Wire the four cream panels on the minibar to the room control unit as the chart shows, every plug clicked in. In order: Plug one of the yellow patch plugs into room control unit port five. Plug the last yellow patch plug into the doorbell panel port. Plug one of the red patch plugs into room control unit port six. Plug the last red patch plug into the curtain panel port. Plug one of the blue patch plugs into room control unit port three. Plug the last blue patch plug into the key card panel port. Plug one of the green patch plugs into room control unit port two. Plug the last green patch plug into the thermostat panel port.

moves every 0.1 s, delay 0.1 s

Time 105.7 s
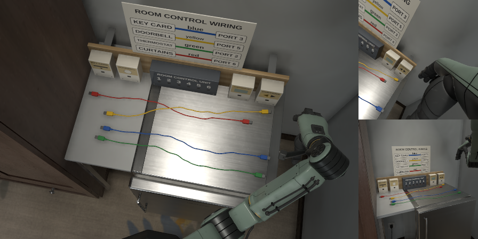C570 R589774338500600500520500598115t519487648i527625649m505626650r484626645e528767271

hold
Rm500498500
Ri497500500m500477498r500488501
Ri495500500m501448482r500451492
Ri493500499m502436455r502430465
Rm502454450r503441438
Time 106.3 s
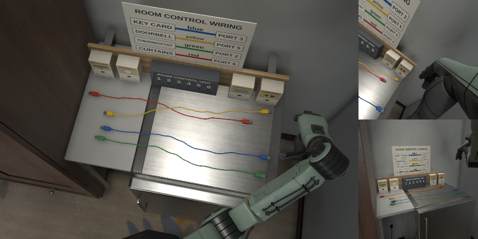C570 R589774338500600500520500598091t519487648i522623649m506572630r483575635e528767271

Rm502481465r503473445
Rr501495471
Rm500498492r500500491
Rm500500494
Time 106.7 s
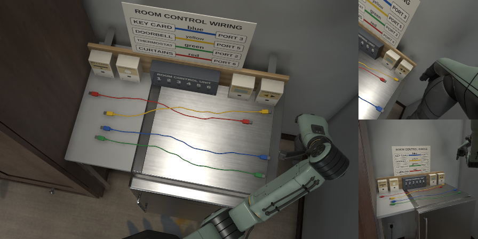C570 R589774338500600500520500598081t520487647i520621650m508552594r486548581e528767271

R500502500m500500496r500500499
R500506500e500506500
R500512500e500513500
R500517500e500518500
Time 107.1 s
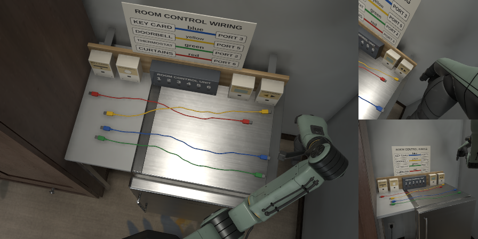C570 R589777338500600500520500598081t520487647i520621650m508553590r487548580e528770271

R500522500e499521500
R500525500e498523499
R500524500e499522499
R500520500e500520500
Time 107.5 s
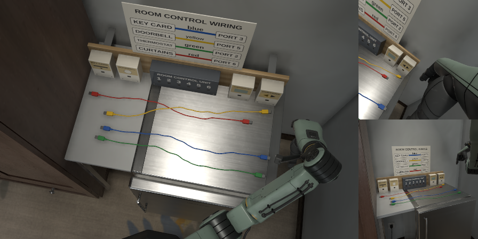C570 R589788338500600500520500598081t520487647i520621650m508553590r487548580e527780271

R500519500e500520500
R500520500e500520500
R499519500e500520500
R499518500e500520500
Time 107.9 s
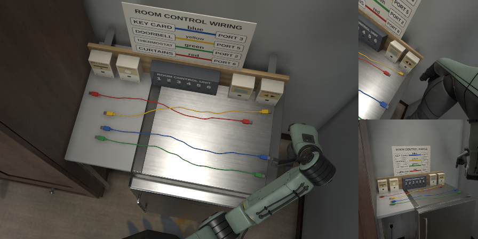C570 R589797338500600500520500598081t520487647i520621650m508553590r487548580e527789270

R500519500e500520500
R500521500e500520500
R500520500e500520500
R500519500e500520500
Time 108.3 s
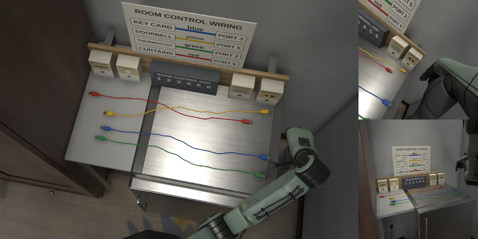C570 R589806338500600500520500598081t520487647i520621650m508553590r487548580e527798270

R500519500e500520500
R500520500e500520500
R500519500e500520500
R500514500e502518501
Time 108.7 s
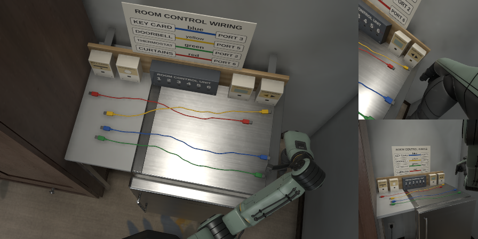C570 R589814338500600500520500598081t520487647i520621650m508553590r487548580e527804270

R500508500e502512501
hold
hold
hold
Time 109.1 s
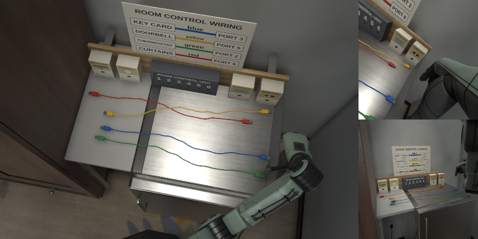C570 R589816338500600500520500598081t520487647i520621650m508553590r487548580e528809271

hold
hold
R490502503500500501500t500502500i500498500
R477504507500500503500t500506501i500495500
R462507513501500505500t500508501i500493500
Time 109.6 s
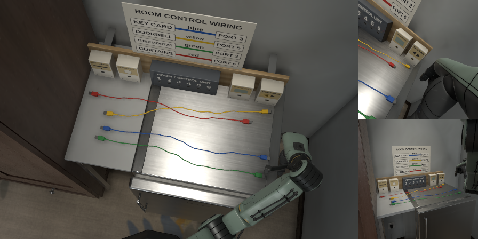C570 R587817338499600500520500598079t520488648i520619650m508553590r487548580e527810271

R451509517502499507500t500510501i500495499
R445511518501499508500t500510500
R443511518501499508500t500511500i500495499
R443510519501499508500t500511500i500493500
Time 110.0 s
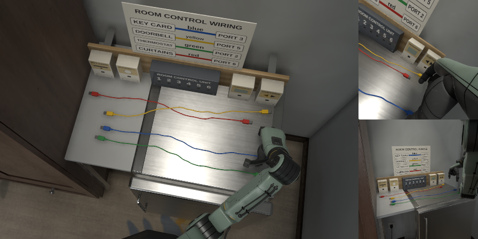C570 R563821346489599502519500598061t520501649i520609650m508553590r487548580e514819273

R443509519501500509500t500511500i500491500
R443509519502500509500t500511500i500490500
R443509519502499509500t500510500i500490500
R443509519502499509500t500510500i500490500
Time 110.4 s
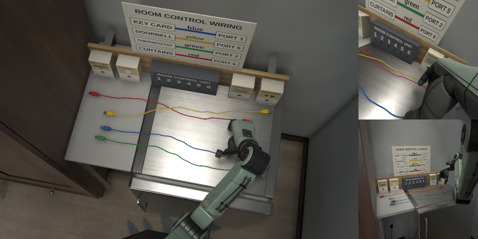C570 R537825355477597504518500598041t520515649i520598650m508553590r487548580e502825273

R442509519501499509500t500509500i500490500
R442509518501499509500t500509500i500489500
R443509518502500508500t500509500
R443509519502500508500t500509500i500494500
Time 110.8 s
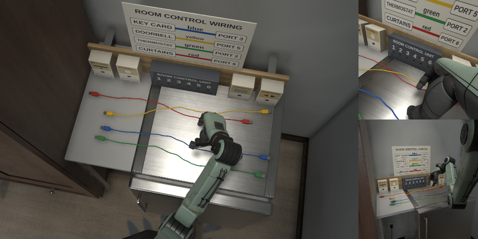C570 R514829363466594505517501599026t520525649i520587650m508552590r487548580e494828273

R443509519502500509500t500503500i500495500
R443509519502499509500i500497500
R443510518502499508500t500505498i501492498m500500499r500500499
R443511519502500508500t500502500i500499500m500500501r500500501
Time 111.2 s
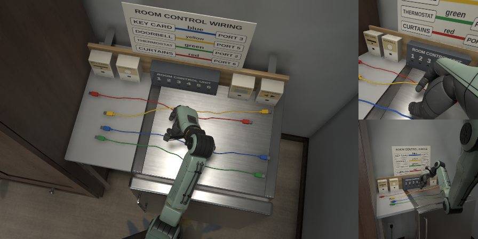C570 R485833373453588507516500599016t520531649i520580651m508552590r487548580e481832272

R443513519502500509500i500501500m500500501r500500501
R444514519502500509500
R445515518502500508500
R446515518502500508500m500500499
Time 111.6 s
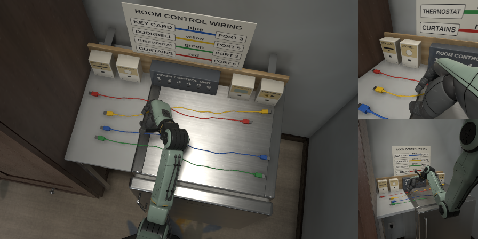C570 R462838380443582509516500599013t520533649i521579650m508552590r486548580e475833272

R448514517502500508500
R460511513501500506500
R474508509501500504500
R488504505r500500499
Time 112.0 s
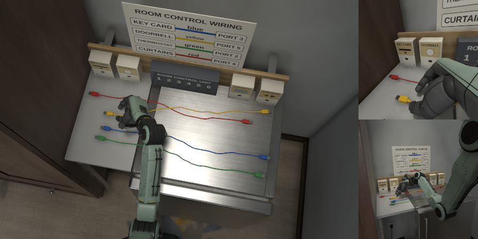C570 R440843388435576509515501599014t520533649i521579650m508553589r486548580e468833272

hold
hold
hold
hold
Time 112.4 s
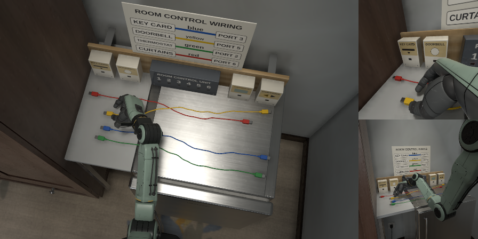C570 R437844389434574510515500599014t520533649i521579650m508553589r486548579e467833272

R492505501
R485510501
R488513500
R495512500
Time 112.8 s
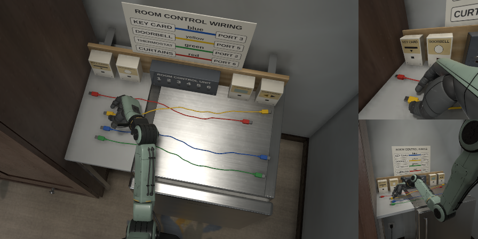C570 R432847389434574510515500599014t520533649i521579650m508553589r486548579e466834272

R499508500
hold
R500502499500501500500
Rt498500500
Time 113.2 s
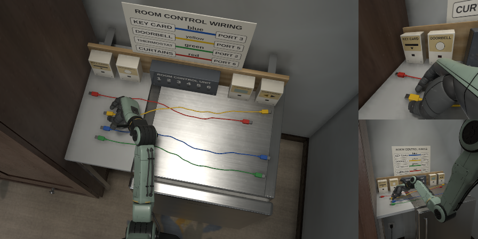C570 R432850389434574510516500599013t521533649i521579650m508553589r486548579e466834270

hold
Rt498502500i500498500
Rt498505500i500495500
Ri500495500
Rt499506500i501495500
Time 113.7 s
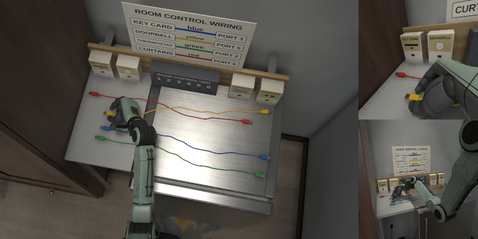C570 R432850389434574511516500599010t521536649i521576650m508552589r486548579e466834270

Rt499506500i501495500
Rt498506499i500495500
Rt498501499i500497500
Rt499508498i501493498m500500499r500500499
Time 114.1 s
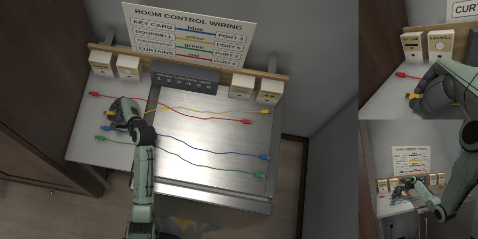C570 R432850389434574511516500599003t521540649i521572651m508552589r486548579e466834270

Rt499514495i502487495m500500496r500500497
Rt500520493i503483493r500500496
R501500500m500500496
R501491500t500518494i503483494m500500496r500500497
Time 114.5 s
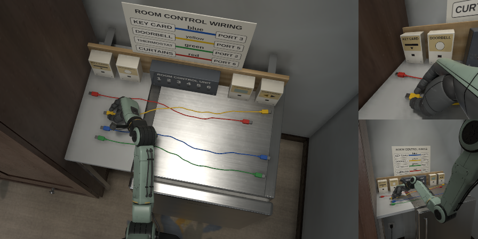C570 R432850389434574510516500599001t521542648i521571650m508553585r487548576e466834270

R502479501500502500500t500515496i502485495m500500496r500500497
R510463501500508500500t501509498i502490497m500500496r500500497
R518452500500515500500t501508498i502491497m500500496r500501497
R524446500500520500500t501511497i502489497r500501497
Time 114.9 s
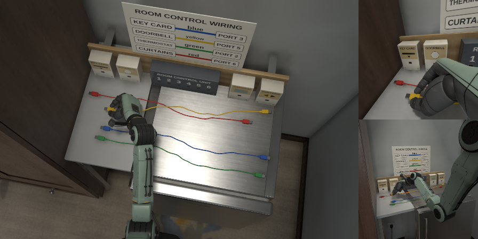C570 R435838390435574516525500597002t520541649i522571650m508553581r487548572e466834271

R529445500500524500500t501513496i501487496m500500497r500501497
R536451497500526500500t502515495i502486495m500501497r500501497
R543460493499527500500t502516495i503484494r500501498
R550472489499528500500t502518494i503482493r500502499
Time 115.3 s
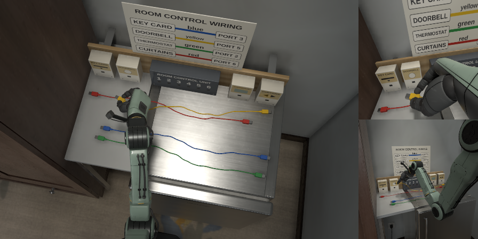C570 R450816389445574539558500581002t520541649i522571650m508553577r486550569e465832274

R555483486500528500500r500502499
R558493483500527499500
R559499483499527499500i503483494
R559505486499528500500
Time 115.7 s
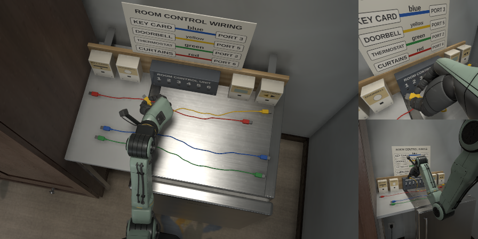C570 R479809382468574560589501546002t520541649i521571650m508554576r486552567e467833273

R557512491499528500500
R552522500499528499500
R546532510499528499500
R536539518500525499500
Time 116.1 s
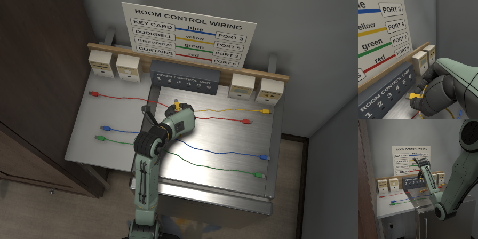C570 R503818382495574567600502506002t520541649i522571650m508554576r486552567e469833273

R527543524500521499500
R521542527500518499500
R518537529500515499500
R513528527500509500500
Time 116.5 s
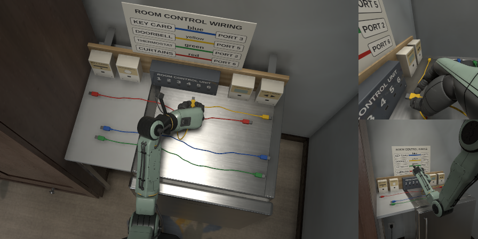C570 R514836393514574566598501478002t520541649i522571650m508554576r486552567e469829280

R507517523500504500500
R503508514t503518494
hold
Rt503514496i502486495m500500499
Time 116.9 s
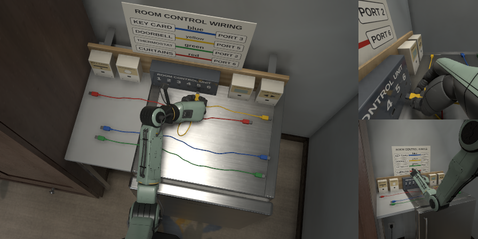C570 R516841400516574565597501475002t520541649i522571650m508554576r486552567e469827285

R500500500t502509498i501491498
Rt502508498i501492498
hold
hold
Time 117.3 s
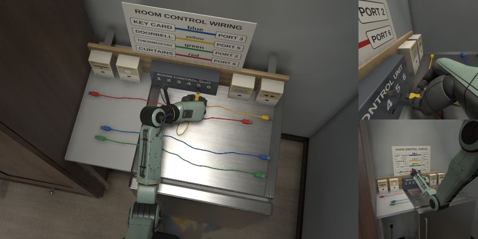C570 R516841400516574565597501475003t522541649i521571651m508554575r486552567e469827285

R500499503500499497500
R500498506501497495500
R500499505
R501500503
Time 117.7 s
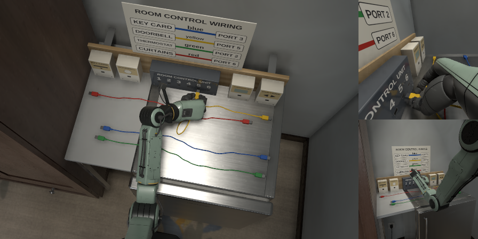C570 R516840402517573566597497478003t522541649i521571651m508554575r486552567e469827285

R501499502
R500499502
R500500503
R501500504
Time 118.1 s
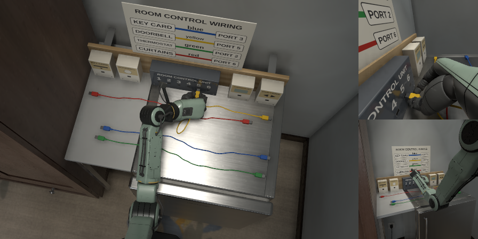C570 R517840403517573566597497478003t522541649i521571651m508554575r486552567e469826286

R501500504
R501500504
R500501504501501500500t501509498i502490497
R500501504501503501500t501510497i502488496
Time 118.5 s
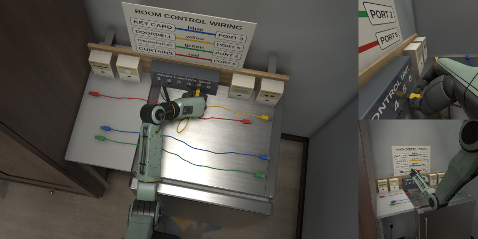C570 R517840404518572567597497477002t521541649i521571650m508554575r486552567e469825288

R500501505500504502500t502512496i502487495
R500501506500503502500t502514496i502485495
Rt503516495i503484494
Rt504518495i503483494
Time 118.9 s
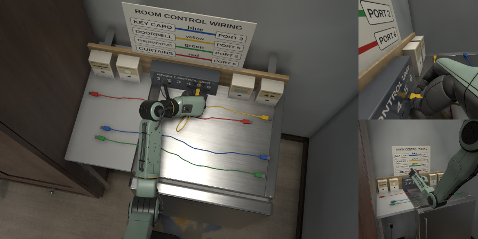C570 R517840405519573566596500473002t520541649i521571650m508554575r486552567e469824290

hold
hold
R500501503500501501500t505526490i505474489m500500501
R500502505500502502500t506532486i506468485
R500502506501503502500t506533486i507467485
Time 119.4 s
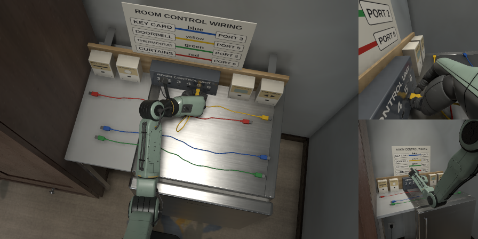C570 R517840405519573566596501471001t520542648i521571650m508554576r486552567e469823291

R500502507501504503500
R500502509501504503500
R500503510500503503500
R500503510500502502500
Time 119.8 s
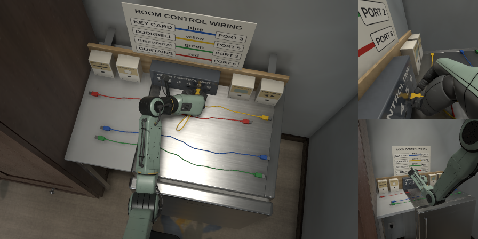C570 R517840407520573565594505466000t519543648i521571650m508554576r486552567e469820294

R500502508
R500503509
R500503508500499500500
R501502505500495498500t506532486
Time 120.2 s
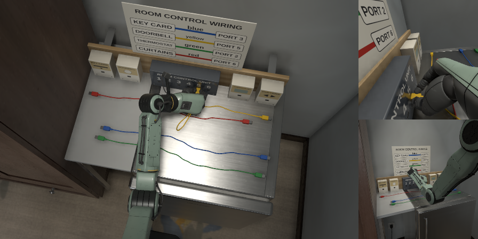C570 R517840407520573565593506464000t517544648i521572650m508554576r486552567e469820295

R501502501500492495500
R501501498499491494500
R501501497499492494500
R501500497500495497500
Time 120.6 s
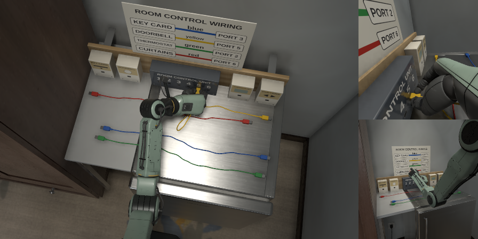C570 R517840407518573566597498476000t520543648i521571650m508554576r486552567e469824290

R501500498500498499500
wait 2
Rt502533486
Rt501517494i503483494
R500499498t501500500i500499500
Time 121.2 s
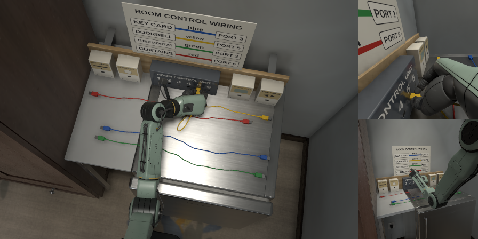C570 R517840406518572567597497478001t520543648i521571650m508554576r486552567e469824289

Rt500499500i500501500
hold
Rt500500499i500500499
Ri500501500
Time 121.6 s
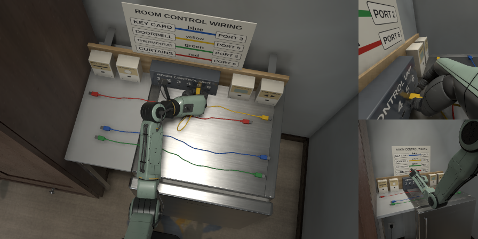C570 R517840406518573567597497478005t520540648i521573650m508554576r486552567e469824289

Rt500496500i499505500r500500501
Rt500492500i499508500m500501504r500498505
Rt499493500i499505499m500500506r500499506
Rt500497500i500502500m500496507r500499506
Rm500499507r500499506
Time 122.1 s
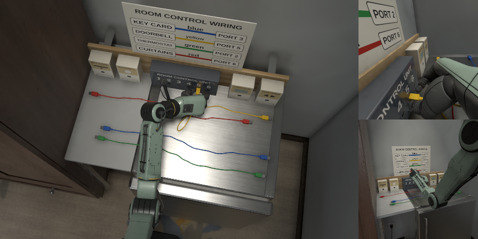C570 R517840406518573567597497478015t520533648i520580650m508554581r486551573e469824289

Rt500501500i500499500m500501505r500498505
R500499500m499502504r500498504
R500498500
R500496499m500500502
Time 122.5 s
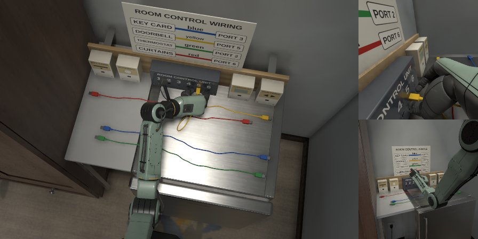C570 R517840406518573567597497478014t520533648i520579650m508553587r487548579e469824289

R499492496r500500501
R502488490497498500500m500499502
R507482483493494500500
R515484479489489500500
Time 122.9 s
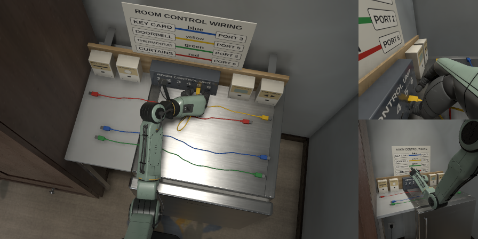C570 R517836404517574565598496479013t520534648i520579650m508553589r487548580e470825288

R521494479484485500500
R526500480481482499500
R527501483480481497500
R527500486479481495500
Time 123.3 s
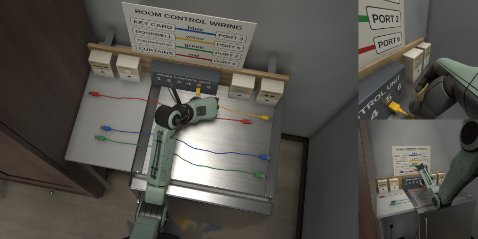C570 R525833394505587550600494502013t520534648i520579650m508552590r487548580e476826286

R527500488480482493500
R527499490481481491500
R527500492481481490500
R527500494482482489500
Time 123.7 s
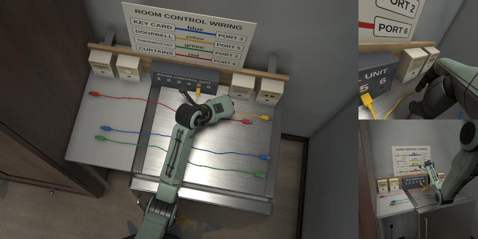C570 R539834386505598518592489537013t520534648i520579650m508552590r487548580e485821290

R526500495482482489500
R525501496483481488500
R526503496484481487500
R526504498485482486500
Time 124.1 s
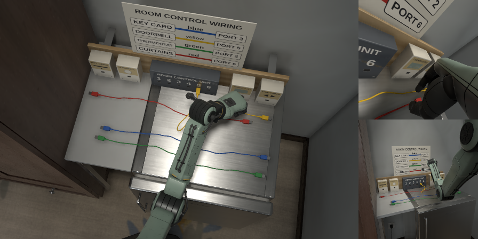C570 R551834383520598494575488565013t520534648i520579650m508552590r487548580e490818292

R526506499486482485500
R526510500486481484500
R526513502487481483500
R526515503489481482500
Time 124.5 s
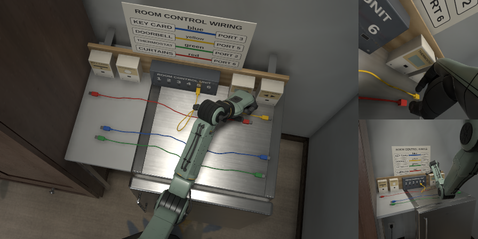C570 R564837382545587482551491585013t520534648i520579650m508552590r487548580e492818291

R525516504491482482500
R522515505493484484500
R517512504496487488500
R510509502498492493500
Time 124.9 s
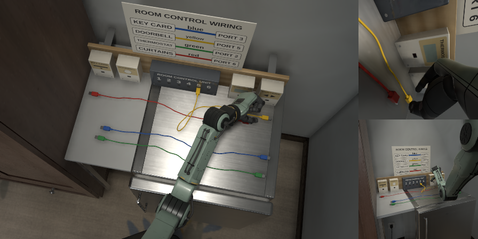C570 R576843384569570485526495596013t520534648i520579650m508552590r487548580e493820288

R504504501499497497500
R501501501500499499500
R499500500
hold
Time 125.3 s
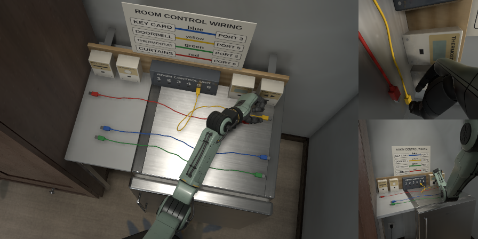C570 R578844385573567487521496598013t520534648i520579650m508552590r487548580e493821287

R503502499
R511507499
R513511499
R508513499
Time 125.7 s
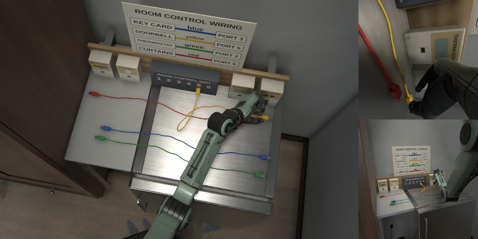C570 R581846384573567487521495598013t520534648i520579650m508552590r487548580e495820287

R503511499
R500505499
hold
R500501500
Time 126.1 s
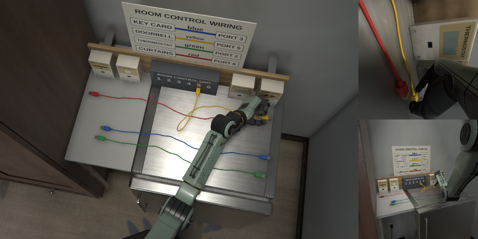C570 R582850384573567487521495598013t519534648i520579650m508552590r487548580e495820287

Rt501499501
Rt501502500i500497500
Rt501504500i501495500
R500501500t501505500
Ri500495500
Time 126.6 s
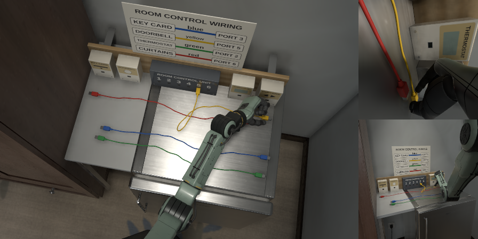C570 R582850384573567487521495598011t518535649i521577650m508552590r487548580e495820287

Rt501504500i500495500
Rt501505500i500495500
Rt501505500i501495500
Rt501503499i500496499
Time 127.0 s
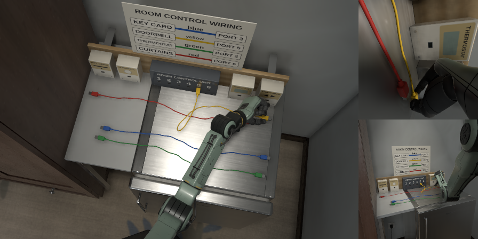C570 R582850384573567488521495598004t518539649i521572651m508552590r487548580e495820287

Rt502509497i502490496m500500497r500500498
Rt503515495i503484494m500499496r500500496
R500496500t502517494i503483493
R499487499t502517495i503483494m500500496r500500496
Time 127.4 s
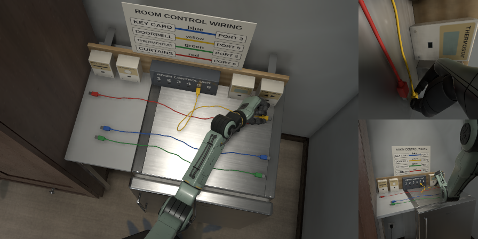C570 R582850384573567488521495598002t519540648i522570650m508552587r487548578e495820287

R491480496501498500500t502512496i502488496m500500496r500500497
R475481490501493500500t502507498i501493498m500500496r500500497
R463484485500489500500t502508498i501492498m500500496r500501497
R455486482500487500500t502510497i501490497m500500496r500501497
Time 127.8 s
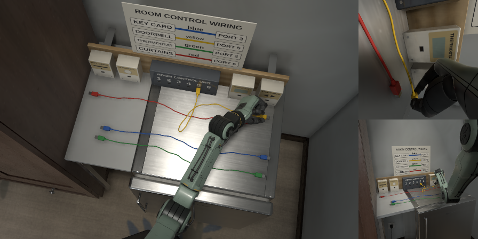C570 R577843382574567492516494599002t519540648i522570650m508552583r487548573e493823283

R450488480500485500500t502513497i502487496m500500496r500501497
R445491480500484500500t502514496i502486495r500501497
R441492483500483500500t502516495i502484494m500501498
R439493488499481500500t502517495i502483494m500501498r500501498
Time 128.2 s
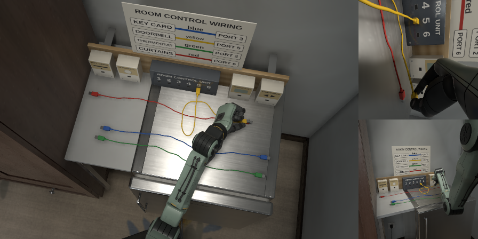C570 R551837374574567512490493599001t519540648i522570650m508552578r486550569e480835265

R438495494499480500500t502517494i503483494m500502498r500502499
R438498500500480501500
R438500505500480501500
R439500507500479501500
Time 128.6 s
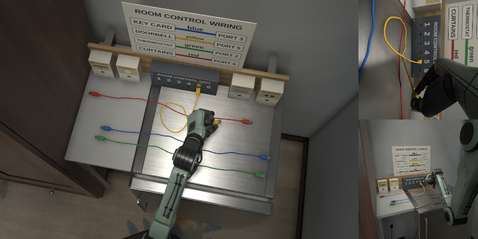C570 R527835373568566531464494593002t519541648i522570650m508554576r486552568e475838258

R439500507500479501500
R438500508500479501500
R438500510500479501500
R440501513500479501500
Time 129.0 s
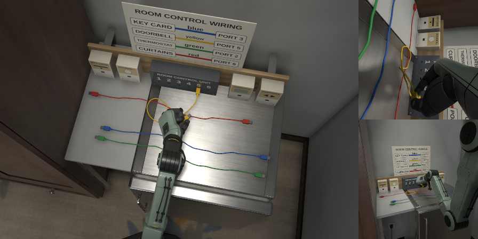C570 R499835377555566550437494577002t518541648i522570650m508554576r486552568e470839255

R442501518500479501500
R444501524500479501500
R446502529500479502500
R448502534500480502500
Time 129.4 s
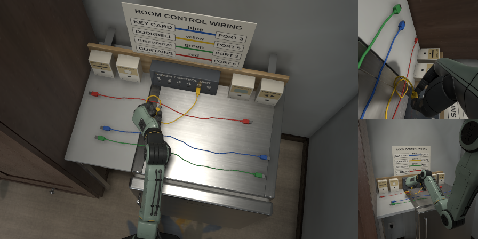C570 R470836387535566566414494551002t518541648i522570650m508554576r486552568e468836264

R452502538500481501500
R458504540501483501500
R467506539501486501500
R481508533500490501500
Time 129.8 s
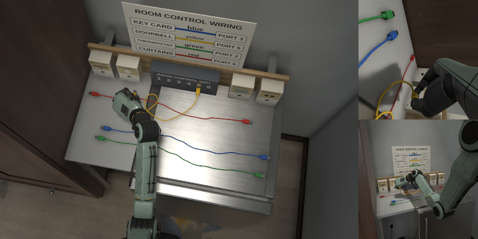C570 R451837402518567573405493530002t518541648i522570650m508554576r486552568e467831276

R494508526
R501506515
R501502505t504517495
Rt504516495i503484494
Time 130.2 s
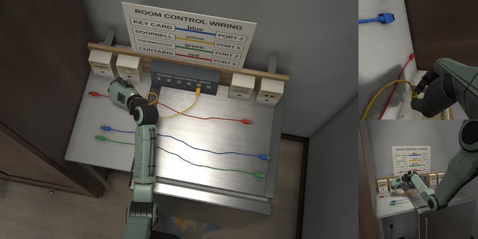C570 R446840414511567574403493521002t518541648i522570650m508554576r486552568e467826287

Rt503511497i501489496r500500499
Rt502507499i500493498
R501500503500500502500
R501500507501500503500i501493498
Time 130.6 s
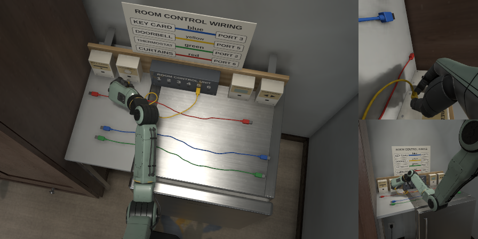C570 R446840414510567574403492521003t519540649i521570650m508554576r486552567e467826287

R501499508501500503500t502508498
R501500506
R501500504
R501500504
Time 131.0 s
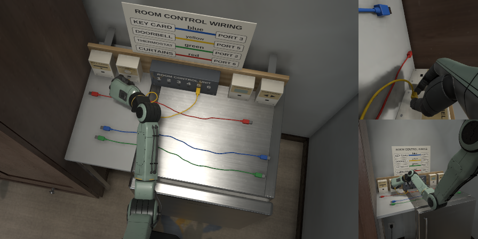C570 R446840417508567574403488521003t519540649i521571650m508554576r486552567e468825288

R501499504
R501500504
Rt501509497i501491497
Rt501511497i502489497
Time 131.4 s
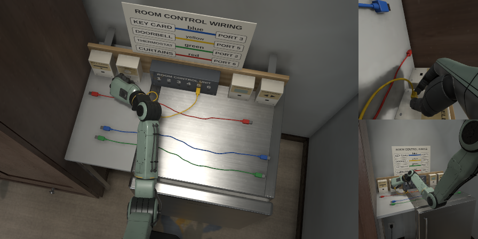C570 R447840418508567574403488521003t520540649i521570650m508554576r486552567e468824290

Rt501513496i502487496
Rt501514495i502486495
Rt502517495i503483494r500500501
R501501503t503527490i505474489m500500501
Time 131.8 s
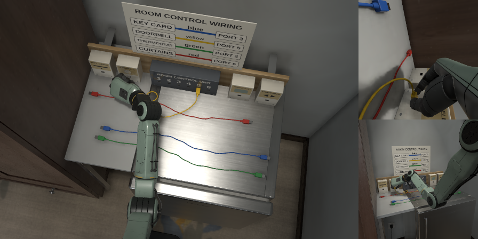C570 R447840418508567574403488521002t520541648i521570650m508554576r486552567e468824290

R501501505500499499500t504532487i506469485
R502501506500498499500t504533486i506468485
R502501506500498499500
R502501506500498499500m500500499
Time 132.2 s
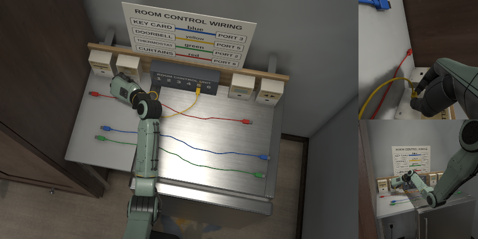C570 R447840419507567574402489519001t520541648i522569650m508554577r486552568e469823292

R501501508500498499500
R501501509500498499500
R502502509500498499500
R502502510500499499500
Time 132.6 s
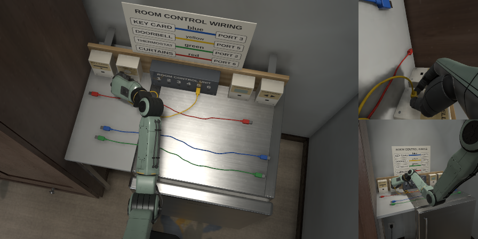C570 R447840420506567574402491516001t521542648i523569650m508554576r486552568e469821294

R501502509
R500502506501501500500
R500501503501503501500
R499501501500504502500
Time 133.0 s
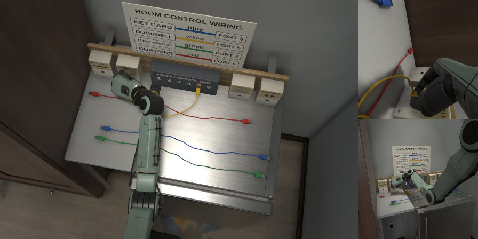C570 R448840421506567574402491517001t521542648i523570650m508554576r486552568e469821293

R499501499500504502500
R499500498
hold
Rt504524491i504475489r500500499
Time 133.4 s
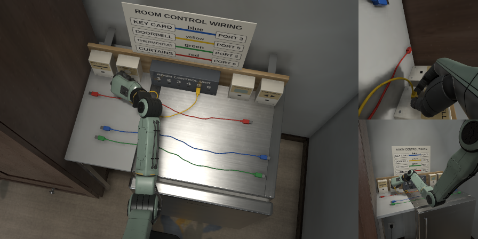C570 R447840420508567574403489521001t519542648i523570650m508554576r486552568e468822292

Rt504520493i503479492m500500499
Rt503514496i502485495
Rt504515496
Rt502510497i501490496
Rt501503499i501497499
Rt500500499i501500500
Ri500501500
Rt501500500
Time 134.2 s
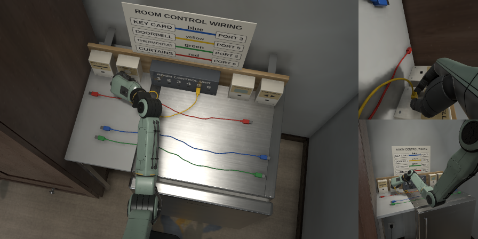C570 R447840420508567574403489521005t518539648i522572650m508554575r486552567e468822292

Rt501500500i499501500
R500499500t500497500i499503500
Rt500493500i499508500m500500502r500498505
Ri499506499m500499508r500497507
Rt501497501i500504500m500499506r500497509
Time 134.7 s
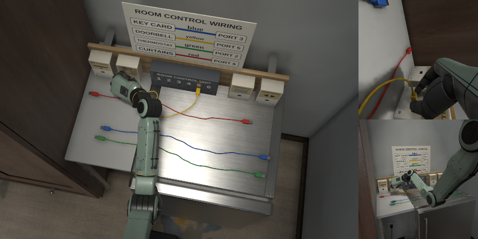C570 R447840420508567574403489521014t519533648i521578650m508553578r487550571e468822292

Rt501500500i500501500m500499509r500499507
Rm500501505r500500505
Rm500501505r500500503
R500499499m500500503
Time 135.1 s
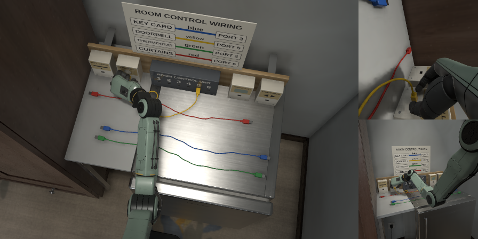C570 R447840420508567574403489521014t519533648i521579650m508553585r487549578e468822292

R500497499m500500502
R500495498m500500502
R501491495500501500500m500500502
R507484488500504500500
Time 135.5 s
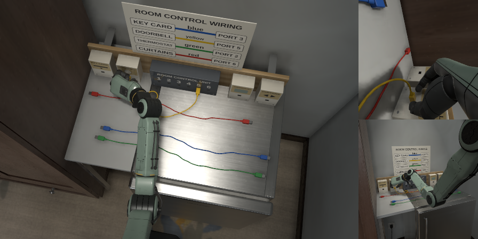C570 R447838419508567574403489521014t519533648i521579650m508553588r487548579e468823292

R518481483500508500500
R536490482500515499500
R550500483500521499500
R556503483500523499500
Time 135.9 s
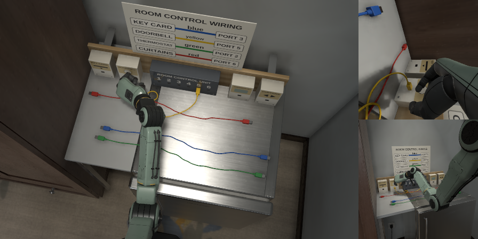C570 R459833412521567571408489538014t519533648i521579650m508553589r487548579e469827285

R557503483499524499500
R557502483499524499500
R557501484499524499500
R557500484499524498500
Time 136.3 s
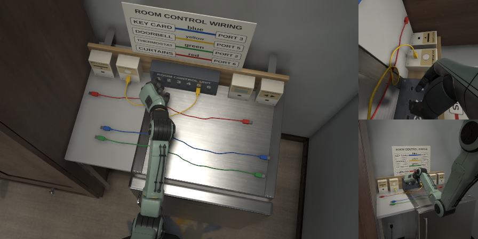C570 R489834403547567556430490571014t519533648i521579650m508553589r487548579e472832275

R557501484499524498500
R558501484499524499500
R558501485499524499500
R559503485499524498500
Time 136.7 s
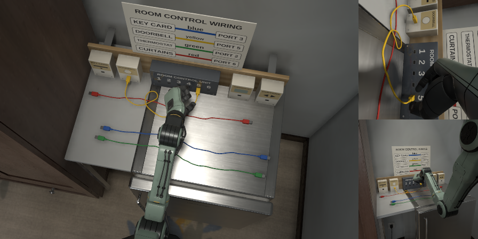C570 R515834394565568535459492591014t519533648i521579650m508553589r487548579e475832273

R558507485499524498500
R557510486499523499500
R557513486499523499500
R556516486499522499500
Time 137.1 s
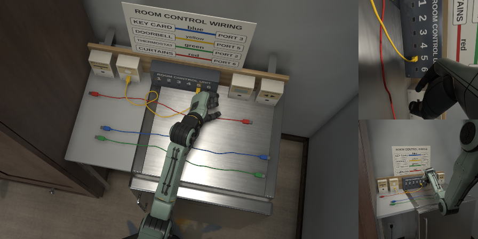C570 R538837387572568513489493599014t519533648i521579650m508553589r487548579e478831275

R550516487499520499500
R537513490499515499500
R523509495499509499500
R511504498499504499500
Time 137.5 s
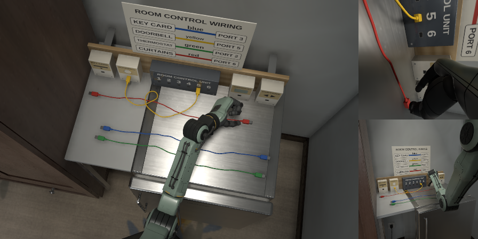C570 R557844381573568493515495599014t519533648i521579650m508553589r487548579e483829278

R503501499500501499500
hold
hold
R507506499
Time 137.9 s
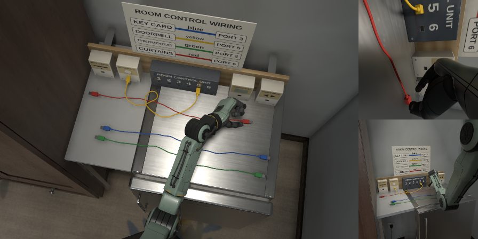C570 R559844381574567491517495598014t519533648i521579650m508553589r487548579e483828279

R514511498500501500500
R512513498
R505512499
R501508500
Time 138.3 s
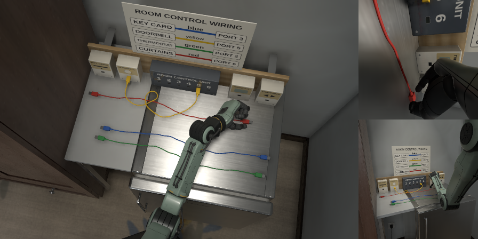C570 R563849380574567490518495598014t519533648i521579650m508553589r487548579e485828278

hold
hold
hold
Rt501502501i500497500
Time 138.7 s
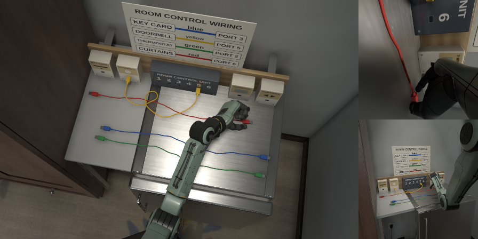C570 R563850380574567490518495598014t518533648i521579650m508553589r487548579e485828278

Rt501504500i500495500
Rt501504500i500495500
Rt502505500i501495500
Rt502505500i501495500
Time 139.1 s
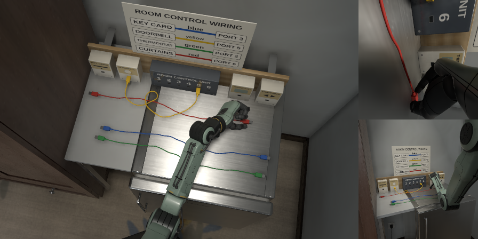C570 R563850380574567490518495598008t518536649i521574650m508553589r487548579e485828278

Ri501495500
Rt501505500i500494500
Rt501501500i500498500
Rt501507498i501492497m500500499r500500499
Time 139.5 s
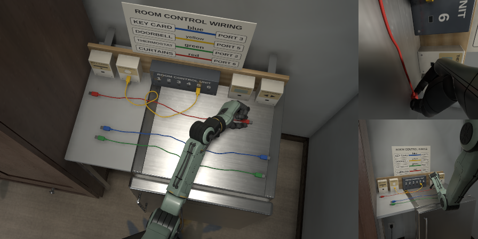C570 R563850380574567490518494598004t518539649i521571651m508553589r487548579e485828278

Rt502513496i502486495m500499496r500500496
Rt503518494i503482493
Rm500500496r500500496
R500496500t502517494i503482493m500500496r500500497
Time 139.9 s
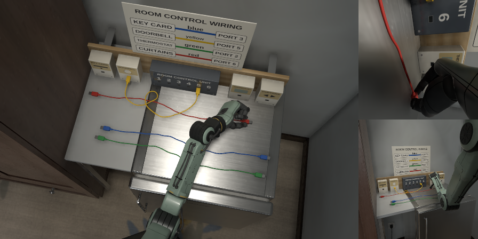C570 R563850380574567491518494598001t519541648i521570650m508552586r487549576e485828278

R499488500500499500500m500500496r500500497
R495478501500494500500t502515496i502485495m500500496r500501497
R487474501500486500500t502510498i501490497m500500496r500501497
R481477501500480500500t502509498i501491498m500500496r500501497
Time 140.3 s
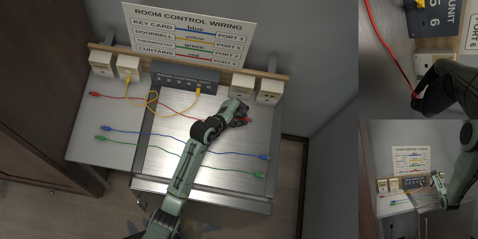C570 R560842381574567499507494600002t518540648i521570650m508553580r487549571e485829277

R480483502500476501500t502511497i502489496m500500497r500501497
R480488503500474501500t502513496i502487495m500501497
R479492503501474500500t503515496i503485495r500501498
R479495503501474501500t503516495i503484495r500501499
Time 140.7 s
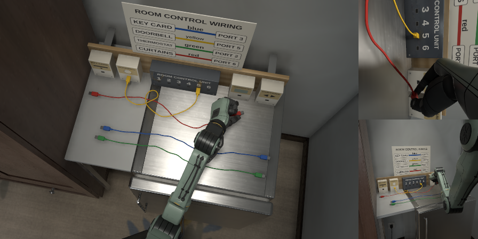C570 R550836383570567527469494595002t518540649i522570650m508553576r487551568e486831271

R479497504500474501500t503518494i503482494m500501499
R480499504501474501500
R481501504501474501500
R481501504500474501500
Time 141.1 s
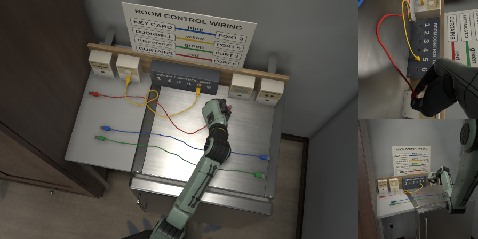C570 R540835386554566552435493576002t518541648i522570650m508554575r487551567e489831270

R481501505500474501500
R481502505500474501500
R481503505500474502500
R483504508500475502500
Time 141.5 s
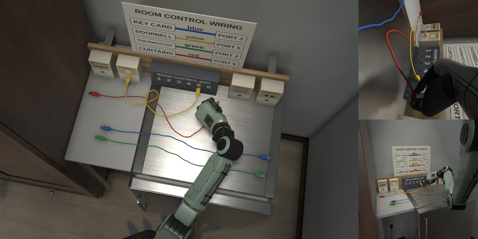C570 R532836389533566567413493549002t518541648i522570650m508554575r487551567e494829273

R486507515500477501500
R491510519500483501500
R497510519499492501500
R500507513
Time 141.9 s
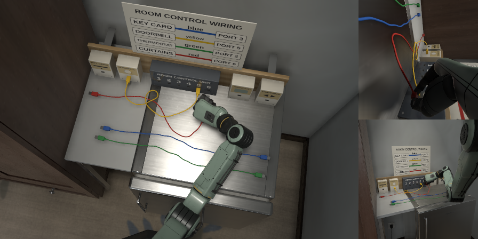C570 R526840397511567574403492521002t518541648i522570650m508554575r487551567e501820283

R501502506500500500500
Rt503515495i502485494
R501499499500500500500t503509498i501490497
Rt503507498i501492497r500501500
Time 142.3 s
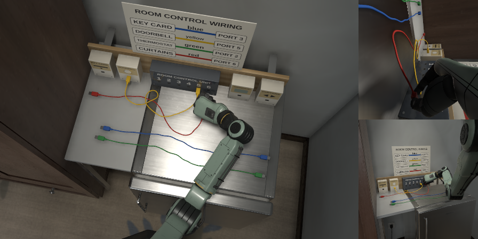C570 R526840398510567574403492521003t519540648i521570650m508554575r487551567e502819285

R500500500t502508498
hold
R500500502i501492498
R500500506500499499500
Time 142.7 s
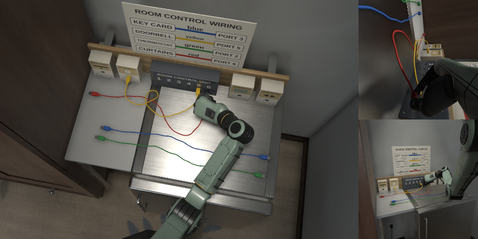C570 R526840398510567574403492521003t519540649i521570650m508554575r487552567e502819285

R500499508500498499500
R500499507
R501500505
R501500504
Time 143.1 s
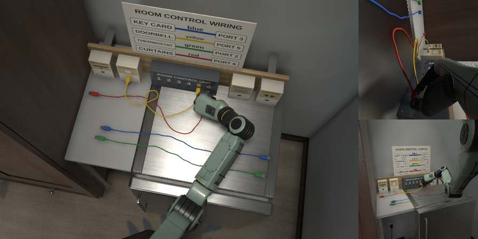C570 R526840401510567574402493519003t519540649i521570651m508554575r487552567e503816288

R501500503
R501500503
R501500503
Rt501510497i502489496
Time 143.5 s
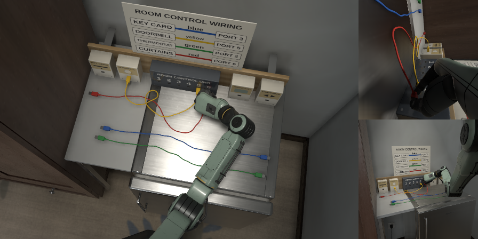C570 R527840402509567574402493519003t520540649i521570651m508554575r487552567e504815288

Rt501512497i502488496
Rt501514496i502486495
Rt501516495i502485495
R500501502t502525491i504476490m500500501r500499501
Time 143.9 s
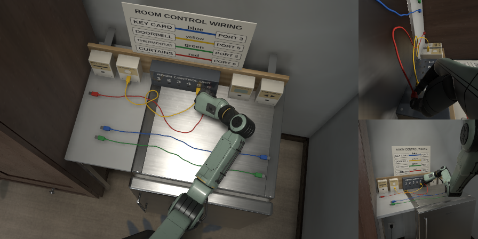C570 R527840402510567574402493519003t519540649i521570650m508554575r487552567e504815288

R500501504500499500500t503533486i506468485
R501501506500498499500t504533486
R501501507r500500499
R501501506500498499500i506467484
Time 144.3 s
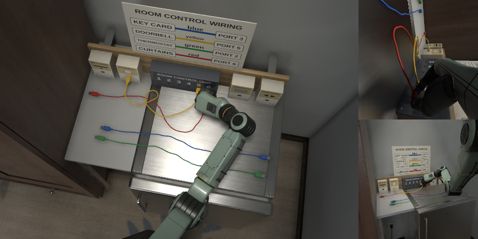C570 R527840404509567574402493518001t519542648i522570650m508554576r487551568e505814290

R501501507500498499500m500500499
R501502509500498499500
R501502510500498498500
R501502510
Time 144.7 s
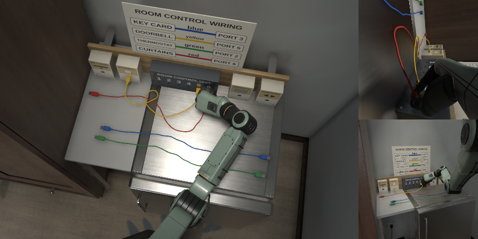C570 R527840405507567574401495514001t520542648i522570650m509554575r487551567e506811292

R501502509
R500502507
R500501504500502501500
R499501501500504502500
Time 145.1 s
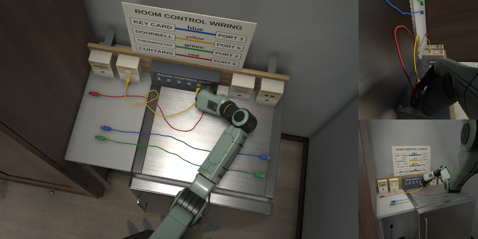C570 R527840405508567574401495515001t520542648i522570650m509554575r487551567e506812292

R499501499501504502500
R499500498501503502500
hold
R499500499t504529488i505470486
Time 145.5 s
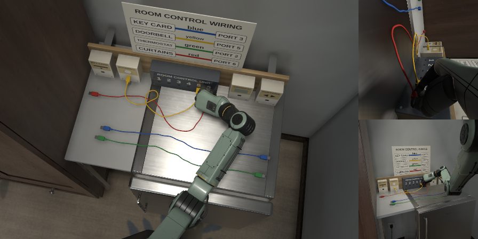C570 R527840405510567574402492520001t519542648i522570650m509554575r487551567e504814290

Rt505528489i505471487r500501500
Rt504523492i504476490
Rt502512497i502488496
Rt499500500i499500500r500499500
R499500499t499500500i498500500
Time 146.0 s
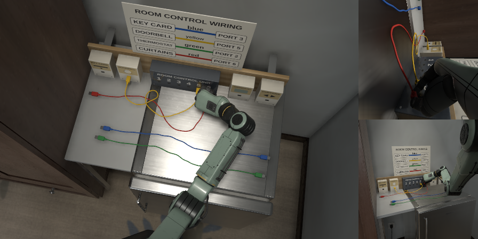C570 R527840405510566574402492520003t519540649i523571651m509554575r487552567e504814290

Rt500500499i499500500
Ri500500499
Rt501500499i500501499
Rt500496499i499505499m500500501r500500501
Rt500493500i498509499m500500502r500498506
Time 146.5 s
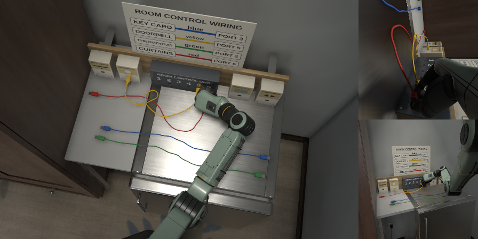C570 R527840405510567574402492520005t519539648i522572650m509554575r487551567e504814290

Rt501494501i498508500m500498508
Rt501497501m500499505r500499507
R500500500t501500501m499499508r500499507
R499499499i499503501m499500506
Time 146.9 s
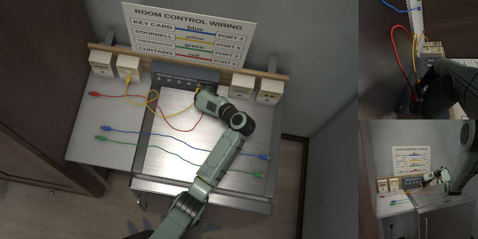C570 R527840404510567574402492520014t519532648i521578649m509553581r487549574e504814290

R499496498t500501500m500500506
R499493497r500500501
R493486495498502500500m500500503r500500501
R484478492494505502500i500499500
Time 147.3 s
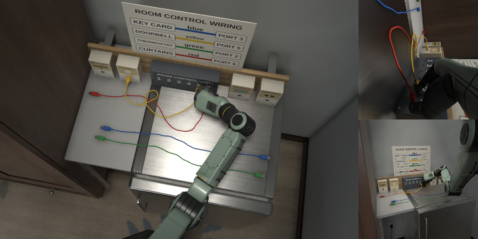C570 R527838403510567574402492520014t519533649i520581650m508552588r487548579e503815289

R472477495490509504500i500498500
R461484501486514505500
R455489506483517506500
R452491508482518509500
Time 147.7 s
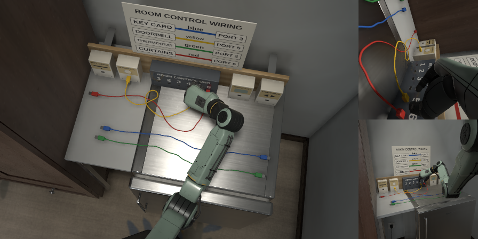C570 R515830401515577562407491535014t519533649i520580650m508552590r487548580e497817290

R451492508483518511500
R452493507484519513500
R452495506485519514500
R452498506486518515500
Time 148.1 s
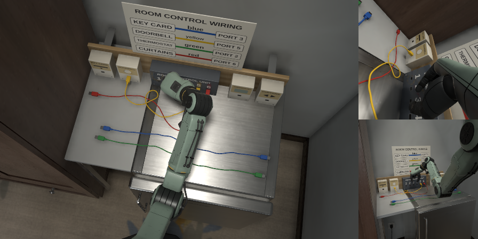C570 R491827404514594531425490565013t519533649i520580650m508552590r487548580e485814299

R453499506487518517500
R454499506487518517500
R455500505488518517500
R455502505489519517500
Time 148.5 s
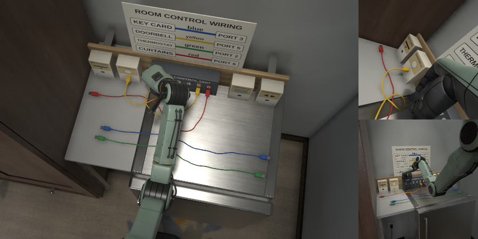C570 R472827406497599511446489583013t519533649i520580650m508552590r487548580e479813302

R454504505489519518500
R454508504490518519500
R454513503492518519500
R455517503494519520500
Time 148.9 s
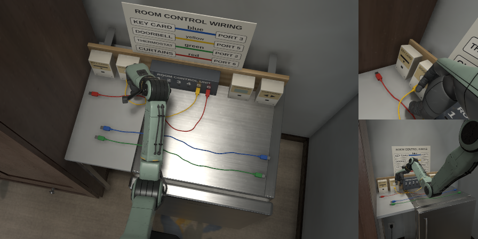C570 R448830408468595498478494597013t519533649i520580650m508552590r487548580e470814302

R455522502496519520500
R456526501498519520500
R461527500499517518500
R471521500500513513500
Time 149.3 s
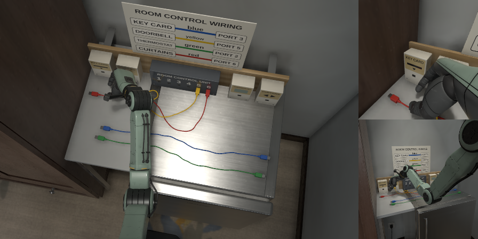C570 R427839409442581506507498600013t519533649i520580650m508552590r487548580e463822292

R482513500500508509500
R492506500
hold
hold
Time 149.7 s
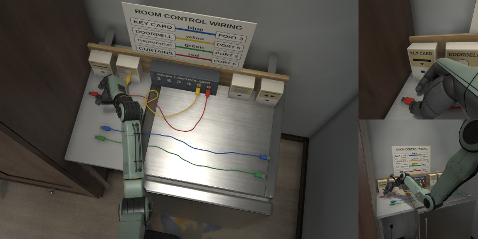C570 R420844410434574511517500599013t519533649i520580650m508552590r487548580e461824289

R493505501500501500500
R486511502
R489514501
R495513501
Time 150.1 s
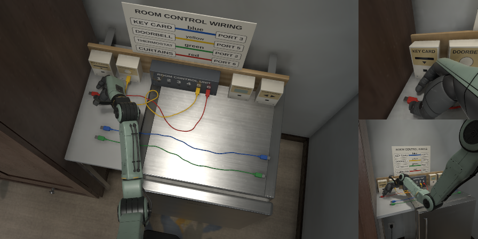C570 R416847410434574512518500598013t519533649i520580650m508552590r487548580e459824289

R499507500
hold
R500501500
hold
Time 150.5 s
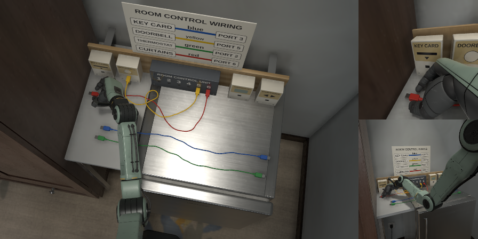C570 R415850411434574512518500598013t520534649i520579650m508552590r487548580e459824289

Rt499501500i500497500
Rt499504500i501494500
Ri501494500
Rt499505500i501494500
Rt499504500i501494500
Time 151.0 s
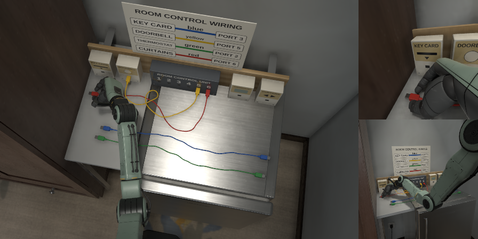C570 R415850411434574512518500598008t521536649i521574650m508552590r487548580e459824289

Rt499504500i501494500
Rt498502500i500496500
Rt499507498i501493498m500500499r500500499
Rt500514496i502487495m500499496r500500496
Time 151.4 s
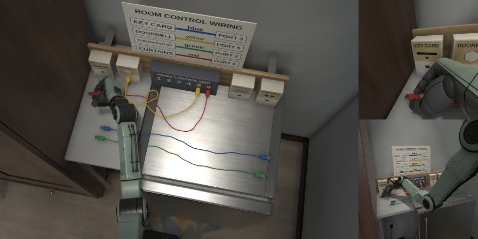C570 R415849411434574512518500598004t521538649i522570651m508552590r487548580e459824289

Rt501519494i503482493
R500500500i503483493m500500496r500500496
R501492500t501520494i503482494m500500496r500500497
R505482499501502500500t500516495i502485495m500500496r500500497
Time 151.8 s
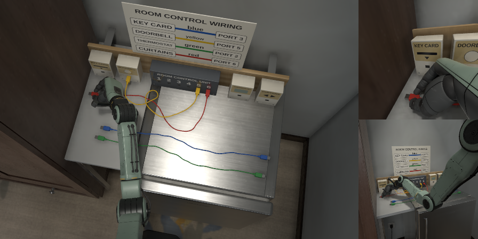C570 R415848410434574512518500598002t520539649i522569650m508552584r487548574e459824289

R522478496501506500500t500511497i501490497m500500496r500501497
R540481491500511500500t501508498i501491497m500500496r500501497
R552485489499514500500t501510497i502489496m500500496r500501497
R557489488499516500500t502512496i502487495m500500496r500501497
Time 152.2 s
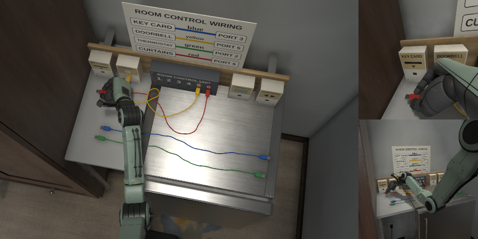C570 R431840408437574522533500594002t520539649i522569651m508552579r487549571e463828284

R558491488500516500500t502515496i502486495m500501497
R558492488500516500500t502517495i502484495r500501498
R559493488499517500500t502518494i503483494m500502499r500502498
R559495488499517500500t502518494i503481493
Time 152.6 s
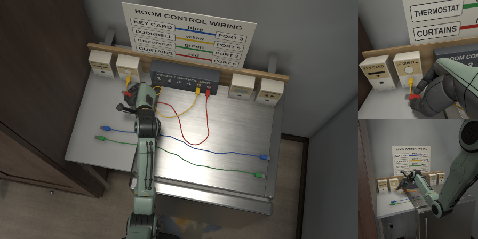C570 R457836402444574538556500583002t520540649i521569651m508553576r487551568e468832276

R559498488500517500500
R559499488500517500500
R559500488499517500500
R559500488499517499500
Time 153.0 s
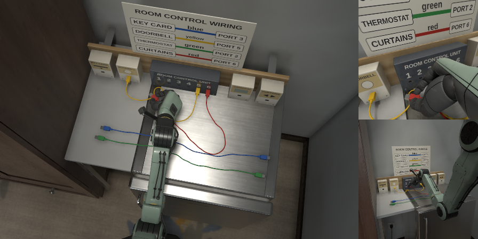C570 R480835398453574549573501568003t520540649i521569651m508554576r487552567e472834271

R559501488500517499500
R558501489500517500500
R558501489499518500500
R559500489499518500500
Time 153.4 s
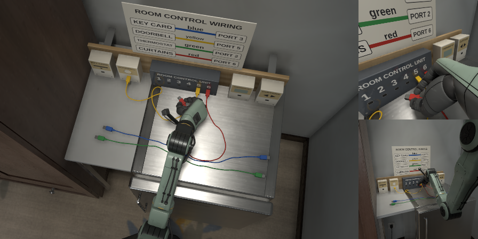C570 R510835392469574560590501544003t520540649i521569651m508554576r487552567e477834269

R559500489500517499500
R558501489500517499500
R558501489500518500500
R559501489500518500500
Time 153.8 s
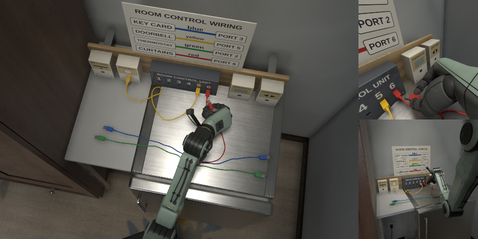C570 R537835387486574566598501520003t520540649i521569651m508554576r487552567e482833270

R559502489499518499500
R559502490499518499500
R558502490500518500500
R557502491500517500500
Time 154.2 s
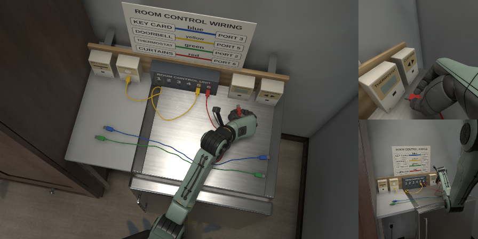C570 R560836383501574567600502496003t520540649i521569651m508554576r487552567e488830273

R552505498499515499500
R544507505499513499500
R527508512500508499500
R511508516t503518494
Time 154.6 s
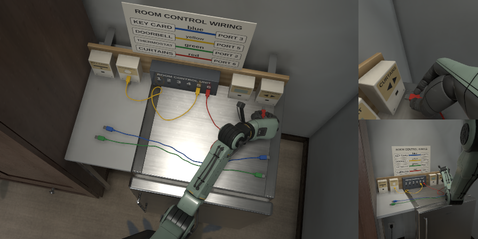C570 R582839382515574565597502476003t520540649i521569651m508554576r487552567e496824280

R502505511
hold
Rt503515495i503484494
Rt502510497i502489496m500500499
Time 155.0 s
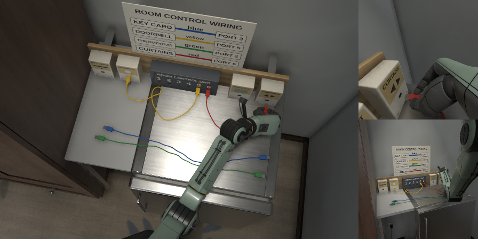C570 R584840386516574565597501475003t521540649i521569651m508554576r487552567e498821283

R500500501t501508498i501491497
R501499505500501499500t501509498
R501498508500501497500
R501498507
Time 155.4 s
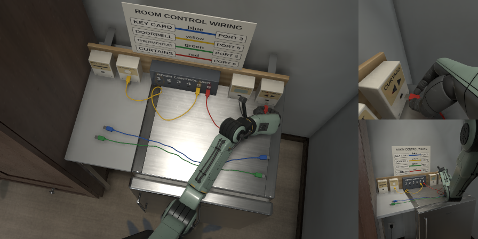C570 R584840388518574565597499474004t521539649i521569650m508554575r487552567e498820285

R501500505
R501500504
R501500504
R501499504
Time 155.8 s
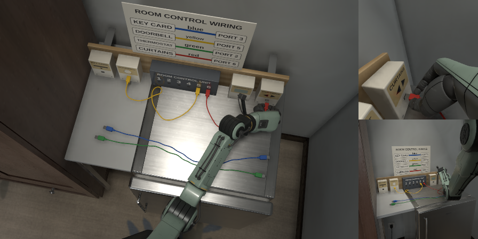C570 R585840390518574565597499474004t521539649i521569650m508554575r487552567e499819286

R500500503
R500500502t502511497
Rt502512497i502489497m500500501
Rt502514496i502487496
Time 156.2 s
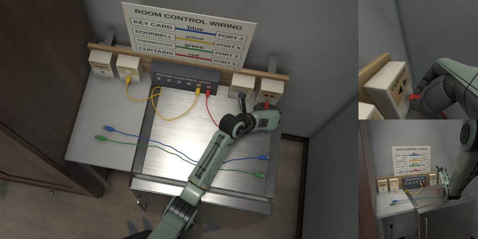C570 R585840390518574565597498474003t521539649i521569651m508554575r487552567e499819287

Rt502516496i502485495
R501501502500501500500t503520493i504480492r500499501
R501501503500502501500t504530488i506470486
R500501505500503502500t505533486i506467484
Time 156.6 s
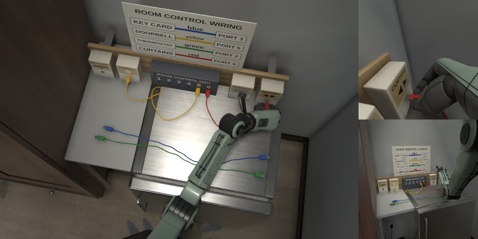C570 R585840391519574565596499473002t520540648i522569651m508554576r487551568e499818288

R500501506500504503500
R500502506500505503500t506533486
R500501507501506503500
R500502508501506503500
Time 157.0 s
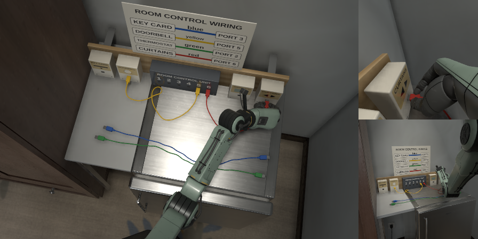C570 R585840392521574564594504466001t518541648i522569651m508554576r487551568e500815291

R500502508500505503500
R500502509500504503500t509532487r500501499
R501503510
R501503511
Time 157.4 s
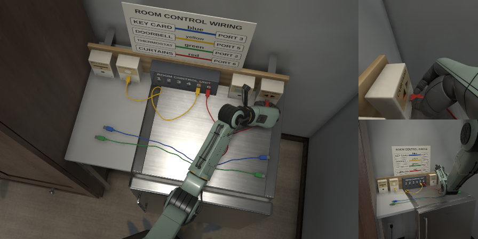C570 R585840393522575563591507460001t516542648i522569651m508554576r487552567e500813293

R501503509500500500500t506532486i506466483
hold
R501503504500496498500
R500503500499491495500
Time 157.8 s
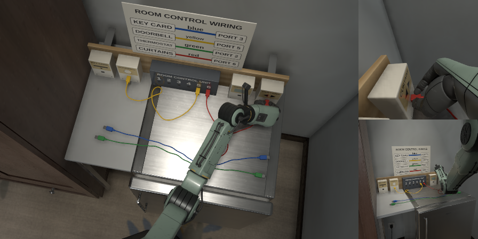C570 R585840394521575563592506462001t516542648i521569651m508554576r487552567e500813294

R500502497499490494500
R500501496499491494500
R500500497500494497500
R500500497500498499500
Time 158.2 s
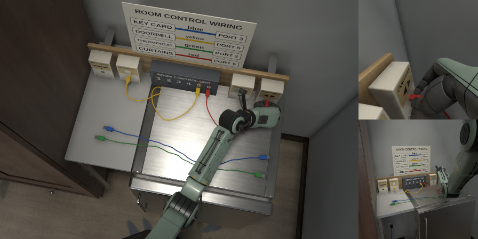C570 R585840393519574565596499474001t519541648i521569651m508554576r487552567e499817289

R500500498
hold
Rt502525491i505474489
Rt501509498i502491497
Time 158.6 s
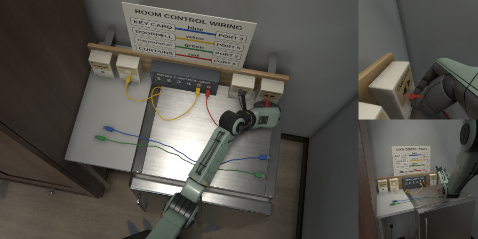C570 R585840393519574565596498474002t519541648i521569651m508554576r487552567e499817289

R500499498t500499500i500501500
hold
hold
Rt500500499i500500499
Rt500498499i499503499
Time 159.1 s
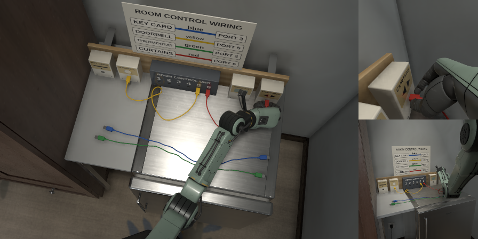C570 R585840393519574565596498474005t519539649i521571651m508554576r487552567e499817289

Rt500494499i499508499m500499503r500498504
Rt501492500i499509500m500499504r500497507
Rt500496501i499505500m500499509r500497508
Rt501500501m500500506r500499507
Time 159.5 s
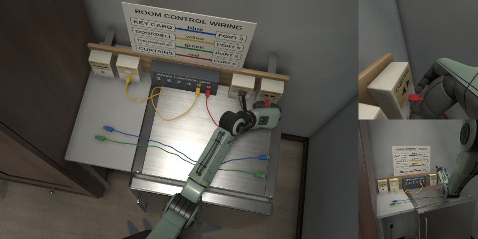C570 R585840392519574565596498474015t519532648i520579650m508553580r487549572e499817289

R500499499i500499500m500501505r500499505
R500498499m500500503r500500504
R499495498t500501500m500500503
R497491495500499500500
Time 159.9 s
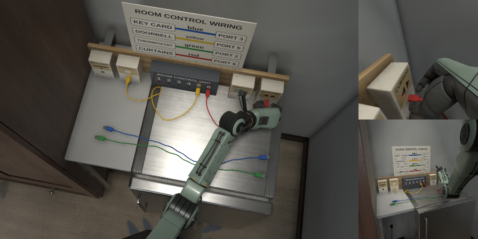C570 R585839392519574565596498474014t520533649i520579650m508553586r487548579e499817288

R489485490500497500500m500500502
R478482487500494500500
R461489488500488500500m499500502
R447499490500483501500
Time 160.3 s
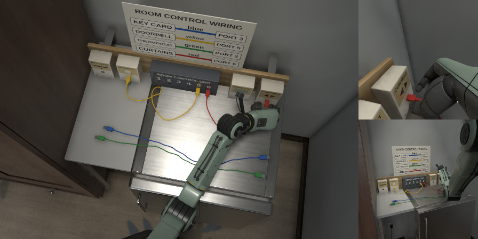C570 R580833388516574566598498478013t520534649i520579650m508553588r487549580e497821285

R440504492500481501500m500500501
R439504493500481500500
R439503492500481500500
R439502492500480501500
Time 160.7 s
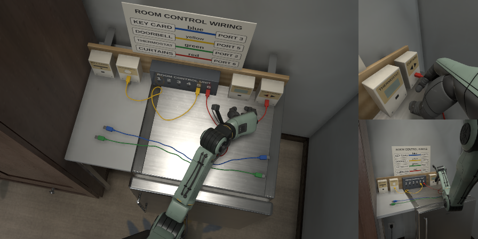C570 R554833385499574567600498504013t520534649i521579650m508553590r487549580e487830273

R438501493500480501500
R438501493500481501500
R439501493499480501500
R439501493500480501500
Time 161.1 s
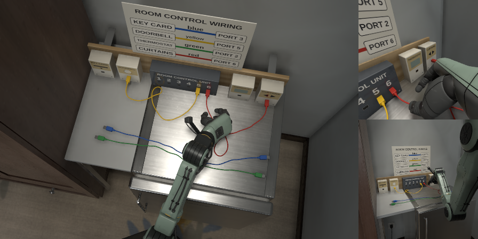C570 R523834381478574563594498535013t520534649i521579650m508553590r487549580e477837261

R439501493500480501500
R438500494500480501500
R438501494500481501500
R438503494499481501500
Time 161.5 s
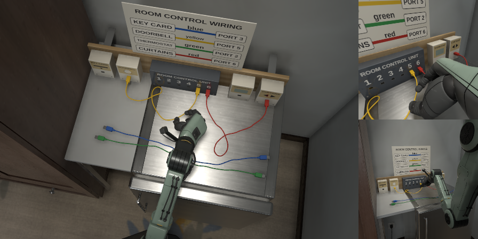C570 R499834378462574555582498558013t520534649i521579650m508553590r487549580e473838256

R438504494499480501500
R439507494500480501500
R439510494500481501500
R439512494500481501500
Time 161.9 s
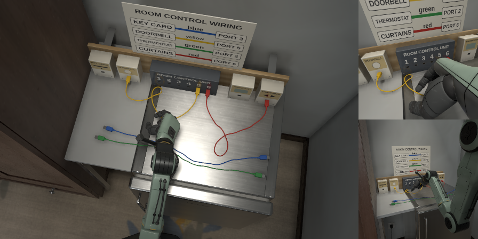C570 R471836375448575542562499578013t520534649i521579650m508553590r487549580e469839252

R440515494500481501500
R444515495499483501500
R457512496499487501500
R471508497500491501500
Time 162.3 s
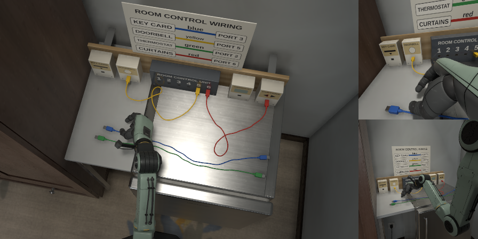C570 R445842372439575526539500592013t520534649i521579650m508553590r487549580e466840251

R485504498500495501500
hold
hold
hold
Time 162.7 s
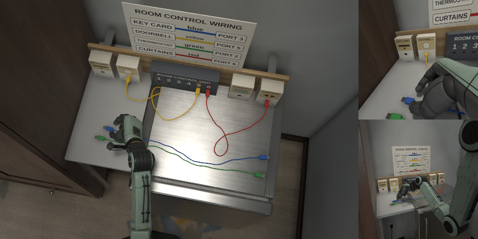C570 R437844371437574521531500595013t520534649i521579650m508553590r487549580e465840251

R492506503
R486511505
R489513504
R495513501
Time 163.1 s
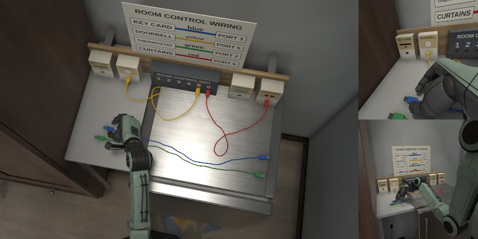C570 R433847373436574520531500595013t520534649i521579650m508553590r487549580e464840251

R499508500
hold
hold
Rt498499500
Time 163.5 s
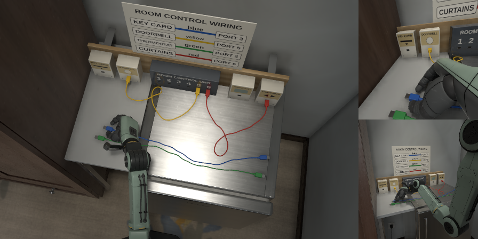C570 R432850373436574521531500595013t521534649i521579650m508553590r487549580e464840250

Rt498501500i500499500
Rt498504500i500496500
hold
Rt498505500i500496500
Rt498505500i500496500
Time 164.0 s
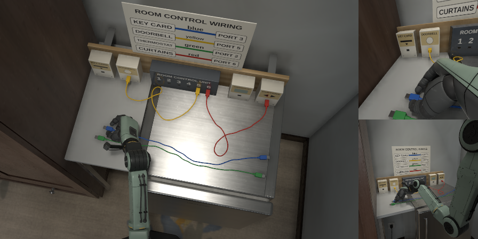C570 R432850373436574521531500595008t521536649i521575650m508553590r487549580e464840250

Rt498505500i500496500
Rt498506499i501495500
Rt498506499i501495500
Rt498505498i500496499m500500499
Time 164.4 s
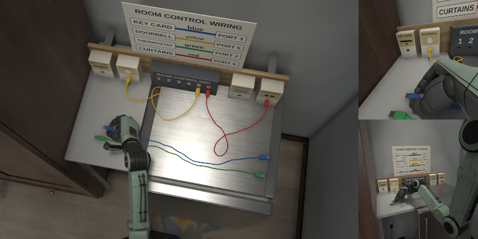C570 R432850373436574521531500595004t521540649i521572651m508553590r487549580e464840250

Rt499512496i501490496m500500497r500500497
Rt500518494i503484494m500499496r500500496
R500501500t500518494i503483494m500500496
R500499500t500518494m500500496r500500497
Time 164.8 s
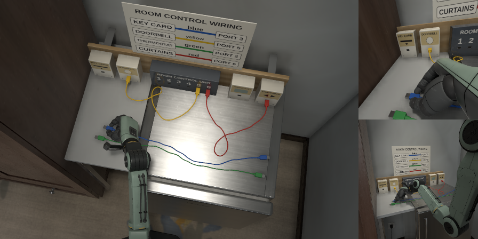C570 R432850373436574521531500595001t522541649i522571650m508552586r487549576e464840250

R500492500m500500496r500500497
R503483501501502500500t500515496i502486495m500500496r500500497
R514477504500509500500t500509498i501491497m500500496r500501497
R525475508500517500500t501507498i501493497m500500496r500501497
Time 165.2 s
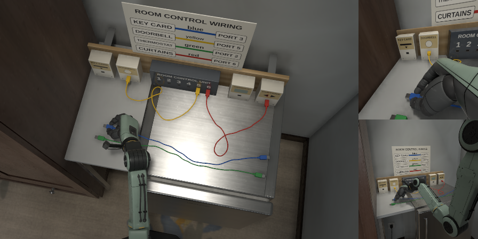C570 R435843374438574525537500593002t520541649i521571650m508553581r487549572e464840252

R532479510500523500500t501509497i501491497m500500497r500501497
R535485512500525500500t502511497i502489497m500500497r500501497
R536491513500526500500t501513496i502487496m500501497
R535494513500527500500t502515496i503485495r500501498
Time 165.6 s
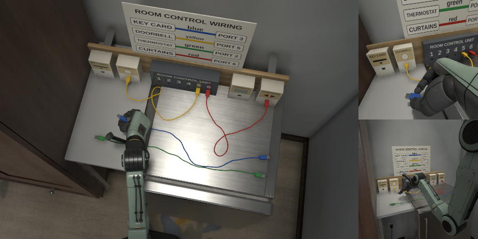C570 R451836379450574545568500574002t521541649i521571650m508553577r487550569e464839254

R535496513500527500500t502516495i503484494r500501499
R535498513499527499500t502517495i503483494
R535500513499527499500t502517494
R535501514500526500500
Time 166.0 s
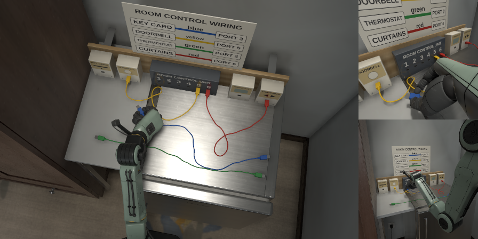C570 R465835385469574560589501546002t521542649i522571650m508554576r487551568e463838258

R535502515500526500500
R535502515499527499500
R535502515499527499500
R534503516500527499500
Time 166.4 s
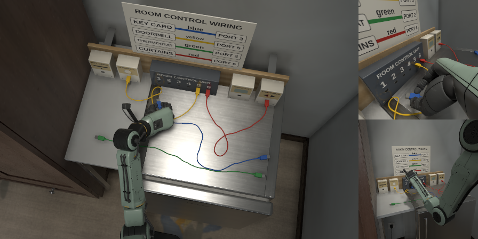C570 R484836392497574567600502503002t521542648i522571650m508554576r487551568e461833272

R531505519500523499500
R526508523499518500500
R517509522499511500500
R508508518
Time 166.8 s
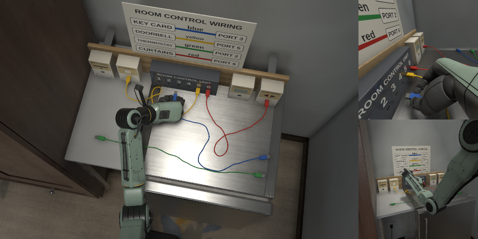C570 R495839400514574565597502477002t521542648i522571650m508554576r487551568e461828284

R503505510
Rt503517495
Rt503514496i501485495
Rt503509498i501491497r500501499
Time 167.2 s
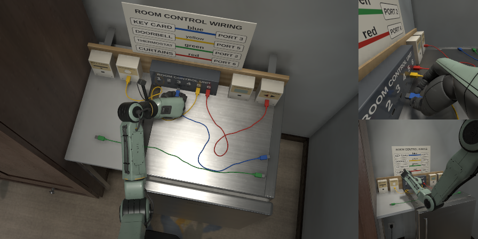C570 R497840404516574565597501475002t521542649i522571650m508554576r487551568e462825289

Rt502507498i501493498
hold
hold
R500499503500498498500
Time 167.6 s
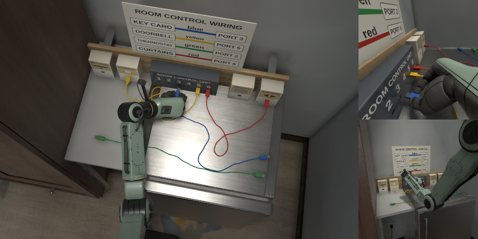C570 R497840404515574565597501476003t522541649i522571650m508554575r487552567e462825289

R500498507499495496500
R500499507499495496500
R501500505
R501500504
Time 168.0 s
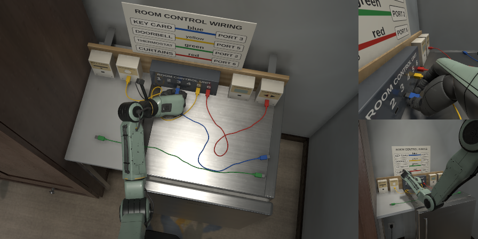C570 R497840406515575565598496481003t522541649i522571650m508554575r487552567e462824289

R501499504
R501500504
R501500504
Rt501508498i501491498r500499501
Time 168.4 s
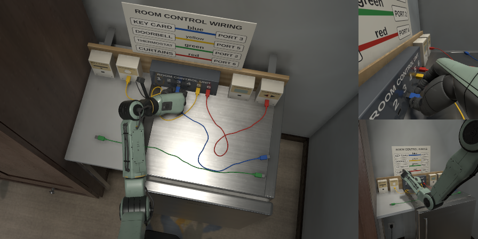C570 R497840408515574565598496481003t522541649i522571650m508554575r487552567e462823290

Rt501510497i501490497
Rt502512497i502488496
Rt502514496i502486495
Rt503517495i503483494
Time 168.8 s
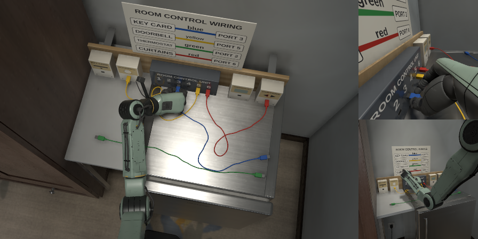C570 R497840408515574565598496481002t521541649i521571650m508554575r487551568e462823291

R500501503500501501500t504527490i505474489m500500501
R500501504501503502500t504532486i506469485
R500501506501504503500t505533486i506467485
R500501507500505503500
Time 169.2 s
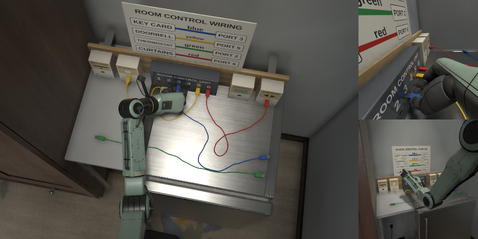C570 R497840409516574565598499478001t521543648i522571650m508554576r487551568e462823292

R500501506500505503500
R501502507501505503500
R501502509501505503500
R501503509500505503500
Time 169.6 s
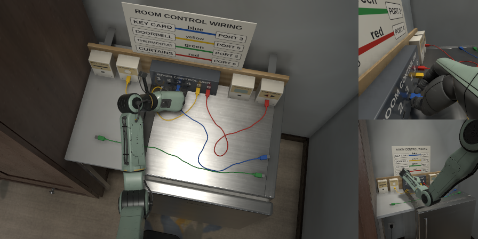C570 R497840410518574564595504469000t519543648i521571650m508554576r487551568e461819296

R501503510500503503500
R501502509
R501502509t505532486m500500499
hold
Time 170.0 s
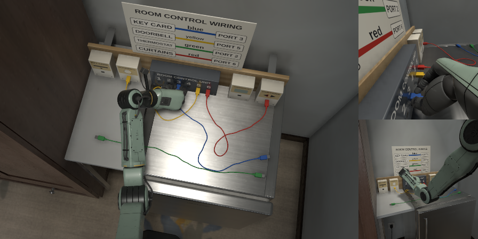C570 R497840411518575564594506466000t518544648i521571650m508554576r487551568e461817299

R501503506500496498500
R501503501500492495500
R501502498499490494500
R501501496499490494500
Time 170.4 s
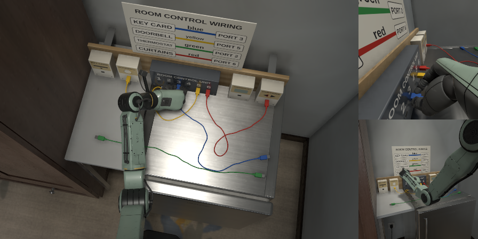C570 R497840411517574565596501474000t518544648i521572650m508554575r487551568e461819296

hold
R501500498500498499500
Rt502532486
hold
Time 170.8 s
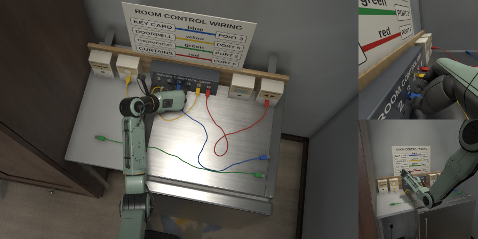C570 R498840411515574565598497481000t519543648i521571650m508554575r487551568e462822292

Rt502528489i506471488
R500500498t501512496i502488496
Rt501500500i501500500
Rt500499500i500501500
hold
Rt499500500i499500500
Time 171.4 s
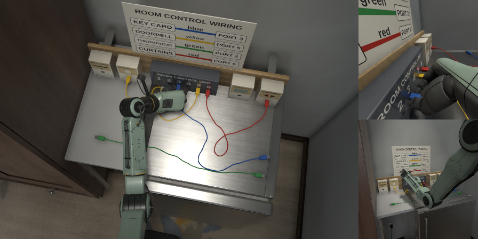C570 R498840410515574565598497481004t520541649i521574651m508554575r487551568e462822292

Rt500499499i500502499
Rt499494499i499505499m500500502r500499502
Rt500492499i499507499m500499506r500499506
R500499500t500494500i499504500m500499509r500497508
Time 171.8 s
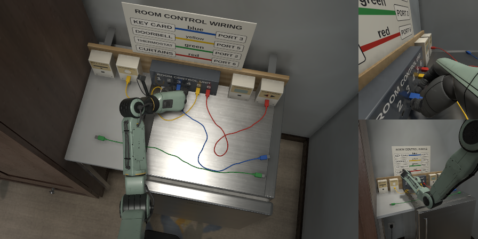C570 R498840410515574565598497481007t520539648i521575650m508554576r487551568e462822292

Rt500497501m499500506r500498508
R500499500t500500501m500500503r500499506
R500498499i500499500m500500503
R500495497
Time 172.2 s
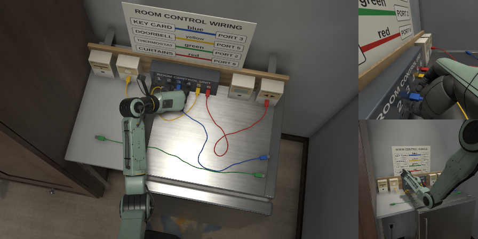C570 R498840410515574565598497481014t519533649i520580650m508553584r487548578e462822292

R500491495m500500503r500500501
R504486489497496500500m499500503
R510482482493492499500
R521486478488487499500m500500502
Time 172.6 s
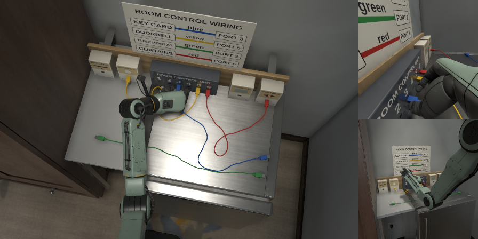C570 R499835406512576563599496485013t519533649i520579650m508552588r487548580e464824289

R529495478484482499500
R533500478483480498500
R534501477483479496500
R533500476483479494500
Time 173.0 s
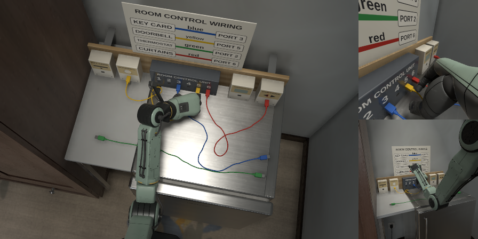C570 R509833396501588548599494509013t519533649i520579650m508552589r487548580e470826286

R532500476483479492500
R532500477484479490500
R531500477485480488500
R530500476485480487500
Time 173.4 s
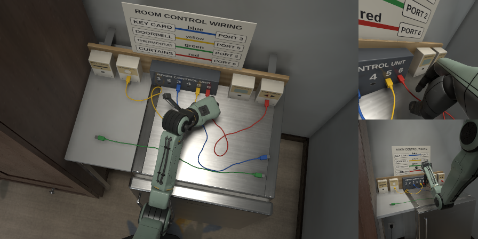C570 R525833383501598521588489547013t519533649i520579650m508552589r487548580e480827283

R530500476485480487500
R529501476486480486500
R529501475487480486500
R529502475487480486500
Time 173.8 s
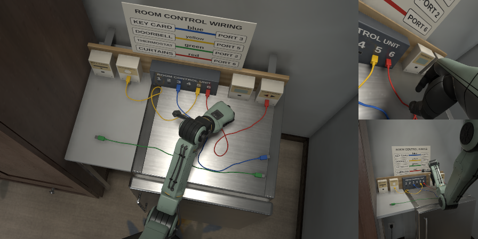C570 R537834373516599504569486571013t519533649i520579650m508552589r487548580e483828279

R529503474488479485500
R529506474490479484500
R529508473491480483500
R529511472492480483500
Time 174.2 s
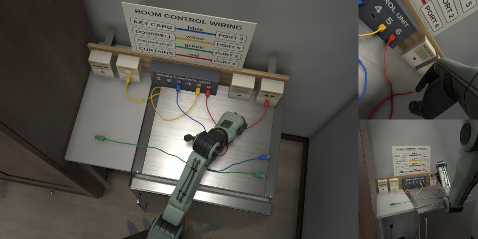C570 R551835361538592495540488591013t519534649i520579650m508552589r487548580e486831272

R529513472494479483500
R528515472496480482500
R527516473497481482500
R522514477498484486500
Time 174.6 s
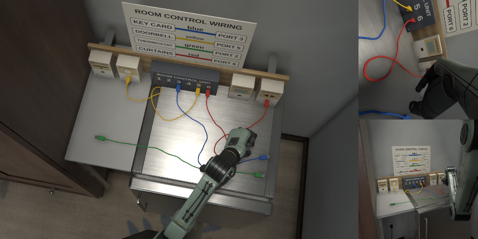C570 R566841347565576504503492600013t519533649i520579650m508552589r487548580e484837254

R516511483499488490500
R510507491500493493500
R504503497
hold
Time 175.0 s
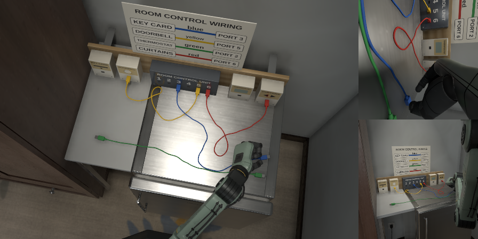C570 R573844342573567514486494599013t519533649i520579650m508552589r487548580e482839249

hold
R508505501
R515510503499501500500
R512513503
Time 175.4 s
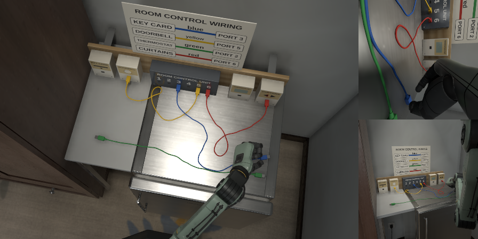C570 R575846342573567514486494599013t519533649i520579650m508552589r487548580e484838250

R505513501
R500508500
hold
hold
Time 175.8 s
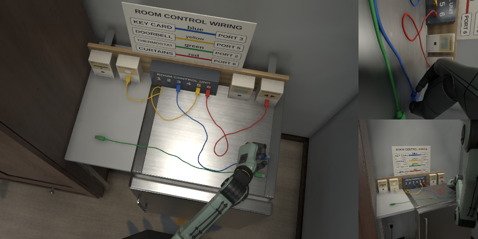C570 R578850342573567513487495599013t518534649i520579650m508552589r487548580e484838250

hold
Rt502500500
Rt502502500i500499500
Rt501505500i500495500
hold
Rt501505500i500495500
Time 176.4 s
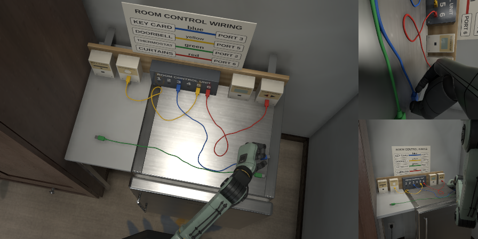C570 R577850342573567513487495599010t518536649i521577650m508552589r487548580e483838250

Rt502505500i501495500
Ri501495500
Rt502505500i501495500
Rt501503499i500496499
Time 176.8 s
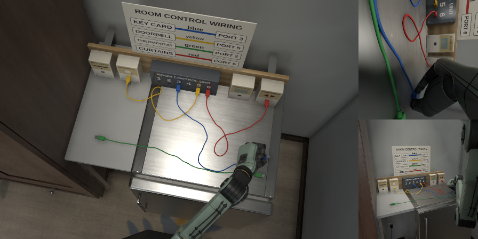C570 R577850342573567513487495599003t519540649i521572651m508552589r487548580e483838250

Rt502510497i502490497m500500498r500500498
Rt502516495i502484494m500500496r500500496
R500499500i503484494
R500491500t502517494i503483493m500500496r500500496
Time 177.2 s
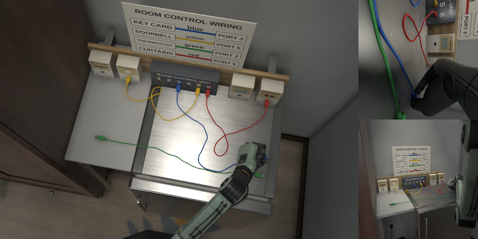C570 R577850343573567513487495599001t519541648i521571650m508552586r487549577e483838250

R496482502500499500500t502514495i502487495m500500496r500500497
R479479508500495500500t502509497i501492497m500500496r500500497
R461480516500491500500t502507498i501494498m500500496r500501497
R450484520500489500500t502508498i501492498m500500496r500501497
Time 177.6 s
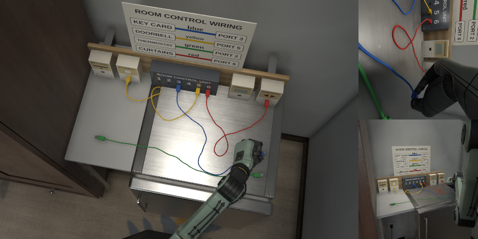C570 R568842346572567518480495598002t519541648i521571650m508553581r487549572e482838251

R445488522501488501500t502510497i502490497m500500496r500501497
R444490523501488501500t502512497i502488497r500501497
R444491523500487500500t502514496i502487496m500501498
R443493523500487501500t502515496i502485495r500501498
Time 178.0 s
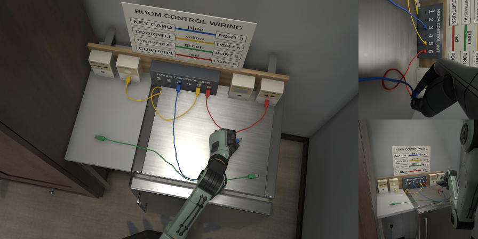C570 R547837356568567530465495593002t519541648i522571650m508553577r487550569e478839251

R443495523501487501500t502517495i502483494m500501499r500501499
R443497523501487501500
R443498523500487501500
R443499524500487501500
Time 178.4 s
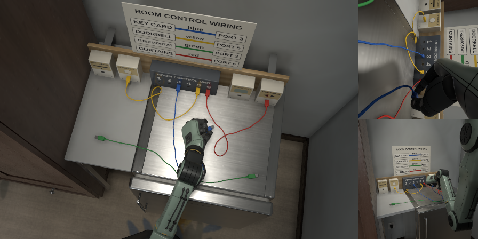C570 R518835368560567544445494584002t518542648i521571650m508554576r487551568e473839252

R444500524501486501500
R444500524501486501500
R443500524501487501500
R443500524500487501500
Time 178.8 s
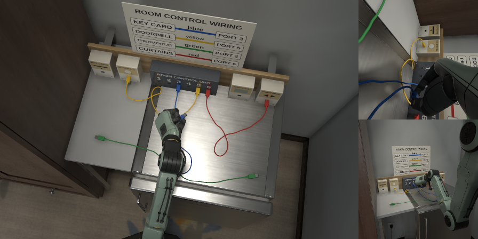C570 R493835379550567555430494571002t518542648i521571650m508554576r487551568e470838256

R443499524500486501500
R443500524501486501500
R444500524501487501500
R444501524500487501500
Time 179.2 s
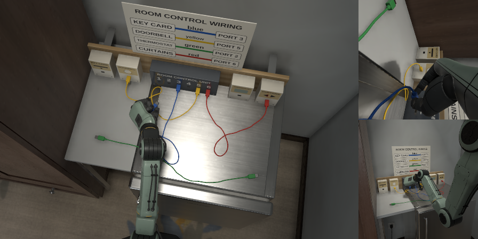C570 R467835390538567564418494556002t518542648i521571650m508554576r487551568e467836264

R443501524500486501500
R443501524501486501500
R444501524501487501500
R444502524500487502500
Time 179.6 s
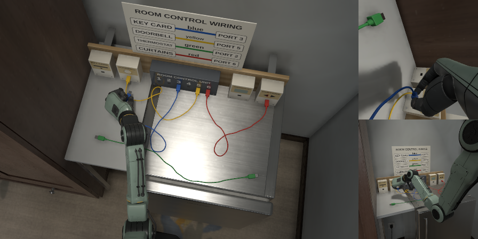C570 R445836400527567569409493541002t518542648i521571650m508554576r487551568e463833272

R445502525500487501500
R453504528501488501500
R463507528501490501500
R481508526
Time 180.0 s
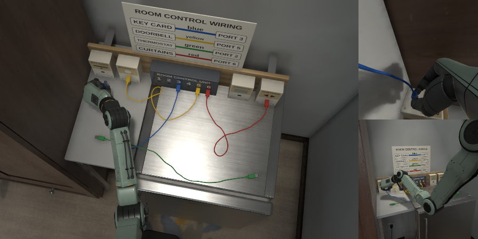C570 R421838414513567573403493523002t518542648i521571650m508554576r487551568e456825287

R495507521500498501500
R502505511
R502501504
Rt503514496i502486495
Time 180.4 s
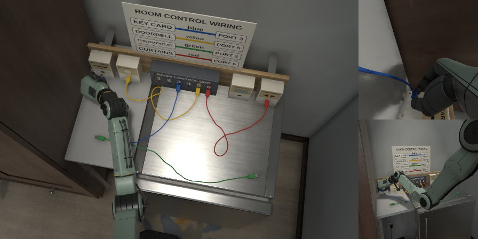C570 R419840420511567573403492522002t518542648i521571650m508554576r487551568e456822292

R500500500t503508498i501491497m500500499r500501499
Rt503506498i501493498
hold
R501500503500501502500t502508498
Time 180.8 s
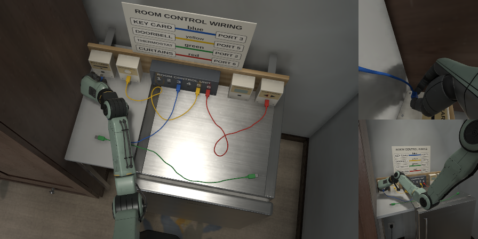C570 R419840420511567573403492521003t519540648i521571650m508554575r487552567e456822292

R501500506500502503500
R501500507
R501499506
R501499505
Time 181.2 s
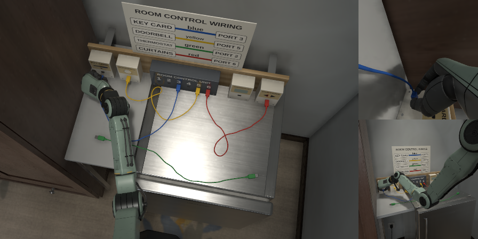C570 R420841422510567573403490523003t519541649i521571650m508554575r487552567e456821293

R501499504
R501500503
R501501503
R501501503t500509497i501491497r500500501
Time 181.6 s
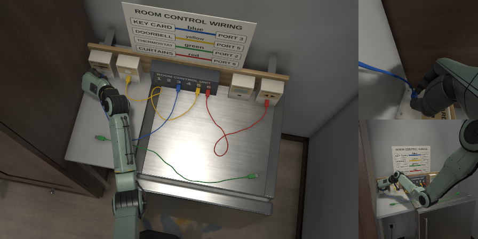C570 R420840423510567573403490523003t520541649i521571650m508554575r487552567e456820295

Rt500511496i502489496
Rt500513496i502488496
Rt501515495i502486495
R501500502t502520494i503481493m500500501r500499500
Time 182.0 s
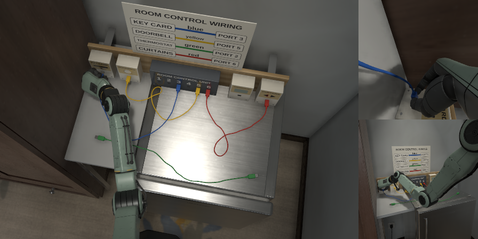C570 R420840423510567573403490523002t519541648i521570650m508554575r487552568e456820295

R502500503t503530488i505472487
R502501505500499499500t504532487i506469486
R502501506500498499500i505469485
R502501507500498499500
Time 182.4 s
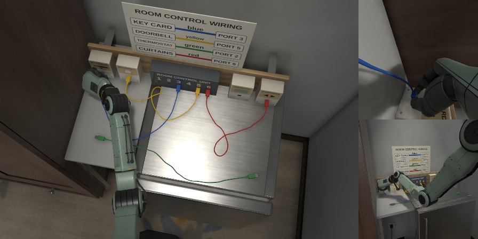C570 R420840424510567573403490522001t519542648i522570650m508554576r487551568e456819296

R502501507500498499500
R502501508500498499500
R502502509500498499500
R502502510500498499500
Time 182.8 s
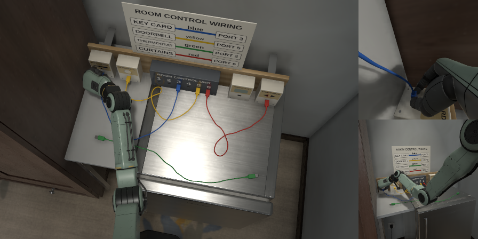C570 R421840425508567573402492519001t520542648i523570650m508554576r487551568e457817298

R501502510
R501502508
R501502505501502500500
R500502502501504501500
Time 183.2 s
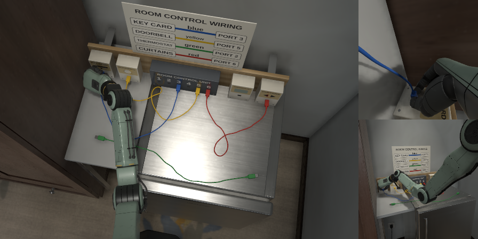C570 R421840426509567573402492519001t521542648i523570650m508554576r487551568e457817299

R500501500500504502500
R499500498500503502500
hold
R500500499t505529488i504471487m500500499r500501499
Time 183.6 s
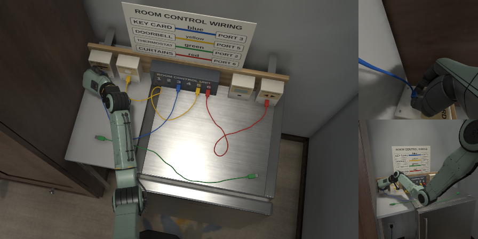C570 R421840426510567573403490523001t519542648i523570650m508554576r487551568e456818297

Rt504526490i503474489
R500500499500501500500t503519494i502481493m500501498
Rt503514496i501486495m500501499
R500500499500500500500t503516495i500484494
Rt503511497i502489497m500500501
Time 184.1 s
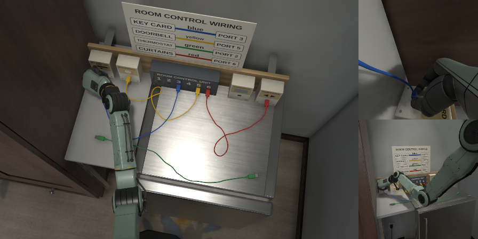C570 R420840426511567573403490524002t518541648i521571650m509555574r487552567e456819296

Rt501504499i501496499
Rt501500500i501500500m500499500
R500499500i501500500m500500499
Rt500499500i500500499
Ri500501500
Rt500497500i499503500
Rt501493500i499507500m500499505r500498504
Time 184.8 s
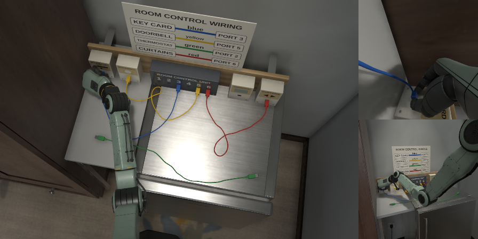C570 R420840426511567573403490524006t518539649i522573650m509555574r487552567e456819297

Ri499506500m500497508r500498506
Rt501496500i499503500m499500509r500499506
Rt500499500m499500507r500499507
R500499500m500500503r500499506
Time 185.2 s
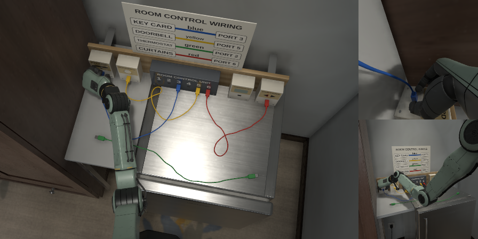C570 R420840426511567573403490524014t519533649i521579650m508553583r487550573e456819297

R500498499m500500503r500498505
R500495498m500500503r500499503
R500492495
R504485488500501500500m500500502
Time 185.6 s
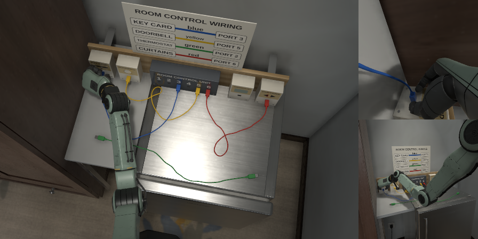C570 R420839425511567573403490524014t519533649i521579650m508553587r487548579e456819296

R511480480500503500500m500500502
R527487473500507500500
R542497468500511499500
R549503467500513499500
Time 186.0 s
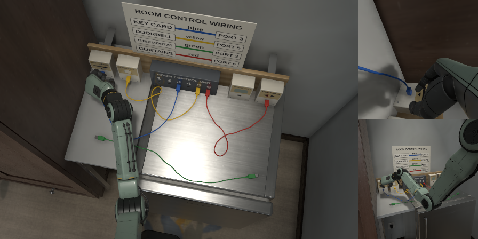C570 R429833415516567572405490531014t519533649i521579650m508553589r487548579e458824290

R550503466499513500500
R550502466499513499500
R550502466500513499500
R550502466499513499500
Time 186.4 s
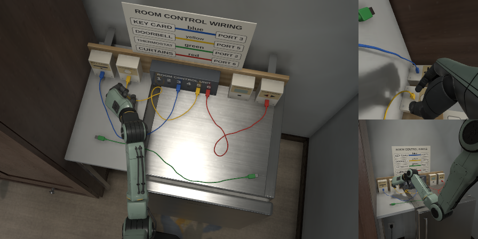C570 R454833397531567567414490550014t519533649i521579650m508553589r487548579e464834270

R550502466499513499500
R550501467499513499500
R551501467499514499500
R550501466499514499500
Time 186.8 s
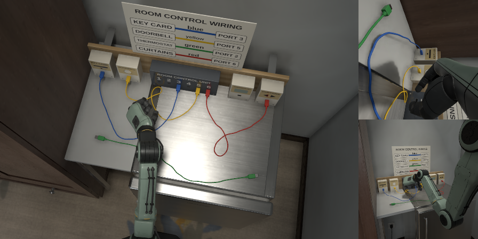C570 R477834382544567559425491566014t519533649i521579650m508553589r487548579e468838257

R550501466499513499500
R551501466499513498500
R551501467499514498500
R551500467499514499500
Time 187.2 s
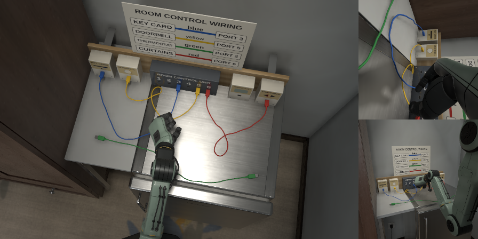C570 R499834366555567549439492579014t519533649i521579650m508553589r487548579e469840246

R550501466499513499500
R550503466499513499500
R551504467499513499500
R551507467499513499500
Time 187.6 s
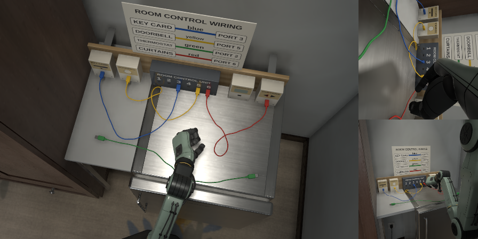C570 R521835350563568538455493589014t519533649i521579650m508553589r487548579e468841240

R551509467499514499500
R550511467499514499500
R549513468499513499500
R548514469499512498500
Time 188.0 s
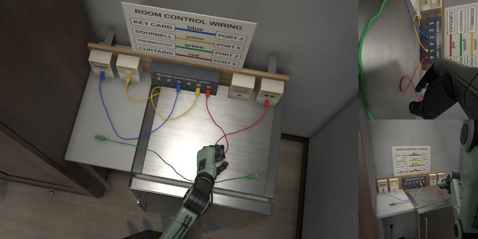C570 R543839335569568524473493596014t519533649i521579650m508553589r487548579e467841236

R546514470499512499500
R535511477499510499500
R524507485499507499500
R512503492
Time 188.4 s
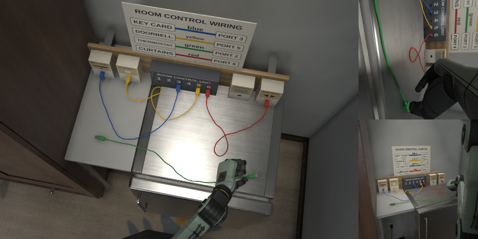C570 R558844325572567515485494599014t519533649i521579650m508553589r487548579e467841235

hold
hold
hold
R508506501
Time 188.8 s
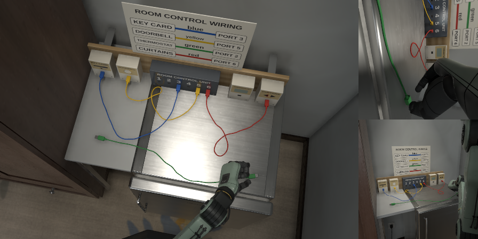C570 R560844324573567513487495599014t519533649i521579650m508553589r487548579e468841235

R515511502500501500500
R512513502
R505513501
R501508500
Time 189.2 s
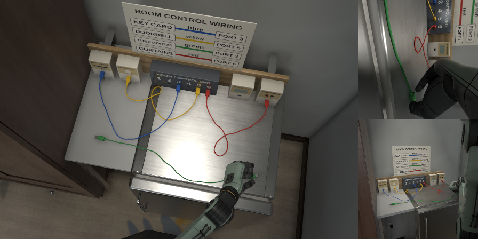C570 R565850324573567512488495599014t519533649i521579650m508553589r487548579e469841236

hold
Rt502500500
hold
Rt502501500i500498500
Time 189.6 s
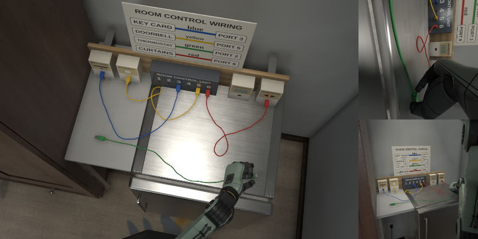C570 R565850324573567512488495599014t518533648i521579650m508553589r487548579e469841236

Rt502504500i500495500
Ri500494500
Rt502504500i501494500
Rt502504500i501494500
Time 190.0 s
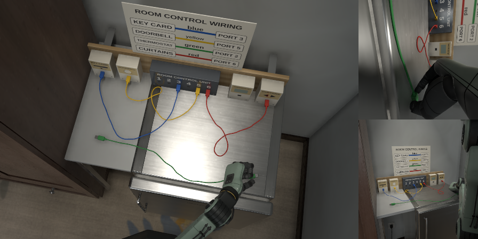C570 R565850324573567512488495599009t518536648i521574651m508553589r487548579e469841236

Ri501494500
Rt501504500i501493499
Rt501504500i501492499
Rt501505499i501492498r500500499
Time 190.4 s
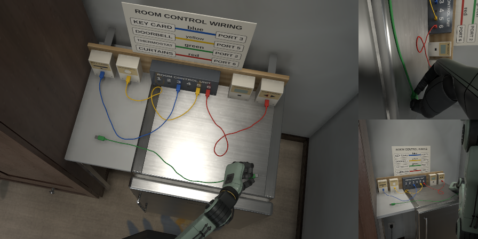C570 R565850325573567513488495599004t519538649i521570651m508553589r487548579e469841236

Rt502512496i502486495m500500496r500500497
R500500500t503518494i504481492r500500496
R500493500m500500496
R497483502500498500500t502518495i503481493m500500496r500500497
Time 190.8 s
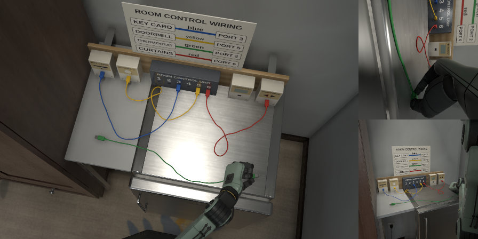C570 R564849325573567512488495599002t519540648i523568650m508553585r487548576e469841236

R486477512500493500500t502513497i501486496m500500496r500500497
R473478523500488500500t502508498i500491498m500500496r500500497
R465481531500485500500t502509498i501490497m500500496r500501497
R460484536501482500500t503511497i502488496r500501497
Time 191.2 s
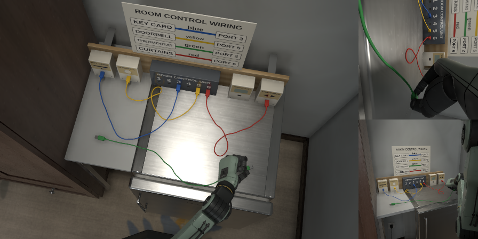C570 R554839334571567524472495596003t518539649i521569651m508553580r487549572e472841240

R458489537501481501500t503513496i503486495m500500497r500501497
R458492537501481501500t503516495i503485494m500501497r500501497
R458495538501480501500t503517495i503483494
R458498539500480501500t503519494i502481493r500501498
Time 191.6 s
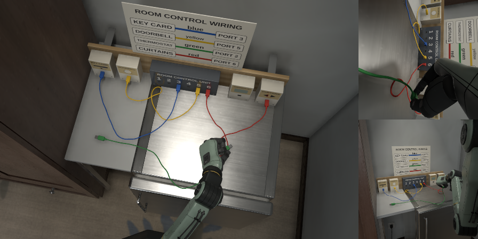C570 R538836349562567541449494586003t519539648i523568651m508554577r487550569e474840244

R458499539500480501500r500502499
R458500539501479501500
R458500539501480501500
R458500539501480501500
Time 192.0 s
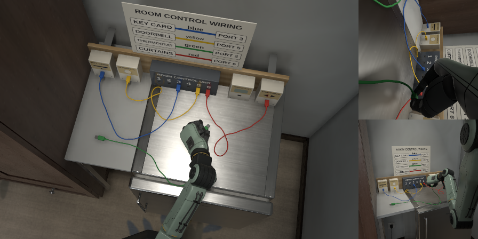C570 R516835370545567559424494565003t519539648i522568651m508554576r487552567e478838255

R458501539501480501500
R458502539501480502500
R459502539500480502500
R460503540500480501500
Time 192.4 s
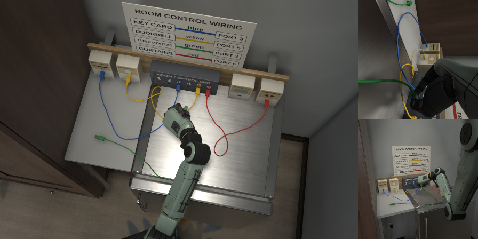C570 R497836388525567570408493539003t519539648i522568651m508554576r487552567e481834268

R468506539501484501500
R478508536501488501500
R490508528500493501500
R499507520
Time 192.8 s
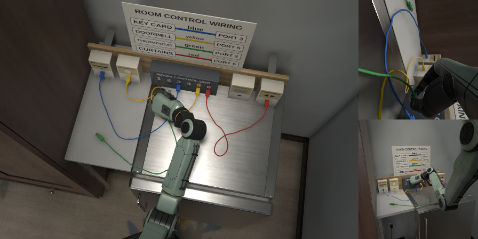C570 R487839403511567573403492522003t519539648i522568651m508554576r487552567e483827282

R501504511
hold
Rt504516495i503484494
Rt503510497i502490496m500500499
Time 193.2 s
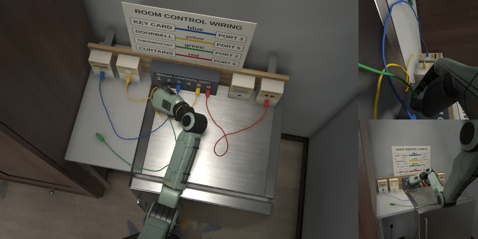C570 R487840406511567574403492521003t519539648i522568651m508554576r487552567e483826284

Rt502509498i501492498
R500500503500500501500
R499500506
R499499506500500501500i502490497
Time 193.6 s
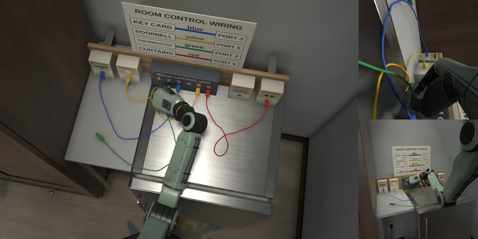C570 R487840407510567574403491521003t519539649i521569651m508554575r487552567e484825284

hold
R500499502
R501500503
R501500504
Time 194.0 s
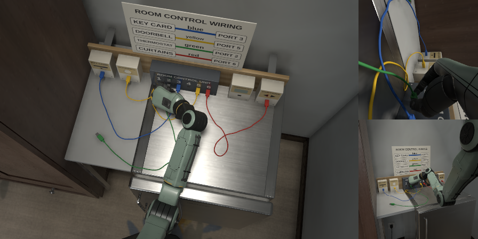C570 R487840409510567574403490521003t519539649i522569651m508554575r487552567e484824286

R501500504
R501500504
R501500503
Rt502511497i501489496m500500501
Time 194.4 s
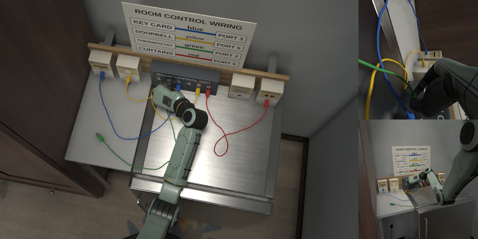C570 R487840410509567574403490521003t520539649i522569651m508554575r487552567e484824287

Rt502513496i502487495
Rt502515496i502486495
Rt502516495i503484494
Rt502521493i503479492r500499500
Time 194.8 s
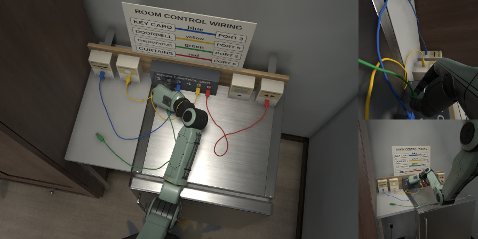C570 R487840410510567574403490521003t520539649i522569651m508554576r487552567e484823287

R501501503t503531487i505469485r500499501
R501501505500499499500t504533486i506467484
R501501506500498499500t504533486i506466484
R501501506500498499500r500501499
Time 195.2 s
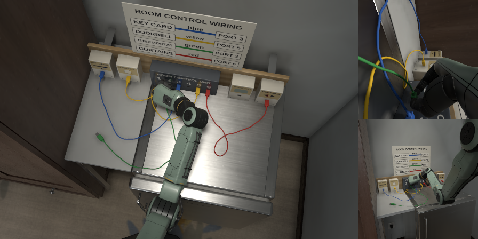C570 R487840411509567574402491520002t520540648i522568651m508554576r487551568e485822288

R502501507500498499500
R502502508500498499500
R502502509500498499500
R502502510500498499500
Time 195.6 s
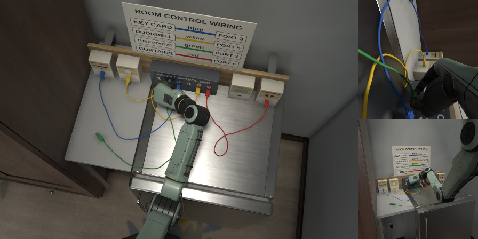C570 R488840412507567574402492517001t520541648i522569651m508554576r487552567e486821290

R502502510
R501502508i506465483
R500502506501502500500
R500502503501504501500
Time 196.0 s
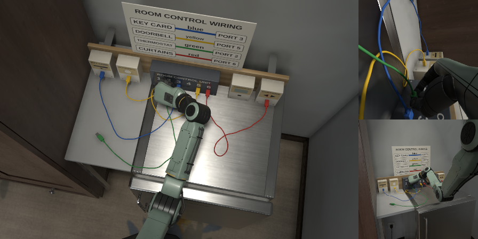C570 R488840413508567574402493517001t521541648i522569651m508554576r487552567e486820291

R499501500500504502500
R499500499500503502500
R499500499501502501500
hold
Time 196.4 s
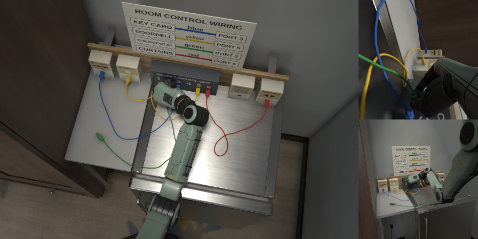C570 R488840412509567574403490521001t519541648i522569651m508554576r487552567e485822289

R500500499t504526490i505471487m500500499
Rt504519494i504478492m500501498r499500499
Rt502512497i502485495m500500499r500500499
Rt501504499i500495498
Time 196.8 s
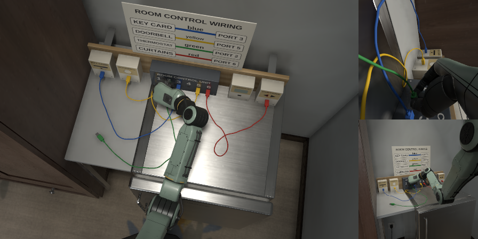C570 R488840412510567574403490521003t520540648i524569651m508555575r486552566e485822289

R500500499t499501500i499500500m500499501r501500501
Rt500500499i500501500m500500501r500500501
hold
Rt500500499i499500499
Rt500498500i499502499
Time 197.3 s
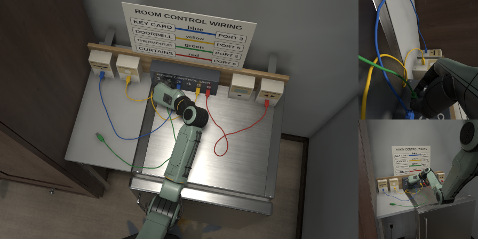C570 R488840412510567574403490522005t519538648i522571651m508554576r487552567e485822288

Rt501494500i499508499m500498503r500498503
Rt501492501i498511499m500500505r500497507
Rt501495501i499507500m500499509r500497508
Rt501495501i500502500m500500508r500498507
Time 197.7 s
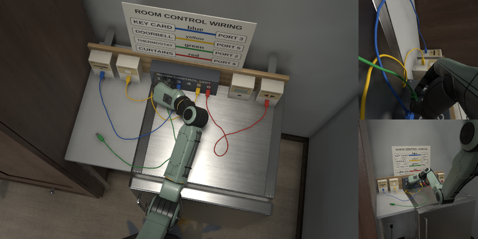C570 R487840412510567574403490521013t519534648i520580650m508553580r487549572e485822288

R501499500i500498500m500501505r500499505
R501498499t501495501m500500503r500500504
R500495497m500500503
R499491495499501500500
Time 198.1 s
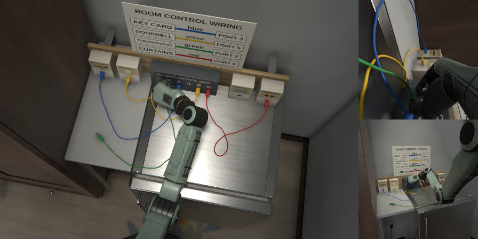C570 R487839412510567574403490522015t519532649i520579650m508553587r487548579e485823288

R494485489497505502500m500500502
R488481484494509503500t500498500
R481487483489515505500t500502500
R477495484486520507500t500504499
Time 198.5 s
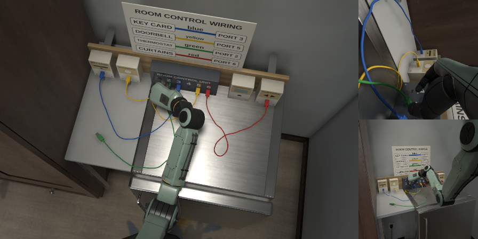C570 R484833406515572568406489532018t520529649i520579650m508553589r487548580e481825285

R476500485485522508500
R476501485486522509500
R477499485488521511500
R477499483489522513500
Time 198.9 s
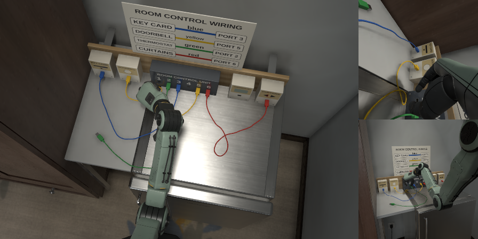C570 R474833398522587544424487564014t520533648i520579650m508553589r487548580e473827283

R478500483490522515500
R478500484491521515500
R479500483492521516500
R479500483493522516500
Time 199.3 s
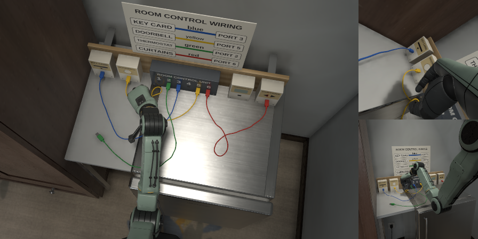C570 R465833391515595526449484584014t520533648i520579650m508553589r487548580e469829281

R480500482494522516500
R480500482495521517500
R480501482495521517500
R480503481496521517500
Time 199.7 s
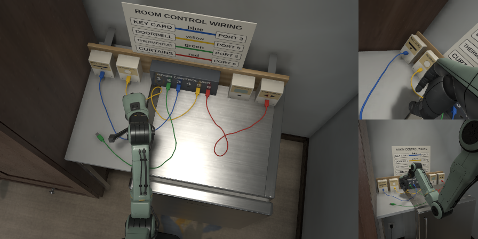C570 R454834383496599516484484597014t520533648i520579650m508553589r487548580e465832275

R479505481498521517500
R479506480499521518500
R480507480500521518500
R480509479501521517500
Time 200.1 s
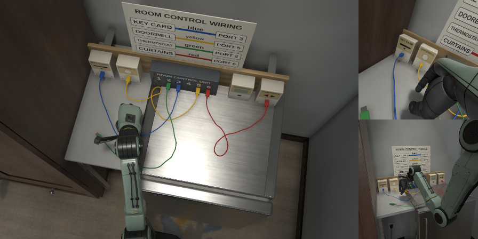C570 R443836373472594519525488596014t520533648i520579650m508553589r487548580e462837261

R478510479502522517500
R478512478503522517500
R480513479504520515500
R481513481505519514500
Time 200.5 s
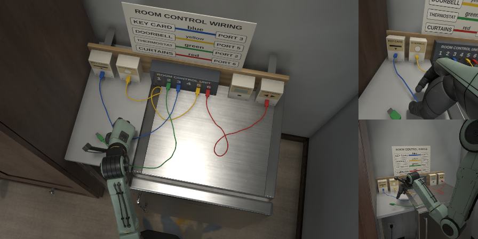C570 R434839365459585532554494584014t520533648i520579650m508553589r487548580e461840249

R485511485505515511500
R489509489504511508500
R494505494502506505500
hold
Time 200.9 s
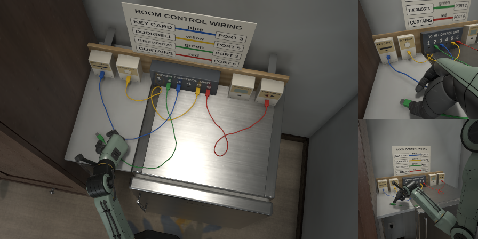C570 R427844359455574549574500568014t520533648i520579650m508553589r487548580e463841236

R500501500
hold
R500500500
hold
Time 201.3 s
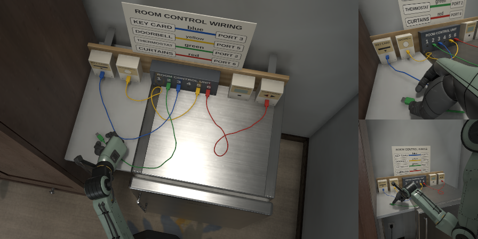C570 R427844359455574550574500568014t520533648i520579650m508553589r487548580e463841236

R498502502
R493507507
R490511510
R493513507
R497512502
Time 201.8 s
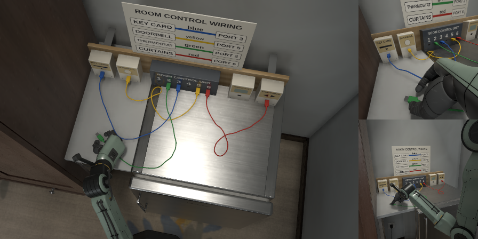C570 R424848362455574549574500568014t520533648i520579650m508553589r487548580e462841238

R500506500
hold
Rt499501500i500497499
Rt499507499i501491498m500500497r500500497
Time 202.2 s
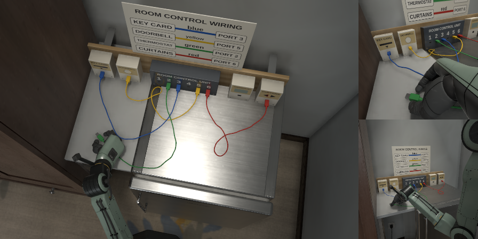C570 R423850362454574550574500568013t521533648i520579650m508553589r487548580e462841238

Rt500513497i502486496m500499496r500500496
Rt500516496i502486496
Rt500511497m500500496r500500497
Rt499505499i500496499m500500496r500500497
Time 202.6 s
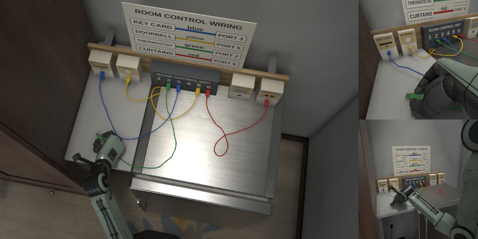C570 R423850362454574549574500568002t521540647i522570648m508552586r487549576e462841238

R500497500t499501500i500499500m500500496r500500497
R501488500m500500496r500501497
R509479502500502500500t500503500i501497500m500500496r500501497
R529477505500507500500t500504499m500500496r500501497
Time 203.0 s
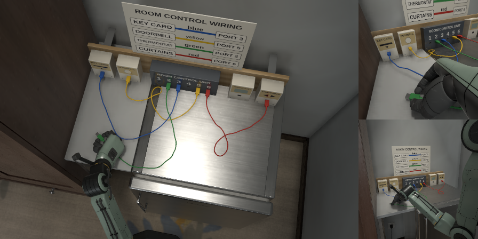C570 R424846362455574550574500567004t520539648i522571648m509552580r487549572e462841239

R546480508500511500500t500505499i500495499m500501497r500501497
R555484509500512500500
R559487510500513500500t501506498i501493498m500502499r500501498
R561491511500514499500t501509498i501492498r500501499
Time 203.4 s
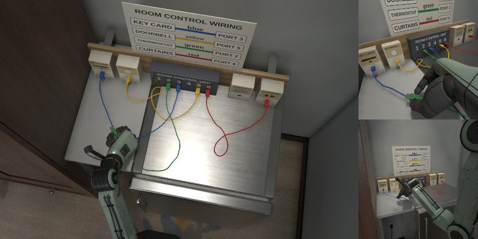C570 R442839365461574555582501557003t520539648i521571649m509553577r486550569e462841241

R561493511500514499500t501510497i501490497r500501499
R561495511500514500500t502512496i502489496
R561497511500514500500t502513496i502487495
R561499510500515499500
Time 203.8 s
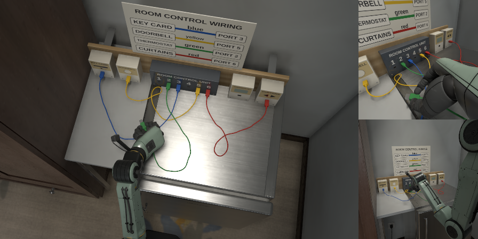C570 R469835370473574562592501539003t520540648i522570649m509554576r486551567e463840246

R561500511500515499500t501514496i502486495
R561500511500514499500
R562500511500514499500
R562500511500515499500
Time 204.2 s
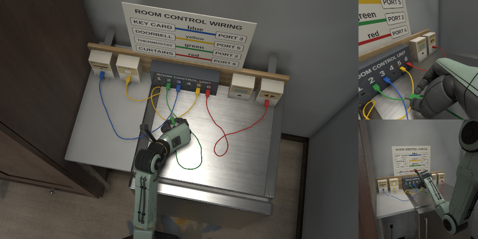C570 R500835375488574566599501517003t520540648i522570649m509554576r486551567e468838257

R561501511500515499500
R561501512500514499500
R561501512500514499500
R561502511500515500500
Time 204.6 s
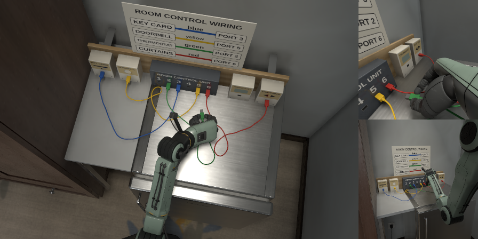C570 R528836380502574567600501496003t520540648i522570649m509554576r486551567e476834268

R558504513500514500500
R551505517500512499500
R539507520500509499500
R522509521
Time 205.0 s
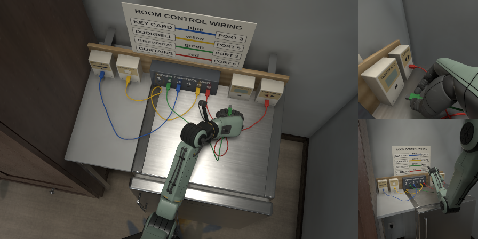C570 R551837385512575565598502479003t520540648i522570649m509554576r486551567e483829277

R508508517
R501503508501501499500t502514496
R500500502t503513496i502488496
Rt502507498i501493498m500500499
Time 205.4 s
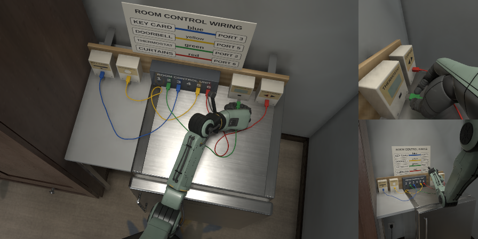C570 R557840392516574565597501475003t520540648i522570649m509554576r486551567e486826283

Rt501504499i500496499
R500500502
R500499506500499499500
R501499508501498499500t501505499i501494499
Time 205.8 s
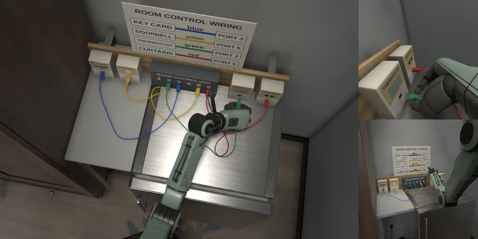C570 R557840392516574565597501475004t521540648i521571649m509554575r486551567e486826283

R501499506501499499500
R501499504
R501499504t500506499i501493498
R501500504
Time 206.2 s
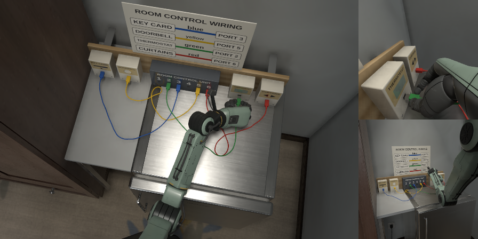C570 R558840395516573566597500476004t522540648i522570650m509554575r486551567e486824285

R501500504
R500500504
Rt502509498i501491497m500500501
R500501502t503511497i502490496
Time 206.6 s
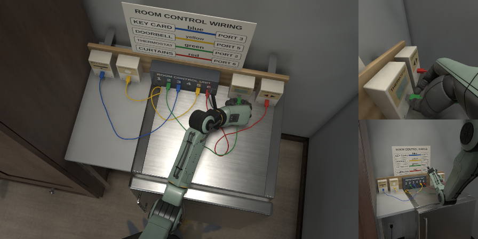C570 R558840396516573566597500476004t520540648i521570650m509554575r486551567e486824286

Rt503512497i502488496
Rt503514496i502486495
R500501502t504521493i504480492r500500501
R500501504500502501500t505531487i506470486
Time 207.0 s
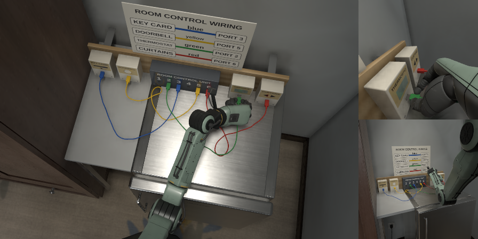C570 R558840396516573566597500476003t520540648i522570649m509554576r486551567e486824286

R500501505500504503500i506469485
R500502506501505503500
R500502507501505503500t507530488r500500499
R500502508500505503500
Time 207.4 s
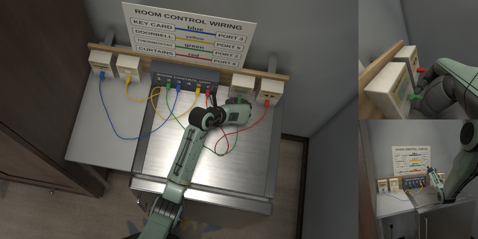C570 R558840397517573566596503472001t519542648i522570649m509554576r486552568e487822288

R500503508500505503500
R501503509501505503500
R501503510500504503500
R501503510500502502500t506530487i506470486
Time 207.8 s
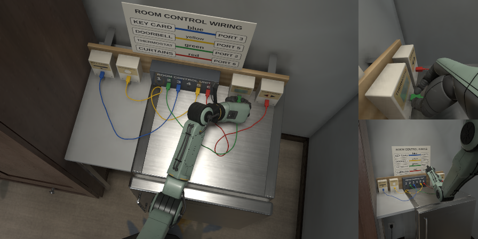C570 R558840398519574565593508464001t518542648i522570649m509554576r486551567e487819293

R501503509
hold
R501504507500498499500
R501503503499494497500
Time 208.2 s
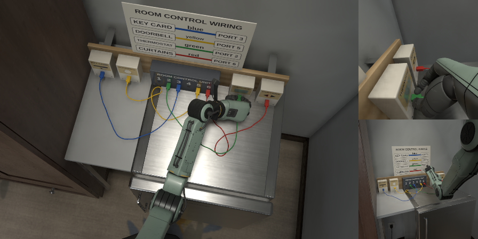C570 R558840399519574565592509463000t515543647i521570649m509554576r486551567e488818293

R501503499499491495500
R501503497499490494500
R501502496499492495500
R501501497
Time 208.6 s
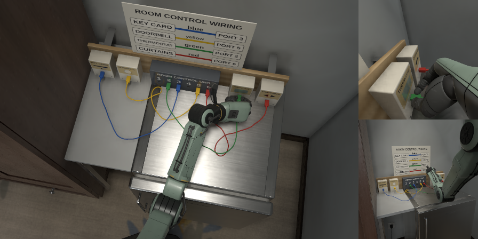C570 R558840399517574566597501474001t519542648i522570649m509554576r486551567e487822288

hold
hold
Rt502519494i503481493
Rt500503499i500497499
Rt500499500i500501500
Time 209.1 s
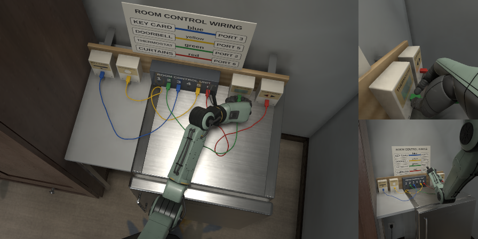C570 R558840399516573566597500476002t519541648i521570649m509554576r486551567e487822288

R500501498
Ri500501500
R500500499500499500500t500500499
Rt500497500i500504500
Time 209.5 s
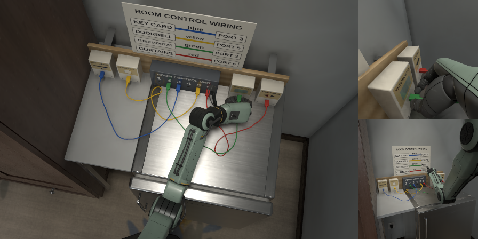C570 R558840398516574566597500477005t519539648i521572650m509554576r486551567e487822287

Rt500492500i499509500m500501504r500498505
Rt500487500i498512500m499498508r500497507
Rt500488500i498513500m500496507r500498509
Rt500489500i499512500m499499507r500499507
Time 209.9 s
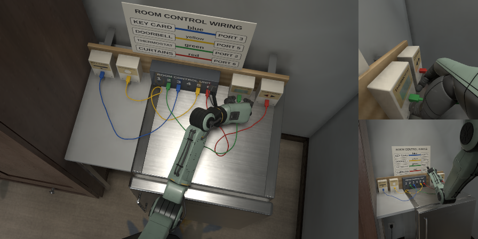C570 R558840398516574566597500477020t519529648i520582650m508553582r487549573e487823287

Rt501493500r500500505
Rm500501505
Rm500500503
Rt500499501
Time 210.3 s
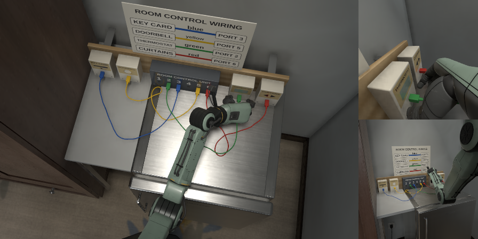C570 R558840398516574566597500477033t520520648i520592650m508552589r487549579e487823287

R500499500m500500501
R500497499
R499494497
R498489493
R496480485500498500500
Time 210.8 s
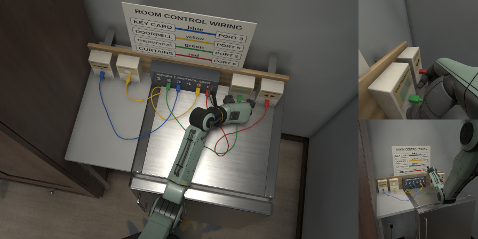C570 R558838397516574566597500477034t520520649i520592650m508552590r487549579e487823287

R493475476500494500500
R489478467500490500500
R486482463500486500500
R483483459500483500500
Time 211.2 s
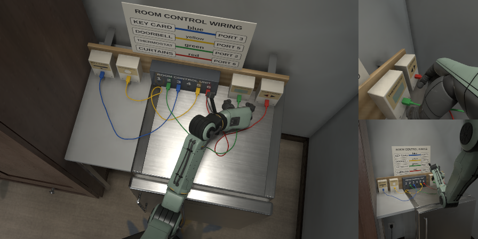C570 R553828385509573567599500488034t520520649i520592650m508552590r487549579e485829276

R482481454500482501500
R480479451499480501500
R480478450499480500500
R482481457500482500500
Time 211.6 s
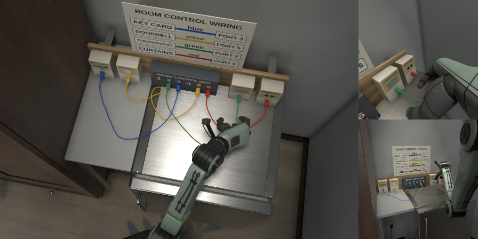C570 R545820368492574567599500512034t520520649i520592650m508552590r487549579e484834265

R487487470500486501500
R493493483500492501500
R497498493
hold
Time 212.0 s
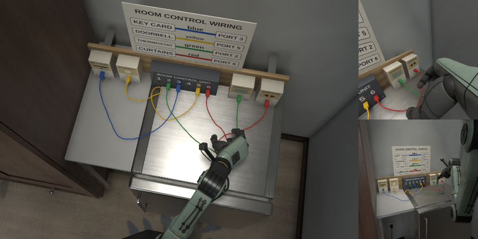C570 R538814353479573565595499531034t520520649i520592650m508552590r487549579e484836257

R500500500499499500500
hold
hold
hold
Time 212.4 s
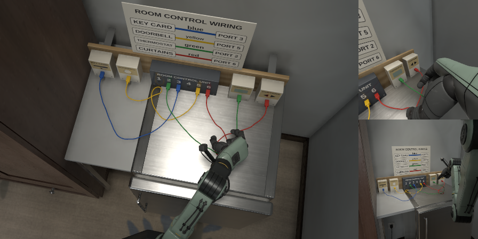C570 R538814353478574564595500532034t520520649i520592650m508552590r487549579e485836257

hold
hold
hold
hold
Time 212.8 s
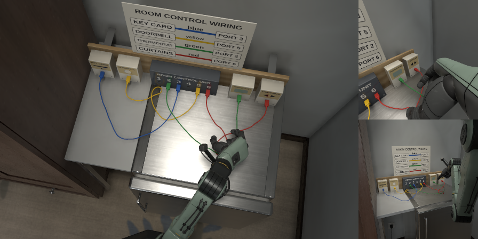C570 R538814353478574564595500532034t520520649i520592650m508552590r487549579e485836257

hold
hold
hold
hold
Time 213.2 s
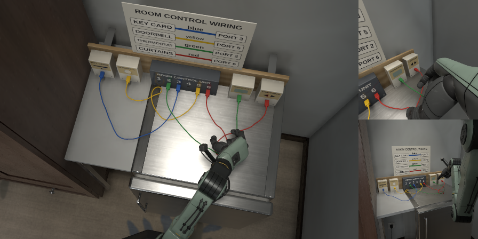C570 R538814353478574564595500532034t520520649i520592650m508552590r487549579e485836257

done
